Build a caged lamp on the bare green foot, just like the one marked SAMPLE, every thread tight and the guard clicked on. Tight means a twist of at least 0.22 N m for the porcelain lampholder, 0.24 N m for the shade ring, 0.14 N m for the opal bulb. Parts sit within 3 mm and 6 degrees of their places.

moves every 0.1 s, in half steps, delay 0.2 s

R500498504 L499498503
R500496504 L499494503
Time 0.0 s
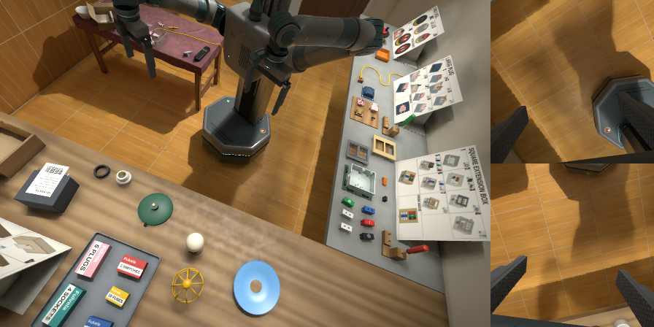C559 R427653433500600500573500431128e423622510 L539649403499600500428499569128e618592435

R500488504e503490496 L499486503e496490497
R499474503e503478496 L500474504e496476497
R501460502e503464496 L502460504e496462497
R502448504e504454496 L502448504e496452497
R502436504e508446494 L501436502e495446498
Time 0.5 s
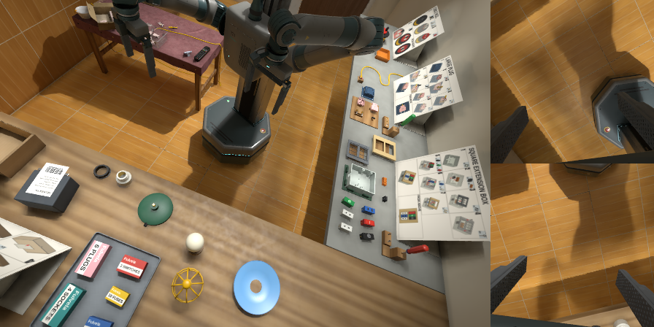C559 R427651433500600500573500431128e423621510 L539647403499600500428499569128e617590435

R500432504e511440495 L499432503e493442499
R499434503e509442496 L499434503e493442499
R499440503e504444496 L500440504e495444498
R499442503e503446496 L500442504e495444498
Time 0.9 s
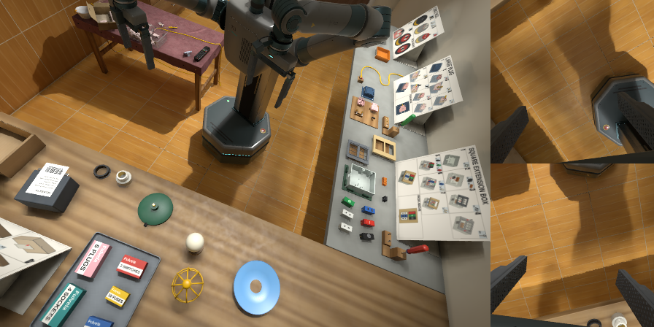C559 R427642433500600500573500431128e424612509 L539638403499600500428499569128e617582436

R502446504e501448497 L499444503e496444496
R502444504e501448497 L499444503e496444496
R500444504e501446497 L499442503e496444496
R499442503e503446496 L500440504e496444497
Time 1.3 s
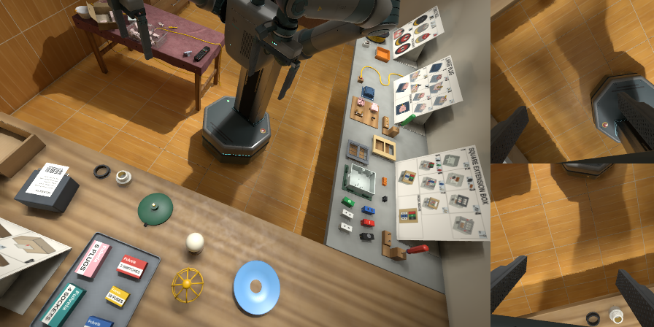C559 R427632433500600500573500431128e424603509 L539629403499600500428499569128e617573436

R500442504e504446496 L500440504e496444497
R500444504e503448496 L500444504e496446497
R500446504e503448496 L499446503e496446496
R499444503e503448496 L499444503e496446496
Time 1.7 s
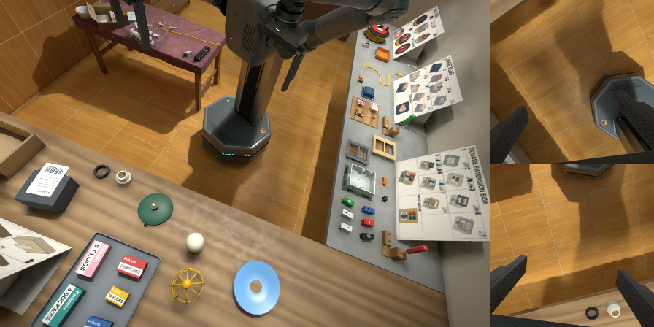C559 R427623433500600500573500431128e424593509 L539620403499600500428499569128e617563436

R499442503e503446496 L499442503e496444496
R502442504e503446496 L502440504e496442497
R502442504e503446496 L502442504e496442497
R500444504e501446497 L500444504e496444497
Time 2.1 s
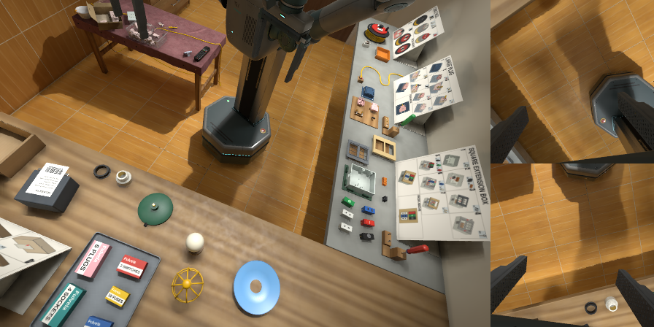C559 R427615433500600500573500431128e424585509 L539611403499600500428499569128e617555436

R500450504e498450496 L499450503e497446495
R500462504e496460497 L499460503e496456493
R500476504e498476496 L499474503e497470495
hold
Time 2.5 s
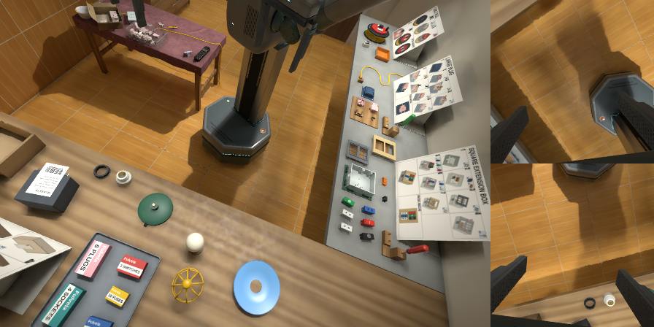C559 R427606433500600500573500431128e424575510 L539602403499600500428499569128e617545436

hold
hold
hold
B502501501
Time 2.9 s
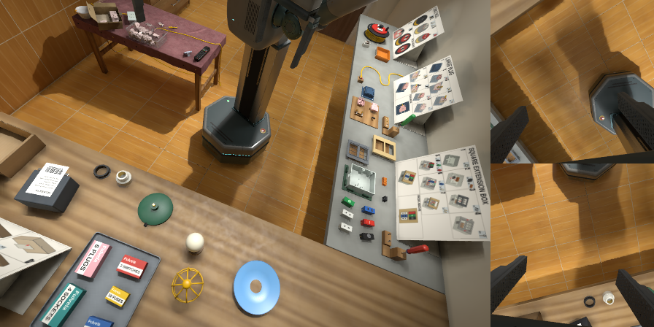C559 R427603433500600500573500431128e423572510 L539599403499600500428499569128e618542435

B507502502
B513504505
B520506507
B527508509
B534510512
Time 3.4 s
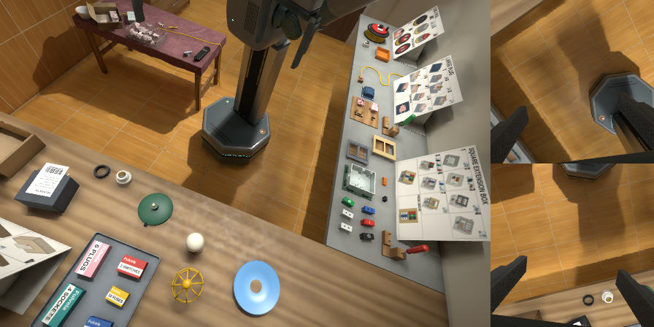C559 R427602430500600500573500432128e422572506 L539599401499600500427499569128e617542433

B539512514
B543513515
B547514517
R500496504 B551515518
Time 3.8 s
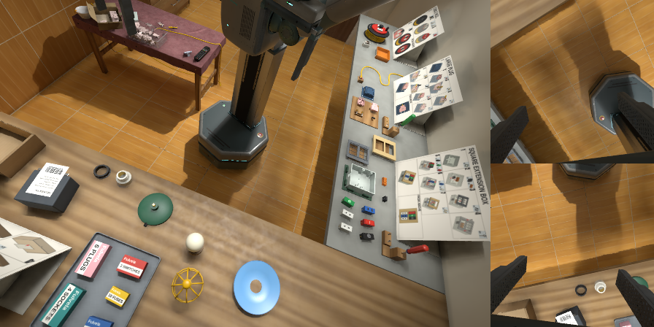C559 R425603413500600500575500434128e417572489 L538599387499600500425499566128e614542423

B554516519
B556517520
B557518520
L502498504 B557518520
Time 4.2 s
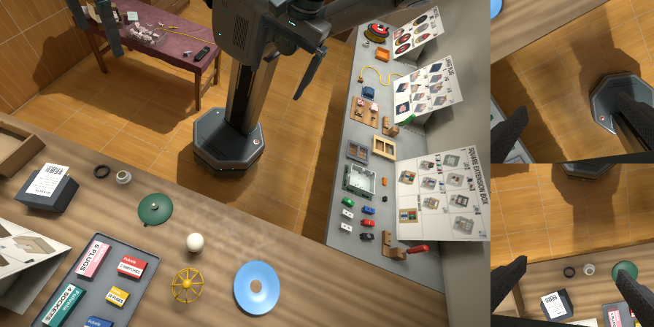C559 R422603386500600500579500438128e411572462 L536599367499600500422499562128e611542406

B556518520
B555517520
B553516519
B550515518
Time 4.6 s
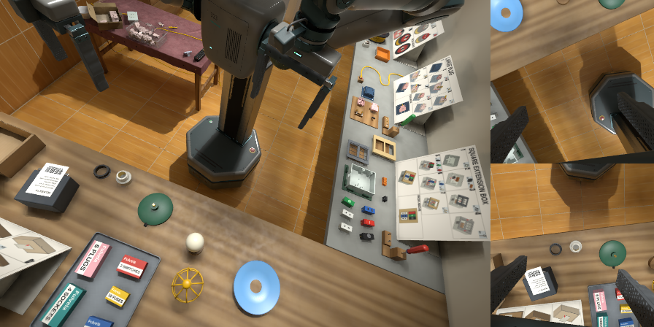C559 R421603356500600500582500443128e405572431 L537599343499600500418499557128e609542388

B546514516
B541513515
B536511513
B531509511
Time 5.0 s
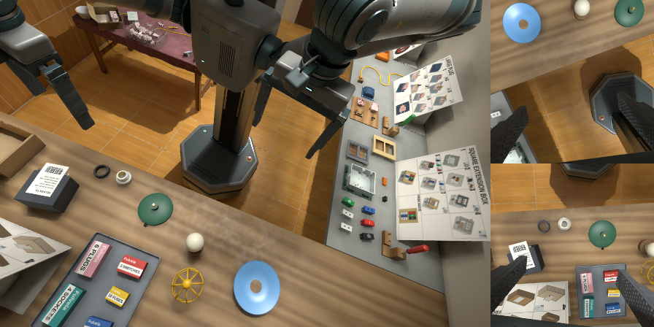C559 R422603329500600500585500448128e402572403 L538599323499600500415499553128e608542371

B525507509
B518505507
B511503504
hold
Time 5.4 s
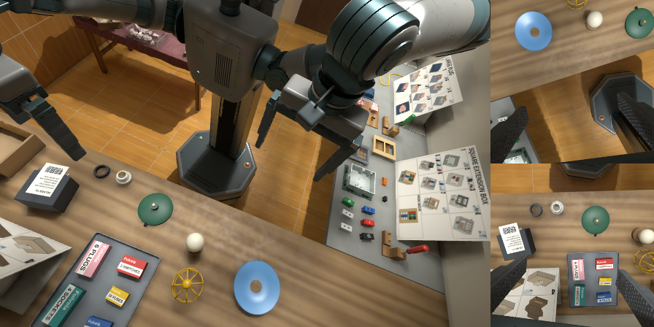C559 R424603312500600500587500451128e400572386 L539599310499600500413499550128e608542361

hold
hold
hold
hold
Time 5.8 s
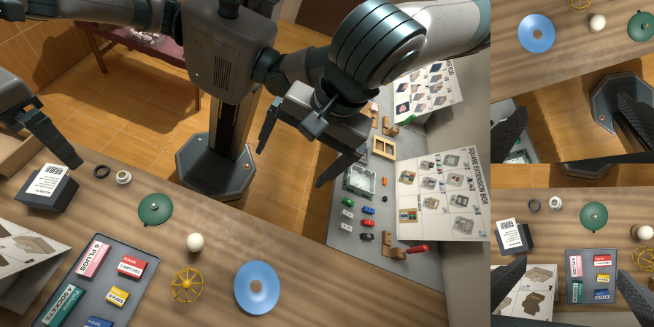C559 R424603309500600500587500451128e400572382 L540599307499600500413499549128e608542359

hold
hold
hold
hold
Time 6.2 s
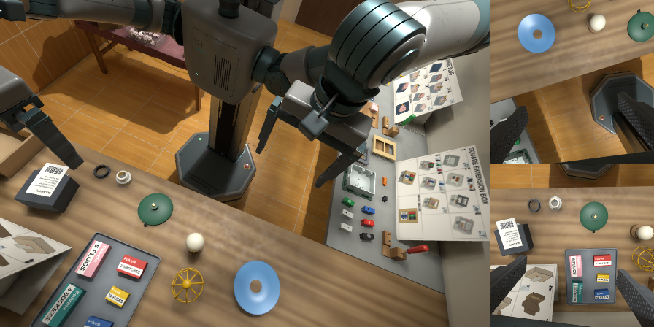C559 R424603308500600500587500451128e401572382 L540599307499600500413499549128e607542358

R498512510500502500460e491502504
R496528515500504500460e476500514
R494558528500508500466e450498530
R493582539500512500500e437498543
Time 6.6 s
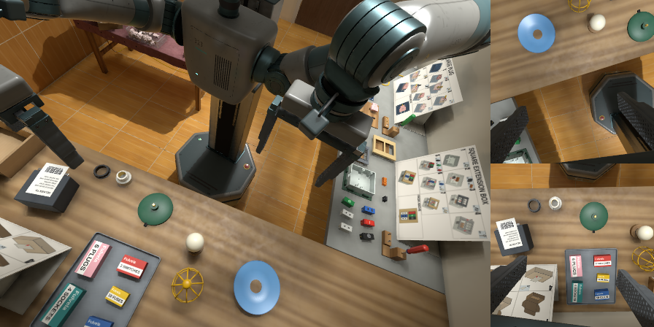C559 R424603309500600500587500451116e400572382 L540599308499600500413499549128e608542358

R491604549499516498500e424512545
R489616555499518498500e421530542
R489622557501520497500 L499498503
R491626558501520497500
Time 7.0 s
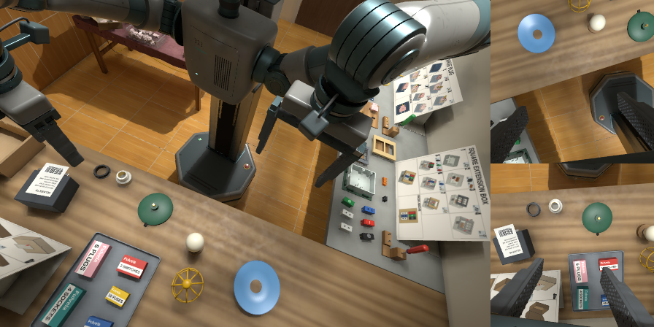C559 R423615313499600500584501446082e391572388 L540599307499600500413499549128e607542358

R491628558501518497500
R491626558500518500500
R491626558500518500500
R491624558500520500500
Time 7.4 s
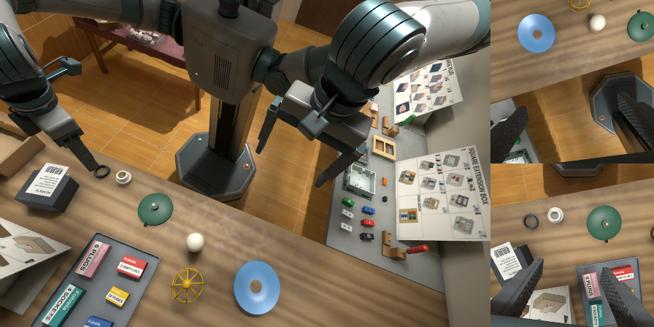C559 R422635322500600500578500437082e378580395 L540599307499600500413499549128e607542358

R489626559501520497500
R489626557501520497500
R490626556502520499500
R491624554500520500500
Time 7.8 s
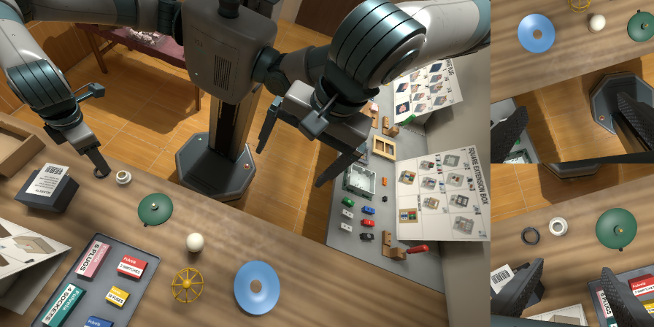C559 R420656331499600500571500429082e369590399 L540599307499600500413499549128e608542358

R492622551500520500500
R493620548500520500500
R494612541500518500500
R495600534499514498500
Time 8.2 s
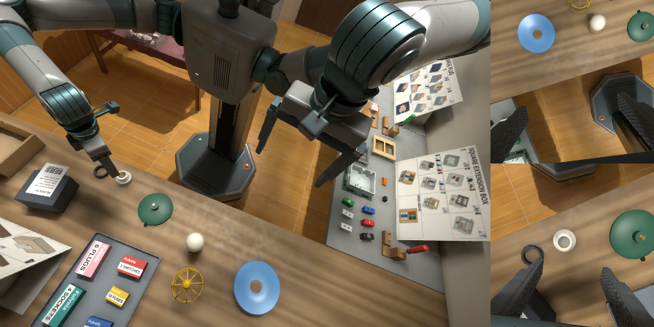C559 R419677339499600500562500422082e363601403 L540599307499600500413499549128e608542358

R496578524499510498500
R497556517
R500532509500504500500
hold
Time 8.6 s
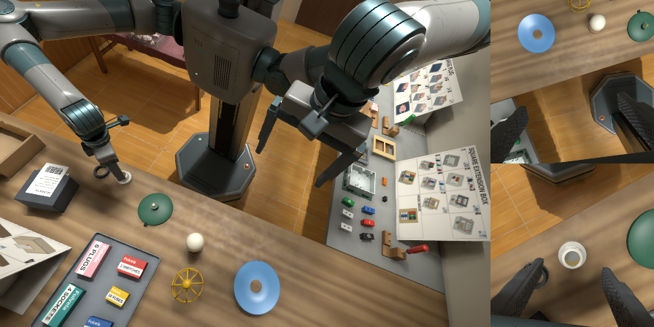C559 R418694345500600500555500416082e360611405 L540599307499600500413499549128e608542358

hold
hold
R499498503
hold
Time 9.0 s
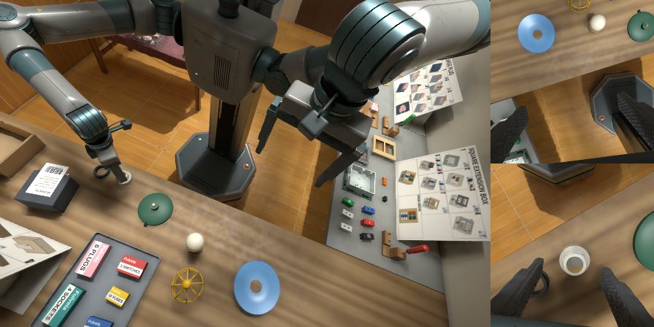C559 R418698346500600500553500415082e359613405 L540599307499600500413499549128e608542358

hold
hold
R499496503
R498496505
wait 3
R502510499
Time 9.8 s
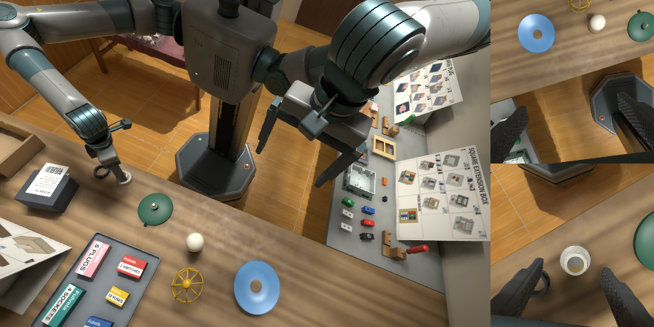C559 R418698346500600500553500415082e359613405 L540599307499600500413499549128e607542358

R503522496e506510490
R503544496e509522487
R502560495
R503570496
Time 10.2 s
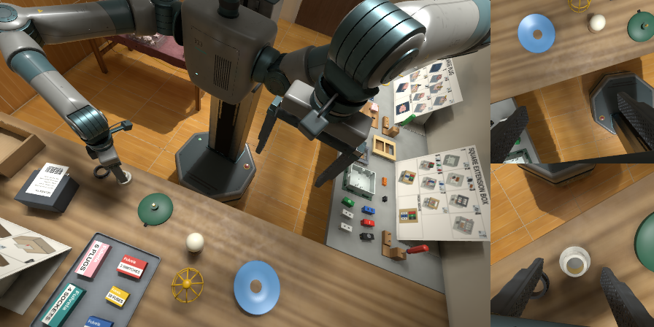C559 R418700346500600500553500415082e359614405 L540599307499600500413499549128e608542358

R502568499
R500554500
R499540503
R499522503
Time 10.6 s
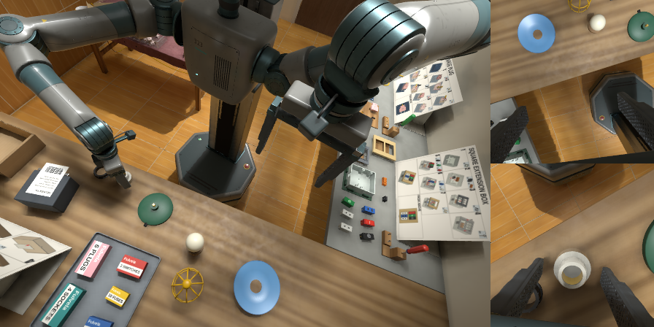C559 R418711345500600501553500415082e361620403 L540599307499600500413499549128e607542358

hold
R501502502
R501500502498500501460
R501500502498500501460
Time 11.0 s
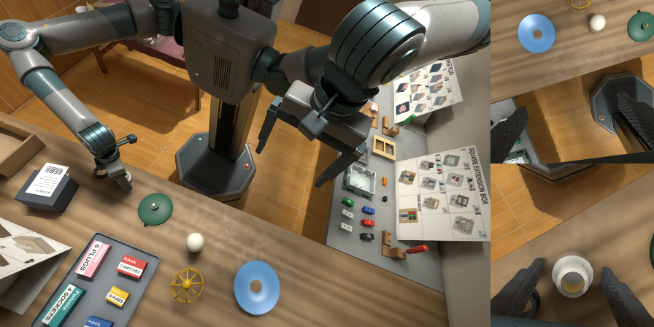C559 R418715345500600500553500415082e361623403 L540599307499600500413499549128e607542358

R499498503500500500460
R499498503500500500460
R499498503500500500490
R499498503500500500490
R499498503500500500490
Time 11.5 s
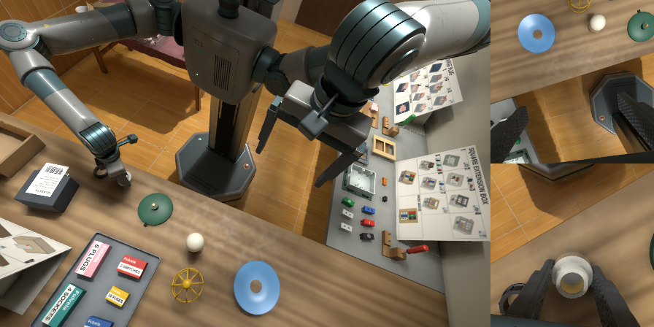C559 R418715345500600500553500415053e361623403 L540599307499600500413499549128e607542358

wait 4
R501484502500498500500
R502466499500494500500
R510434493500488500500
R520412486500482500500
R540402473500478500500
R559406457500474500500e543442452
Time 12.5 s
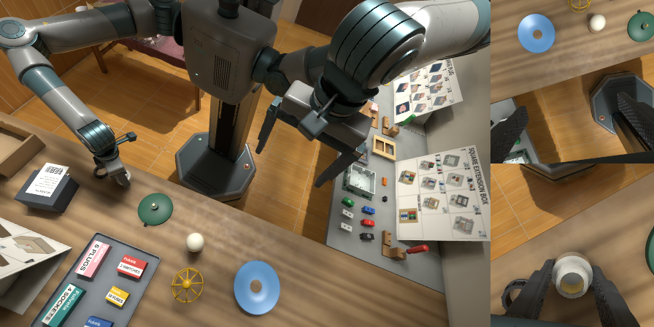C559 R419711344500600500556500417053e361621403 L539599307499600500413499549128e607542358

R579426443500472500500
R594450428500472500500
R604476421500474500500
R605494420500474500500
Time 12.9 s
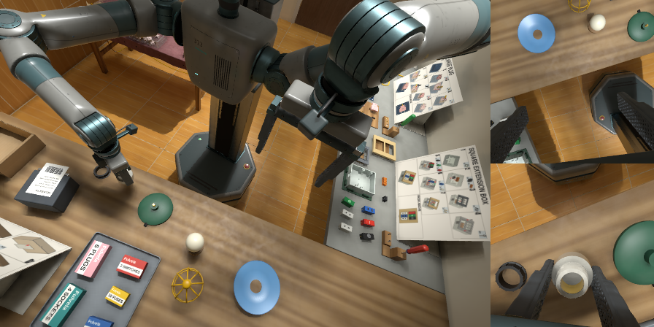C559 R427696338500600500566500425053e367612396 L540599307499600500413499549128e607542358

R598510428497476499500
R585522437497478499500
R562526455497482499500
R541524470497488499500
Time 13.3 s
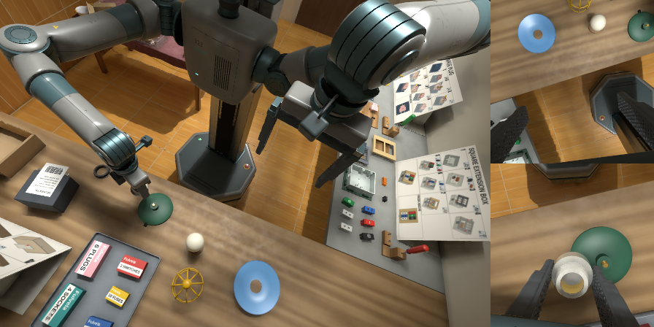C559 R443694325499600501577501436053e382612381 L540599307499600500413499549128e607542358

R520516486
R508508494
hold
hold
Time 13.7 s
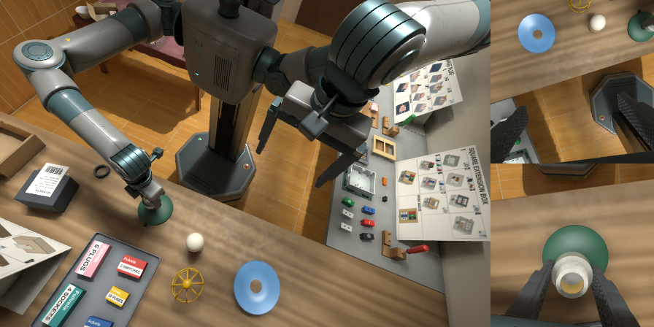C559 R451698318500600500582500442053e390616375 L540599307499600500413499549128e607542358

hold
R499500503
R501504502
R501512502
R503518501
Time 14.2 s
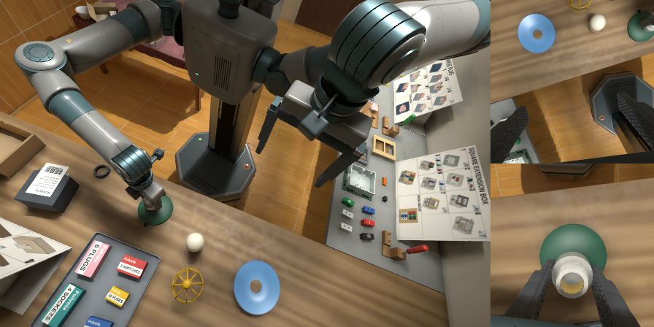C559 R452699318500600500582500443053e390616375 L540599307499600500413499549128e607542358

R504522503
R502522504
R501516502
R499510503
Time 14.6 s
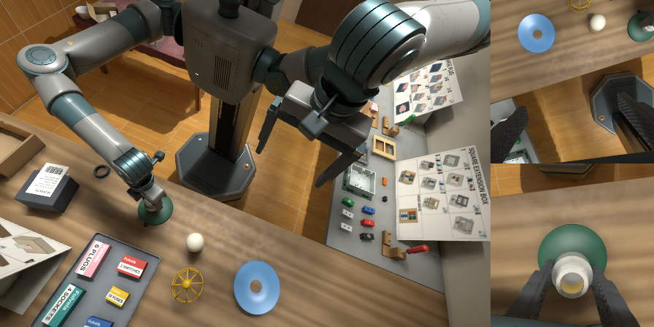C559 R452702318500600500582500443053e391618375 L540599307499600500413499549128e607542358

hold
hold
R499502503500520500500
R501502502500548500500
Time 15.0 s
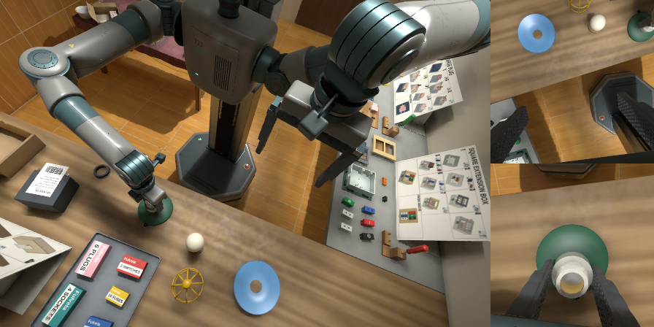C559 R452704318500600500582500443053e391619375 L540599307499600500413499549128e607542358

R501502502500586500500e506496499
R501502502500616500500
R501502502500634500500
R501502502500642500500
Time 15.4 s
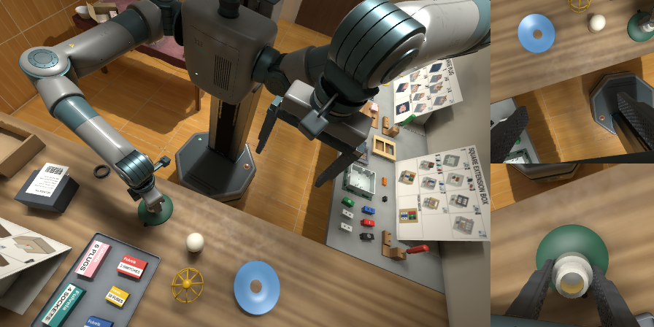C559 R452704318500600500562500421053e391619374 L540599307499600500413499549128e607542358

R501502502500646500500
R501502502500648500500
R499502503500648500500
R499502503500648500500
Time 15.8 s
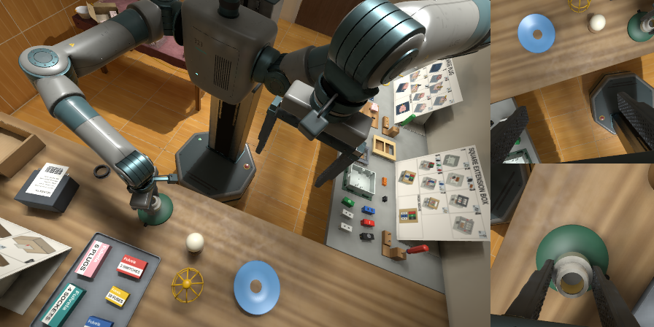C559 R452704318500600500488500401053e392618374 L540599307499600500413499549128e607542358

R499502503500648500500e504496498
R501502502500648500500
R501502502500648500500
R501500502500648500500
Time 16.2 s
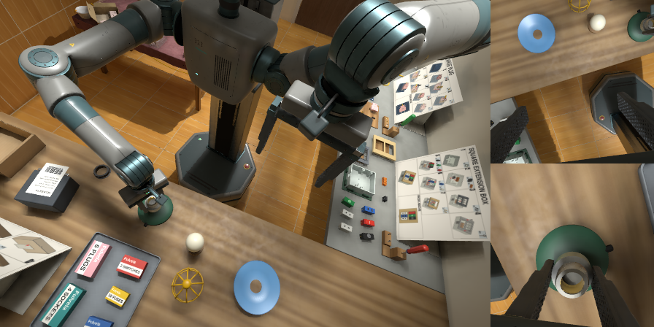C559 R452704317500600500419500441053e392618374 L540599307499600500413499549128e607542358

R499500503500648500500
R499500503500648500500
R499500503500648500500
R499500503500648500500
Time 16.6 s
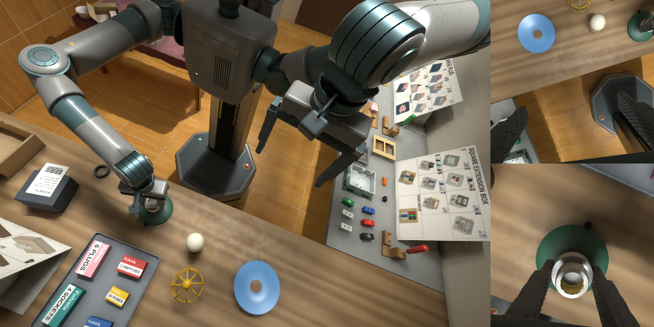C559 R452704317500600500402500519053e392617374 L540599307499600500413499549128e607542358

R499500503500648500500e504494498
R499500503500646500500
R501500502500646500500
R501500502500642500500
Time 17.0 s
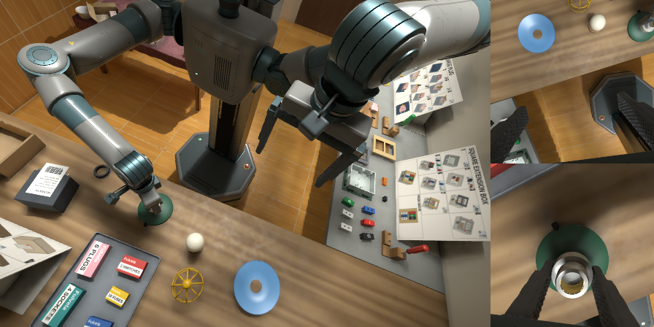C559 R452704317500600500448500586053e392617374 L540599307499600500413499549128e607542358

R501500502500624500500
R501500502500598500500
R499500503500562500500
hold
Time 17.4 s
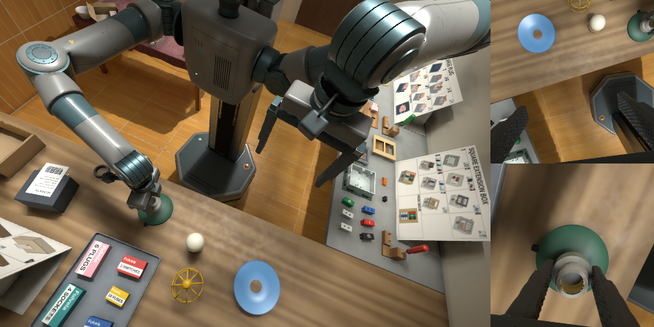C559 R452704318500600500521500598053e392615374 L540599307499600500413499549128e607542358

hold
hold
hold
hold
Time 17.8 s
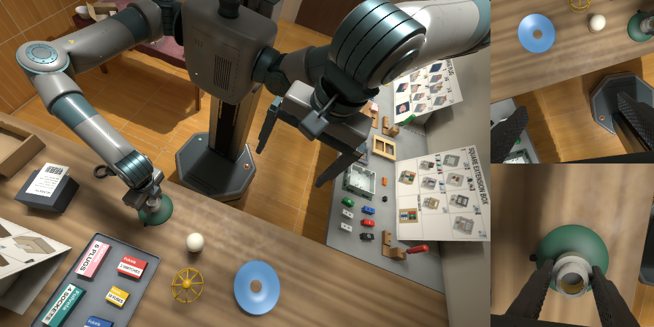C559 R452704318500600500540500592053e392615374 L540599307499600500413499549128e607542358

R501500502500500500514
R501500502500500500511
hold
R499498503
R499498503500488500500
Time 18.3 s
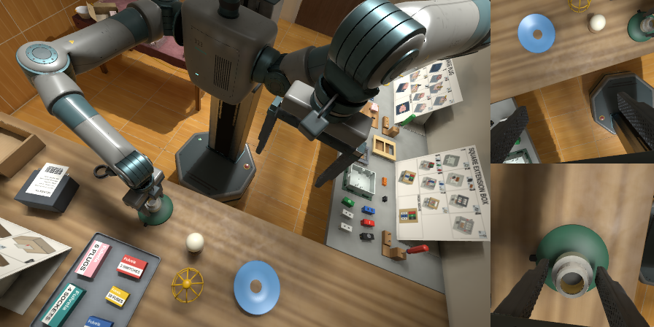C559 R452705317500600500540500592067e392615374 L540599307499600500413499549128e607542358

R499498503500466500500
R499498503500434500500
R499498503500400500500
R499498503500374500500
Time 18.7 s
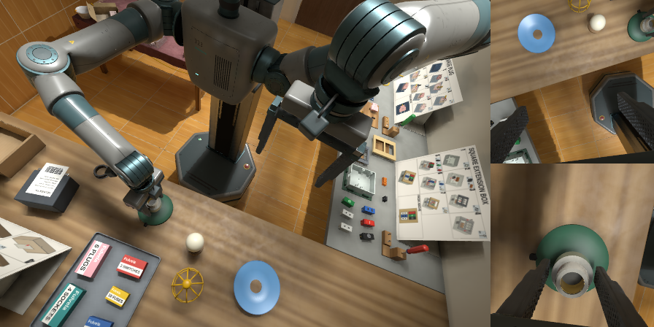C559 R452705317500600500535500594064e392615374 L540599307499600500413499549128e607542358

R497498504500360500500e500506500
R499496503500356500500
R499496503500354500500
R499498503500354500500
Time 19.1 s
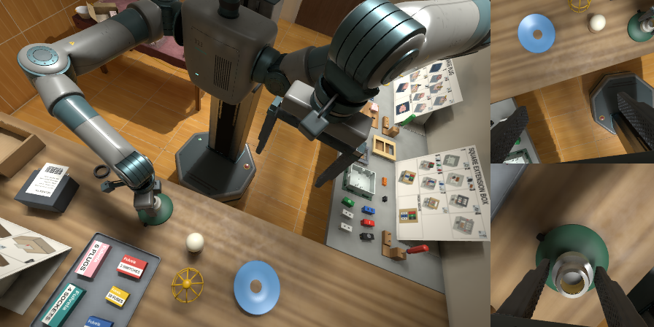C559 R452705318500600501473500596064e392616374 L540599307499600500413499549128e607542358

R499498503499354498500
R499498503499354498500
R499498503499354498500e500504500
R499498503500354500500
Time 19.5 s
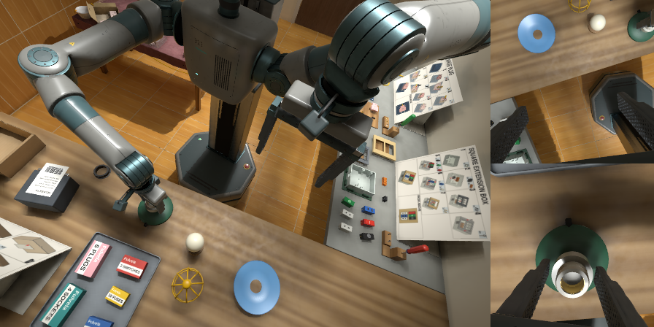C559 R452704318500600501411500546064e392617374 L540599307499600500413499549128e607542358

R499498503500354500500
R499496503500352500500
R499498503500352500500
R499498503500354500500
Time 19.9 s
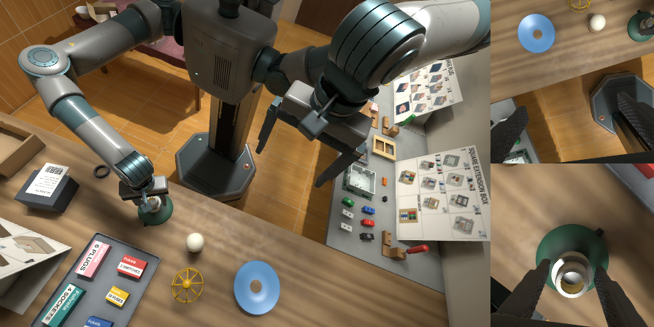C559 R452704318500600501406500466064e392618374 L540599307499600500413499549128e607542358

R499498503500354500500
R501496502499354498500
R501496502499354498500e500502500
R498498501500354500500
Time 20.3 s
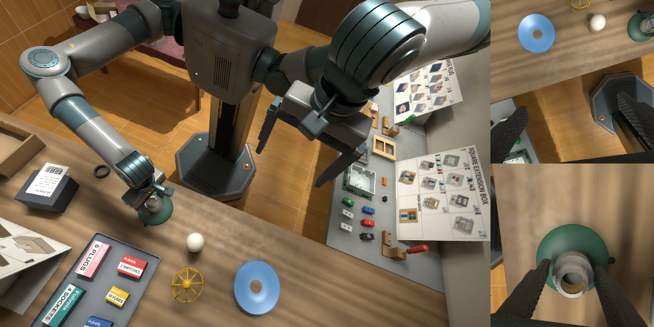C559 R452704318499600500461500408064e392619374 L540599307499600500413499549128e607542358

R498498501500354500500
R499498503500354500500
R501496502500354500500
R499496503500366500500
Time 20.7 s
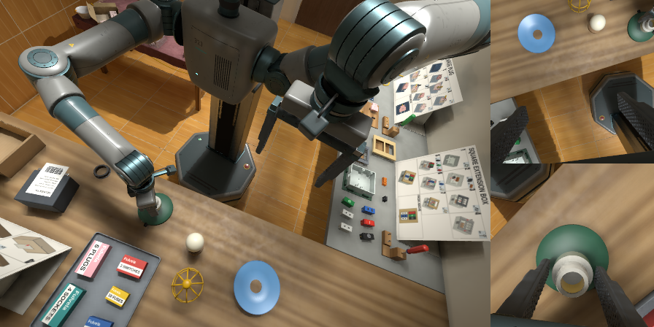C559 R452704318500600500541500409064e391619374 L540599307499600500413499549128e607541358

R499498503500388500500
R499498503500422500500
R499498503500456500500
R499498503500480500500
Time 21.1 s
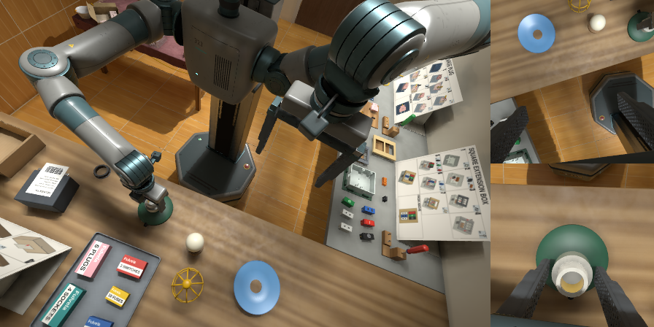C559 R452704317500600500593500462064e391619375 L540599307499600500413499549128e608541358

hold
R499498503500498500460
R499498503500500500460
R499498503500500500460
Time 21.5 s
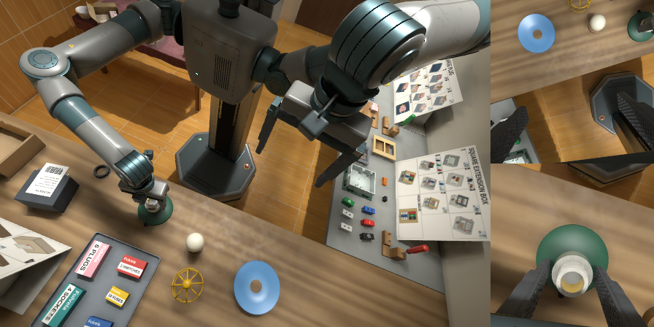C559 R452704317500600500598500481064e391620375 L540599307499600500413499549128e608541358

R499498503500500500490
R499498503500512500490
R499498503500534500490
R499498503500566500500e503496496
R499498503500600500500
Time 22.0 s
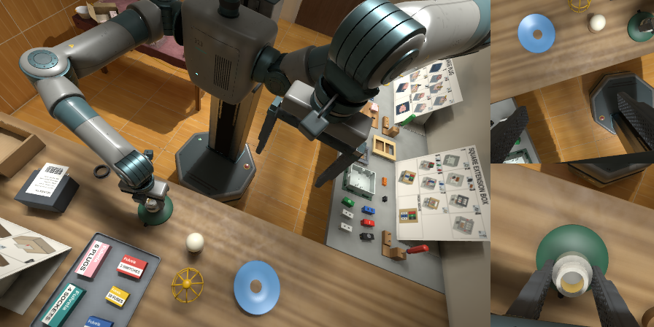C559 R452704317500600500598500480052e391620375 L540599307499600500413499549128e608541358

R499500503500626500500
R499500503500640500500
R499500503500644500500
R499500503500646500500
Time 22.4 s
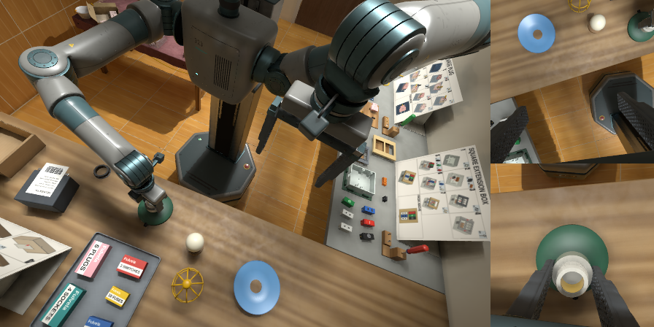C559 R452704317500600500578500438052e391619375 L540599307499600500413499549128e608541358

R499500503500646500500e507494496
R499500503500646500500
R499500503500646500500
R499500503500646500500
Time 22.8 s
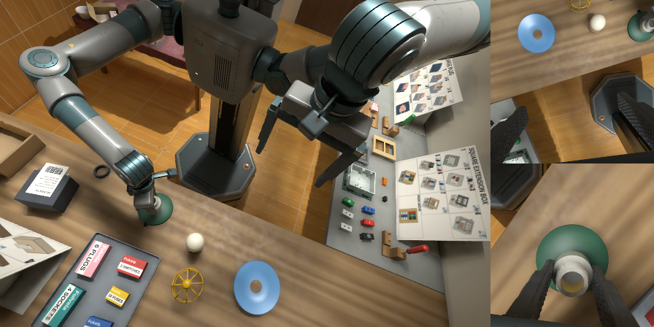C559 R452704318500600500508500400052e391619375 L540599307499600500413499549128e607541358

R499500503500648500500
R499500503500648500500
R499500503500648500500
R499500503500646500500
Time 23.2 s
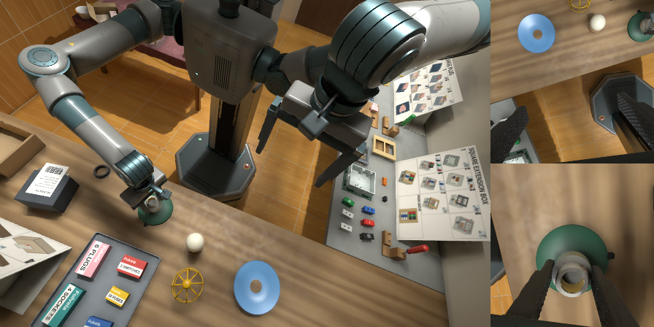C559 R452704318500600500433500426052e392618374 L540599307499600500413499549128e607542358

R499500503500646500500
R499500503500646500500e504496498
R499500503500646500500
R499500503500646500500
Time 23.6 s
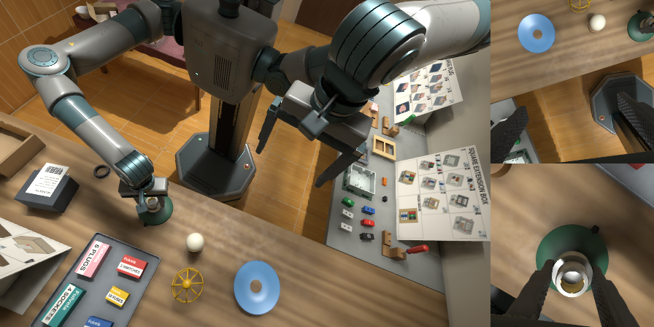C559 R452704318500600500400500499052e392618374 L540599307499600500413499549128e607542358

R499500503500648500500
R499500503500648500500
R499500503500648500500e505494497
R499500503500646500500
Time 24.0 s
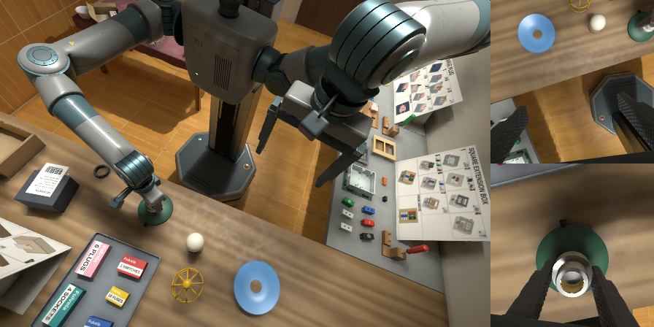C559 R452704318500600500432500573052e392617374 L540599307499600500413499549128e607542358

R499502503500634500500
R499502503500612500500
R499500503500578500500
R499500503500544500500
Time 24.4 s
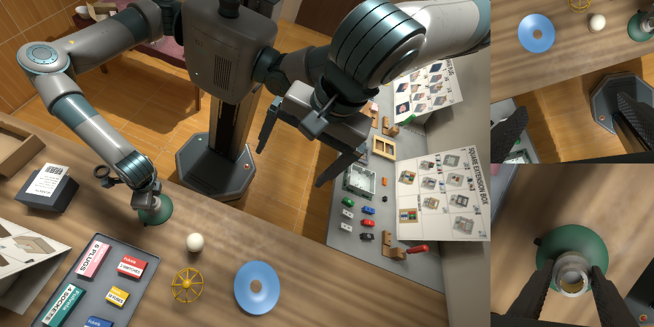C559 R452704318500600500506500600052e392615374 L540599307499600500413499549128e607542358

hold
hold
hold
hold
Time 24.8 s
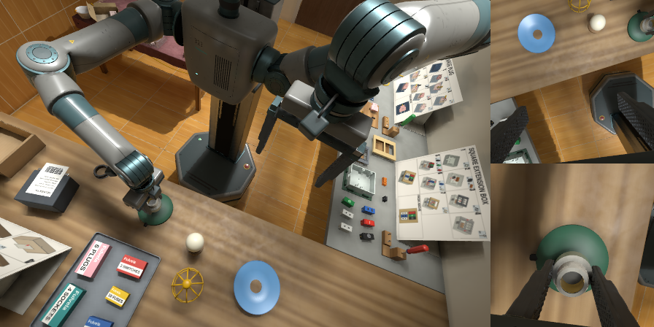C559 R452704318500600500539500592052e392615374 L540599307499600500413499549128e607542358

R499500503500500500514
R499500503500500500512
hold
hold
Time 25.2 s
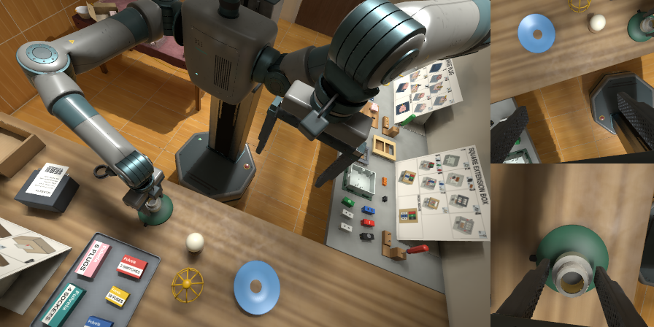C559 R452705318500600500540500592065e392615374 L540599307499600500413499549128e607542358

R501498502499496498500
R501498502499478498500
R499498503500452500500
R499498503500416500500
R499498503500386500500
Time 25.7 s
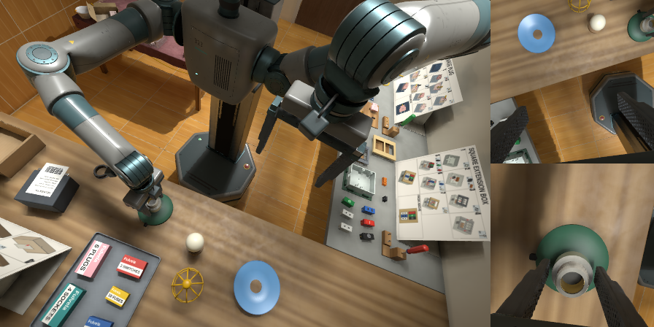C559 R452705317501600500534500594064e392615374 L540599307499600500413499549128e607542358

R499498503500366500500
R499498503500358500500
R499498503500354500500e504500498
R499498503500354500500
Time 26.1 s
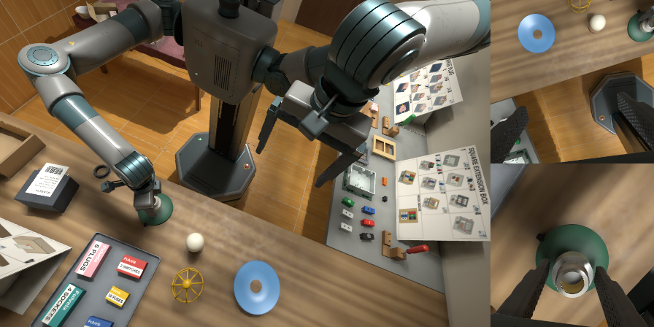C559 R452705318500600501473499596064e392616374 L540599307499600500413499549128e607542358

R499498503499354498500
R499498503499354498500
R499498503499354498500
R499498503500354500500
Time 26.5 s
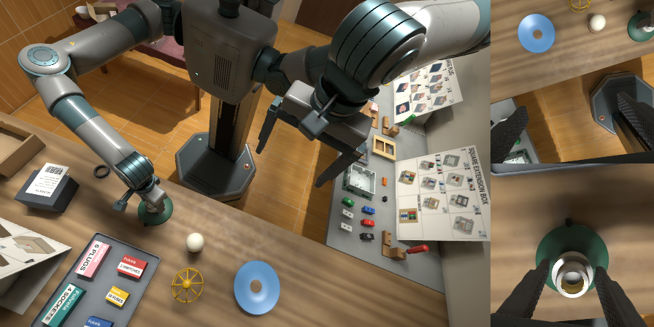C559 R452705318500600501411500546064e392616374 L540599307499600500413499549128e607541358

R499498503500354500500
R499498503500352500500
R499498503500352500500
R499498503500354500500
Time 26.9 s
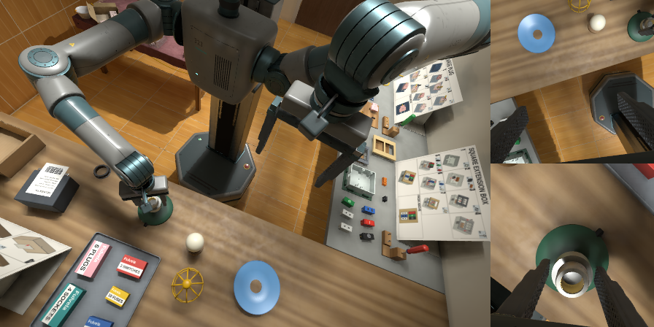C559 R452705318500600501406500466064e392618374 L540599307499600500413499549128e607541358

R499498503499354498500
R499496503499354498500e502502499
R498496501500354500500
R500496500500354500500
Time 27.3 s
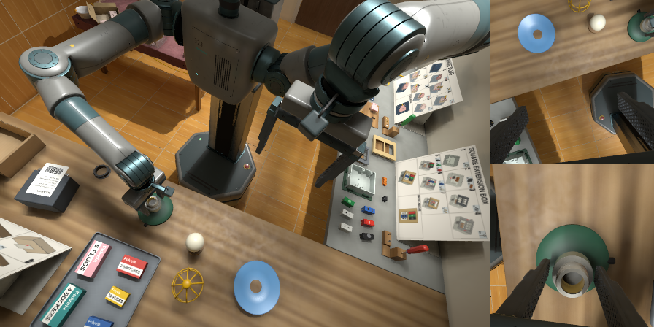C559 R452705318500600500461500408064e392619374 L540599307499600500413499549128e607541358

R501498502500354500500
R501498502500354500500
R499498503500354500500
R499498503500356500500
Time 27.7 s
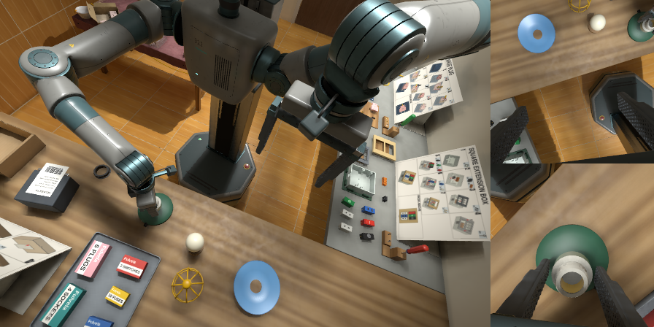C559 R452704317500600500541500409064e392619374 L540599307499600500413499549128e607542358

R499498503500376500500
R499498503500404500500
R499498503500440500500
hold
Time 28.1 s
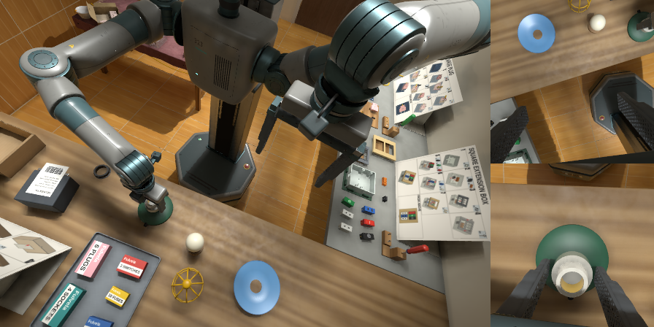C559 R452704317500600500593500463064e391620375 L540599307499600500413499549128e607541358

hold
R499498503500496500460
R499498503500500500460
R499498503500500500460
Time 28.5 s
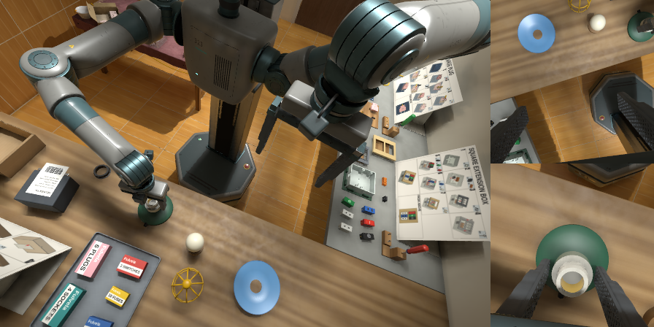C559 R452704317500600500598500481064e391620375 L540599307499600500413499549128e607541358

R499498503500500500490
R499498503500504500490
R499498503500522500490e503496496
R499498503500548500500
R499498503500584500500
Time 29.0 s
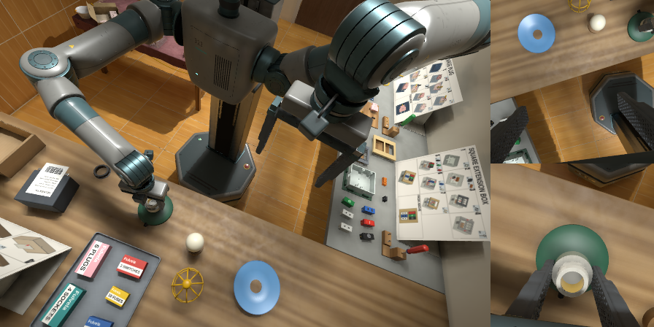C559 R452704317500600500598500480053e391620375 L540599307499600500413499549128e607541358

R499498503500614500500
R499498503500634500500
R499500503500642500500
R499500503500646500500e507494496
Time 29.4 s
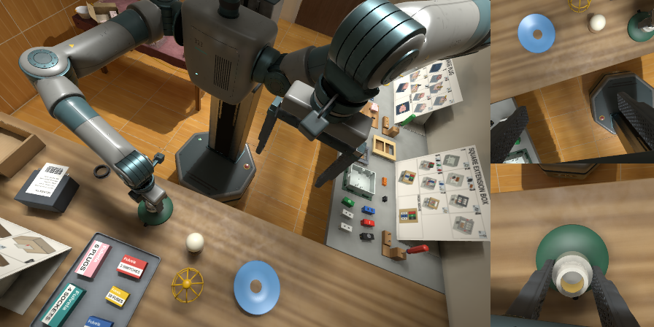C559 R452704317500600500578500438053e391619375 L540599307499600500413499549128e607542358

R499500503500646500500
R499500503500646500500
R499500503500646500500
R499500503500646500500
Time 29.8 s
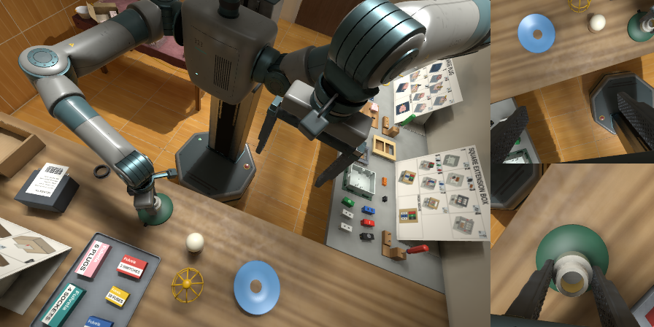C559 R452704318500600500508500400053e392618374 L540599307499600500413499549128e607542358

R499500503500648500500
R499500503500648500500
R499500503500648500500
R499500503500646500500
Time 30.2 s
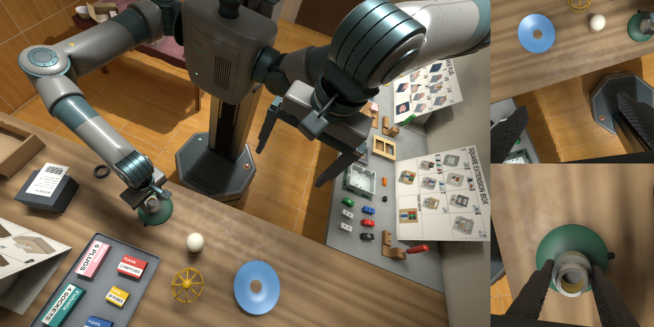C559 R452704318500600500432500426053e392618374 L540599307499600500413499549128e607542358

R499500503500646500500
R499500503500646500500
R499500503500646500500e504494498
R499500503500646500500
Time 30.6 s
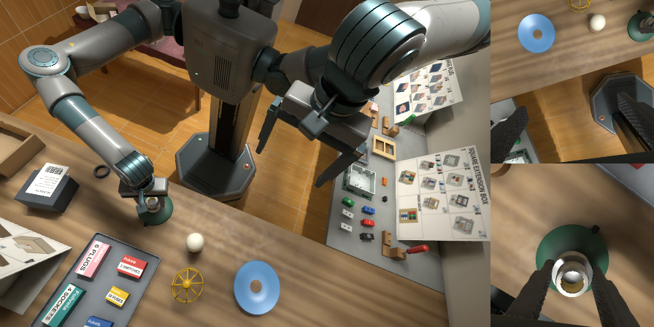C559 R452704318500600500400500499053e392618374 L540599307499600500413499549128e607542358

R499500503500646500500
R499500503500648500500
R499500503500648500500
R499500503500648500500
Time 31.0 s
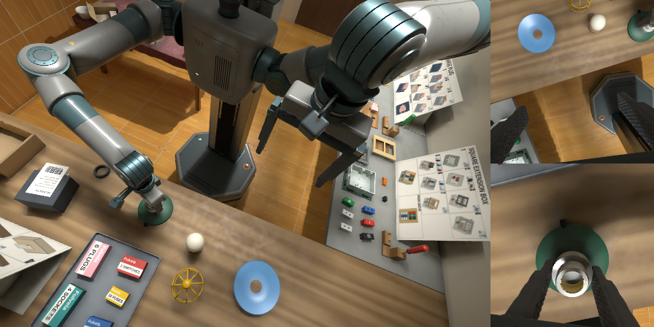C559 R452705318500600500431500573053e392617374 L540599307499600500413499549128e607542358

R499500503500642500500
R499500503500622500500
R499500503500596500500e504496498
R499500503500560500500
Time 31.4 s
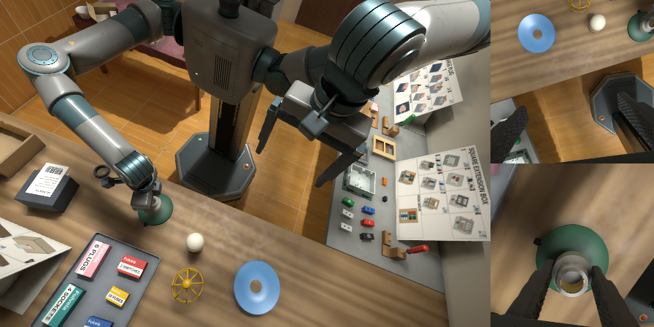C559 R452705318500600500506500600053e392616374 L540599307499600500413499549128e607542358

R499500503500532500500
hold
hold
hold
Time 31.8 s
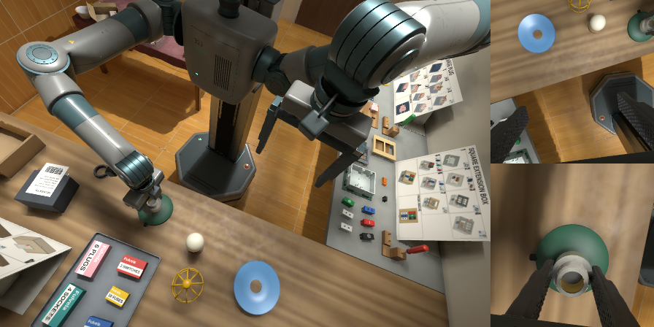C559 R452705317500600500539500592053e392615374 L540599307499600500413499549128e607541358

hold
R499500503500500500514
R499500503500498500511
hold
hold
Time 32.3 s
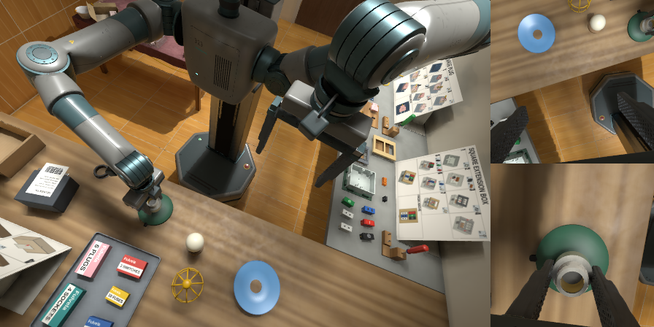C559 R452705317500600500540500591053e392615374 L540599307499600500413499549128e607542358

R501498502500488500500
R499498503500468500500
R499498503500434500500
R499498503500400500500
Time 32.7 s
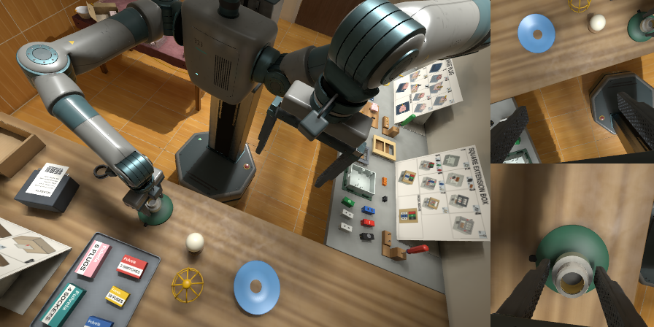C559 R452705318500600500539500592064e392615374 L540599307499600500413499549128e607542358

R499498503500374500500
R499498503500362500500
R499498503500356500500
R499498503499354498500
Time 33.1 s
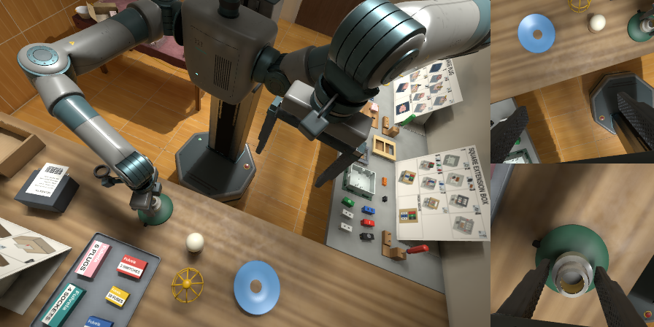C559 R452705318500600500493500600064e392616374 L540599307499600500413499549128e607542358

R499498503499354498500e500504500
R499498503500354500500
R499496503500354500500
R501496502500352500500
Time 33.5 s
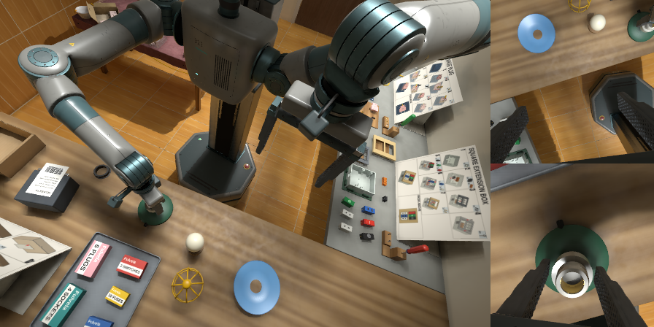C559 R452705318500600501422500563064e392618374 L540599307499600500413499549128e607542358

R499498503500354500500
R499498503500354500500
R499498503500354500500
R499498503500354500500
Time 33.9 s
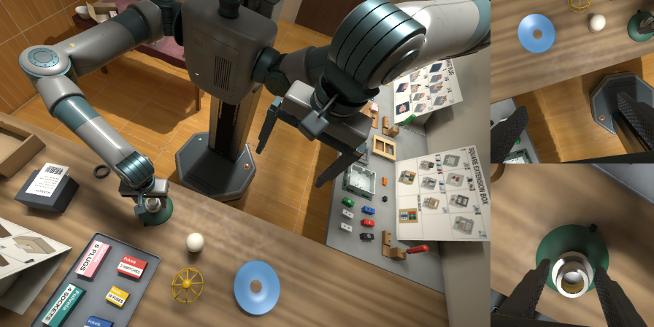C559 R452705317500600501401500486064e392618374 L540599307499600500413499549128e607542358

R499498503500354500500e500504500
R499498503500354500500
R498498501500352500500
R499498503500352500500
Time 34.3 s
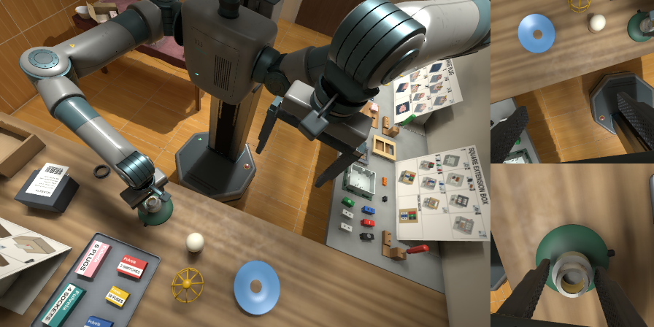C559 R452705318499600500443500418064e392619374 L540599307499600500413499549128e607542358

R499498503502354499500
R501498502502354499500
R501498502500354500500e501500497
R501498502500354500500
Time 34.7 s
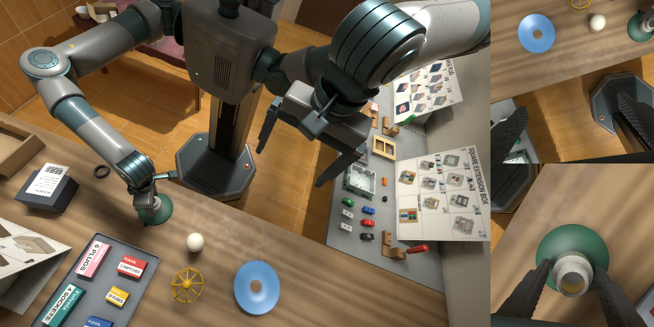C559 R452705318499600500522500402064e391619375 L540599307499600500413499549128e607542358

R499496503500366500500
R499496503500388500500
R499498503500422500500
R499498503500456500500
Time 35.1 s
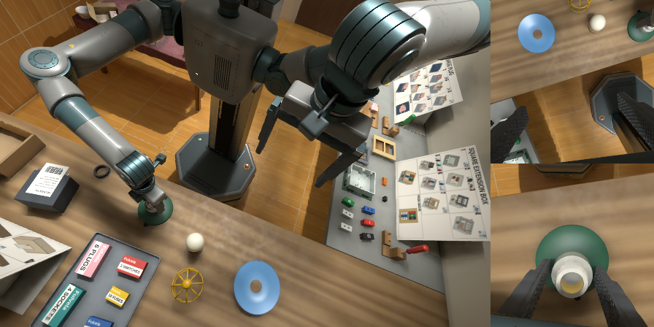C559 R452705318500600500586500448064e391619374 L540599307499600500413499549128e607542358

hold
hold
R499498503500498500460
R499498503500500500460
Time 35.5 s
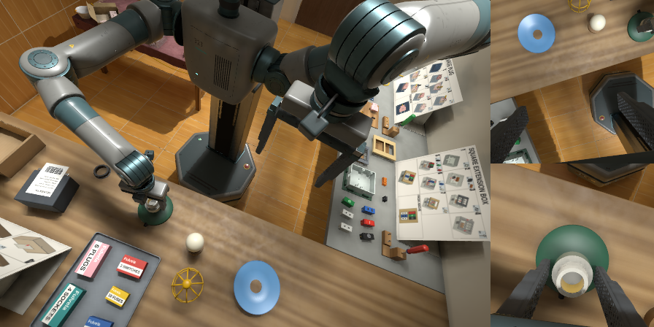C559 R452705318500600500598500480064e391619375 L540599307499600500413499549128e607542358

R499498503500500500460
R499498503500500500490
R499498503500514500490
R499498503500540500490
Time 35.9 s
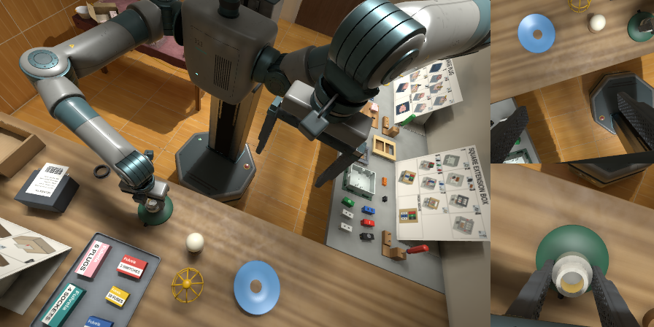C559 R452705318500600500598500481053e391619375 L540599307499600500413499549128e607542358

R499498503500576500500
R499498503500608500500
R499500503500630500500
R499500503500642500500e503498496
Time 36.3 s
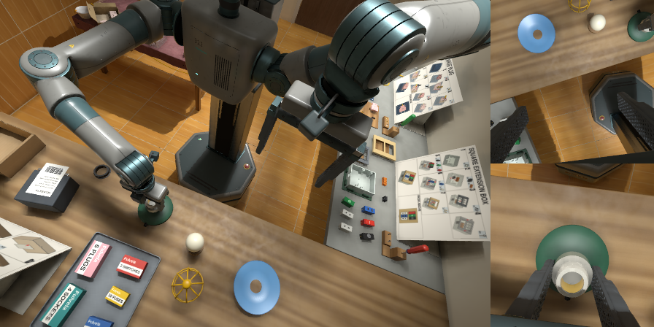C559 R452705318500600500590500457053e391619375 L540599307499600500413499549128e607542358

R499500503500646500500
R499500503500648500500
R499500503500648500500
R499500503500648500500
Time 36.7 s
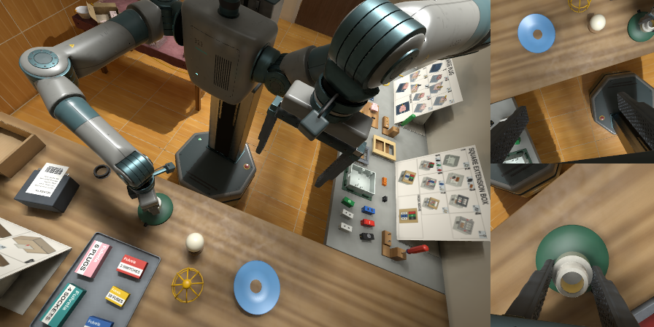C559 R452705318500600500533500406053e392619374 L540599307499600500413499549128e607542358

R499500503500648500500
R499500503500650500500e505496497
R499500503500650500500
R499500503500648500500
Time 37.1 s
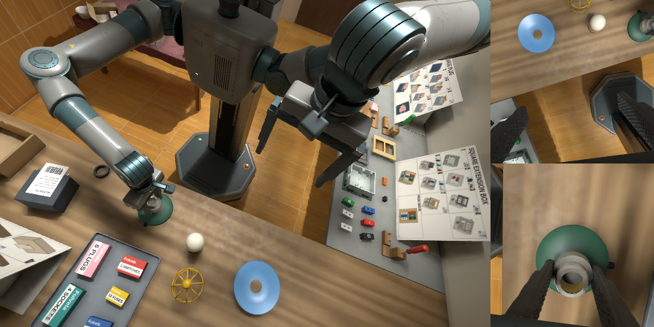C559 R452705317500600500453500412053e392619374 L540599307499600500413499549128e607542358

R499500503500648500500
R499500503500648500500
R499500503500648500500
R499500503500648500500
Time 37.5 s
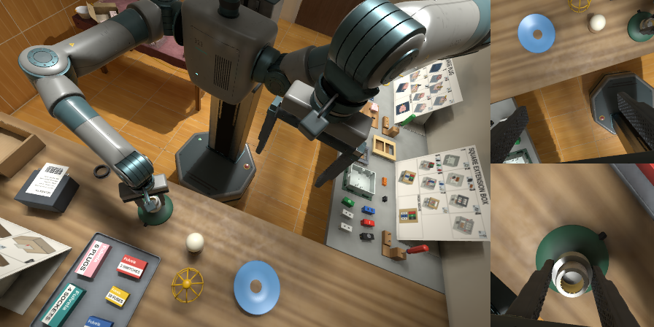C559 R452705317500600500403500476053e392618374 L540599307499600500413499549128e607542358

R499500503500648500500e504496498
R499500503500650500500
R499500503500638500500
R499500503500620500500
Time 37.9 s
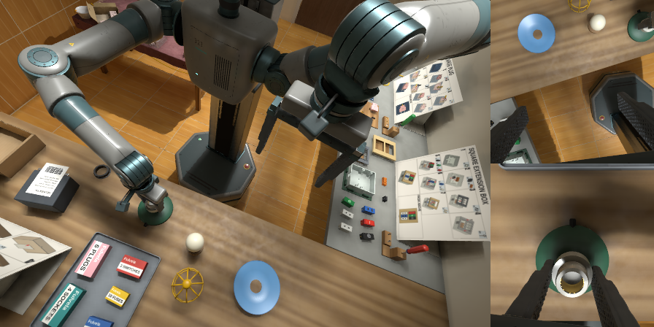C559 R452705317500600500417500556053e392618374 L540599307499600500413499549128e607542358

R499500503500596500500
R499500503500576500500
R499500503500560500500
R499500503500548500500
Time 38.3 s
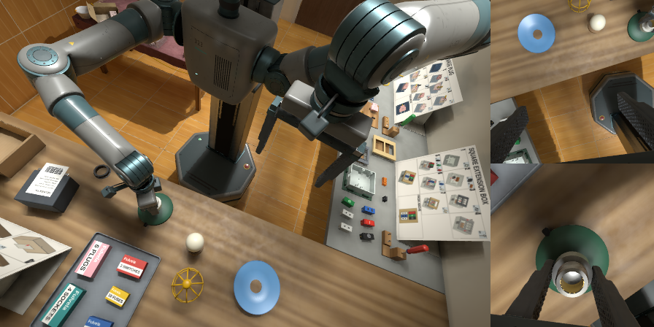C559 R452705317500600500468500595053e392617374 L540599307499600500413499549128e607542358

R499500503500536500500
hold
hold
hold
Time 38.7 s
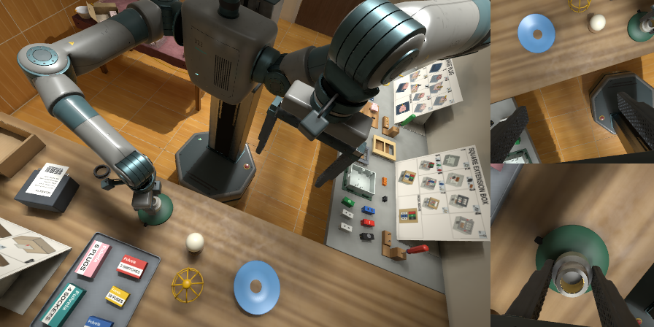C559 R452705318500600500493500600053e392617374 L540599307499600500413499549128e607542358

hold
hold
R499500503500504500521
hold
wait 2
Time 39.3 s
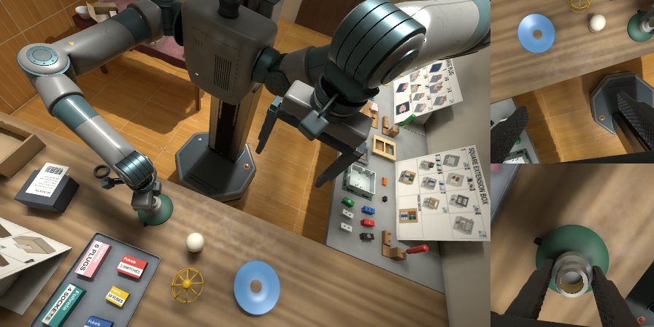C559 R452705318500600500494500600068e392617374 L540599307499600500413499549128e607542358

hold
hold
R501484502500498500500 L504510498501498502460
R501466502500494500500 L509526491503494505460
R499436503500486500500 L519552479505488511460
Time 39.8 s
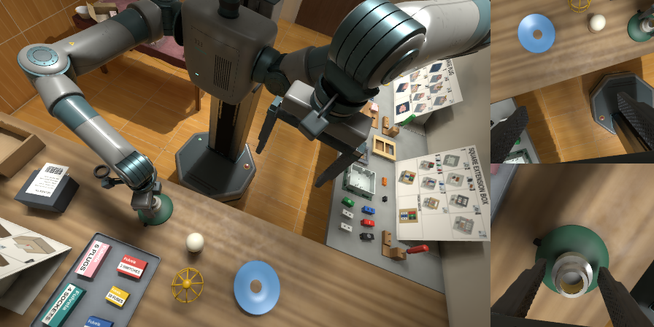C559 R452705318500600500496500600074e392617374 L540599307499600500413499549128e607542358

R497408504500480500500 L528576470508484516500
R495384507500474500500e494432510 L532596461509480522500
R488372511500470500500e488424517 L537608457510478524500
R477370521502468499500 L537612454509476527460
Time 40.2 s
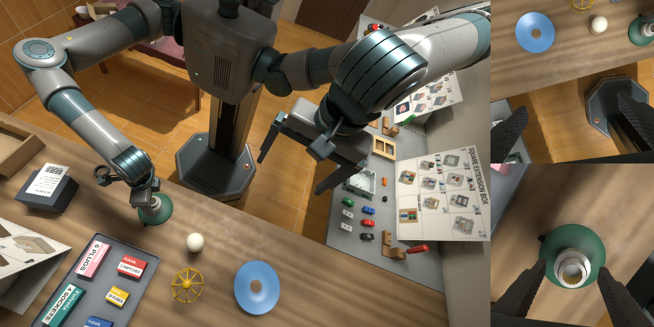C559 R452697318500600500490500599074e391612375 L542606304495600503411494544128e612547356

R462376531502464499500 L537614454507476528460
R444388544502464499500 L538614452506476526460
R429402554500462500500 L537614450506476526462
R413424564500464500500 L537614450505476527500
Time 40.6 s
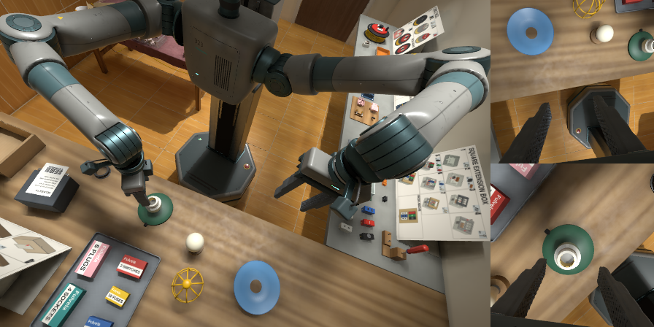C559 R449677320500600500473500596074e388600379 L548624296479598507408478532048e623563350

R404446571500466500500 L539614449505474527500
R394468578502468499500 L539614449503474528500
R391484582502470499500 L539614449502474526500
R388492584503470501500 L540614446500476527500
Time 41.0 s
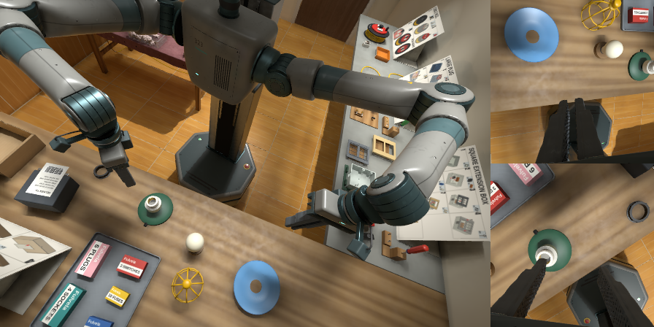C559 R436663329500600500453500588074e376593390 L554643287464593507409463518010e633583348

R389498583501470502500 L538612447500476527500
R401502575501470502500 L535602453499478525500
R413504566500472500500e445512582 L529592461498480523500e506692508
R422506559502476499500 L525584465497480521500e498662514
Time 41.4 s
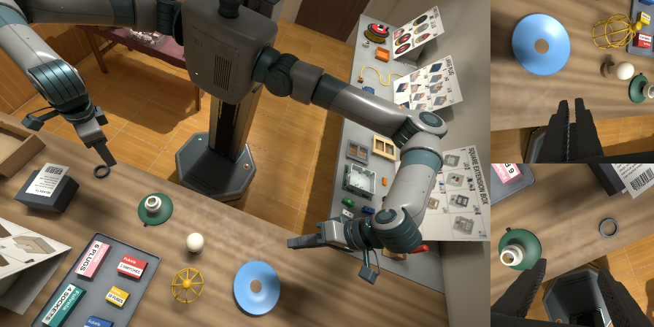C559 R419661342500600500439500579074e362594406 L560662278449586503414449505010e641607348

R423510557502478499500 L527590464497478521500e495634525
R424514558501480502500 L529598463496474524500e491628531
R437516548501484502500 L528606461496474527500e486624534
R457516535500488500500 L527606464496476527500
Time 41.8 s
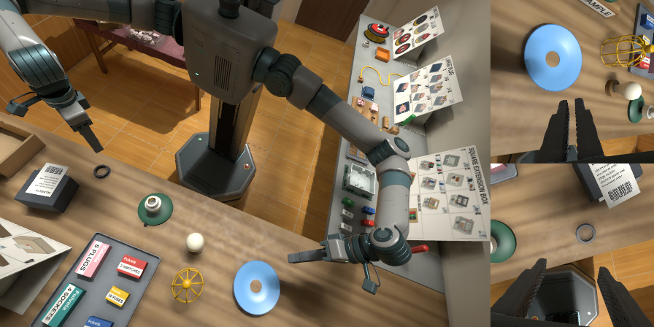C559 R405662352501600500428500569074e353597420 L565677271438578496422437495010e642636351

R476510519 L520602470494478523500
L515594477495480521500
L509574487495484516500
L505554493496488511500
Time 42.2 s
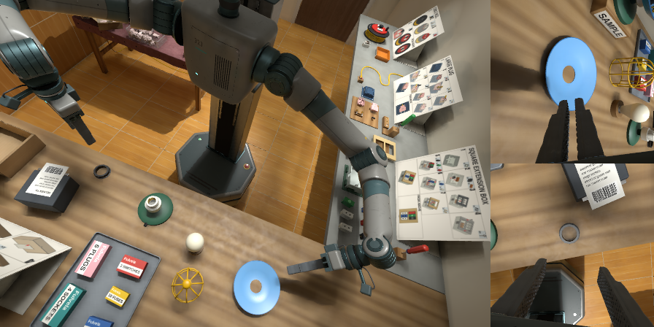C559 R397665358500600500423500563074e349599429 L569694265428568486434426487010e639656356

L504528498
L502512499
hold
hold
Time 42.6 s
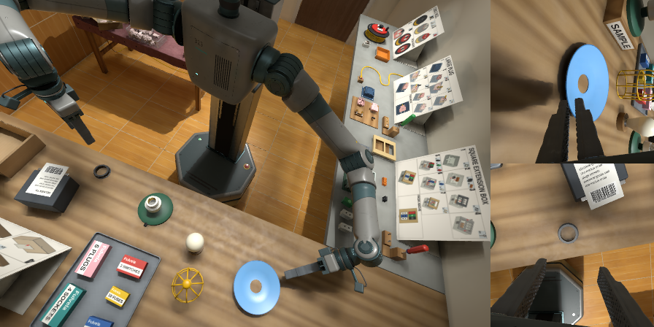C559 R397665359500600500422500563074e349600429 L570705262424561479441421483010e637666360

hold
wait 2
L497494504
L498494505
L498494505
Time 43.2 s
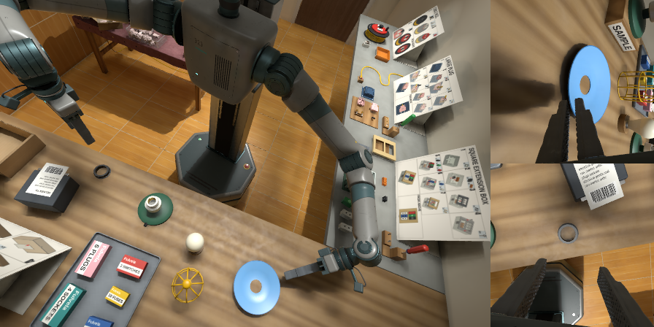C559 R397665359500600500422500563074e349600429 L570706262424561479441421483010e637666360

hold
hold
L499496503
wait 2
L496500502
L493506499
L488514495
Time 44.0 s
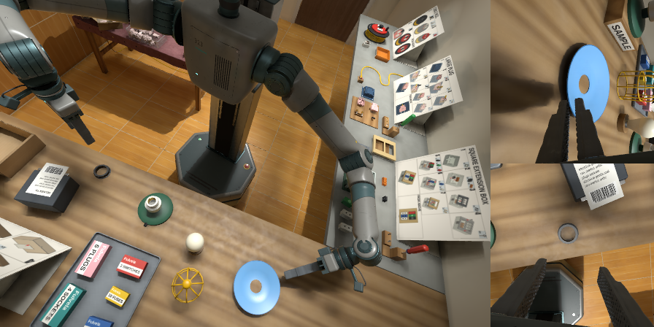C559 R397665359500600500422500563074e349600429 L570705262424561479441421483010e637666361

L482522491
L477526489
L474524488
L476522492
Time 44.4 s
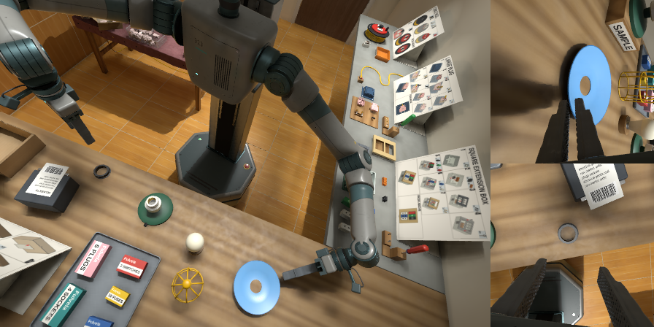C559 R397665359500600500422500563074e349600429 L569707262424561479441421483010e636667360

L477518494
L481514498
L486508498
hold
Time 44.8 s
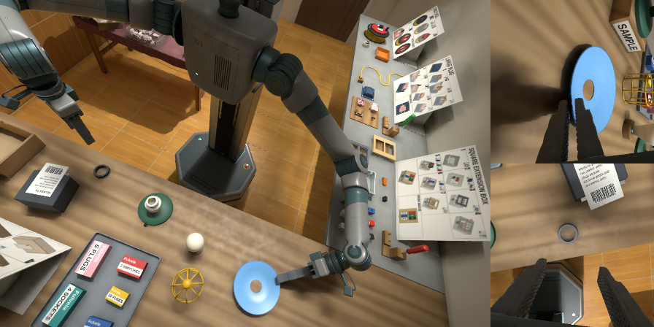C559 R397665359500600500422500563074e349600429 L565711260424561479441421483010e633670358

hold
hold
L499498503500498500490
hold
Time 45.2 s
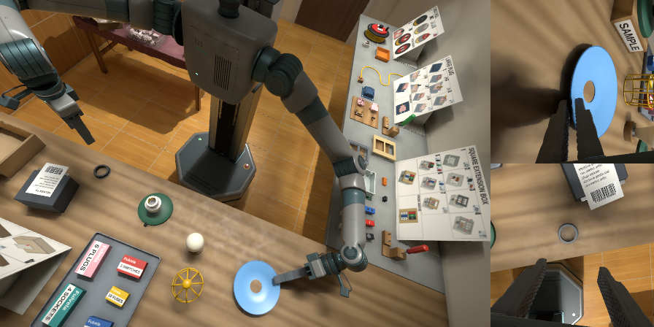C559 R397665359500600500422500563074e349600429 L563713259424561479441421483010e632671357

hold
hold
hold
hold
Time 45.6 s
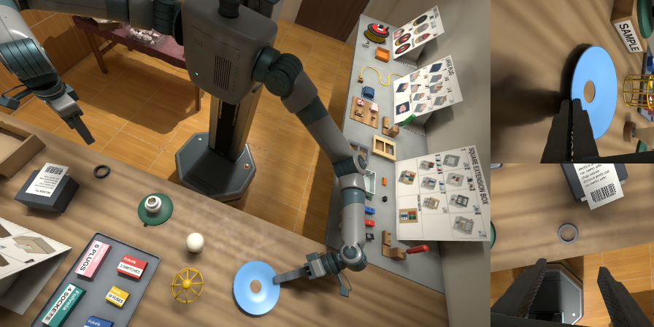C559 R397665359500600500422500563074e349600429 L563713259424561478441421483003e632671357

L501498502500500500500
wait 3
L499484503
L499464503499502498500
L496428504499504498500
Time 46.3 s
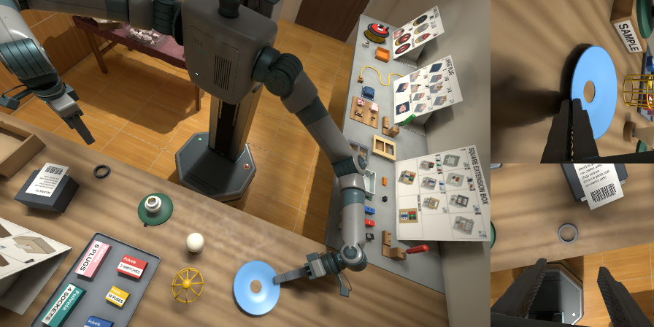C559 R397665359500600500422500563074e349600429 L563713259424561478441421483003e632671357

L490398507500506500500
L479376515501508502500e522438482
L469366522501508502500
L454368532499508503500
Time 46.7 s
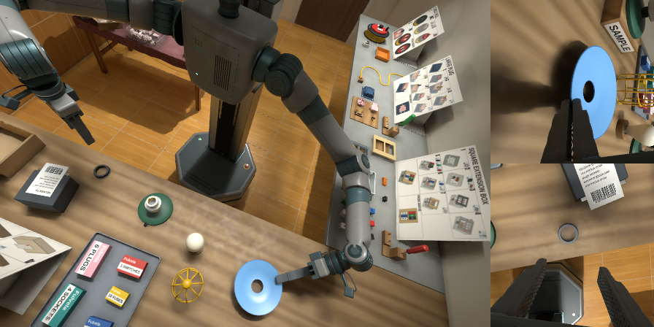C559 R397665359500600500422500563074e349600429 L563704259424562479440421484003e634667356

L438378542499508503500
L420400554498510501500
L402420563500510500500
L389446569501508502500
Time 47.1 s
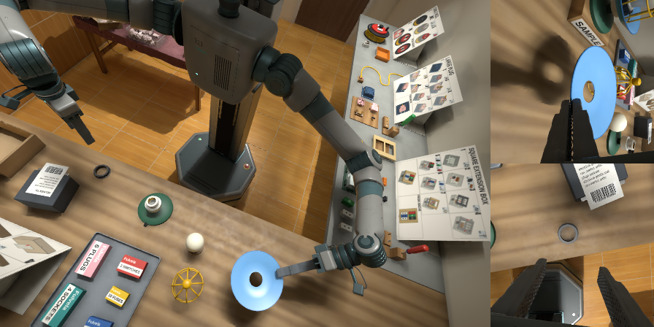C559 R397665359500600500422500563074e349600429 L556684263423562482440421487003e638656354

L381468575501508502500
L378482577499508503500
L376490578499508503500
L374494579499508503500
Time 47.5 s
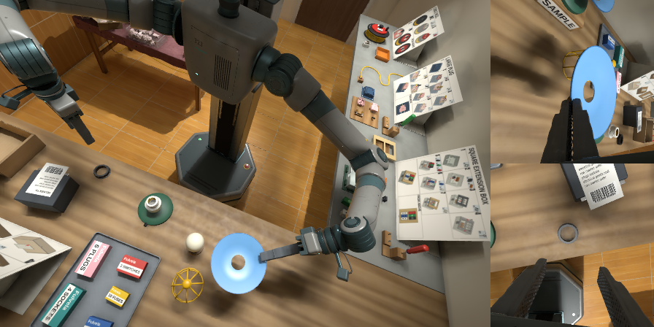C559 R397665359500600500422500563074e349600429 L540674274423562486439422489003e638652352

L374496579
L374498579499506503500
L374498579499508503500
L372498580499508503500
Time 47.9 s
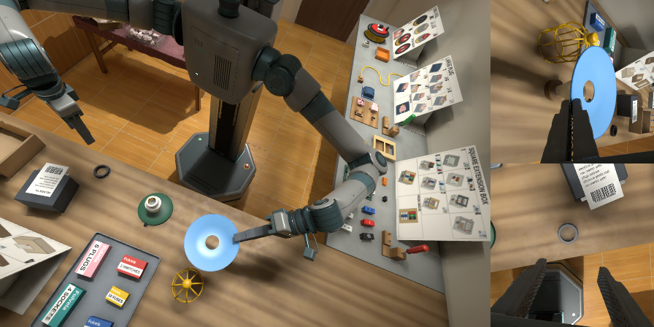C559 R397665359500600500422500563074e349599429 L520673286422562489438422492003e635652347

L371498578501508502500
L373504577501508502500
L375510576499508503500
L383522575499508503500
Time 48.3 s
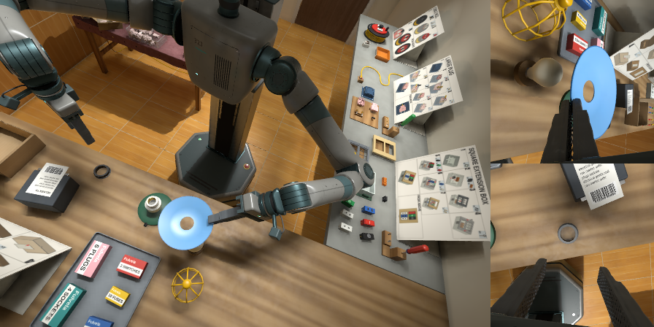C559 R397665359500600500422500563074e349599429 L499673299422562492438421494003e624660339

L392534570499508503500
L409550559501508502500
L429560547500508500500
L454558532
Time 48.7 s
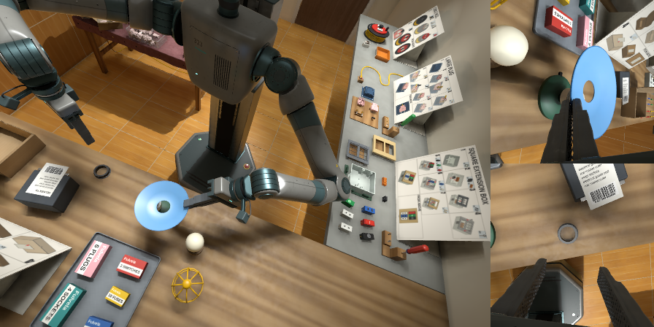C559 R396665359500600500422500563074e349599429 L480677311421561495439421497003e608672332

L474546520498504501500
L488528511
L496514506
L499504503
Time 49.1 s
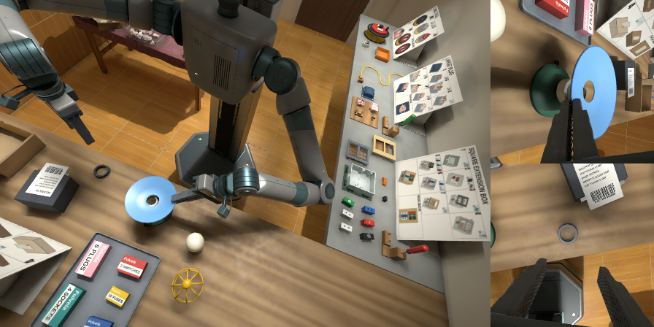C559 R396665359500600500422500563074e349599429 L471686317421561498439421499003e600680333

hold
hold
hold
L499500503
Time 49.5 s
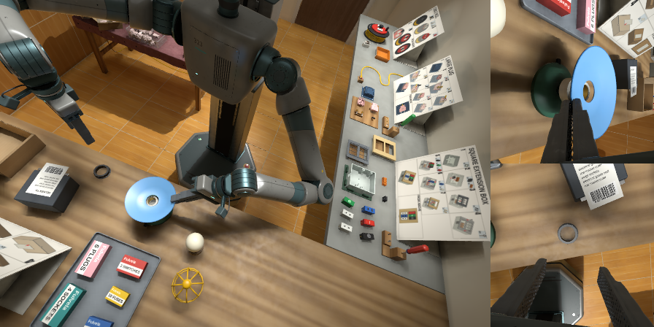C559 R396665359500600500422500563074e349599429 L470688317421561498439421499003e600681334

L497506504
L496512504501500502500
L496520504499500503500
L496524504
L497526504
L499526503
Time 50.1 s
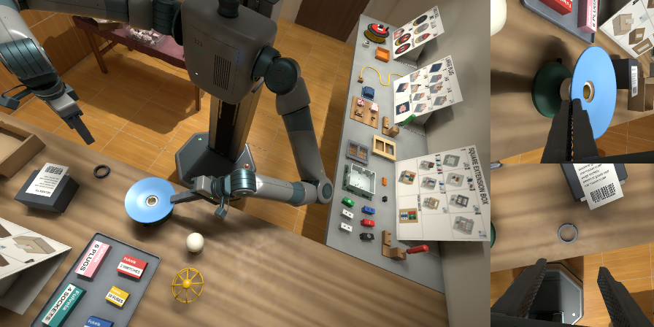C559 R396665359500600500422500563074e349599429 L469690318421561498439421499003e599683335

L499524503
L501518502
L501514502
hold
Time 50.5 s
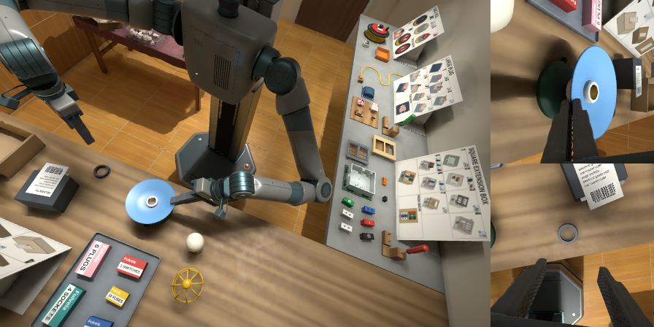C559 R396665359500600500422500563074e349599429 L469694318420561498439420499003e600685337

hold
hold
L501498502500500500514
L501498502500500500513
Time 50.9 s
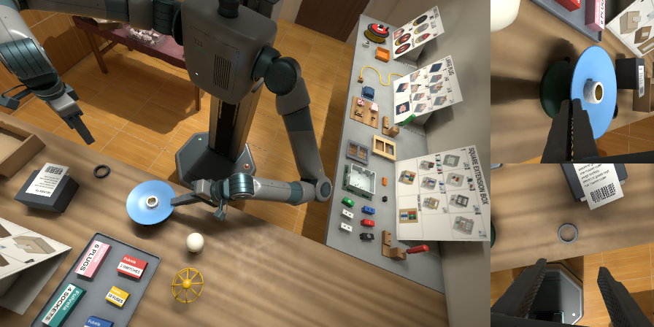C559 R397665359500600500422500563074e349599429 L469696318420560498440420500003e600685338

hold
hold
hold
hold
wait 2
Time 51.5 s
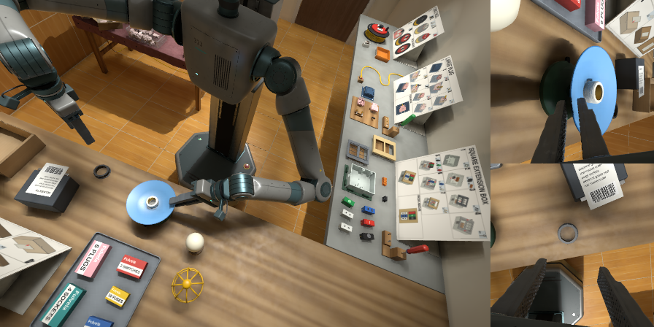C559 R396665359500600500422500563074e349599429 L469696318420560498440420500016e600685338

R500512500500496500510 L508492503
R500528496500490500500 L515484504
R499558489500480500500 L523464502
R498580483500470500500 L528442502
R497600481501462502500 L528414497
R496608479500458500500 L524392495500498500500
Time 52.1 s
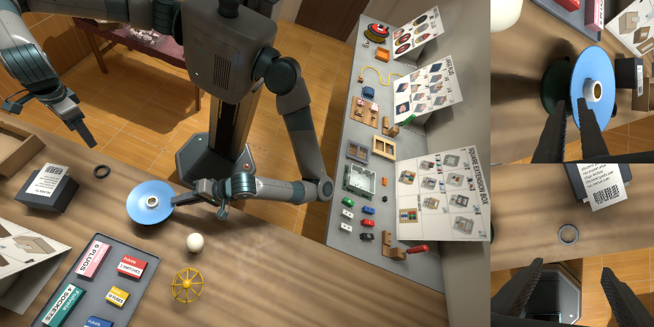C559 R396669358501600500419500559084e349602428 L471694318420560498440420499016e602684338

R497612481498458501500e504558478 L524380486501498497500e494444452
R498610483498460501500 L529380478502496495500
R498604487498464501500 L537394468502498486500
R498594492498470501500 L544412462502498477500
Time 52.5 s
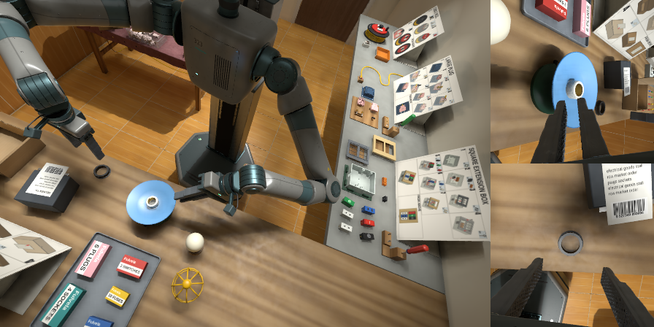C559 R396686354500600501408500540084e349611424 L475679317420561497439420499016e604676332

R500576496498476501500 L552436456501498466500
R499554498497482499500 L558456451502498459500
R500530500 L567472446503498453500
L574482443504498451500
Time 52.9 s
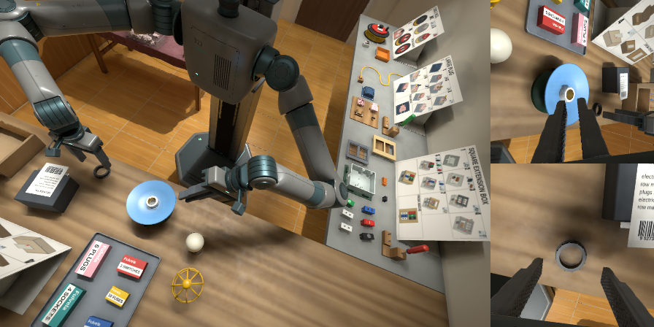C559 R396702352500600501403500523084e350620422 L482664311428569497431428498016e601663323

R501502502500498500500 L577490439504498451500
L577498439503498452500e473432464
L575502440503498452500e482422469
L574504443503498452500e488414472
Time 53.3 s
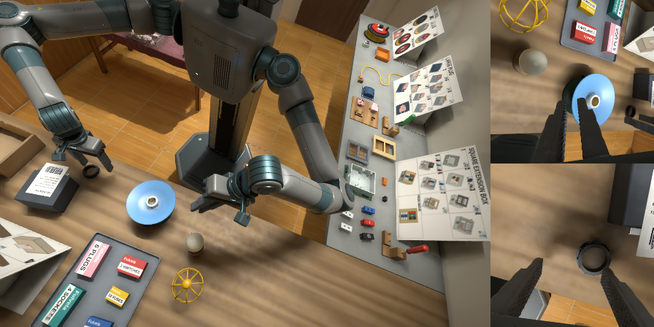C559 R395706352500600500402500518084e350622422 L493661301448586497415448496016e597651315

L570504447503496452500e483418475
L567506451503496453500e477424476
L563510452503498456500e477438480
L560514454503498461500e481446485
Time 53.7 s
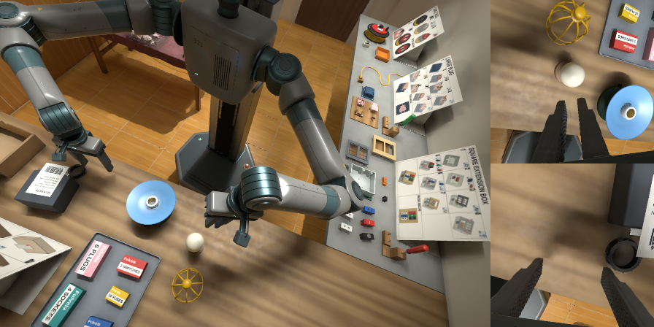C559 R396706352500600501402500518084e350622422 L504662291473596498404473494016e595638311

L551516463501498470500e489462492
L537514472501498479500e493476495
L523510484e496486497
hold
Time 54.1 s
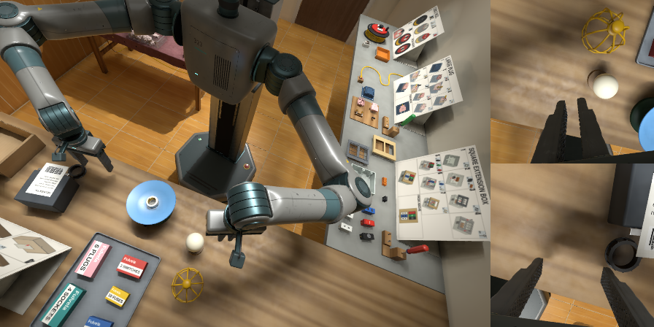C559 R395706352500600501402500518084e350622422 L513664283495600500400495493016e592629308

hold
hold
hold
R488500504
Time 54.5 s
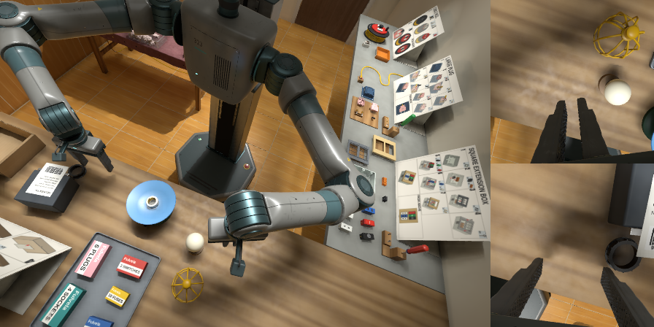C559 R396706352500600501402500518084e350622422 L516666280500600500400500492016e592627308

R475500504
R452502506500498500500
R433504509
R420508509500496500500
R414512507e485502537
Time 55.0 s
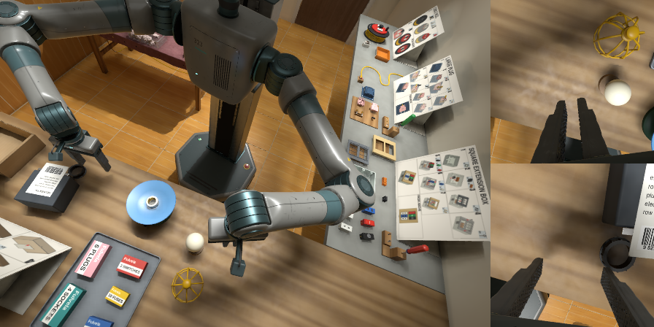C559 R392706352500600501402500518084e349622424 L516666280500600500400500492016e592627308

R427520501e490506525
R444526495498498501500e497510508
R465530488
R481532485
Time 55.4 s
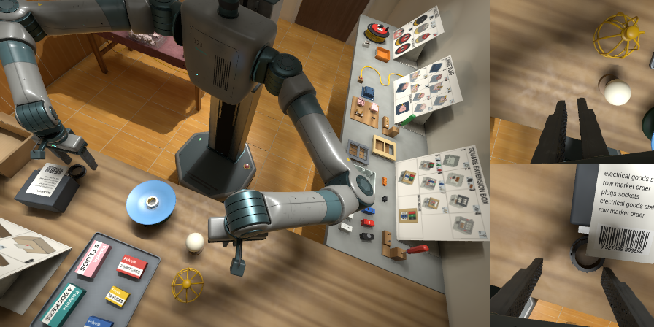C559 R379709353500600501401500516084e347623430 L516666281500600500400500492016e592627308

R491528487
R496520488
hold
hold
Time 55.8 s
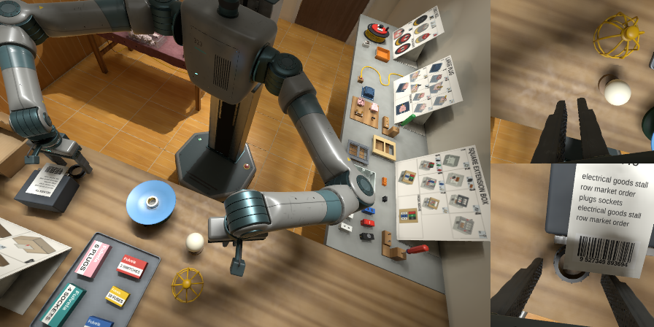C559 R375714351500600500401500515084e347625429 L516666281500600500400500492016e592627308

R501500502500500500500
R501500502500500500460
R501500502500500500460
R501498502500500500460
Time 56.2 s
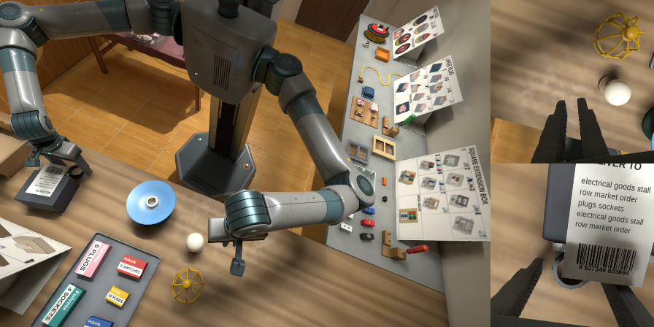C559 R374715350500600500401500515084e347626428 L516666281500600500400500492016e592627308

R499498503500500500460
R501498502500500500490
R501498502500500500490
R501498502500500500490
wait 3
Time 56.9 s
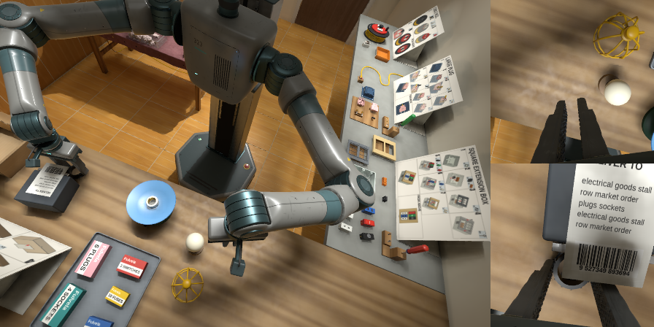C559 R374715350500600501401500515054e347626428 L516666280500600500400500492016e592627308

hold
R501490511
R504482521
R510462533500498500500
R523446542500494500500
R544428538500488500500
R566416529500480500500
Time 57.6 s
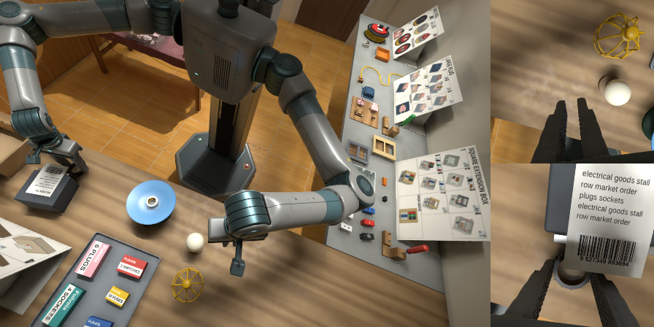C559 R375713353500600500401500515054e347625430 L516666280500600500400500492016e592627308

R589412511502472499500
R605412494502466499500e520452447
R617422475502462499500 L501498502
R624434462502460499500
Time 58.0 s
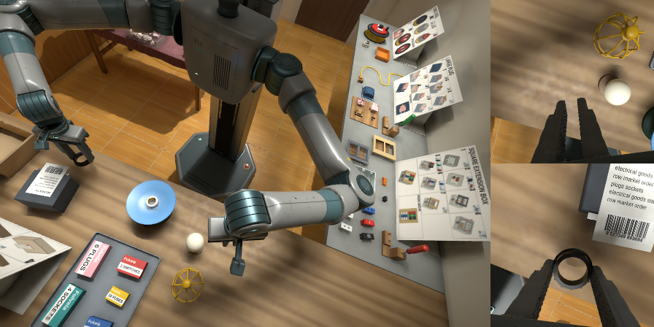C559 R384701357500600500400500505054e346619432 L516666281500600500400500492016e592627308

R627450450502460499500
R626462439500460500500
R626476430500460500500e575488382
R623486424500460500500e584494382
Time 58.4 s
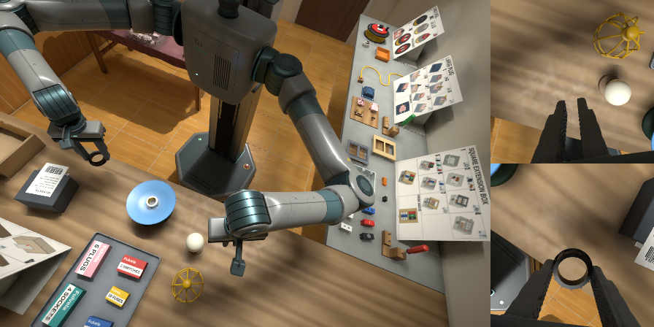C559 R403690351500600501401500484054e352612418 L516666281500600500400500492016e592627308

R623494420499458498500e592498384
R622498418497458499500
R619500420497458499500
R613504423497458499500
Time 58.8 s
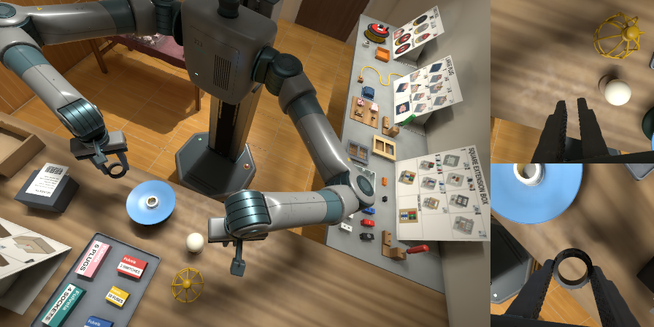C559 R423687339499600501408500462054e364611399 L516666280500600500400500492016e592627308

R605508429497460499500
R594514437497466499500
R571516453497476499500
R549516469497484499500
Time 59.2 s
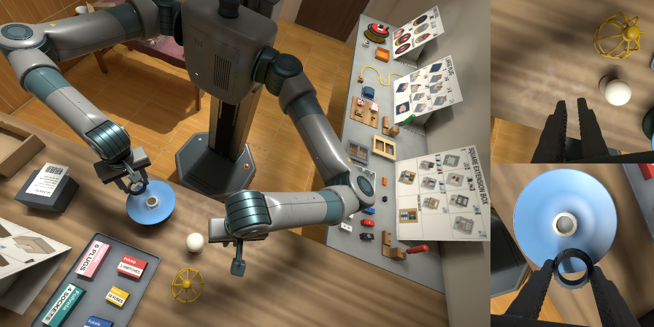C559 R442687325499600501419500441054e380612383 L517666280500600500400500492016e592627308

R526510485
hold
R502500499
R500498500500500500500
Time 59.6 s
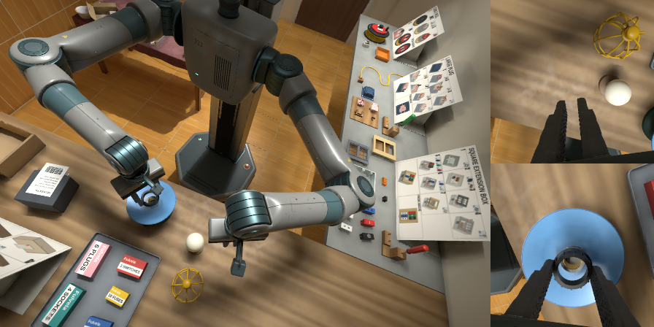C559 R452690318500600500427500432054e389614376 L516666280500600500400500492016e592627308

hold
R499498503
R499500503
R499504503
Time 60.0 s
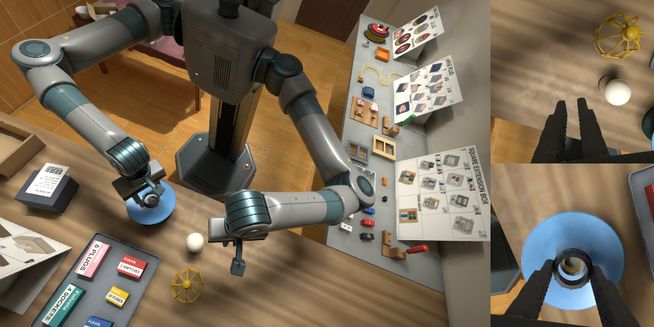C559 R452690318500600500427500432054e390614376 L516666281500600500400500492016e592627308

R499512503
R499520503
R499526503
R501528502
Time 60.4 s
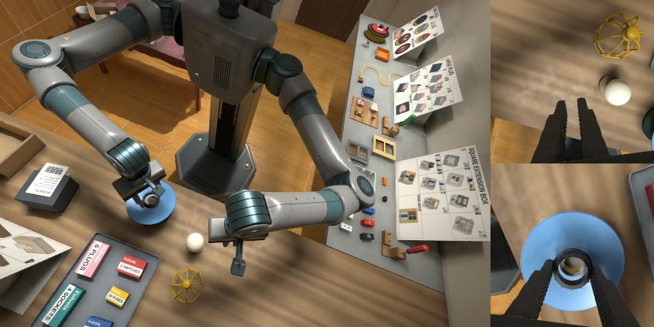C559 R452691318500600500427500432054e390615376 L516666281500600500400500492016e592627308

R501524502
R501518502
R498510501
hold
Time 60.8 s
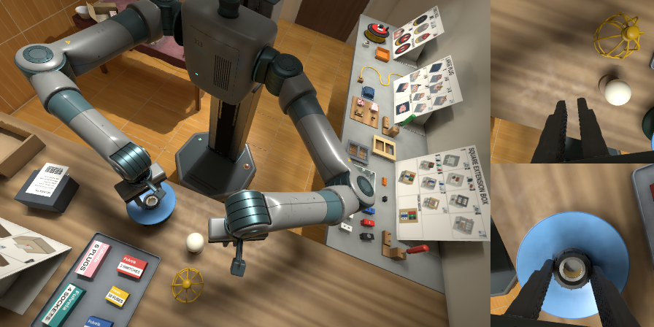C559 R452696318500600500427500432054e390618375 L516666280500600500400500492016e592627308

hold
R501502502500522500500
R501502502499548498500
R501502502499584498500
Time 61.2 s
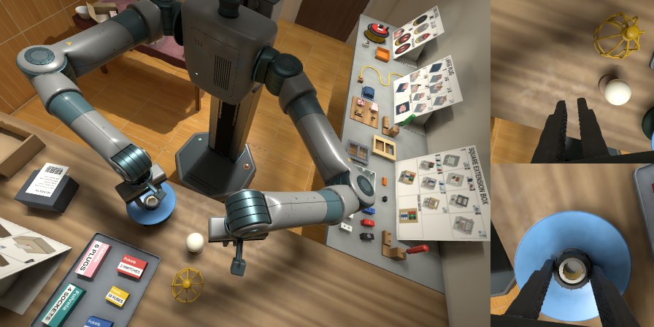C559 R452697318499600501427500432053e390618375 L516666281500600500400500492016e592627308

R501502502497610499500e502496499
R503502501498628501500
R503502501498636501500
R503502501500638500500
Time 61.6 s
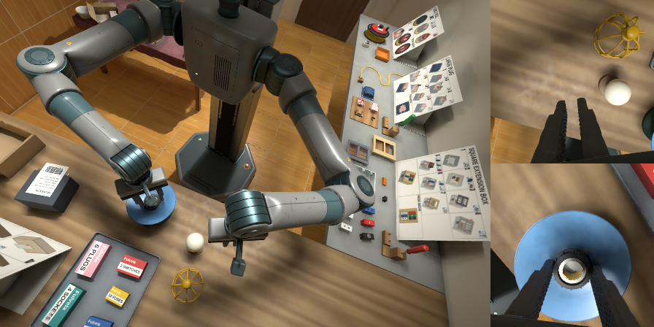C559 R452697318500600501407500463053e390618375 L516666281500600500400500492016e592627308

R503502501498640501500
R503502501498640501500
R502502499498640501500
R502502499500640500500
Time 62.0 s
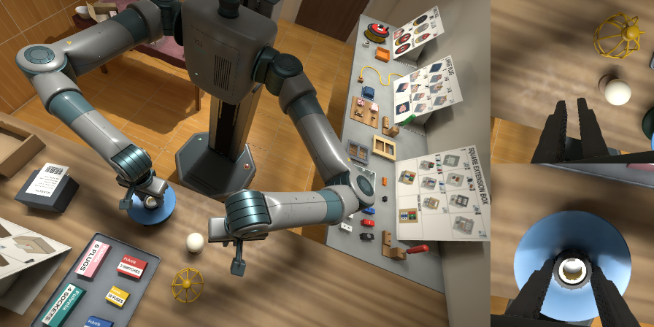C559 R452697318500600501407500538053e391618375 L516666281500600500400500492016e592627308

R502502499500640500500
R501502497500640500500
R501502497500636500500
R499502498500618500500
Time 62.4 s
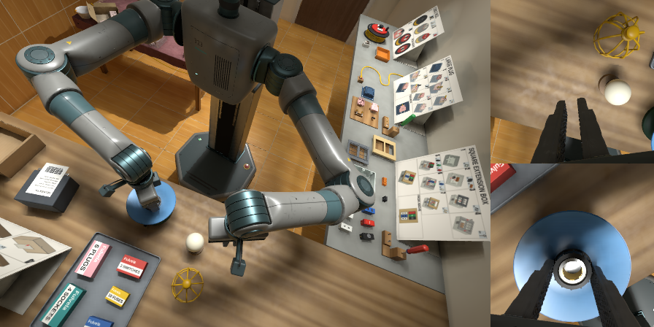C559 R453697318500600500461500592053e391618375 L516666281500600500400500492016e592627308

R500502500500594500500
R500502500500560500500
R500502500500532500500
R500500500500514500500
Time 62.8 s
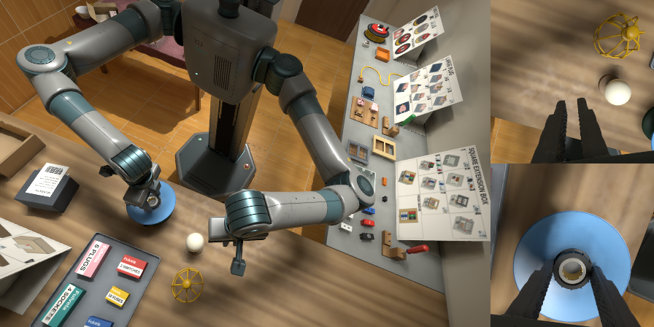C559 R453697317500600500527500596053e391618375 L516666281500600500400500492016e592627308

hold
hold
hold
R500502500500500500514
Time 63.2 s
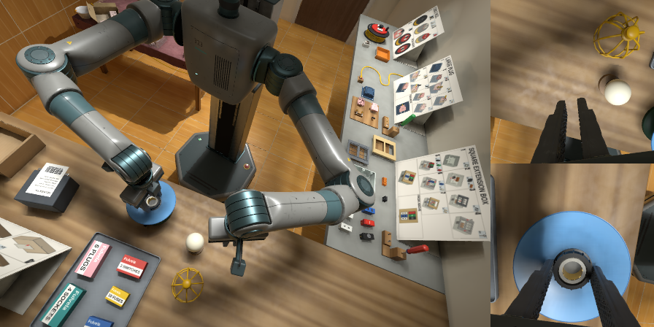C559 R453697317500600500540500592053e391618375 L516666281500600500400500492016e592627308

R500502500500500500510
hold
hold
R500496504500482500500
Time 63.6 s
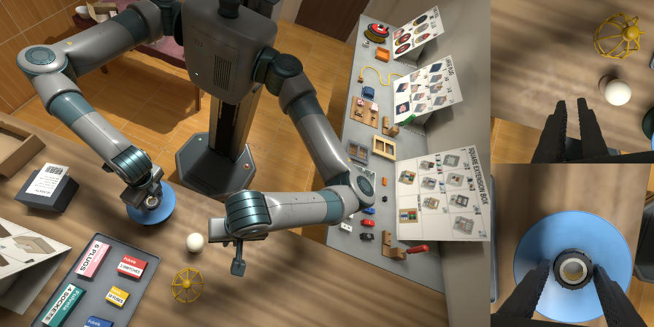C559 R453698317500600500540500592063e391618375 L516666280500600500400500492016e592627308

R500496504500452500500e504496498
R499496503500416500500
R499498503500384500500
R499498503500366500500
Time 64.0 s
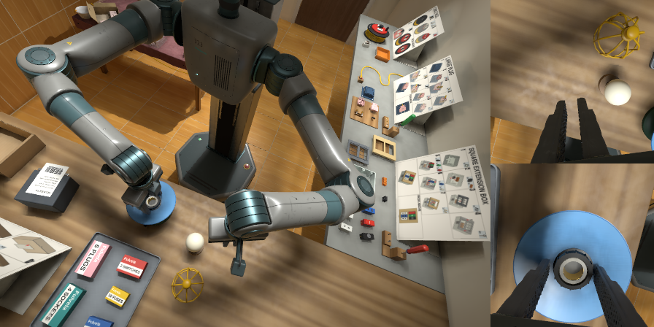C559 R453698317500600500527500596063e391618375 L516666281500600500400500492016e592627308

R499498503500356500500
R499498503499354498500
R497498504499352498500
R497498504499352498500
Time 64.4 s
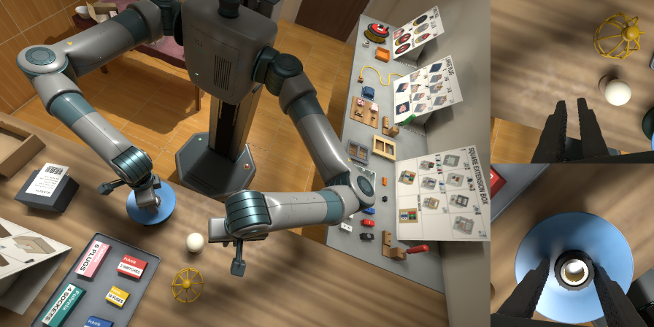C559 R453698317500600501455499589063e391617375 L516666280500600500400500492016e592627308

R497498504500352500500
R499498503500352500500
R499498503500352500500
R499498503500352500500
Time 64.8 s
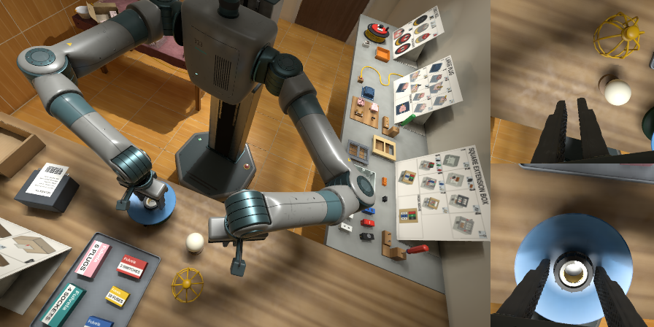C559 R453698317500600501404500527063e391618375 L516666281500600500400500492016e592627308

R499498503499352498500
R499498503499352498500e498500501
R497498504499352498500
R497498504500352500500
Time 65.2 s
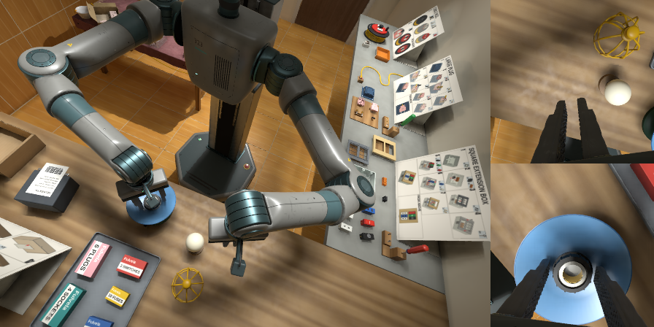C559 R453698317500600501415500447063e391619375 L516666280500600500400500492016e592627308

R497498504500352500500
R499498503500352500500
R499498503500352500500
R499498503500352500500
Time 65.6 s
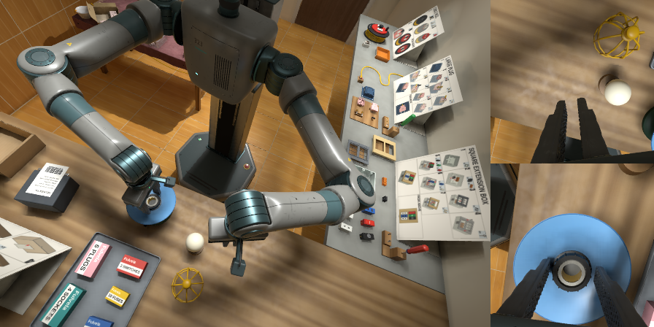C559 R452697317500600500483500402063e391619375 L516666280500600500400500492016e592626308

R499498503500352500500
R499496503500352500500
R499496503500352500500
R499498503500352500500
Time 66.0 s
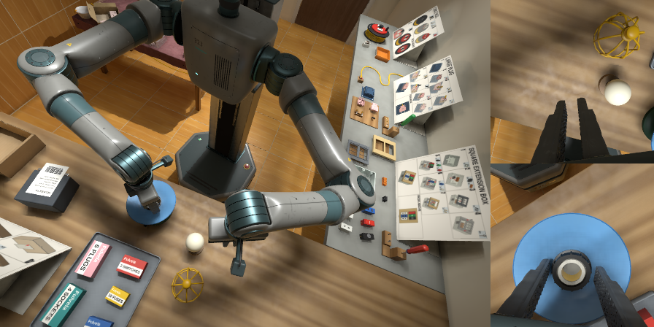C559 R452697317500600500561500421063e391619375 L516666280500600500400500492016e592626308

R499498503500352500500
R499498503500358500500
R499498503500372500500
R499498503500402500500
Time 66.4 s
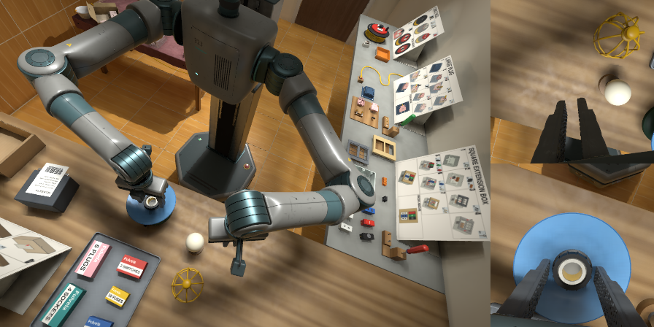C559 R452697317500600500600500492063e390620375 L516666280500600500400500492016e592626308

R499498503500440500500
hold
hold
R499498503500498500460
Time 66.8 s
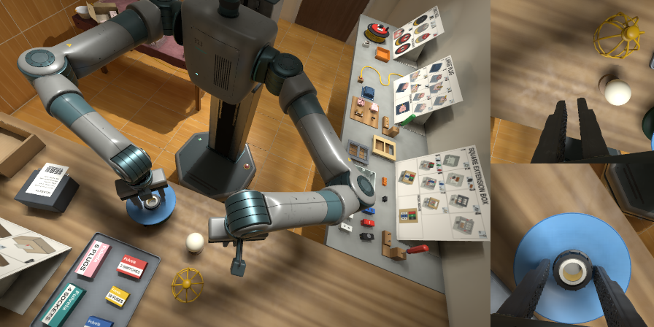C559 R452697317500600500590500543063e390620375 L516666280500600500400500492016e592626308

R499498503500500500460
R499498503500500500490
R499498503500500500490
R499498503500518500490
R499498503500550500500
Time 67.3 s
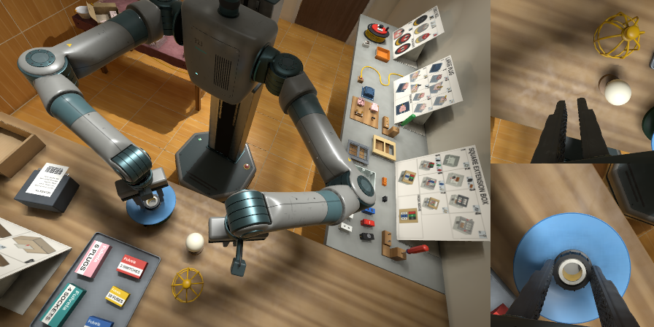C559 R452697317500600500589500545052e390620375 L517666281500600500400500492016e592626308

R499498503500586500500e503496496
R499498503500616500500
R499498503500634500500
R499498503500642500500
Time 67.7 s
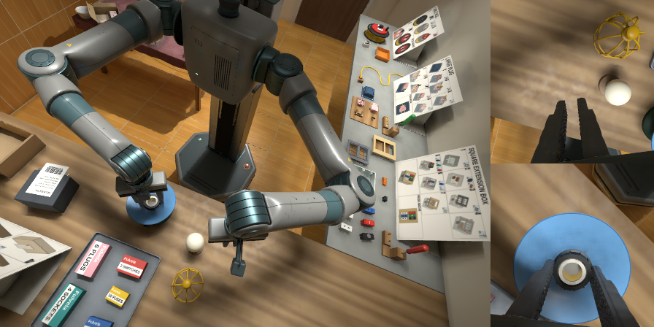C559 R452697317500600500599500516052e390620375 L516666280500600500400500492016e592627308

R499500503500646500500
R499500503500648500500
R499500503498648501500
R499500503498648501500
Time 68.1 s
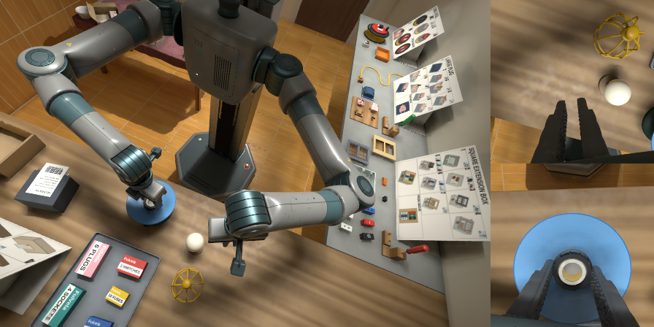C559 R452697317500600500581500441052e390619375 L516666281500600500400500492016e592627308

R499500503500648500500
R501500502500650500500e504500496
R501500502500650500500
R500500500498648501500
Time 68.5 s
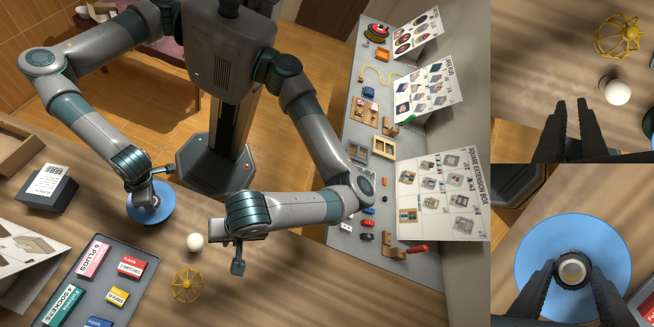C559 R452697317500600500511500401052e390619375 L516666281500600500400500492016e592627308

R500500500500648500500
R500500500500648500500
R500500500500648500500
R500500500500648500500
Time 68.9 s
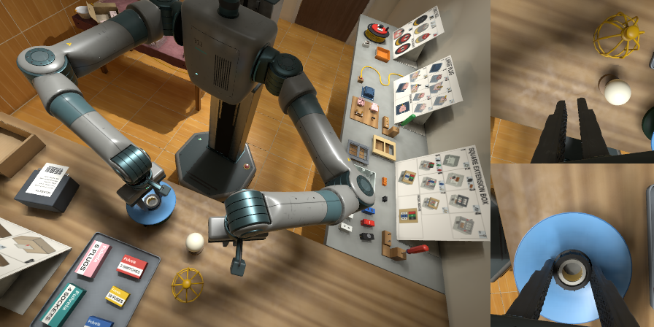C559 R452698318500600500434500425052e390619375 L516666281500600500400500492016e592627308

R500500500500648500500e504498496
R500500500500648500500
R500500500500648500500
R500502500500650500500
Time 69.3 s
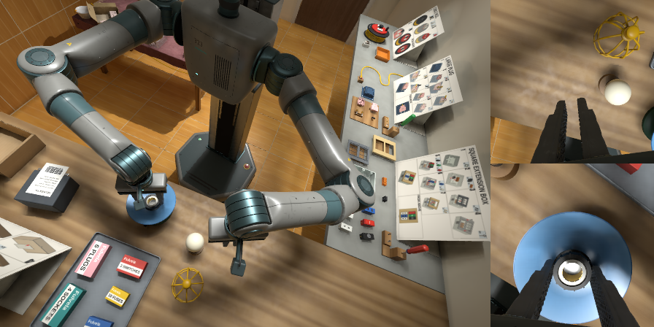C559 R452698318500600500400500499052e390619375 L516666281500600500400500492016e592627308

R498502501500650500500
R497502499500648500500
R497502499500648500500e504498498 Le497504499
R498502501500648500500
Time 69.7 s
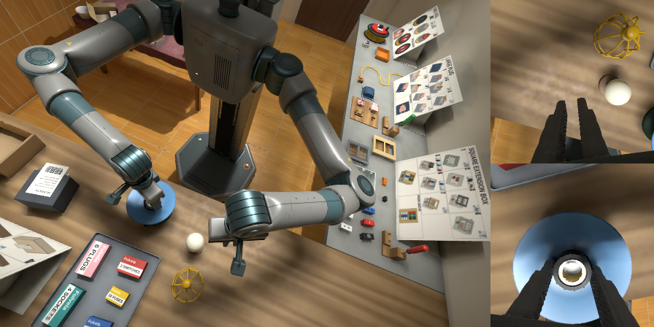C559 R452698318500600500432500573052e391618375 L516666281500600500400500492016e592626308

R498502501500642500500
R498502501500628500500
R498502501500598500500
R498502501500560500500
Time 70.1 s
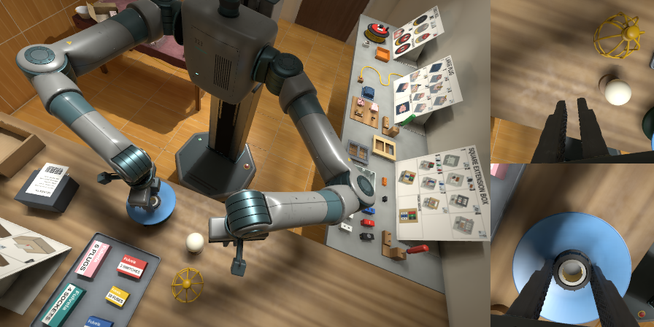C559 R452698317500600500507500600052e391618375 L517666281500600500400500492016e592627308

hold
hold
hold
hold
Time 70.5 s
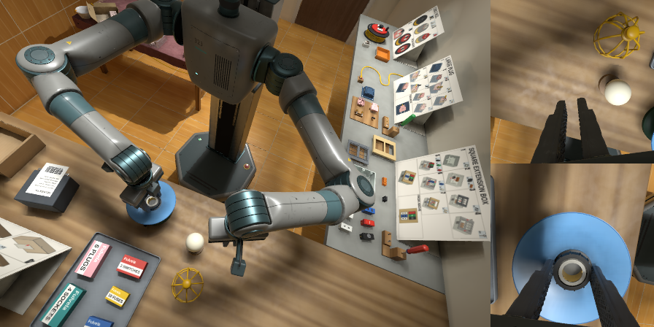C559 R452698317500600500540500592052e391618375 L516666281500600500400500492016e592627308

R498502501500500500515
R498502501500500500511
hold
R499496503
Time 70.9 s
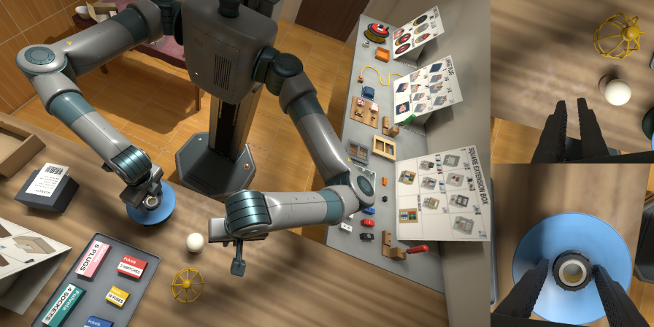C559 R452698317500600500541500591067e391618375 L516666280500600500400500492016e592627308

R500496504500494500500
R499496503500466500500
R499498503500432500500
R499498503500398500500
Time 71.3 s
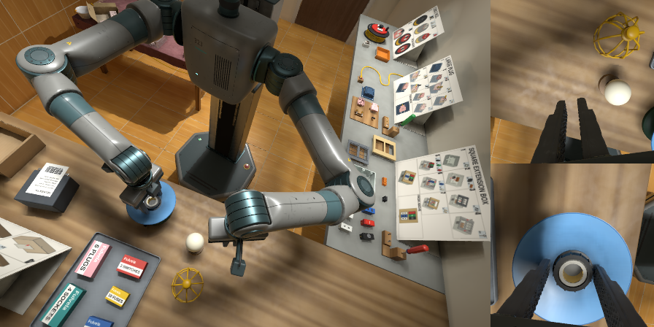C559 R452698317500600500539500592063e391618375 L516666281500600500400500492016e592627308

R499498503499374498500
R499498503499360498500
R499498503499354498500
R499498503498352501500
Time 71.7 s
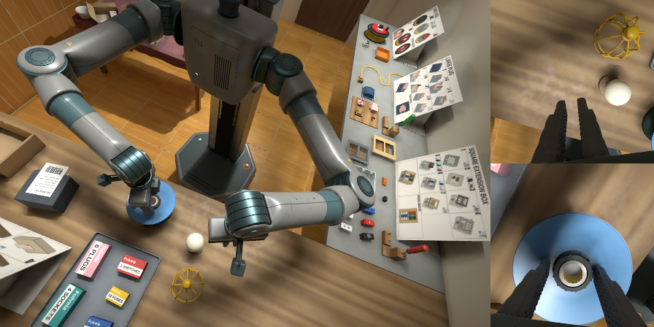C559 R452698317500600501484499599063e391618375 L516666280500600500400500492016e592627308

R499498503498352501500
R499498503500352500500
R499498503500352500500
R499498503500352500500
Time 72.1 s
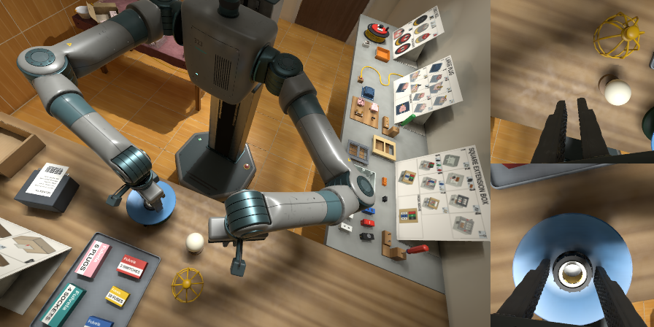C559 R452698317500600500416500555063e391619375 L516666280500600500400500492016e592627308

R499498503500352500500
R499498503500352500500e501498497
R499498503500352500500
R499498503500352500500
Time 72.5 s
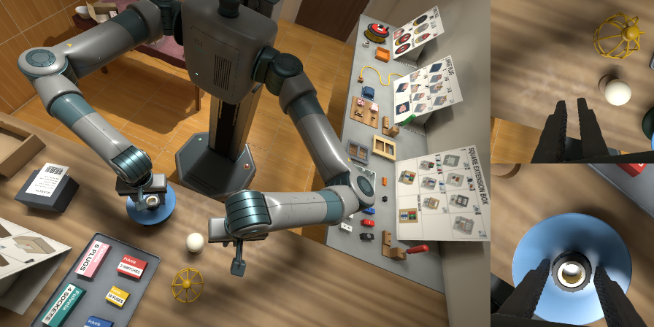C559 R452698317499600500403500475063e391619375 L516666280500600500400500492016e592627308

R499498503500352500500
R499498503500352500500
R499498503500352500500
R499498503500352500500
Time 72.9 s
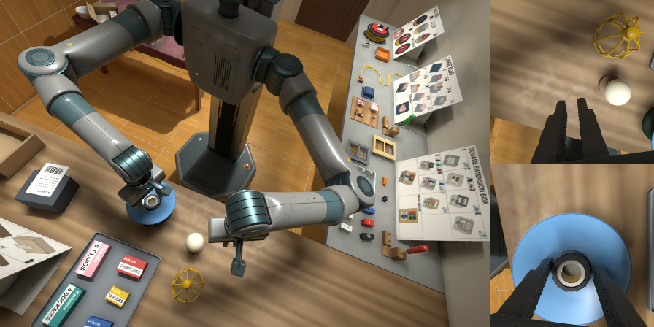C559 R452698317499600500453500412063e391619375 L516666280500600500400500492016e592627308

R499498503500352500500
R499498503502352499500
R499498503500352500500
R499498503500352500500
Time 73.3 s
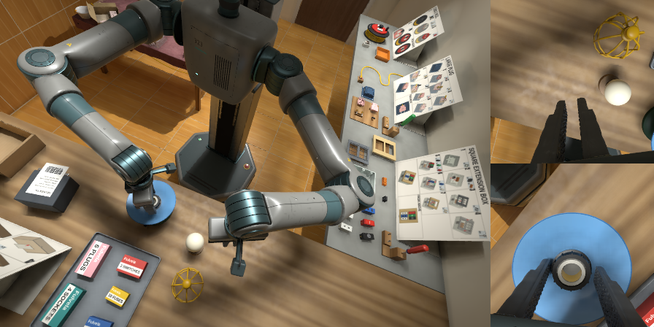C559 R452698317500600499534500406063e390619375 L516666280500600500400500492016e592627308

R499498503500352500500
R501496502500352500500
R501496502500354500500
R501498502500366500500
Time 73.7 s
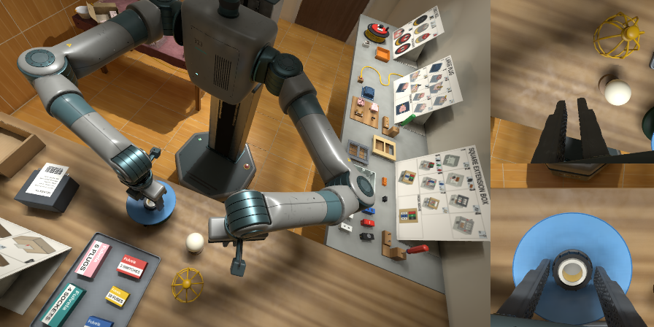C559 R452698317500600500593500462063e390620375 L516666280500600500400500492016e592627308

R499498503500384500500
R499498503500422500500
R499498503500458500500
hold
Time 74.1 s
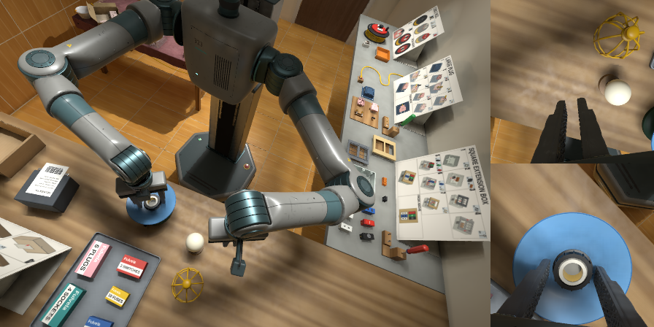C559 R452698317500600500594500534063e390620375 L516666280500600500400500492016e592627308

R499498503500494500460
R499498503500498500460
R497498504498500501460
R499498503500500500490
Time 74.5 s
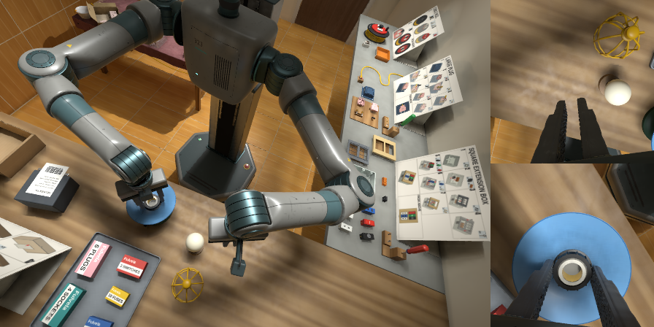C559 R452698317500600500589500545054e390620375 L516666281500600500400500492016e592627308

R499498503500506500490
R499498503500534500490
R499498503498568501500e503494496
R499498503500602500500
R499498503500626500500
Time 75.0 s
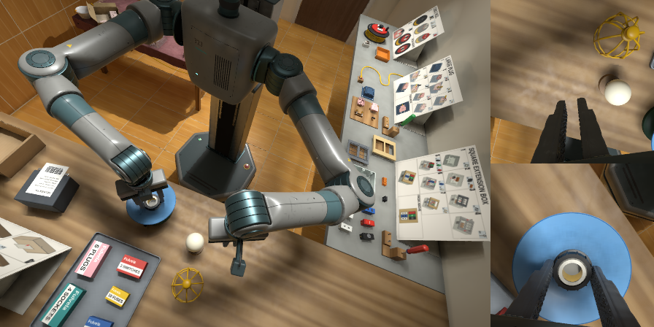C559 R452698317500600500593500536053e390620375 L516666280500600500400500492016e592627308

R499498503500640500500
R499498503500646500500
R499498503500648500500
R499498503500648500500
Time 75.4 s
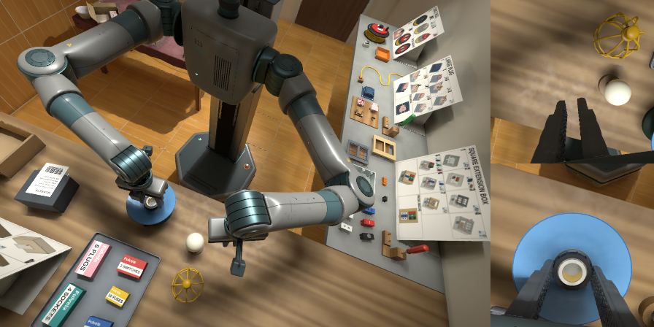C559 R452698317500600500595500468053e390619375 L516666280500600500400500492016e592627308

R499500503500648500500
R499500503500648500500
R501500502500648500500
R501500502500648500500e508498494
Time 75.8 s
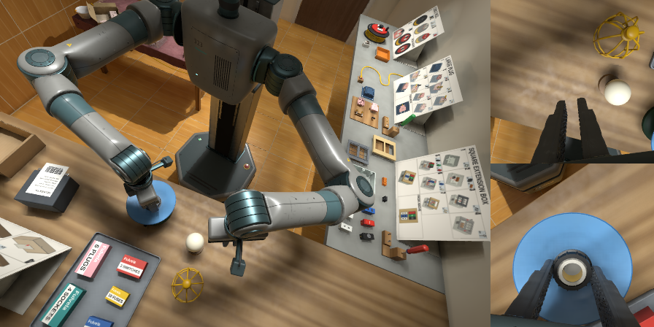C559 R452698317500600500541500409053e390620375 L516666281500600500400500492016e592627308

R501500502500648500500
R501500502500648500500
R500500500500648500500
R500500500500648500500
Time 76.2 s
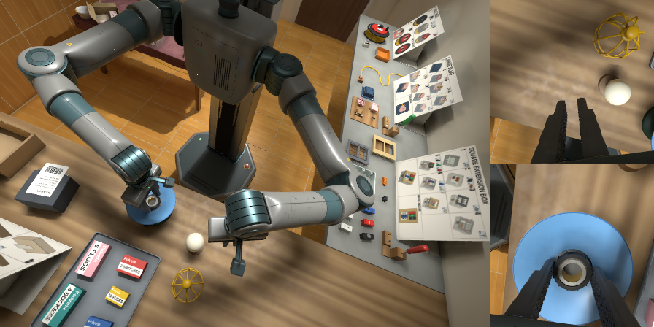C559 R452698318500600500460500408053e390619375 L516666281500600500400500492016e592627308

R500500500500648500500
R500500500500648500500
R500500500500650500500
R499500498500650500500
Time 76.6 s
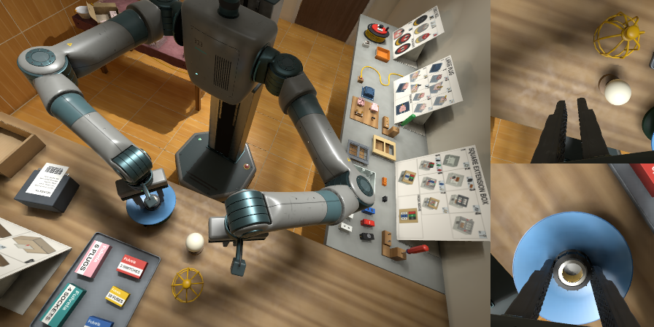C559 R452698318500600500405500468053e391619375 L517666281500600500400500492016e592627308

R499500498500650500500e503500496
R499500498498648501500
R499500498498648501500
R497502499498648501500
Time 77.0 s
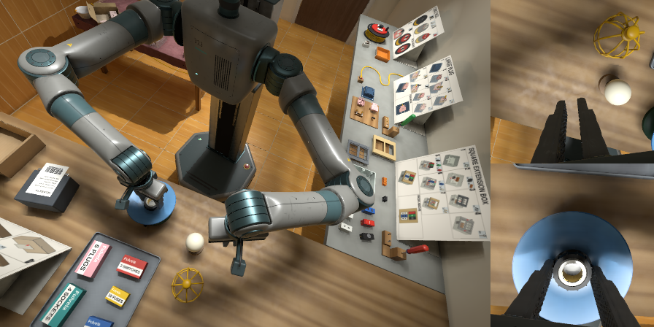C559 R452698318500600501413500549053e391619375 L517666281500600500400500492016e592627308

R497502499498648501500
R497502499498646501500
R497502499500636500500e503498496
R498502501500616500500
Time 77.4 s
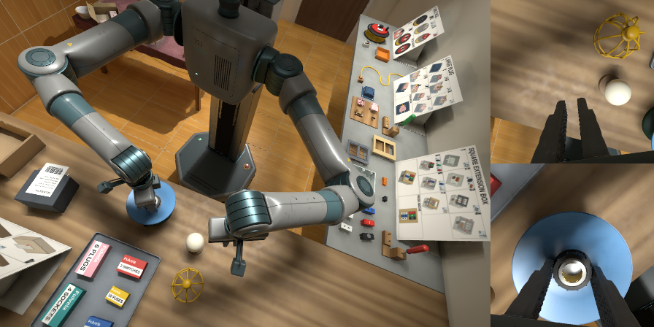C559 R453698318501600500477500597053e391619375 L517666281500600500400500492016e592627308

R498502501500580500500
hold
hold
hold
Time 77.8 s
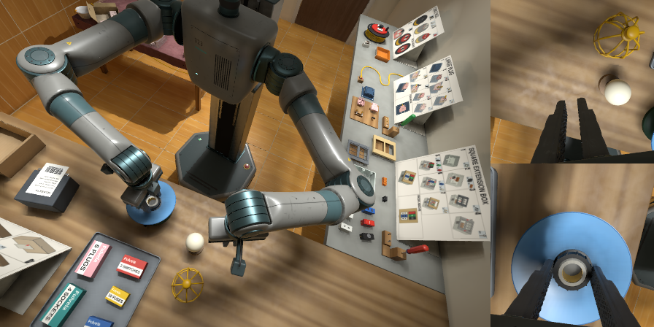C559 R453699317501600500537500593053e390618375 L516666281500600500400500492016e592627308

hold
hold
R496500502501500502514
R496500502501500502510
hold
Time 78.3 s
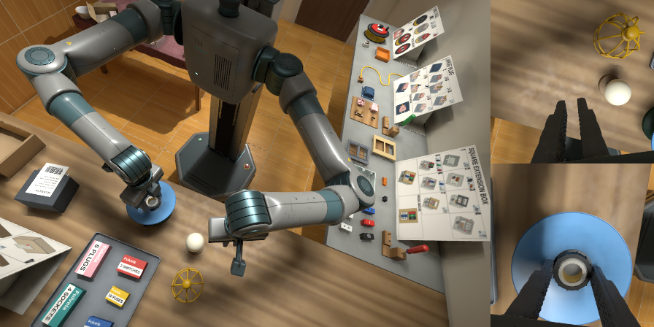C559 R453699317501600500541500591053e390618375 L516666281500600500400500492016e592627308

hold
R499498503499482498500
R499498503499450498500
R499498503500414500500
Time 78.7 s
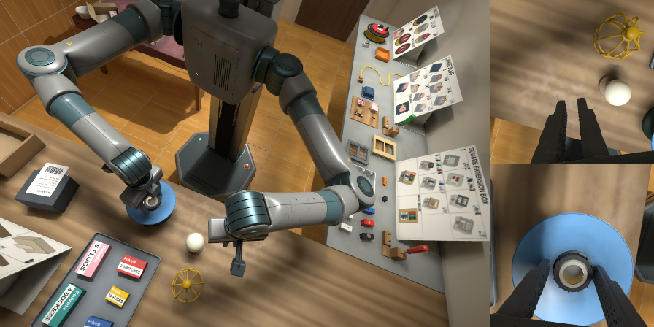C559 R452699317500600501541499591063e391618375 L516666280500600500400500492016e592627308

R499498503498384501500
R501498502498366501500
R501498502500356500500
R499498503500354500500
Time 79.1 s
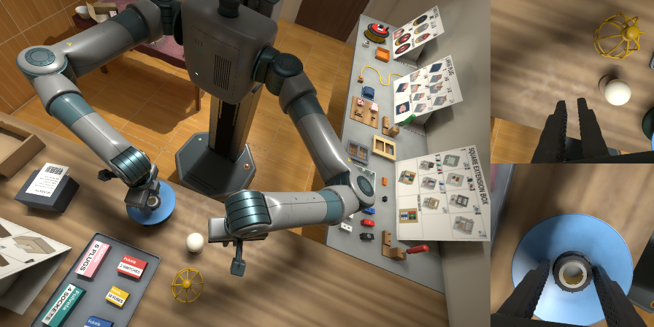C559 R452699317500600500503500600063e391619375 L516666280500600500400500492016e592627308

R499498503500352500500
R499498503500352500500
R499498503500352500500
R500498504500352500500
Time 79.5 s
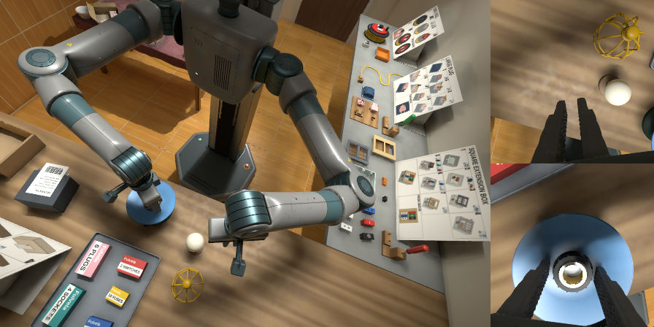C559 R452699317500600500430500571063e391619375 L516666280500600500400500492016e592627308

R500498504500352500500
R499498503500352500500
R499498503500352500500
R499498503500352500500
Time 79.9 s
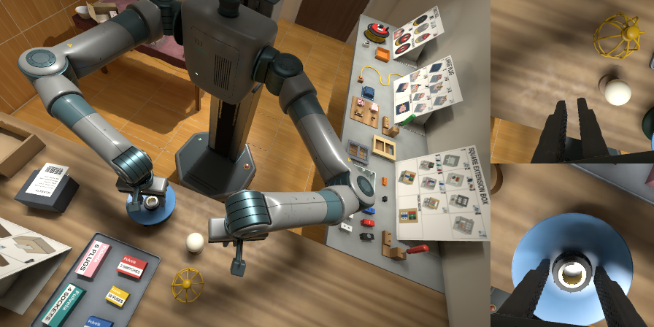C559 R452699317499600500400499496063e391619375 L516666280500600500400500492016e592627308

R499498503502352499500
R499498503502352499500
R499498503500352500500
R499498503500352500500
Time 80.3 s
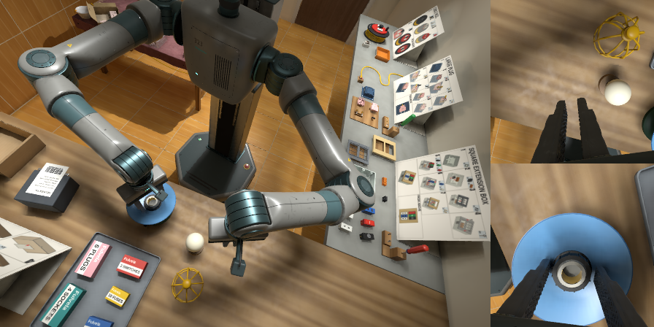C559 R452699317499600500436500423063e391620375 L516666280500600500400500492016e592627308

R499498503500352500500
R499498503500352500500
R499498503500352500500
R499496503500352500500
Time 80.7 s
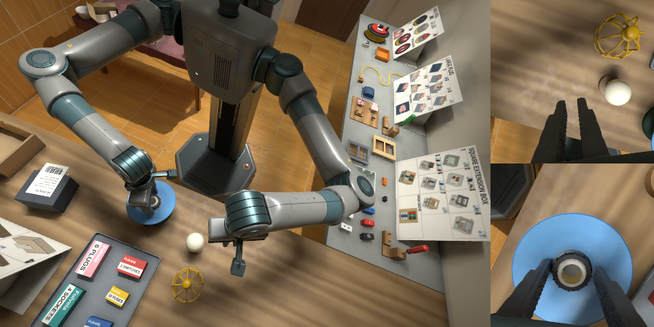C559 R452699317499600500514500401063e391620375 L516666280500600500400500492016e592627308

R501496502500352500500
R501496502500352500500
R499498503500352500500e503496496
R499498503500358500500
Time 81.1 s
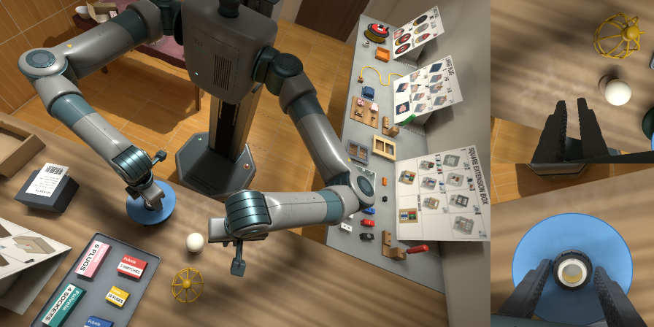C559 R452699317500600500583500444063e390620375 L516666280500600500400500492016e592627308

R499498503500372500500
R499498503500402500500
R499498503500440500500
hold
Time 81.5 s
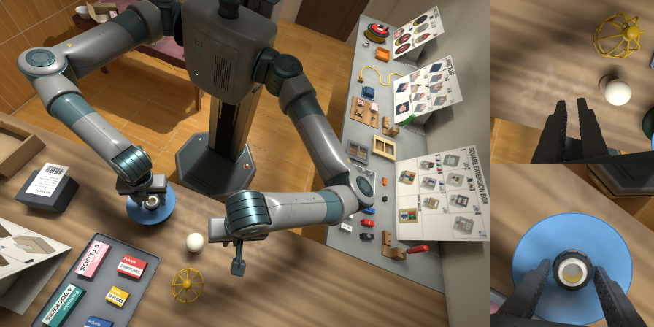C559 R452699317500600500598500520063e390620375 L516666280500600500400500492016e592627308

hold
R499498503500498500460
R499498503500500500460
R499498503500500500460
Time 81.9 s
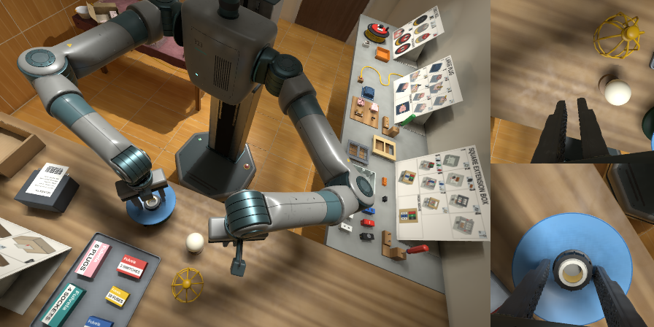C559 R452699317500600500590500545063e390620375 L516666280500600500400500492016e592627308

R499498503500500500490
R499498503500512500490
R499498503500534500490
R499498503500566500500
R499498503500600500500
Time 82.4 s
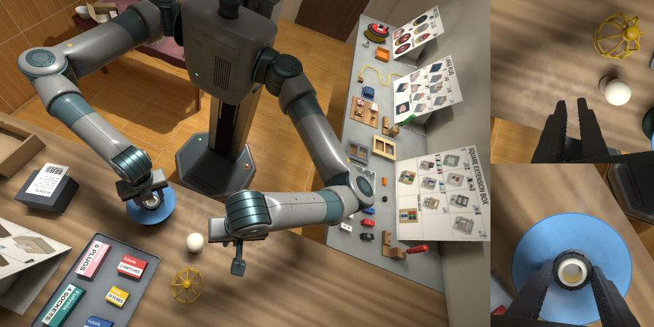C559 R452699317500600500590500544054e390620375 L516666280500600500400500492016e592627308

R499500503500624500500
R499500503500638500500
R499500503500644500500
R499500503500644500500
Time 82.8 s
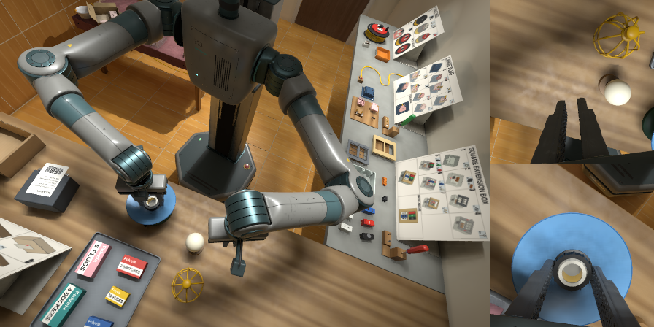C559 R452699317500600500600500498054e390620375 L516666280500600500400500492016e592627308

R499500503500646500500
R499500503500646500500e504496496
R499500503500646500500
R501500502500646500500
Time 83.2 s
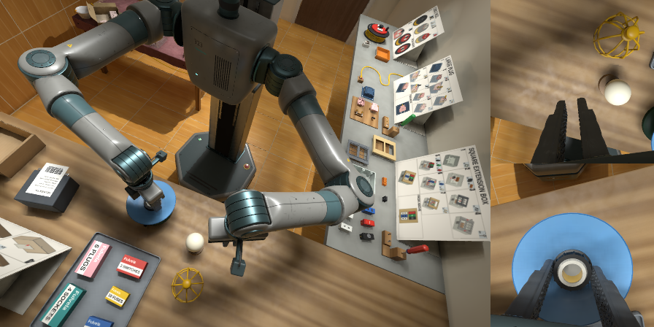C559 R452699317500600500568500426054e390620375 L516666281500600500400500492016e592627308

R501500502500646500500
R501500502500646500500
R501500502500644500500
R500500500500644500500
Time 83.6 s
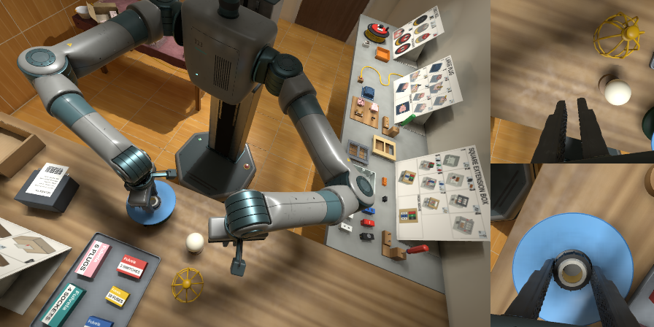C559 R452699317500600500492500400054e391619375 L516666281500600500400500492016e592627308

R500500500500646500500
R500500500500646500500
R500502500500646500500
R500502500500646500500
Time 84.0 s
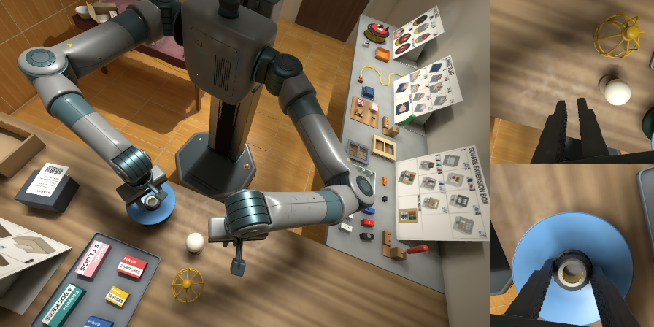C559 R452699318500600500422500437054e391619375 L516666281500600500400500492016e592627308

R500502500500646500500
R500502500500646500500
R500502500500646500500
R497502499498646501500e503496496
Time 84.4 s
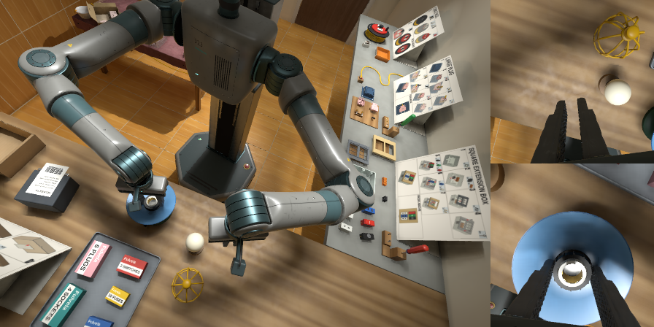C559 R452699318500600501401500514054e391620375 L516666281500600500400500492016e592627308

R497502499500634500500
R497502499500610500500
R498502501500586500500
R498502501500568500500
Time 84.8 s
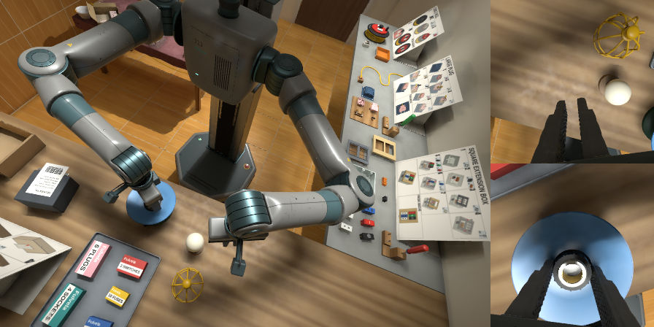C559 R452699318501600501442500581054e391619375 L516666281500600500400500492016e592627308

R498502501500556500500
R498502501500546500500
R498502501500534500500
hold
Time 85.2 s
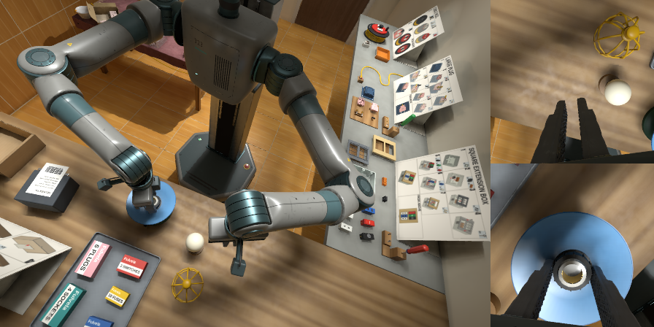C559 R452699318501600500482500598054e390619375 L516666281500600500400500492016e592627308

hold
hold
hold
hold
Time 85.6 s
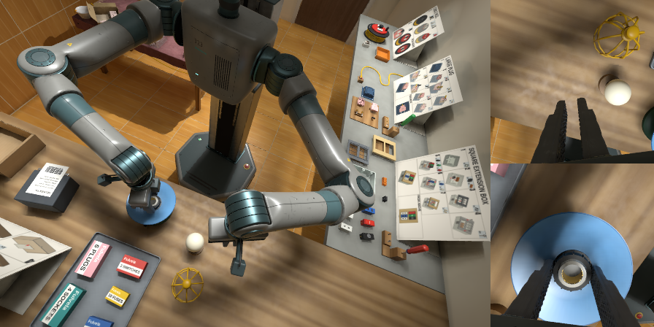C559 R452699317501600500495500600054e390619375 L516666281500600500400500492016e592627308

R498502501500504500514
hold
hold
hold
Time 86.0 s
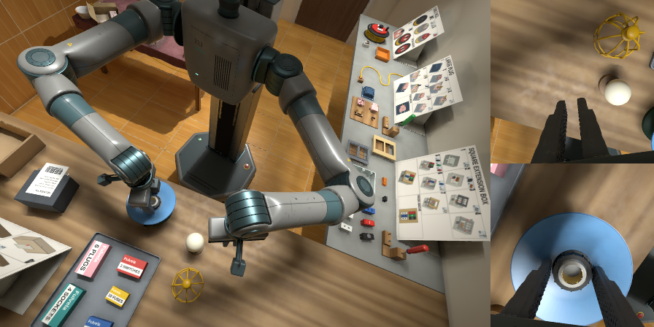C559 R452699317501600501496499600068e390619375 L516666281500600500400500492016e592627308

R499496503498500501500
hold
hold
hold
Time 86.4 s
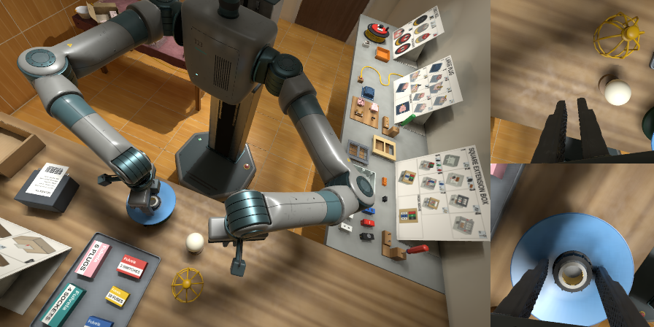C559 R452700317500600500497500600068e391619375 L516666281500600500400500492016e592627308

R499484503500498500500 L488504504500500500540e491496496
R499464503500496500500 L475510508500500500540e483494493
R497430504500492500500 L453522513500500500540e469482487
R492402506500488500500 L430534517500500500533e455480482
R480382514500482500500 L416548520e440494479
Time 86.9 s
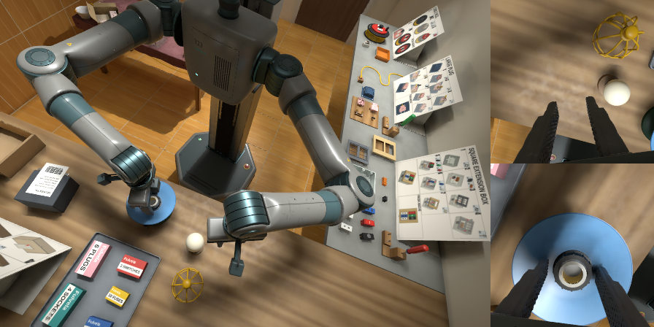C559 R452698317500600500496500600068e390618375 L515667281500600500400500492055e591626308

R469372518500480500500 L407554520e430508477
R450378530500478500500 L413558519e432524481
R434390538502478499500 L424556518
R412410549502478499500 L446546514
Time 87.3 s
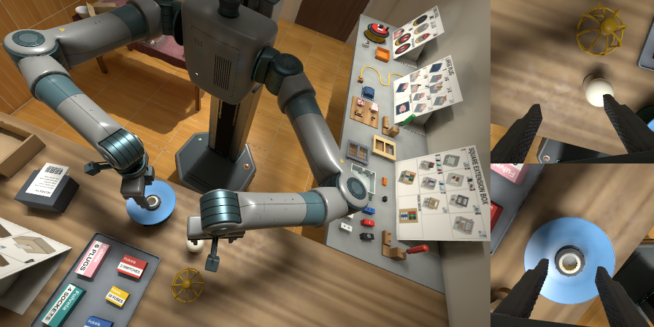C559 R450681318500600500488500599068e388608377 L503673283500600500400500492088e583625305

R396430557500478500500 L465534511
R384456563500480500500 L481520507
R379474566500482500500
R376488569503482501500
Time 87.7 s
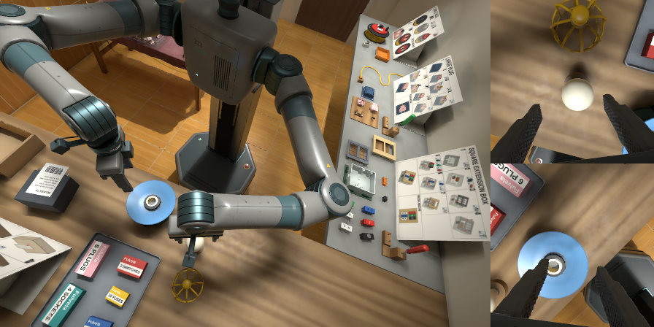C559 R437665325500600500475500597068e378600387 L493682285500600500400500492088e575629303

R374496570503482501500
R373500568501480502500
R375504567500480500500
R384510563500482500500e439516593
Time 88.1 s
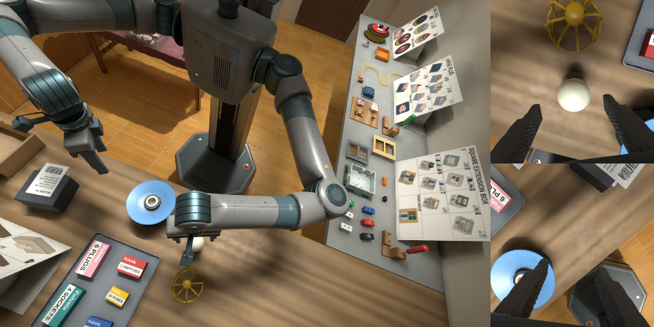C559 R417662336500600500465500594068e364600402 L492683286500600500400500492088e575629303

R398516556500484500500
R423518543501488502500
R448516531
R471510519
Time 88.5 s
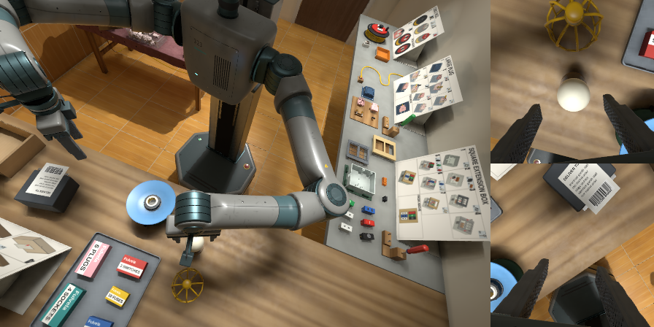C559 R398663346501600500455501590068e353603418 L492683286500600500400500492088e575629303

hold
hold
hold
hold
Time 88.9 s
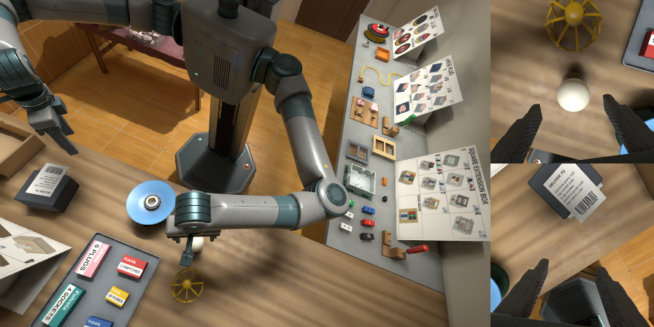C559 R392666350500600500453500588068e350604424 L492683286500600500400500492088e575629303

hold
hold
R502498499
hold
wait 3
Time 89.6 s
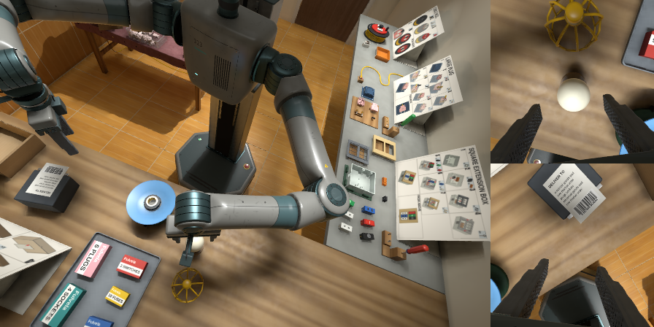C559 R392666350500600500453500588068e350604424 L492683286500600500400500492088e575629303

L501506502
L498516501
L498532501
L496546502
L498556501
L498562501
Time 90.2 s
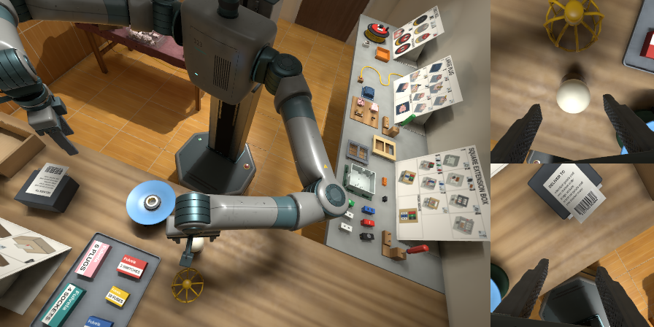C559 R392666350500600500453500588068e350604424 L492686286500600500400500492088e574631303

L501560502
L499554503
L501542502
L501528502
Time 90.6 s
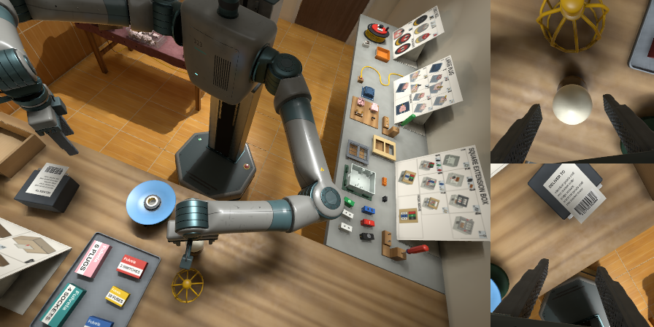C559 R392666350500600500453500588068e350604424 L491695286500600500400500492088e574636304

L501516502
hold
hold
L501498502499500498496
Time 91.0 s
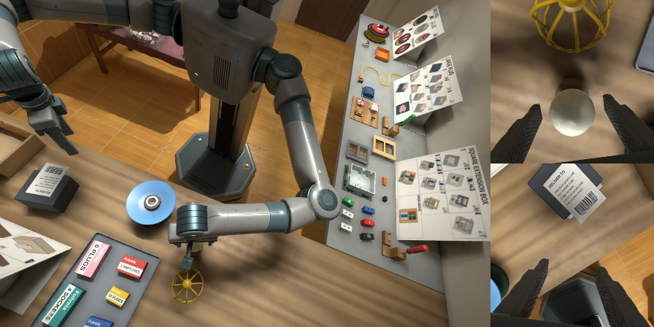C559 R392666350500600500453500588068e350604424 L491701286500600500400500492088e575639304

hold
L501498502500500500496
hold
L501498502498500501496
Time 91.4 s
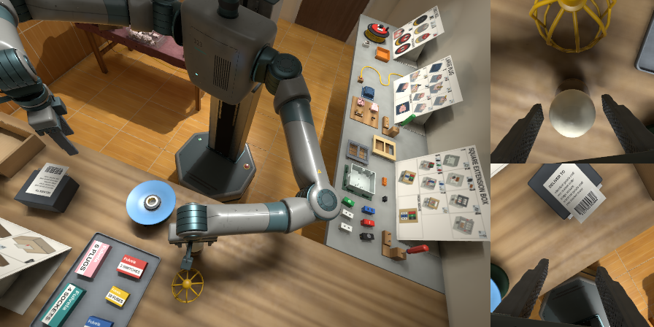C559 R392666350500600500453500588068e350604424 L491702286500600500400500492084e574639304

hold
L501498502500500500496
hold
L501498502500500500496
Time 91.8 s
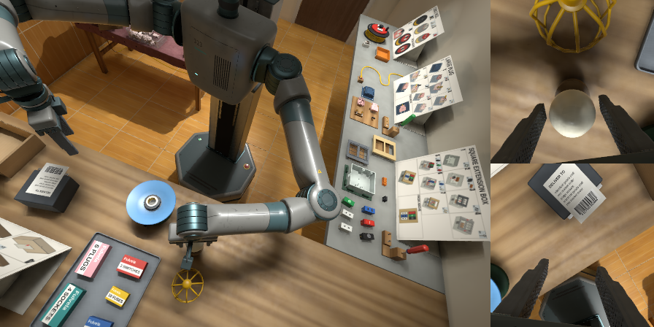C559 R392666350500600500453500588068e350604424 L491702286500600500400500492076e575639304

hold
L499498503500500500496
hold
L501498502500500500496
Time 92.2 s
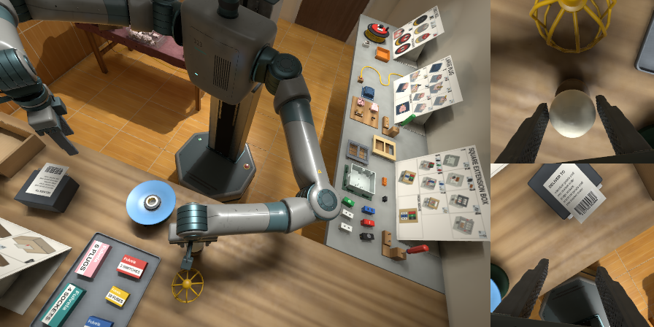C559 R392666350500600500453500588068e350604424 L491702286500600500400500492068e575639304

hold
L501498502500500500496
hold
L501498502500500500496
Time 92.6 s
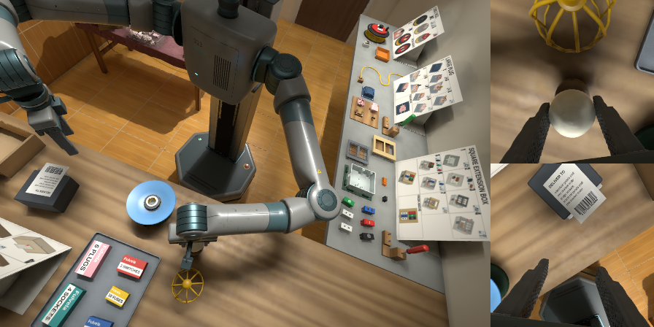C559 R392666350500600500453500588068e350604424 L491702286500600500400500492060e575639304

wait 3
L501482502500496500500
L499462503500490500500
L496428504498480501500e489464492
L488404511500472500500
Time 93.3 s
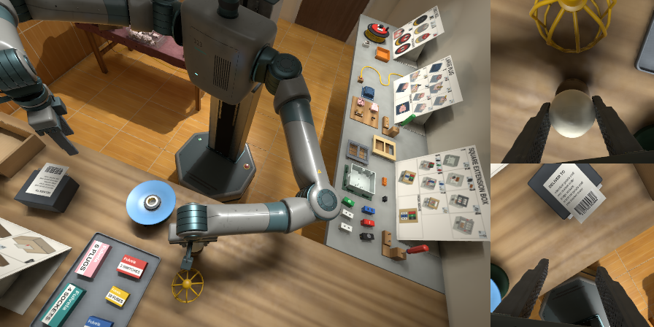C559 R392666350500600500453500588068e350604424 L491701286500600500400500492057e575639304

L475390522500462500500
L459390534500456500500e454446485
L438404551500454500500e436436483
L421426565500452500500e420440484
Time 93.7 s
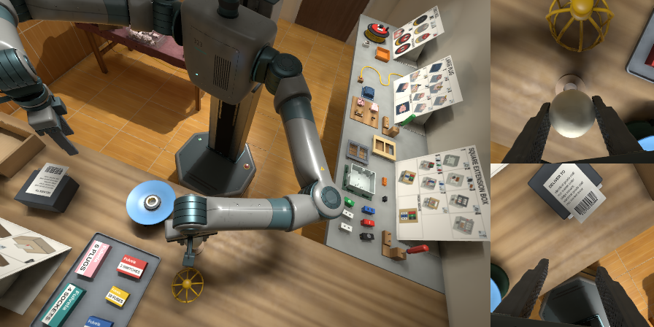C559 R392666350500600500453500588068e350604424 L489688287500600500402500478057e573632303

L406450576500452500500
L398472583500454500500
L396488586500454500500
L397500583500456500500
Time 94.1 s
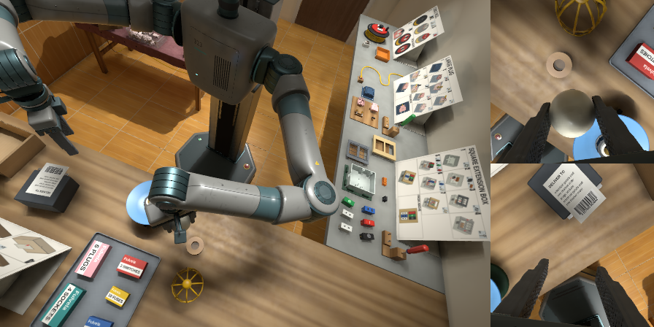C559 R392666350500600500453500588068e350604424 L478675296500600500412500453057e562623301

L405508577500458500500
L418514568501464502500
L439516553501474502500
L458516537501482502500
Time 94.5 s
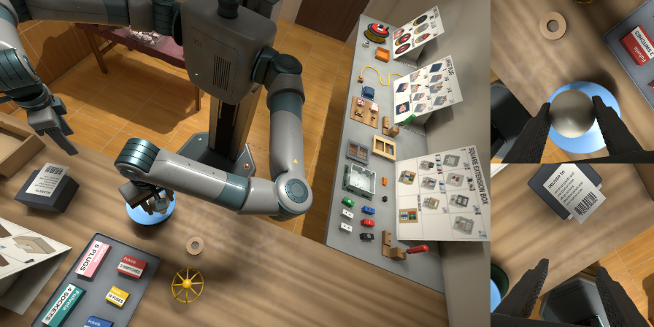C559 R391666350500600500453500588068e350604424 L461674310501600500426501432057e544623301

L477510521
hold
hold
hold
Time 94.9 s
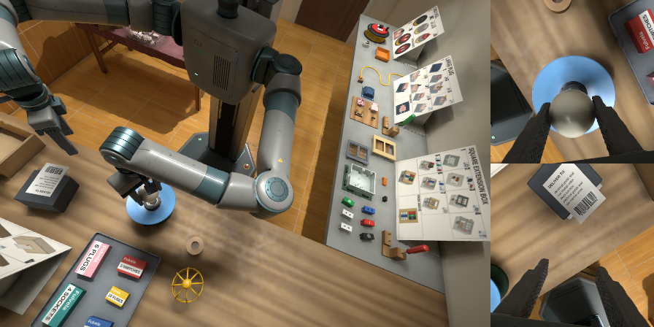C559 R391666350500600500453500588068e350604424 L453677317501600500435501424057e535625302

hold
L501502502
L499508503e494500501
L496518506
L495524507
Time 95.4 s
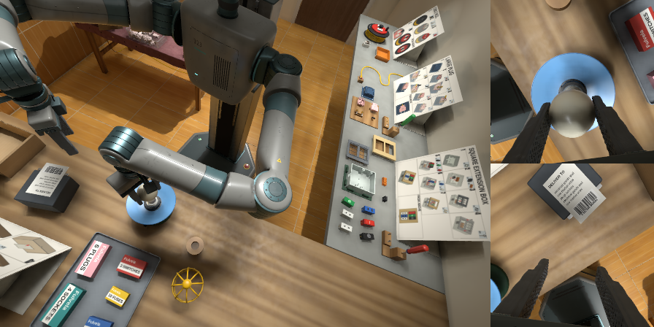C559 R391666350500600500453500588068e350604424 L452677317500600500436501423057e535625302

L496528506
L499528503
L501522502
L501516502
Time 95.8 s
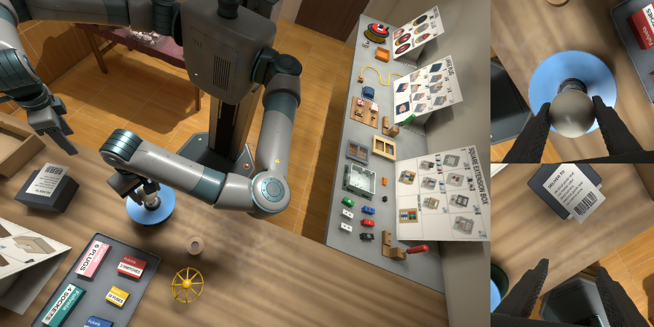C559 R391666350500600500453500588068e350604424 L451681318501600500436501423057e534626302

hold
hold
hold
L500502500498522501500
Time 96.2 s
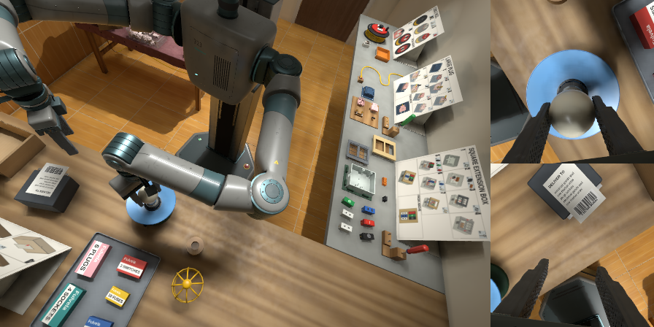C559 R392666350500600500453500588068e350604424 L451684318500600500436500423057e534628302

L500504500498548501500
L500504500500584500500
L500504500500612500500
L500504500501632502500e500494500
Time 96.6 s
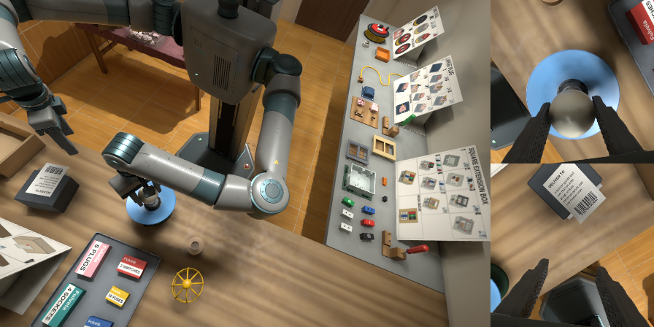C559 R392666350500600500453500588068e350604424 L451684318501600500429500430057e534628302

L500504500501642502500
L501504502501644502500
L500504500500644500500
L500504500500644500500
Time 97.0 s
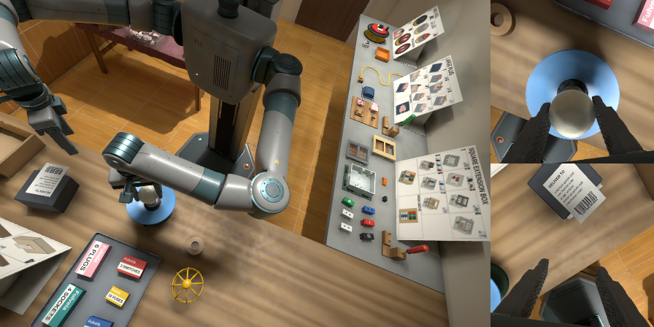C559 R392666350500600500453500588068e350604424 L451684318500600500401500489057e534627302

L500504500501646502500
L498504501501646502500e502492499
L499504503501646502500
L499504503501644502500
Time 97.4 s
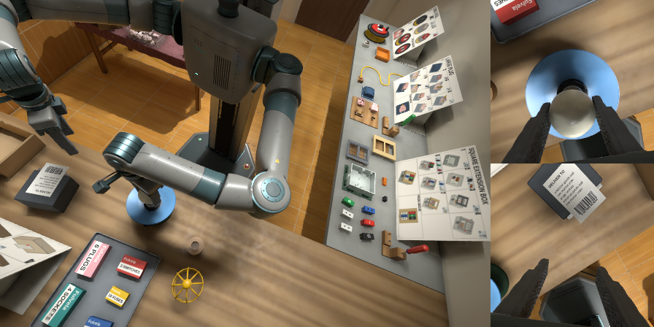C559 R392666350500600500453500588068e350604424 L452684318500600500424500564057e535627302

L499504503501644502500
L499502503500646500500
L499502503500646500500
L499502503502646499500
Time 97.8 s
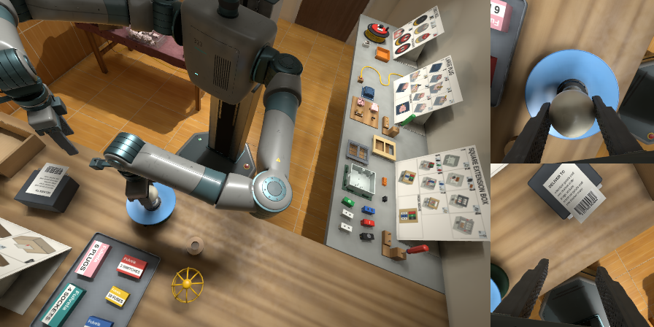C559 R392666350500600500453500588068e350604424 L452685318500600500494500600057e535625302

L499502503502644499500e500500500
L499502503502644499500
L501502502502646499500
R501500502 L501502502502646499500
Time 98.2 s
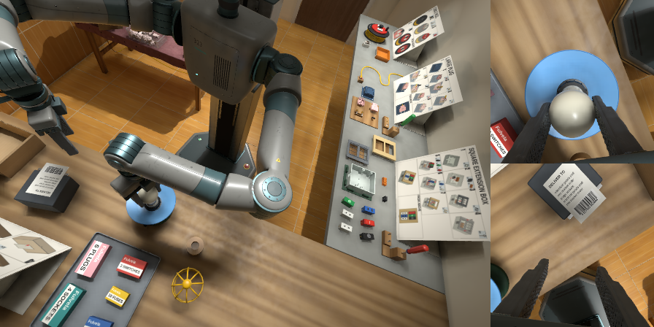C559 R392666350500600500453500588068e350604424 L452685318500600500568500573057e535625302

L501502502502646499500e500498500
L501502502502644499500
L501502502502644499500
L501502502500644500500
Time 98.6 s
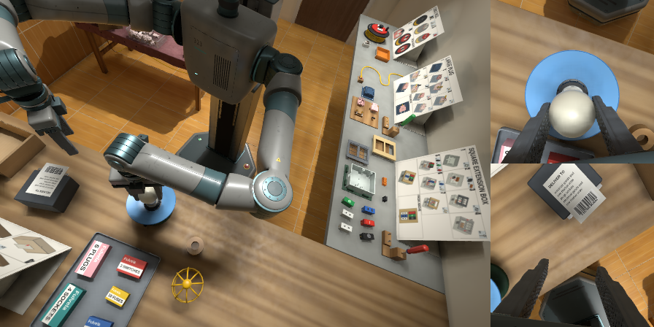C559 R391666350500600500453500588068e350604424 L451685318500600500600500501057e535624302

L501502502500646500500
L501502502500646500500e496494500
L501502502500642500500
L501502502500622500500
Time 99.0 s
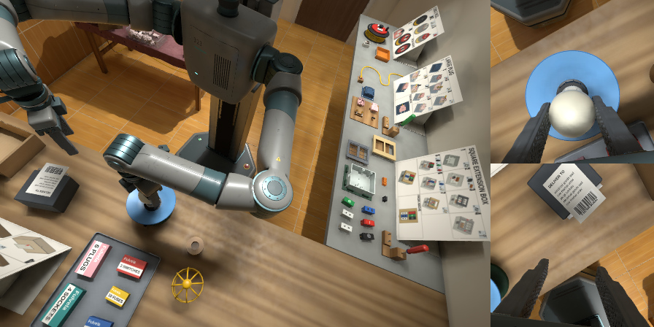C559 R391666350500600500453500588068e350604424 L451685318500600500570500429057e535624302

L501502502500596500500
L501502502500562500500
hold
hold
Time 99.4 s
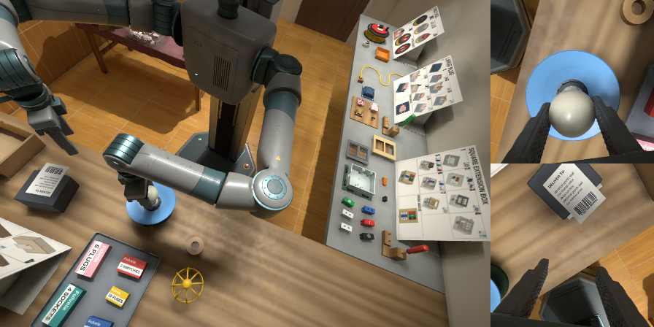C559 R391666350500600500453500588068e350605424 L451685318500600500507500400057e535623302

hold
hold
hold
L501502502500500500514
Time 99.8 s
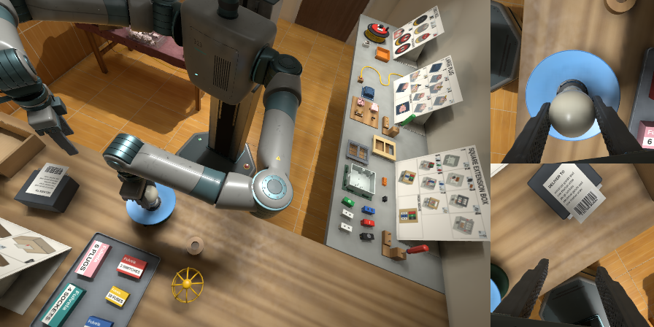C559 R391666350500600500453500588068e350605424 L451685318500600500493500400057e535623302

L501502502500500500510
hold
hold
L503496501500488500500
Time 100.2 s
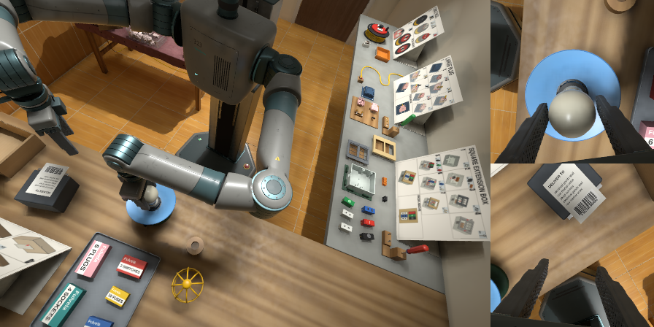C559 R391666350500600500453500588068e350605424 L451686318500600500493500400067e535623302

L503496501500468500500
L503498501500434500500
L503498501500400500500
L503498501500374500500e500502500
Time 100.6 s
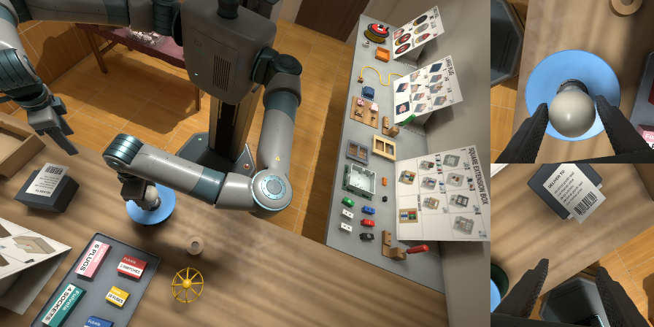C559 R391666350500600500453500588068e350605424 L451685318500600500503500400067e535623302

L503498501498360501500
L501498502498354501500
L501498502500352500500
L501498502500352500500
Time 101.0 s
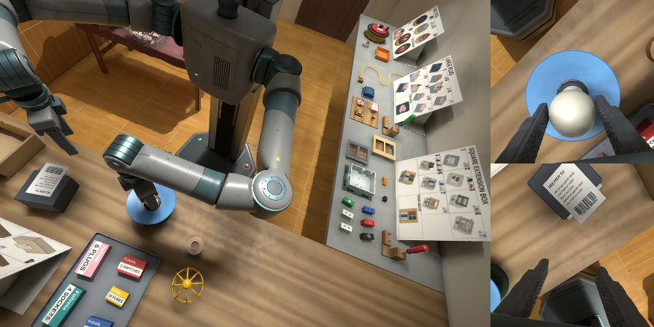C559 R391666350500600500453500588068e350604424 L451685318500600500566500425067e535624302

L503498501500352500500e500500500
L503498501499354498500
L503498501500354500500
L501498502500352500500
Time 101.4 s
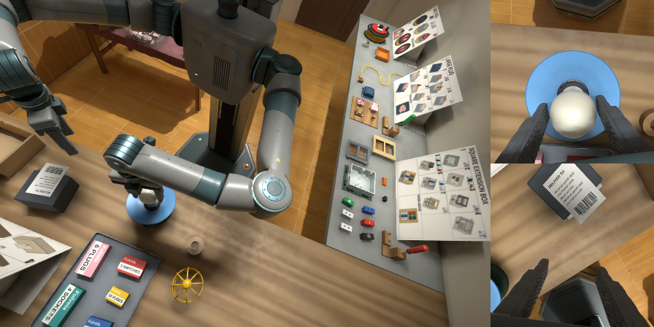C559 R391666350500600500453500588068e350604424 L451685318500600500600500498067e535625302

L501498502500352500500
L501498502500352500500
L503498501500352500500e498502501
L503498501500352500500
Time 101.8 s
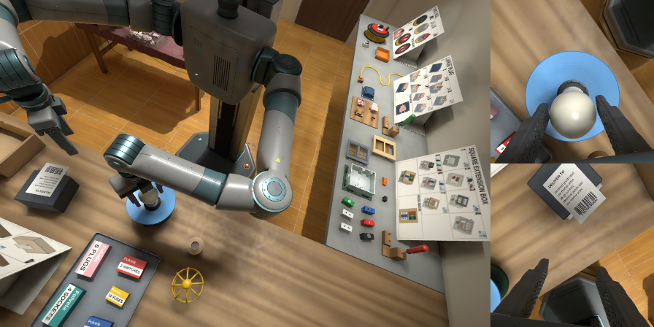C559 R391666350500600500453500588068e350604424 L451685318499600500569500572067e535625302

L503498501499352498500
L503498501500352500500
L501498502500352500500
L501498502500352500500e494504501
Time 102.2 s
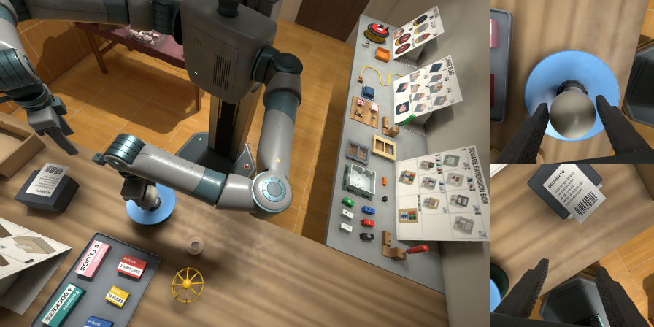C559 R391666350500600500453500588068e350604424 L451685318500600500493500600067e535625302

L503498501500354500500
L503496501500366500500
L503496501500388500500
L501498502500422500500
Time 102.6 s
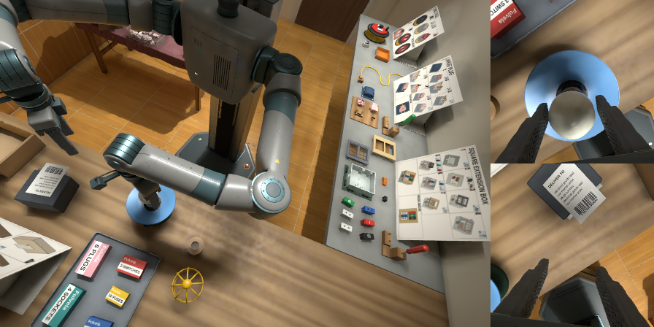C559 R391666350500600500453500588068e350604424 L451685318500600500422500562067e535626302

L501498502500456500500
hold
hold
L504500503500498500496
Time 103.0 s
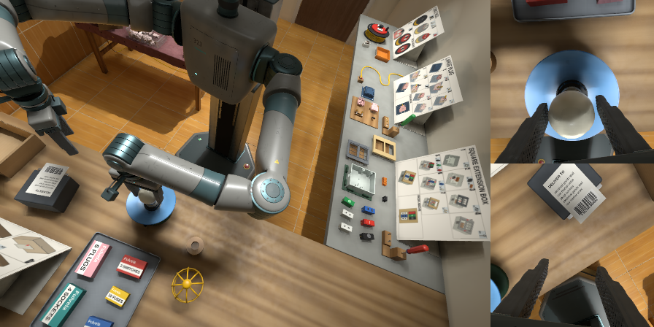C559 R391666350500600500453500588068e350604424 L451685318500600500403500524067e535627302

hold
L503498501500500500496
L501498502
L501498502500500500496
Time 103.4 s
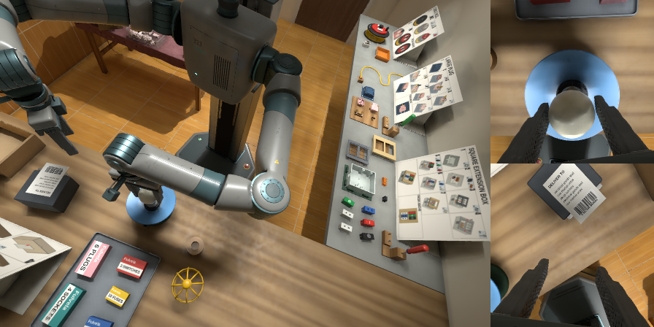C559 R391666350500600500453500588068e350604424 L451685318500600500403500523059e535627302

hold
L501498502500500500496
hold
L501498502500512500500
L501498502500534500500
L501498502500566500500
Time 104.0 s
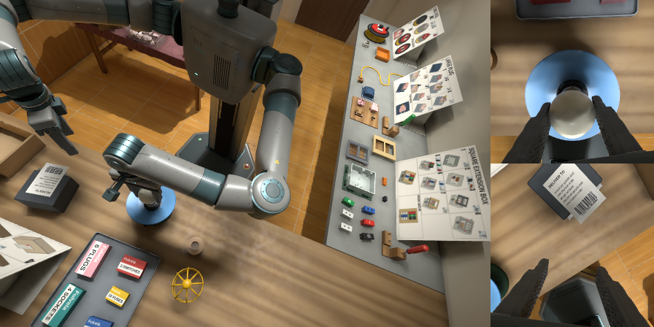C559 R391666350500600500453500588068e350604424 L451685318500600500403500523057e535627302

L501500502500600500500e502492499
L501500502500626500500
L501500502500640500500
L501500502500646500500
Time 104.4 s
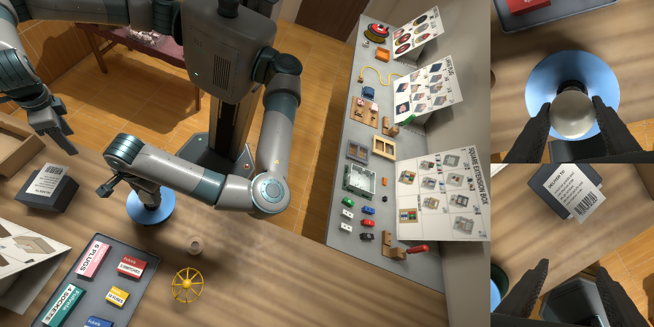C559 R391666350500600500453500588068e350604424 L451685318500600500414500551057e535627302

L501500502500648500500
L501500502500648500500
L501500502500648500500e500498500
L501500502500648500500
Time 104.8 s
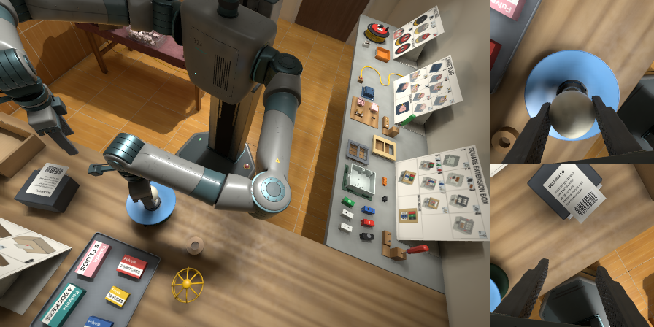C559 R391666350500600500453500588068e350604424 L451685318500600500476500597057e535626302

L501500502500648500500
L501500502502646499500
L500500500502646499500e496494500
L500500500502648499500
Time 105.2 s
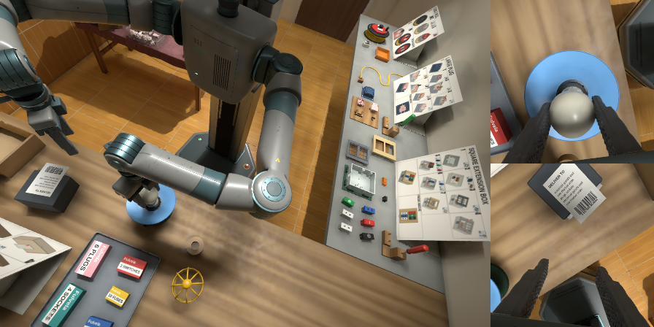C559 R391666350500600500453500588068e350604424 L451685318500600500556500583057e535625302

L500500500501648502500
L500500500501648502500
L500500500501648502500
L500500500500648500500e500498500
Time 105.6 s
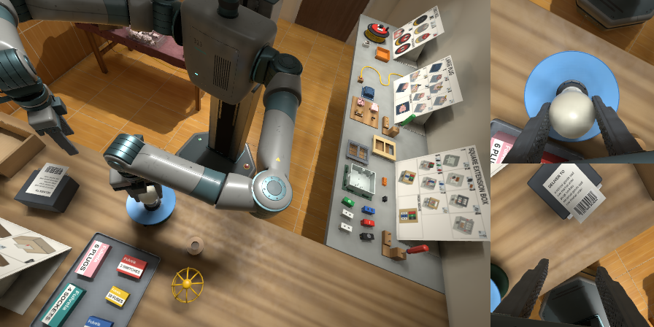C559 R392666350500600500453500588068e350604424 L452685318500600500599500515057e535624302

L500500500501648502500
L500500500501648502500
L498500501501648502500
L498500501500634500500e494498501
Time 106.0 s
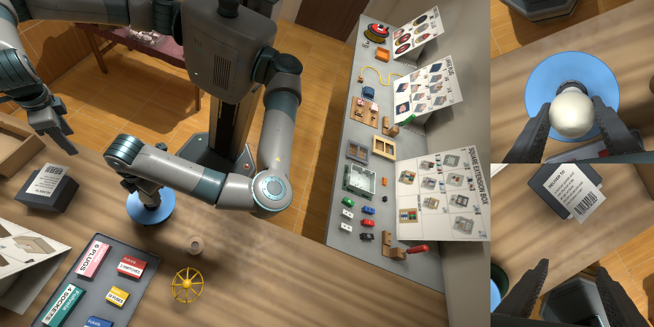C559 R392666350500600500453500588068e350604424 L452685318500600500578500437057e535624302

L498500501500612500500
L498500501501578502500
L499500503501544502500
hold
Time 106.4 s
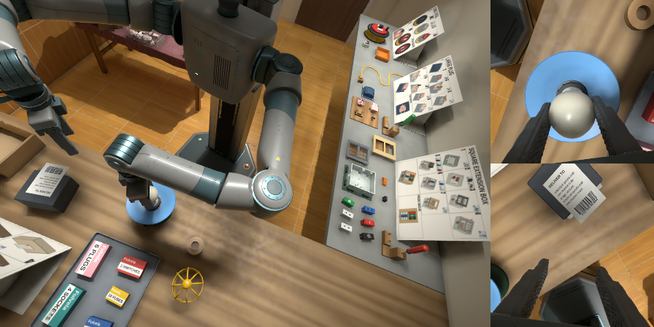C559 R392666350500600500453500588068e350604424 L452686318501600500512500401057e535623302

hold
L499500503502502499500
hold
hold
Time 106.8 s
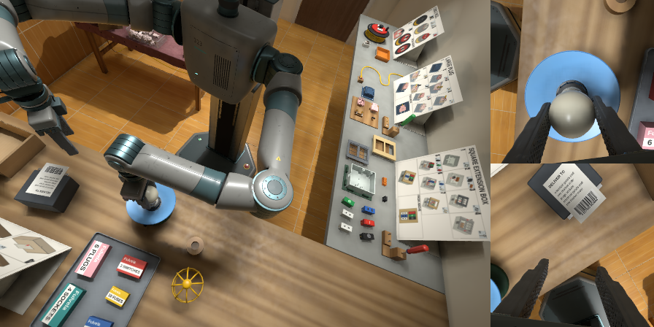C559 R392666350500600500453500588068e350604424 L452686318500600500493500400057e535623302

hold
L499500503501498502514
L499500503501498502511
hold
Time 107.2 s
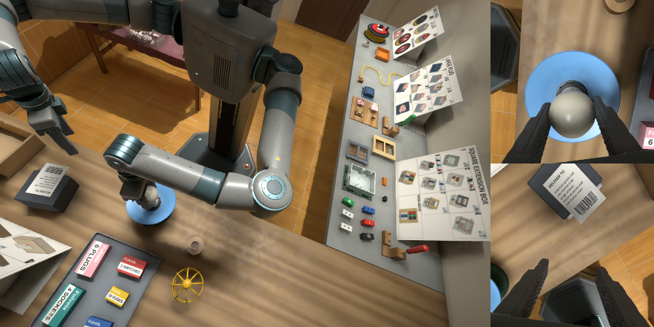C559 R392666350500600500453500588068e350604424 L452686318501600500492500400057e535623302

hold
L503498501500496500500
L503498501500478500500
L503498501500452500500
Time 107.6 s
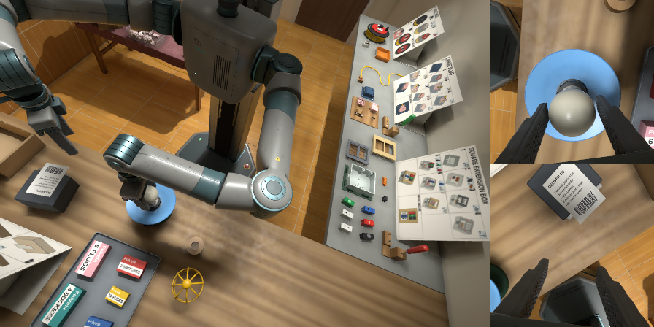C559 R391666350500600500453500588068e350604424 L451686318500600500493500400068e535624302

L503498501500416500500e500500500
L503498501500386500500
L503498501500366500500
L501498502500356500500
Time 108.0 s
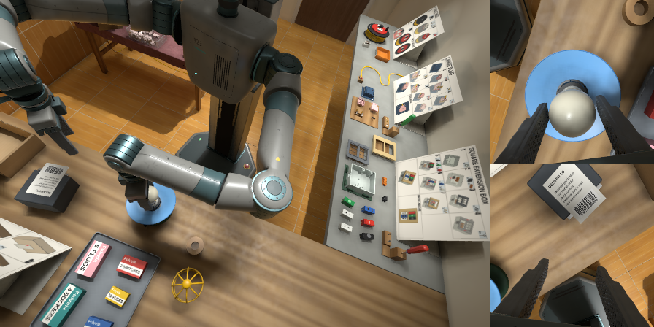C559 R391666350500600500453500588068e350604424 L451686318500600500523500403068e535624302

L501498502500354500500e494502501
L501498502500352500500
L501498502500352500500
L503498501500352500500
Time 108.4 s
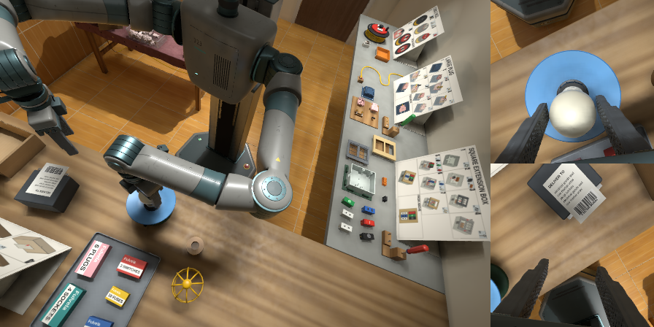C559 R391666350500600500453500588068e350604424 L451686318500600501586500448068e535624302

L503498501499352498500
L503498501499352498500e494500501
L501498502500352500500
L501496502498354501500
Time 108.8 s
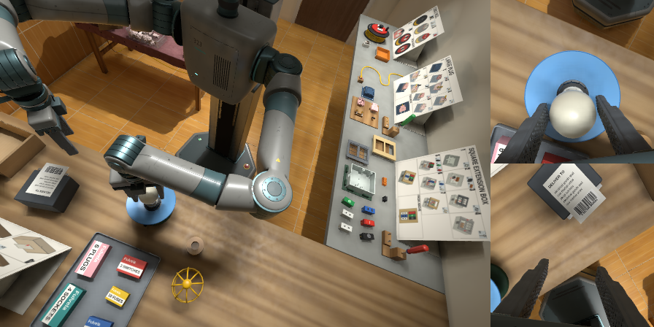C559 R391666350500600500453500588068e350604424 L451686318500600501596500529068e535625302

L503498501500354500500
L503498501500352500500
L503498501500352500500
L501498502500352500500e494502501
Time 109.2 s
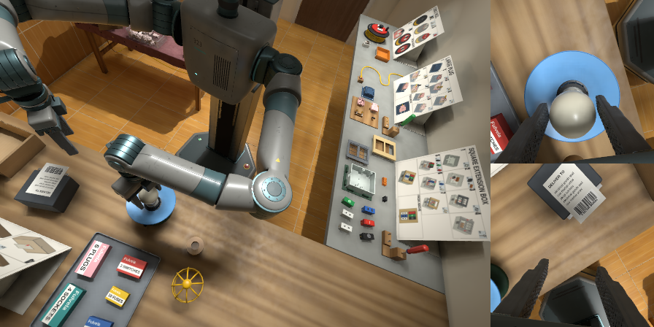C559 R391666350500600500453500588068e350604424 L451686318500600500544500590068e535625302

L501498502500352500500
L501498502500352500500
L503498501500352500500
L503498501500356500500
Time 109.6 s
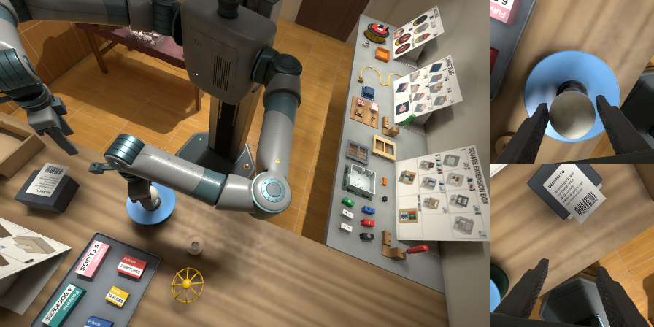C559 R391666350500600500453500588068e350604424 L451686318500600500463500593068e535626302

L503498501500376500500
L503498501500404500500
L501498502500440500500
hold
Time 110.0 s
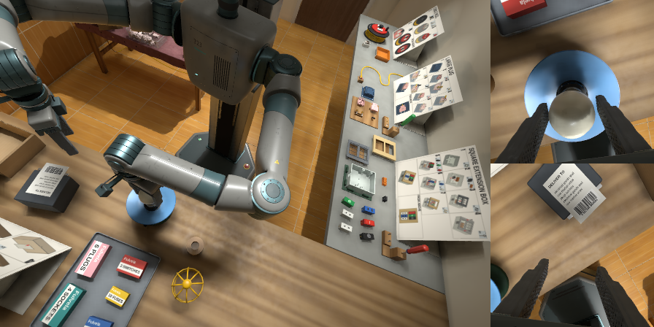C559 R391666350500600500453500588068e350604424 L451685318500600500409500541068e535627302

hold
L503498501500496500496
hold
L504498503500500500496
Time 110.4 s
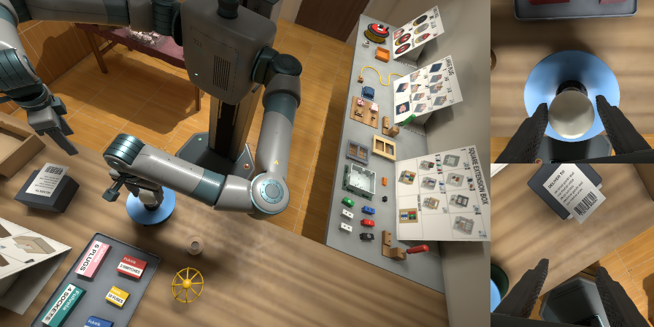C559 R391666350500600500453500588068e350604424 L451685318500600500403500523068e535628302

L502498504500500500496
L501498502500502500496
L501498502500500500496
L501498502500500500496
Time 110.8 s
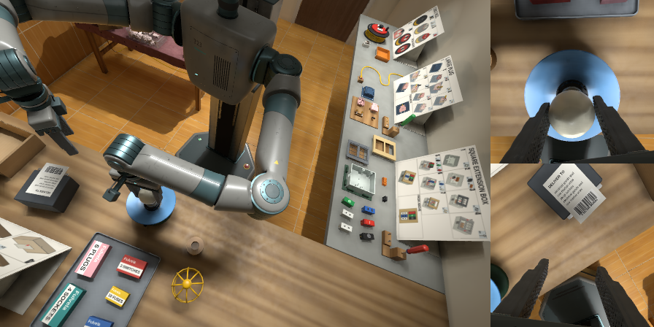C559 R391666350500600500453500588068e350604424 L451685318500600500403500522058e535628302

hold
L501498502500504500496
L501498502500522500500e500496500
L501498502500548500500
L501500502500584500500
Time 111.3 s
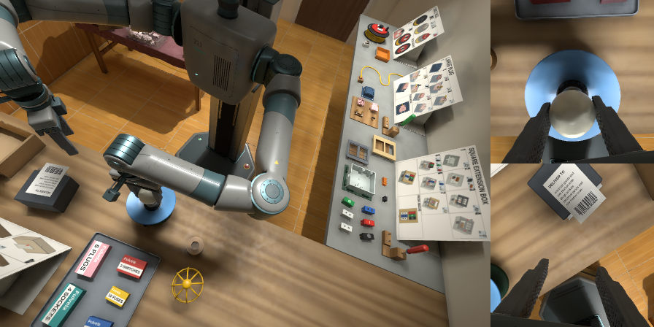C559 R391666350500600500453500588068e350604424 L451685318500600500403500524057e535628302

L501500502500614500500
L501500502500634500500e502492499
L501500502500644500500
L501500502500648500500
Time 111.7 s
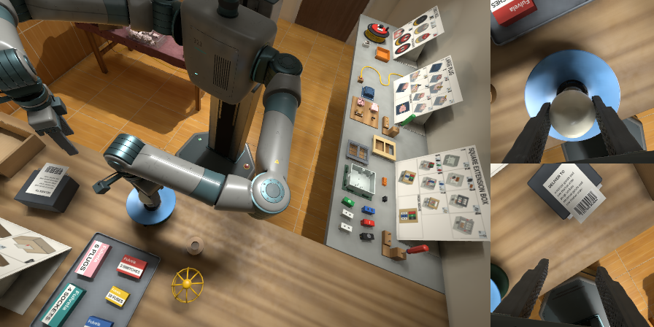C559 R391666350500600500453500588068e350604424 L451686318500600500424500565057e535627302

L501500502500648500500
L501500502500648500500
L501500502502648499500
L501500502502648499500e500498500
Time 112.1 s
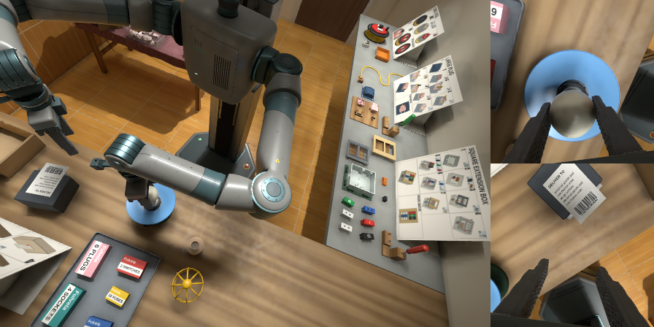C559 R391666350500600500453500588068e350604424 L451686318500600499497501600057e535626302

L501500502502648499500
L501500502502648499500
L501500502502648499500
L501500502502648499500e496492500
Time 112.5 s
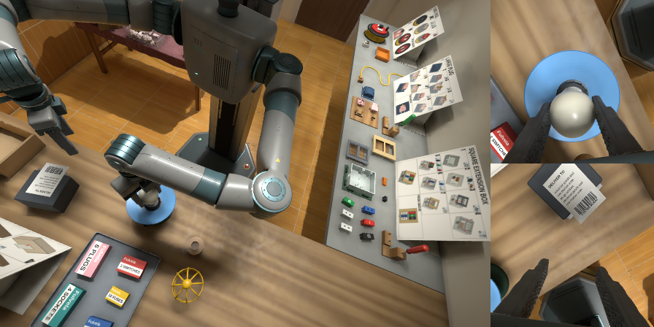C559 R391666350500600500453500588068e350604424 L451686318500600500572501570057e535625302

L501500502502646499500
L501500502502646499500
L500500500500648500500
L500500500500648500500
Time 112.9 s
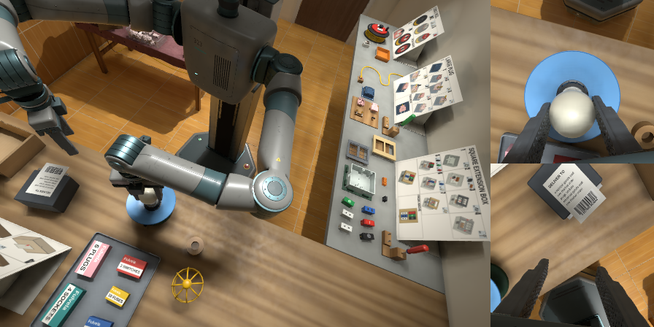C559 R392666350500600500453500588068e350604424 L451686318500600500600500494057e535624302

L500500500500648500500
L500500500500648500500e494498501
L500500500500644500500
L500500500500624500500
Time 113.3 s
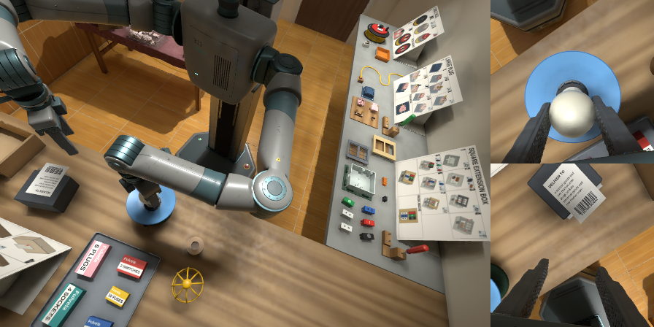C559 R392666350500600500453500588068e350604424 L452686318500600501563500422057e535624302

L500500500500596500500
L500500500500560500500
hold
L501500502500512500500
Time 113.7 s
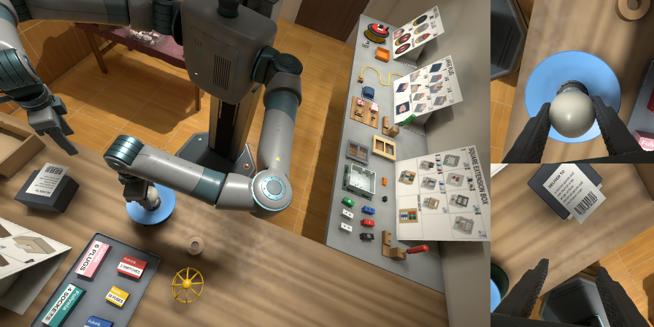C559 R391666350500600500453500588068e350604424 L452686318501600500501500400057e535624302

hold
hold
hold
L500500500500500500514
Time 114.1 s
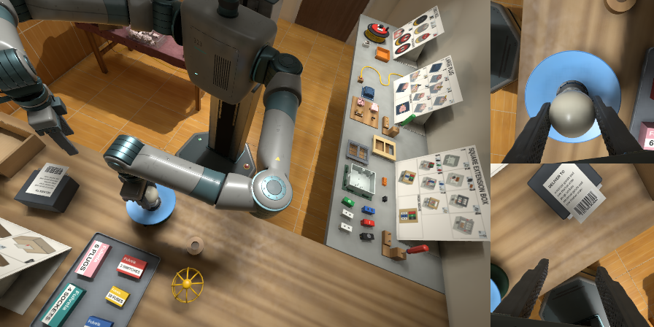C559 R391666350500600500453500588068e350604424 L452686318501600500492500400057e535624302

L500500500500498500511
L501500502
hold
L502498504500488500500
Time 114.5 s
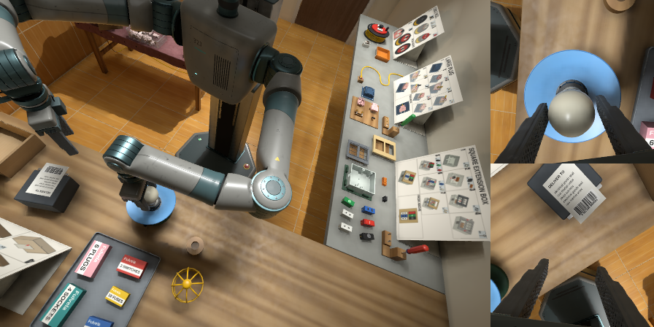C559 R391666350500600500453500588068e350604424 L451686318501600500493500400068e535624302

L501498502500468500500e500498500
L503498501498434501500
L503498501498400501500
L503498501498374501500
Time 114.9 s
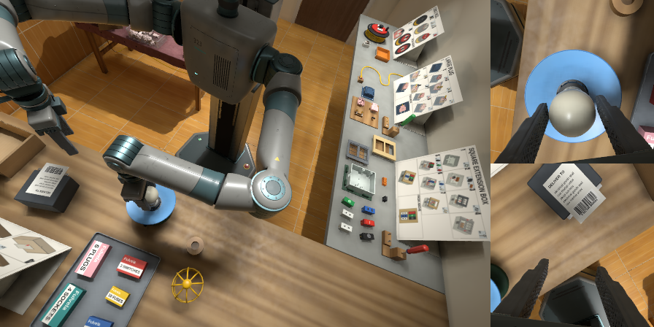C559 R391666350500600500453500588068e350604424 L451686318501600500503500400068e535624302

L501498502500360500500e500504500
L501498502500354500500
L503498501500352500500
L503498501500352500500
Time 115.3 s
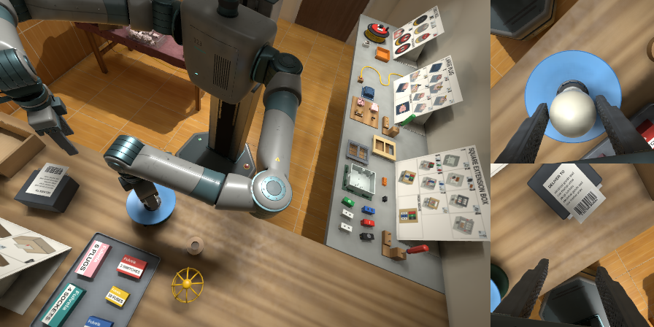C559 R391666350500600500453500588068e350604424 L451686318500600500566500425068e535624302

L503498501500352500500
L503498501500352500500e500502500
L500498500497352499500
L500496500497352499500
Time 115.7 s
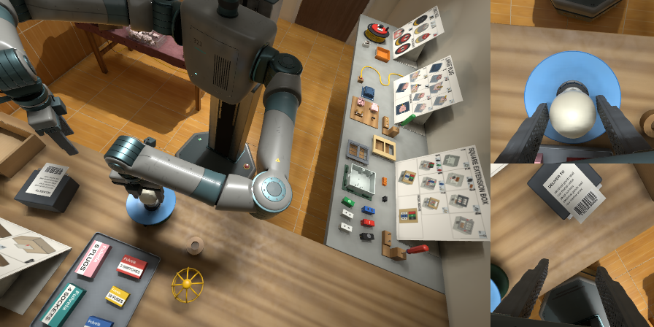C559 R391666350500600500453500588068e350604424 L451686318500600501600500498068e535625302

L501498502499354498500
L503498501500354500500
L503498501500352500500e498508501
L503498501498352501500
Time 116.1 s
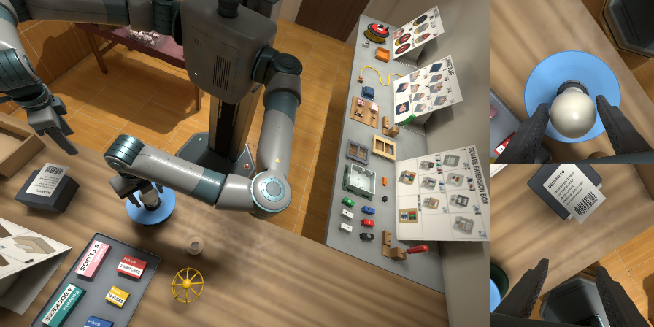C559 R391666350500600500453500588068e350604424 L451686318500600500569500572068e535625302

L501498502500352500500
L502498504500352500500e494504501
L501498502500352500500
L503498501500352500500
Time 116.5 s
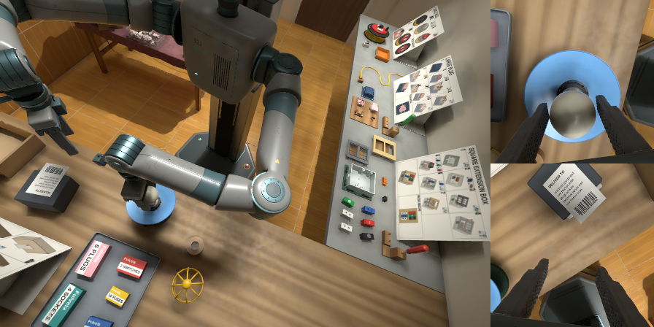C559 R391666350500600500453500588068e350604424 L451686318500600500493500600068e535626302

L503498501500352500500
L503498501500366500500
L503498501500388500500e498506501
L501498502500422500500
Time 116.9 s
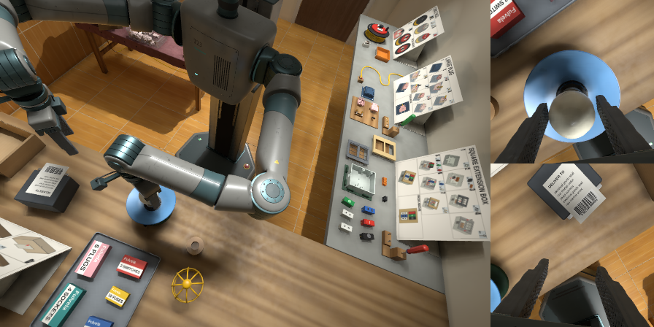C559 R391666350500600500453500588068e350604424 L451686318500600500422500562068e535627302

L501498502500456500500
hold
hold
L503498501498498501496
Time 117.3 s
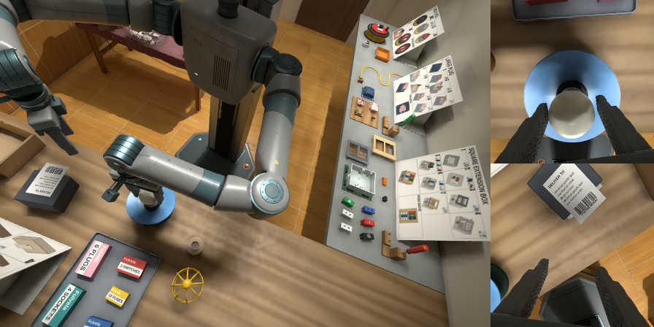C559 R391666350500600500453500588068e350604424 L451686318500600500403500524068e535628302

hold
L503498501500500500496
hold
L501498502500500500496
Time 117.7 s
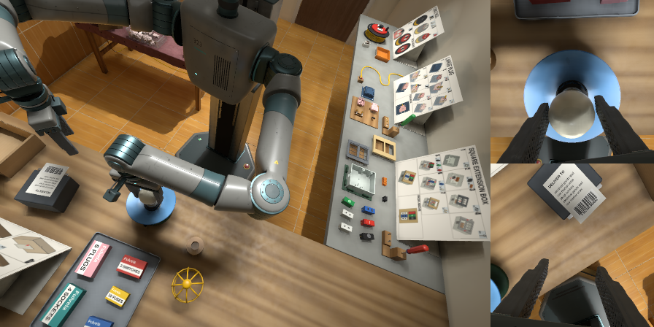C559 R391666350500600500453500588068e350604424 L451686318500600499403500522060e535628302

hold
L501498502500500500496
hold
L501498502500516500500
L501498502500544500500
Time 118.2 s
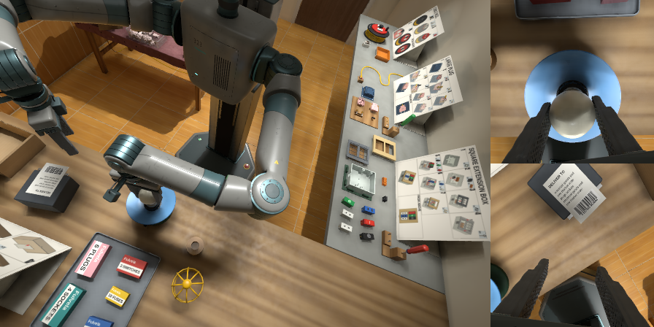C559 R391666350500600500453500588068e350604424 L451686318500600500403500522056e535628302

L501498502500580500500
L501498502501612502500
L501500502501632502500e502490499
L501500502500642500500
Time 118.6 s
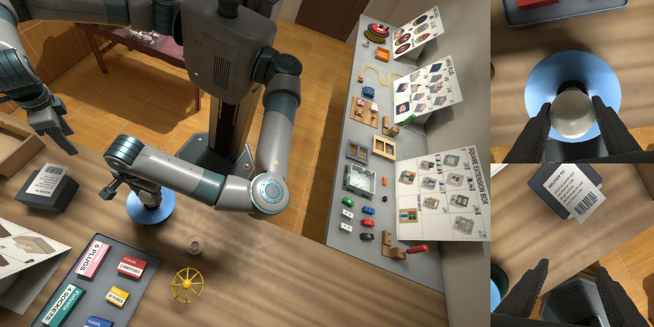C559 R391666350500600500453500588068e350604424 L451686318500600500409501541056e535628302

L501500502500646500500
L501500502500648500500
L501500502502648499500
L501500502502648499500
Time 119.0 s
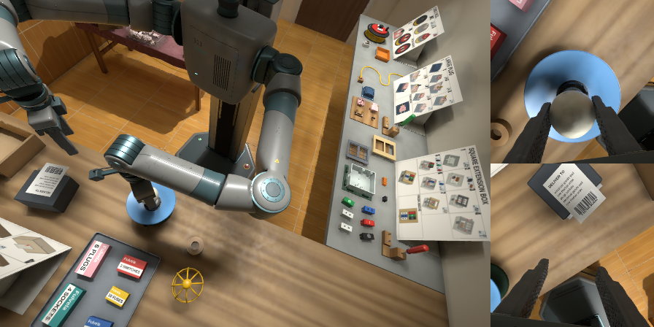C559 R391666350500600500453500588068e350604424 L451686318500600499463501593056e535626302

L501500502502648499500
L501500502503648501500e502492499
L501500502503648501500
L503500501502648499500
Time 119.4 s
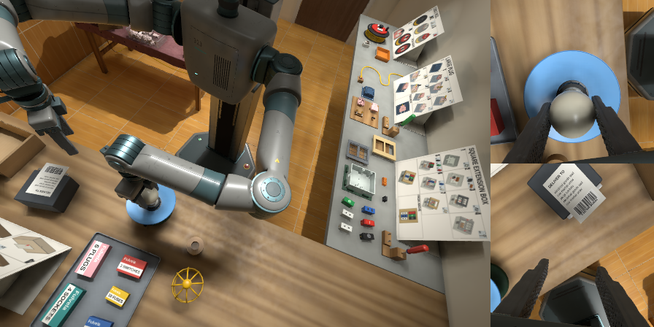C559 R391666350500600500453500588068e350604424 L451686318500600499544501590056e535626302

L503500501500648500500
L502500499500648500500
L502500499500648500500
L500500500500648500500
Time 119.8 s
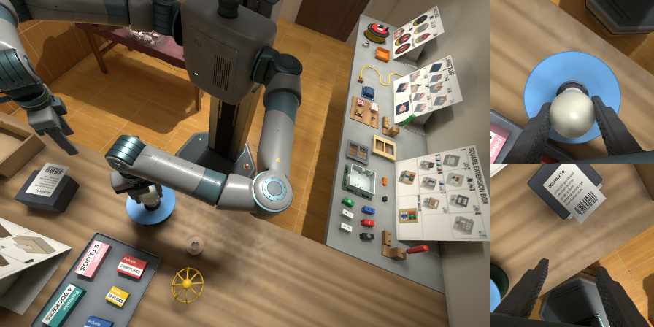C559 R391666350500600500453500588068e350604424 L451686318499600500596501528056e536625302

L500500500500640500500e494496501
L500500500500624500500
L500500500500600500500
L500500500500578500500
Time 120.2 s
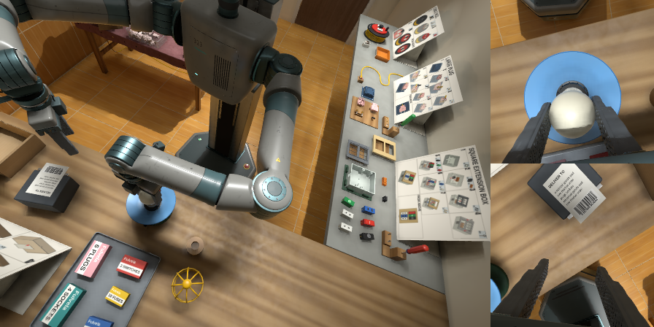C559 R392666350500600500453500588068e350604424 L452687318500600501586500449056e535625302

L500500500500560500500
L500500500498548501500
L500500500498536501500
hold
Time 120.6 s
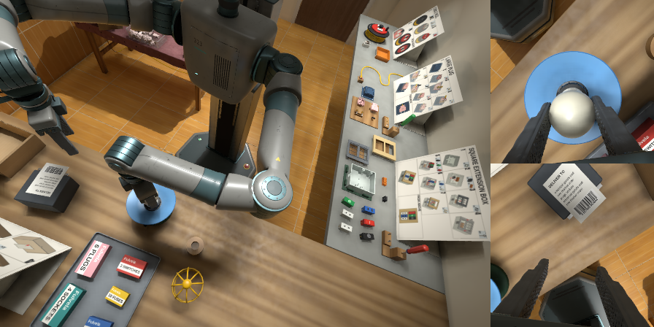C559 R392666350500600500453500588068e350604424 L452687318500600501551500414056e535624302

hold
hold
hold
hold
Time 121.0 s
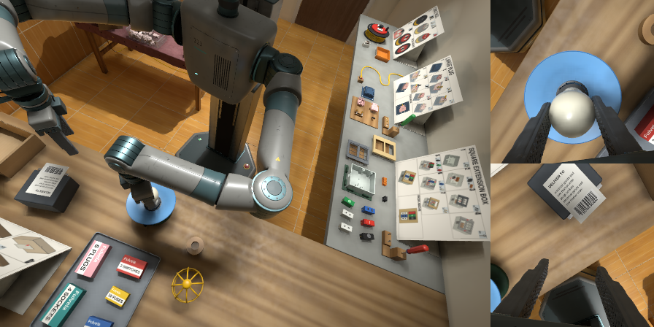C559 R391666350500600500453500588068e350604424 L452687318500600500538500408057e535624302

L500500500500504500521
hold
L501500502500502500500
hold
hold
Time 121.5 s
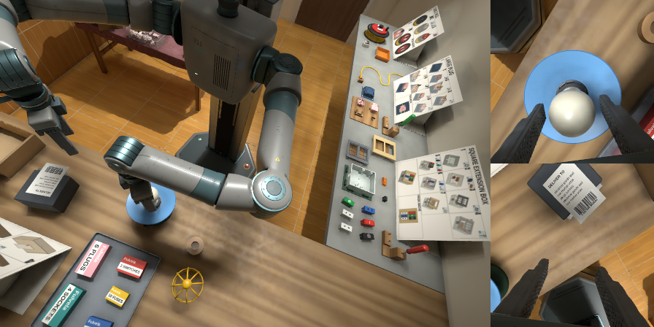C559 R391666350500600500453500588068e350604424 L451687318500600501537500407078e535624302

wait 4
L503498501
hold
hold
L503484501500498500500
L503468501500496500500
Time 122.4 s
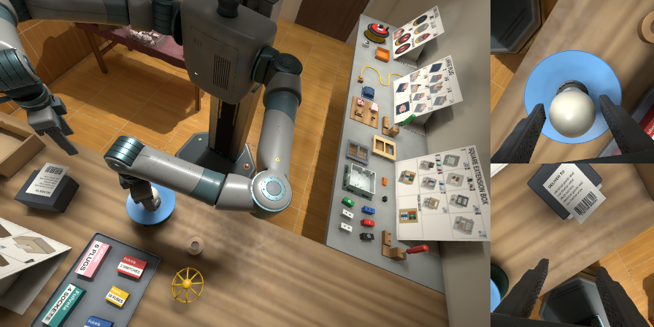C559 R391666350500600500453500588068e350604424 L451687318500600500537500407078e535624302

L504438496500492500500
Re502504495 L510418488500488500500e506450499
L522412469500484500500
L537420448500480500500
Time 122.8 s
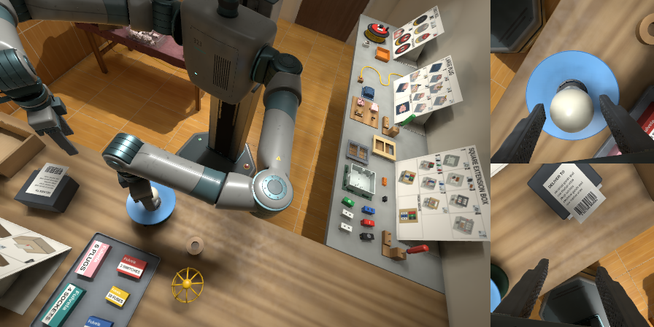C559 R391666350500600500453500588068e350604424 L452683318500600501539500408078e535622302

L553442424500478500500
L564462405500476500496
L572482394500476500500
L575494391500478500496
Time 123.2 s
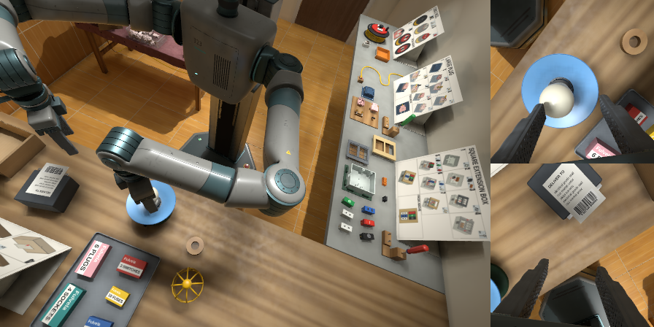C559 R391666350500600500453500588068e350604424 L456670310500600500548500412078e540614301

L576500388500478500500
L576504388498480501496e556502501
L576506388497478499500e546498502
L576508388497478499496
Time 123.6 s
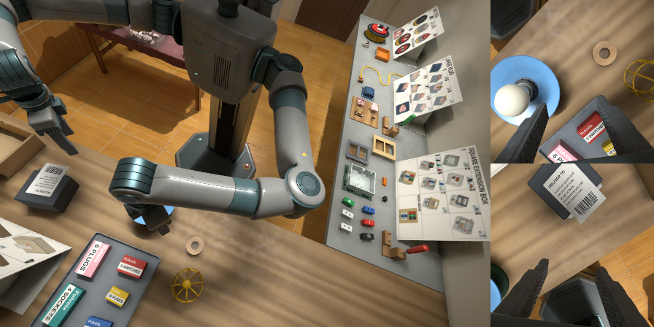C559 R391666350500600500453500588068e350604424 L467668292500600501559501419070e551614300

L574510389497476499500
L573512392498476501496
L567516401498480501500
L560520414497482499500
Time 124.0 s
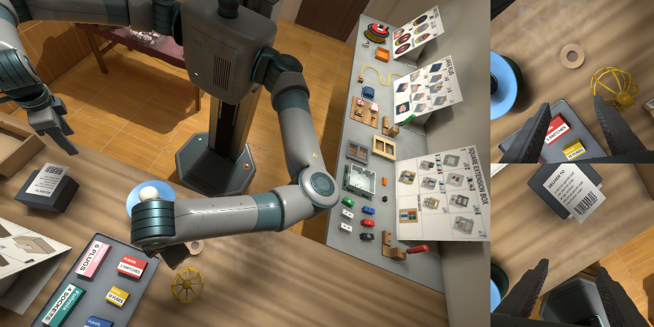C559 R391666350500600500453500588068e350605424 L479670274500600501568501427062e559614301

L545520437499488498500
L530518458499492498500
L517510476
L508504489497498499503
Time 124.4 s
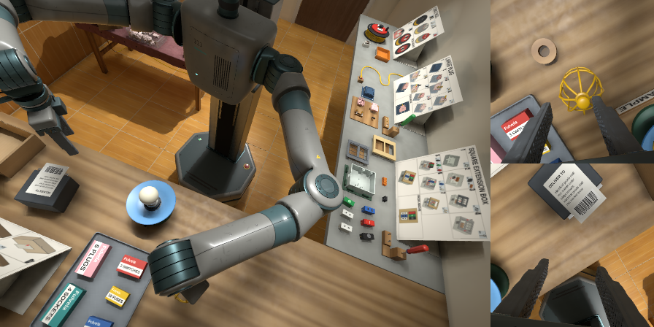C559 R392666350500600500453500588068e350605424 L488673258500600501576501435058e562616301

hold
hold
L500498504500500500496
hold
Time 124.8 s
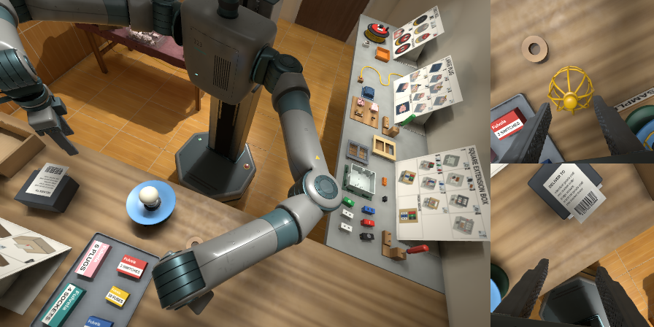C559 R392666350500600500453500588068e350605424 L490674255500600501577500436061e562617301

hold
L501498502
hold
hold
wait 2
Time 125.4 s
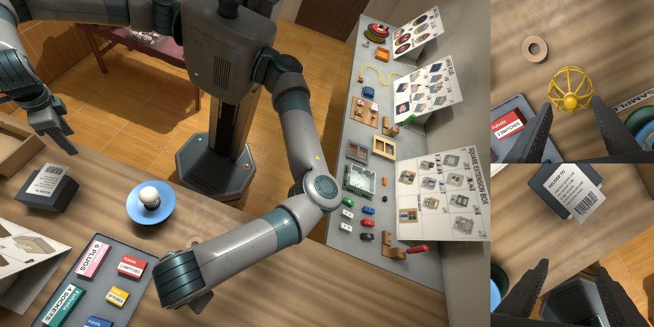C559 R392666350500600500453500588068e350605424 L490674255500600501577500436057e562617301

hold
L499496503
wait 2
L497508504
L497522504
L495540503e493518499
L496550502e493520499
L496548502
L498536501
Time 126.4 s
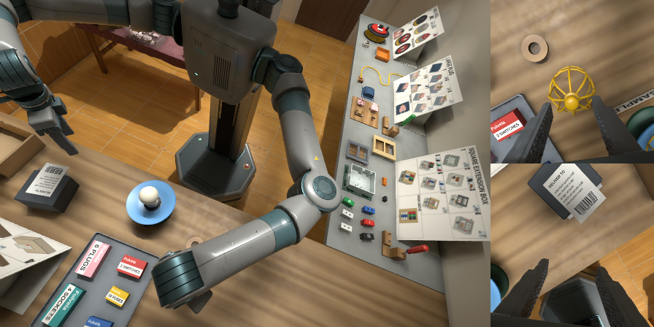C559 R392666350500600500453500588068e350605424 L489677255500600501577500436057e562618301

L498520501
L501508502
hold
L501500502498500501460
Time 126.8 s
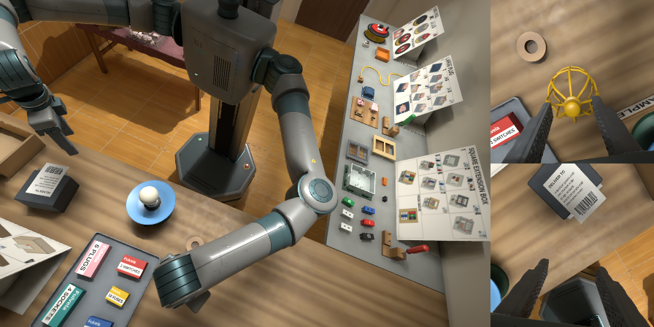C559 R392666350500600500453500588068e350605424 L489684255501600501577500436057e561621301

L501498502498500501460
L501498502500500500460
L501498502500500500480
hold
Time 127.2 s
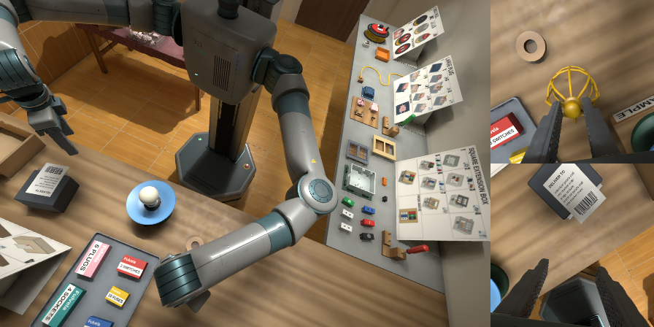C559 R392666350500600500453500588068e350605424 L489685255500600500577500436020e562621301

hold
L500482504
L500462504
L498426505
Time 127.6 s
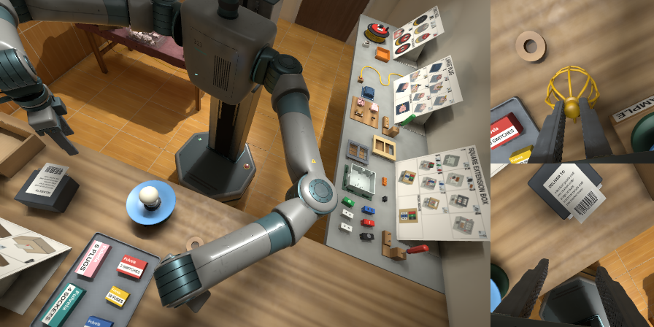C559 R392666350500600500453500588068e350605424 L489685255500600500577500436020e561621301

L497398508
L493374513
L490364521e476434501
L484360530e472430503
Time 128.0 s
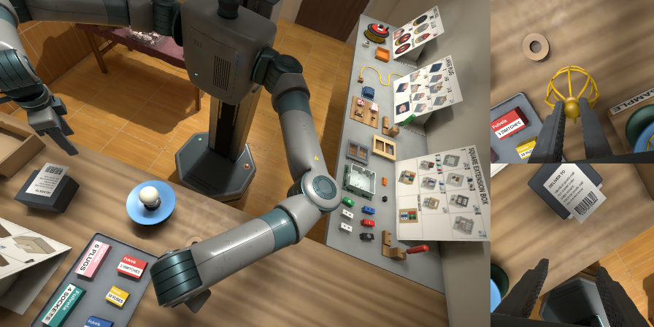C559 R392666350500600500453500588068e350605424 L489673256500600500577500436020e561617301

L476362541e472422507
L466374557e471418510
L456386573e471418513
L445410591e470420515
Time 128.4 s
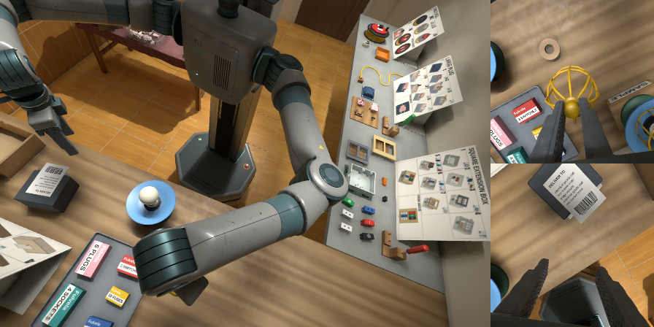C559 R392666350500600500453500588068e350604424 L486651260500600500577500436020e559606301

L439434605e469436514
L432458615e465454511
L427476622e459472507
L425490623e454484506
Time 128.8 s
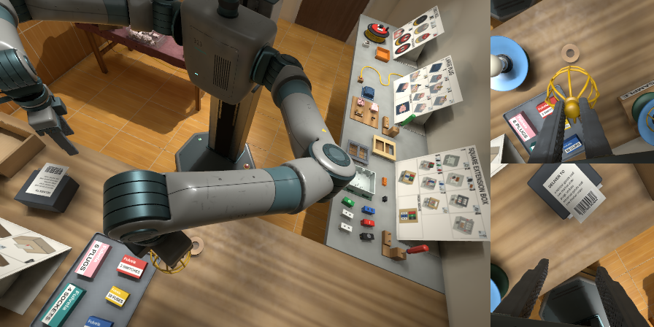C559 R392666350500600500453500588068e350604424 L477637275501600500577499436020e555593304

L424496625e446488505
L426502625e440490506
L426504625e437488507
L431510616
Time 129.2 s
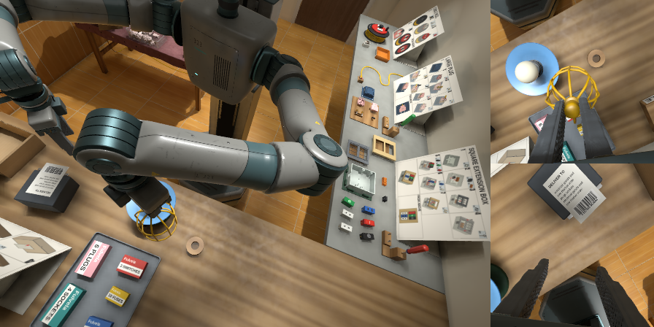C559 R391666350500600500453500588068e350605424 L465636295501600500577499436020e549588305

L440514604
L455516579
L470516556
L486510530
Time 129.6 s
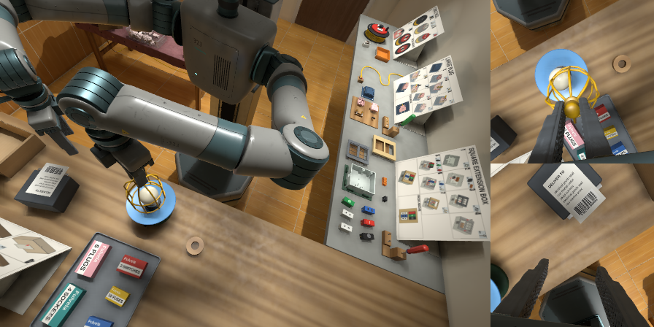C559 R391666350500600500453500588068e350604424 L454638313501600500577499436020e539586306

hold
L500500504
hold
hold
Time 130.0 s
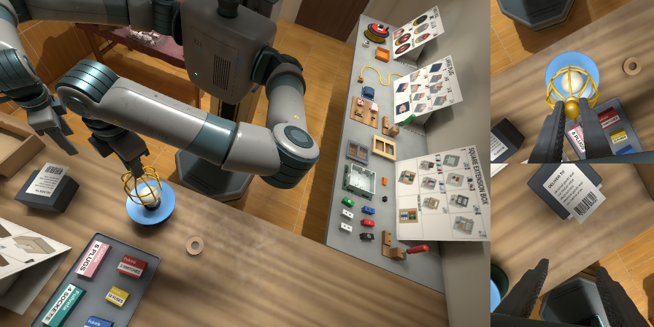C559 R391666350500600500453500588068e350604424 L451640318501600500577500436020e535587307

hold
hold
hold
L504498500
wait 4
L501508502
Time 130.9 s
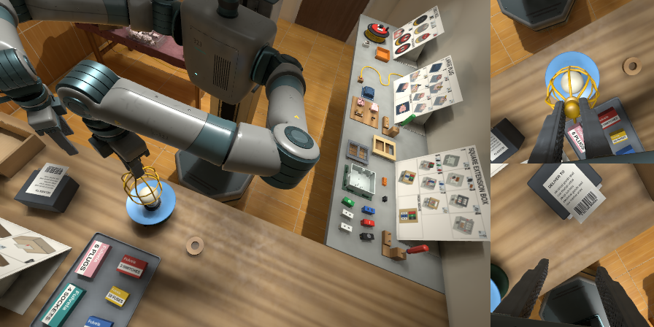C559 R391666350500600500453500588068e350604424 L451640318500600500577500436020e535587307

L501520502
L503544501
L503566501e504536489
L503586501e503546487
L503596501e500554487
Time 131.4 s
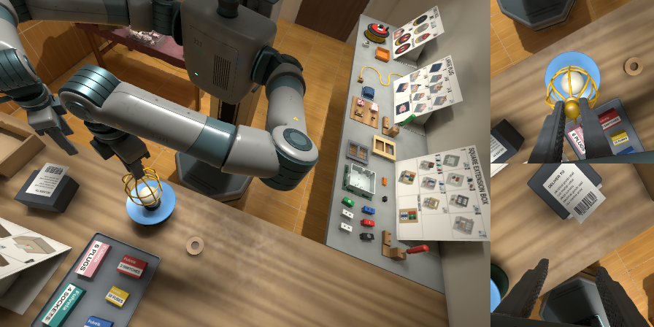C559 R391666350500600500453500588068e350604424 L451643318500600500577500436020e535589306

L503594501e498556487
L502586504e501554488
L502568504e498542492
L504550503
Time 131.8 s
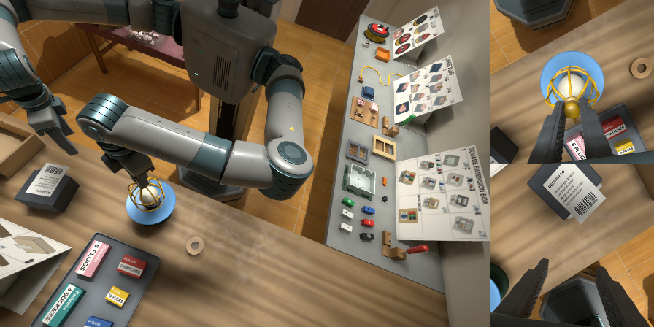C559 R391666350500600500453500588068e350604424 L451657318501600500577500436020e535597304

L503534501
L503524501
L503516501
L503512501
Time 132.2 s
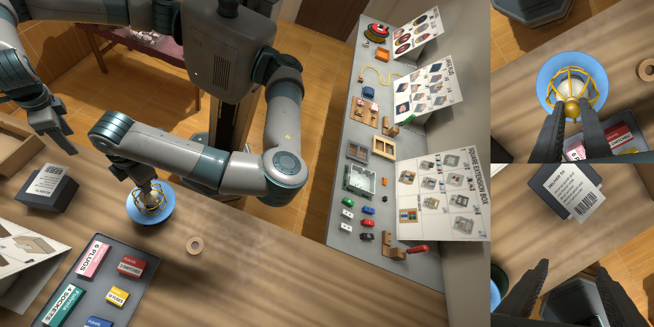C559 R391666350500600500453500588068e350604424 L451667318500600500577500436020e535602303

L501512502
hold
hold
L503508501
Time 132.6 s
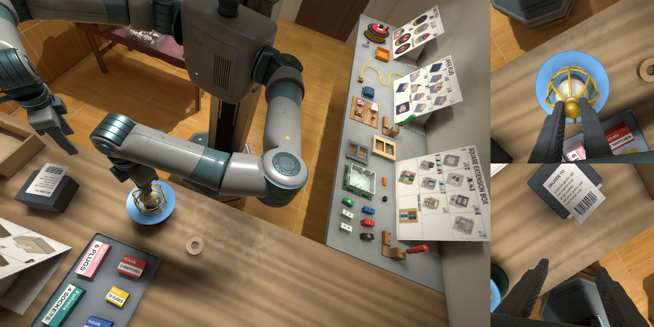C559 R392666350500600500453500588068e350604424 L451668318500600500577500436020e536603303

L503502501
L503498501
L501494502
L501492502
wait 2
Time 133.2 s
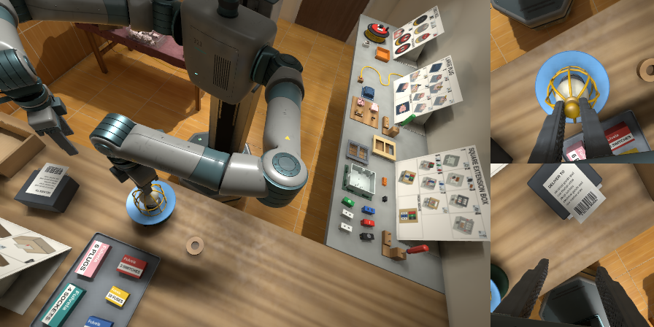C559 R391666350500600500453500588068e350605424 L451668318500600500577500436020e536603303

L501494502
L501498502500500500536
hold
hold
hold
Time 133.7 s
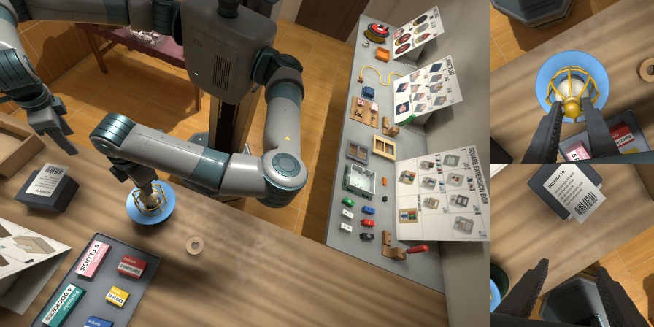C559 R391666350500600500453500588068e350604424 L451668318500600500577500436044e536603303

L503498501
L504486503
L505470502
L511446504
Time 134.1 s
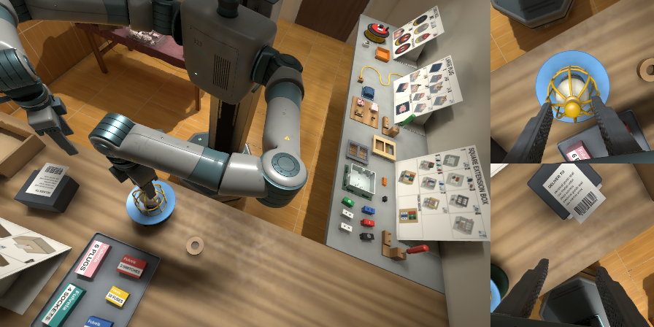C559 R391666350500600500453500588068e350604424 L451668318500600501577500436056e535603303

L521426507e514458506
L543416514
L567420522
L590438528
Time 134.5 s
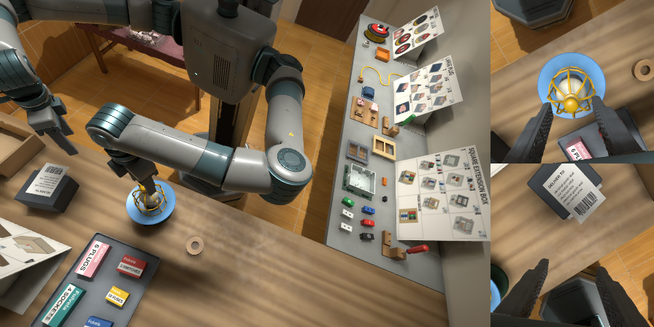C559 R391666350500600500453500588068e350604424 L453660318500600500577500436056e537599303

L607458534
L612478535
L607490534e596496503
L588496527
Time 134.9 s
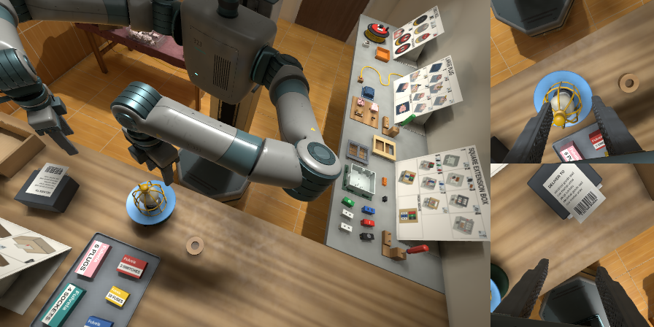C559 R391666350500600500453500588068e350604424 L467650322500600500577500436056e548593304

L564498521
L539500514
hold
hold
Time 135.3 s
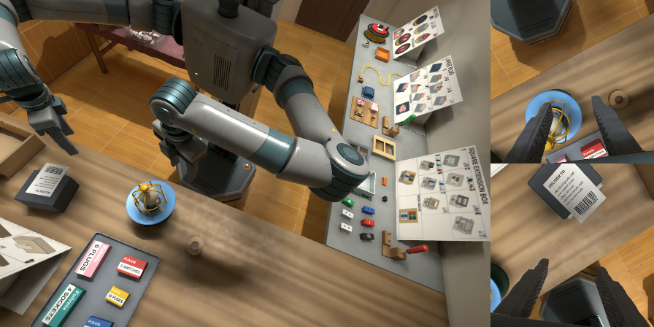C559 R392666350500600500453500588068e350604424 L481649326500600500577500436056e562592304

hold
hold
hold
L501498502
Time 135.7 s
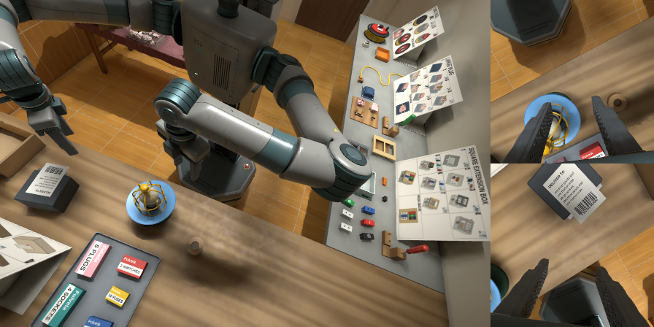C559 R391666350500600500453500588068e350604424 L482649326500600500577500436056e564592304

hold
hold
hold
hold
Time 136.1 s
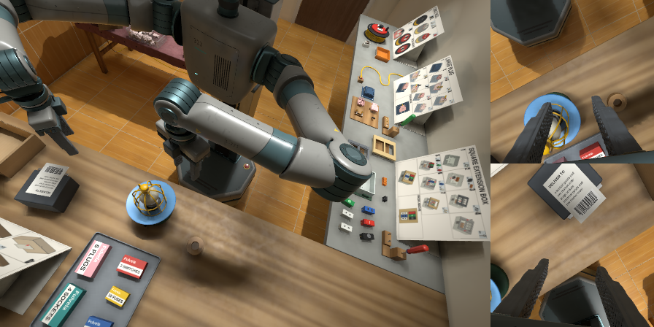C559 R392666350500600500453500588068e350604424 L482649326500600500577500436056e564592304

done
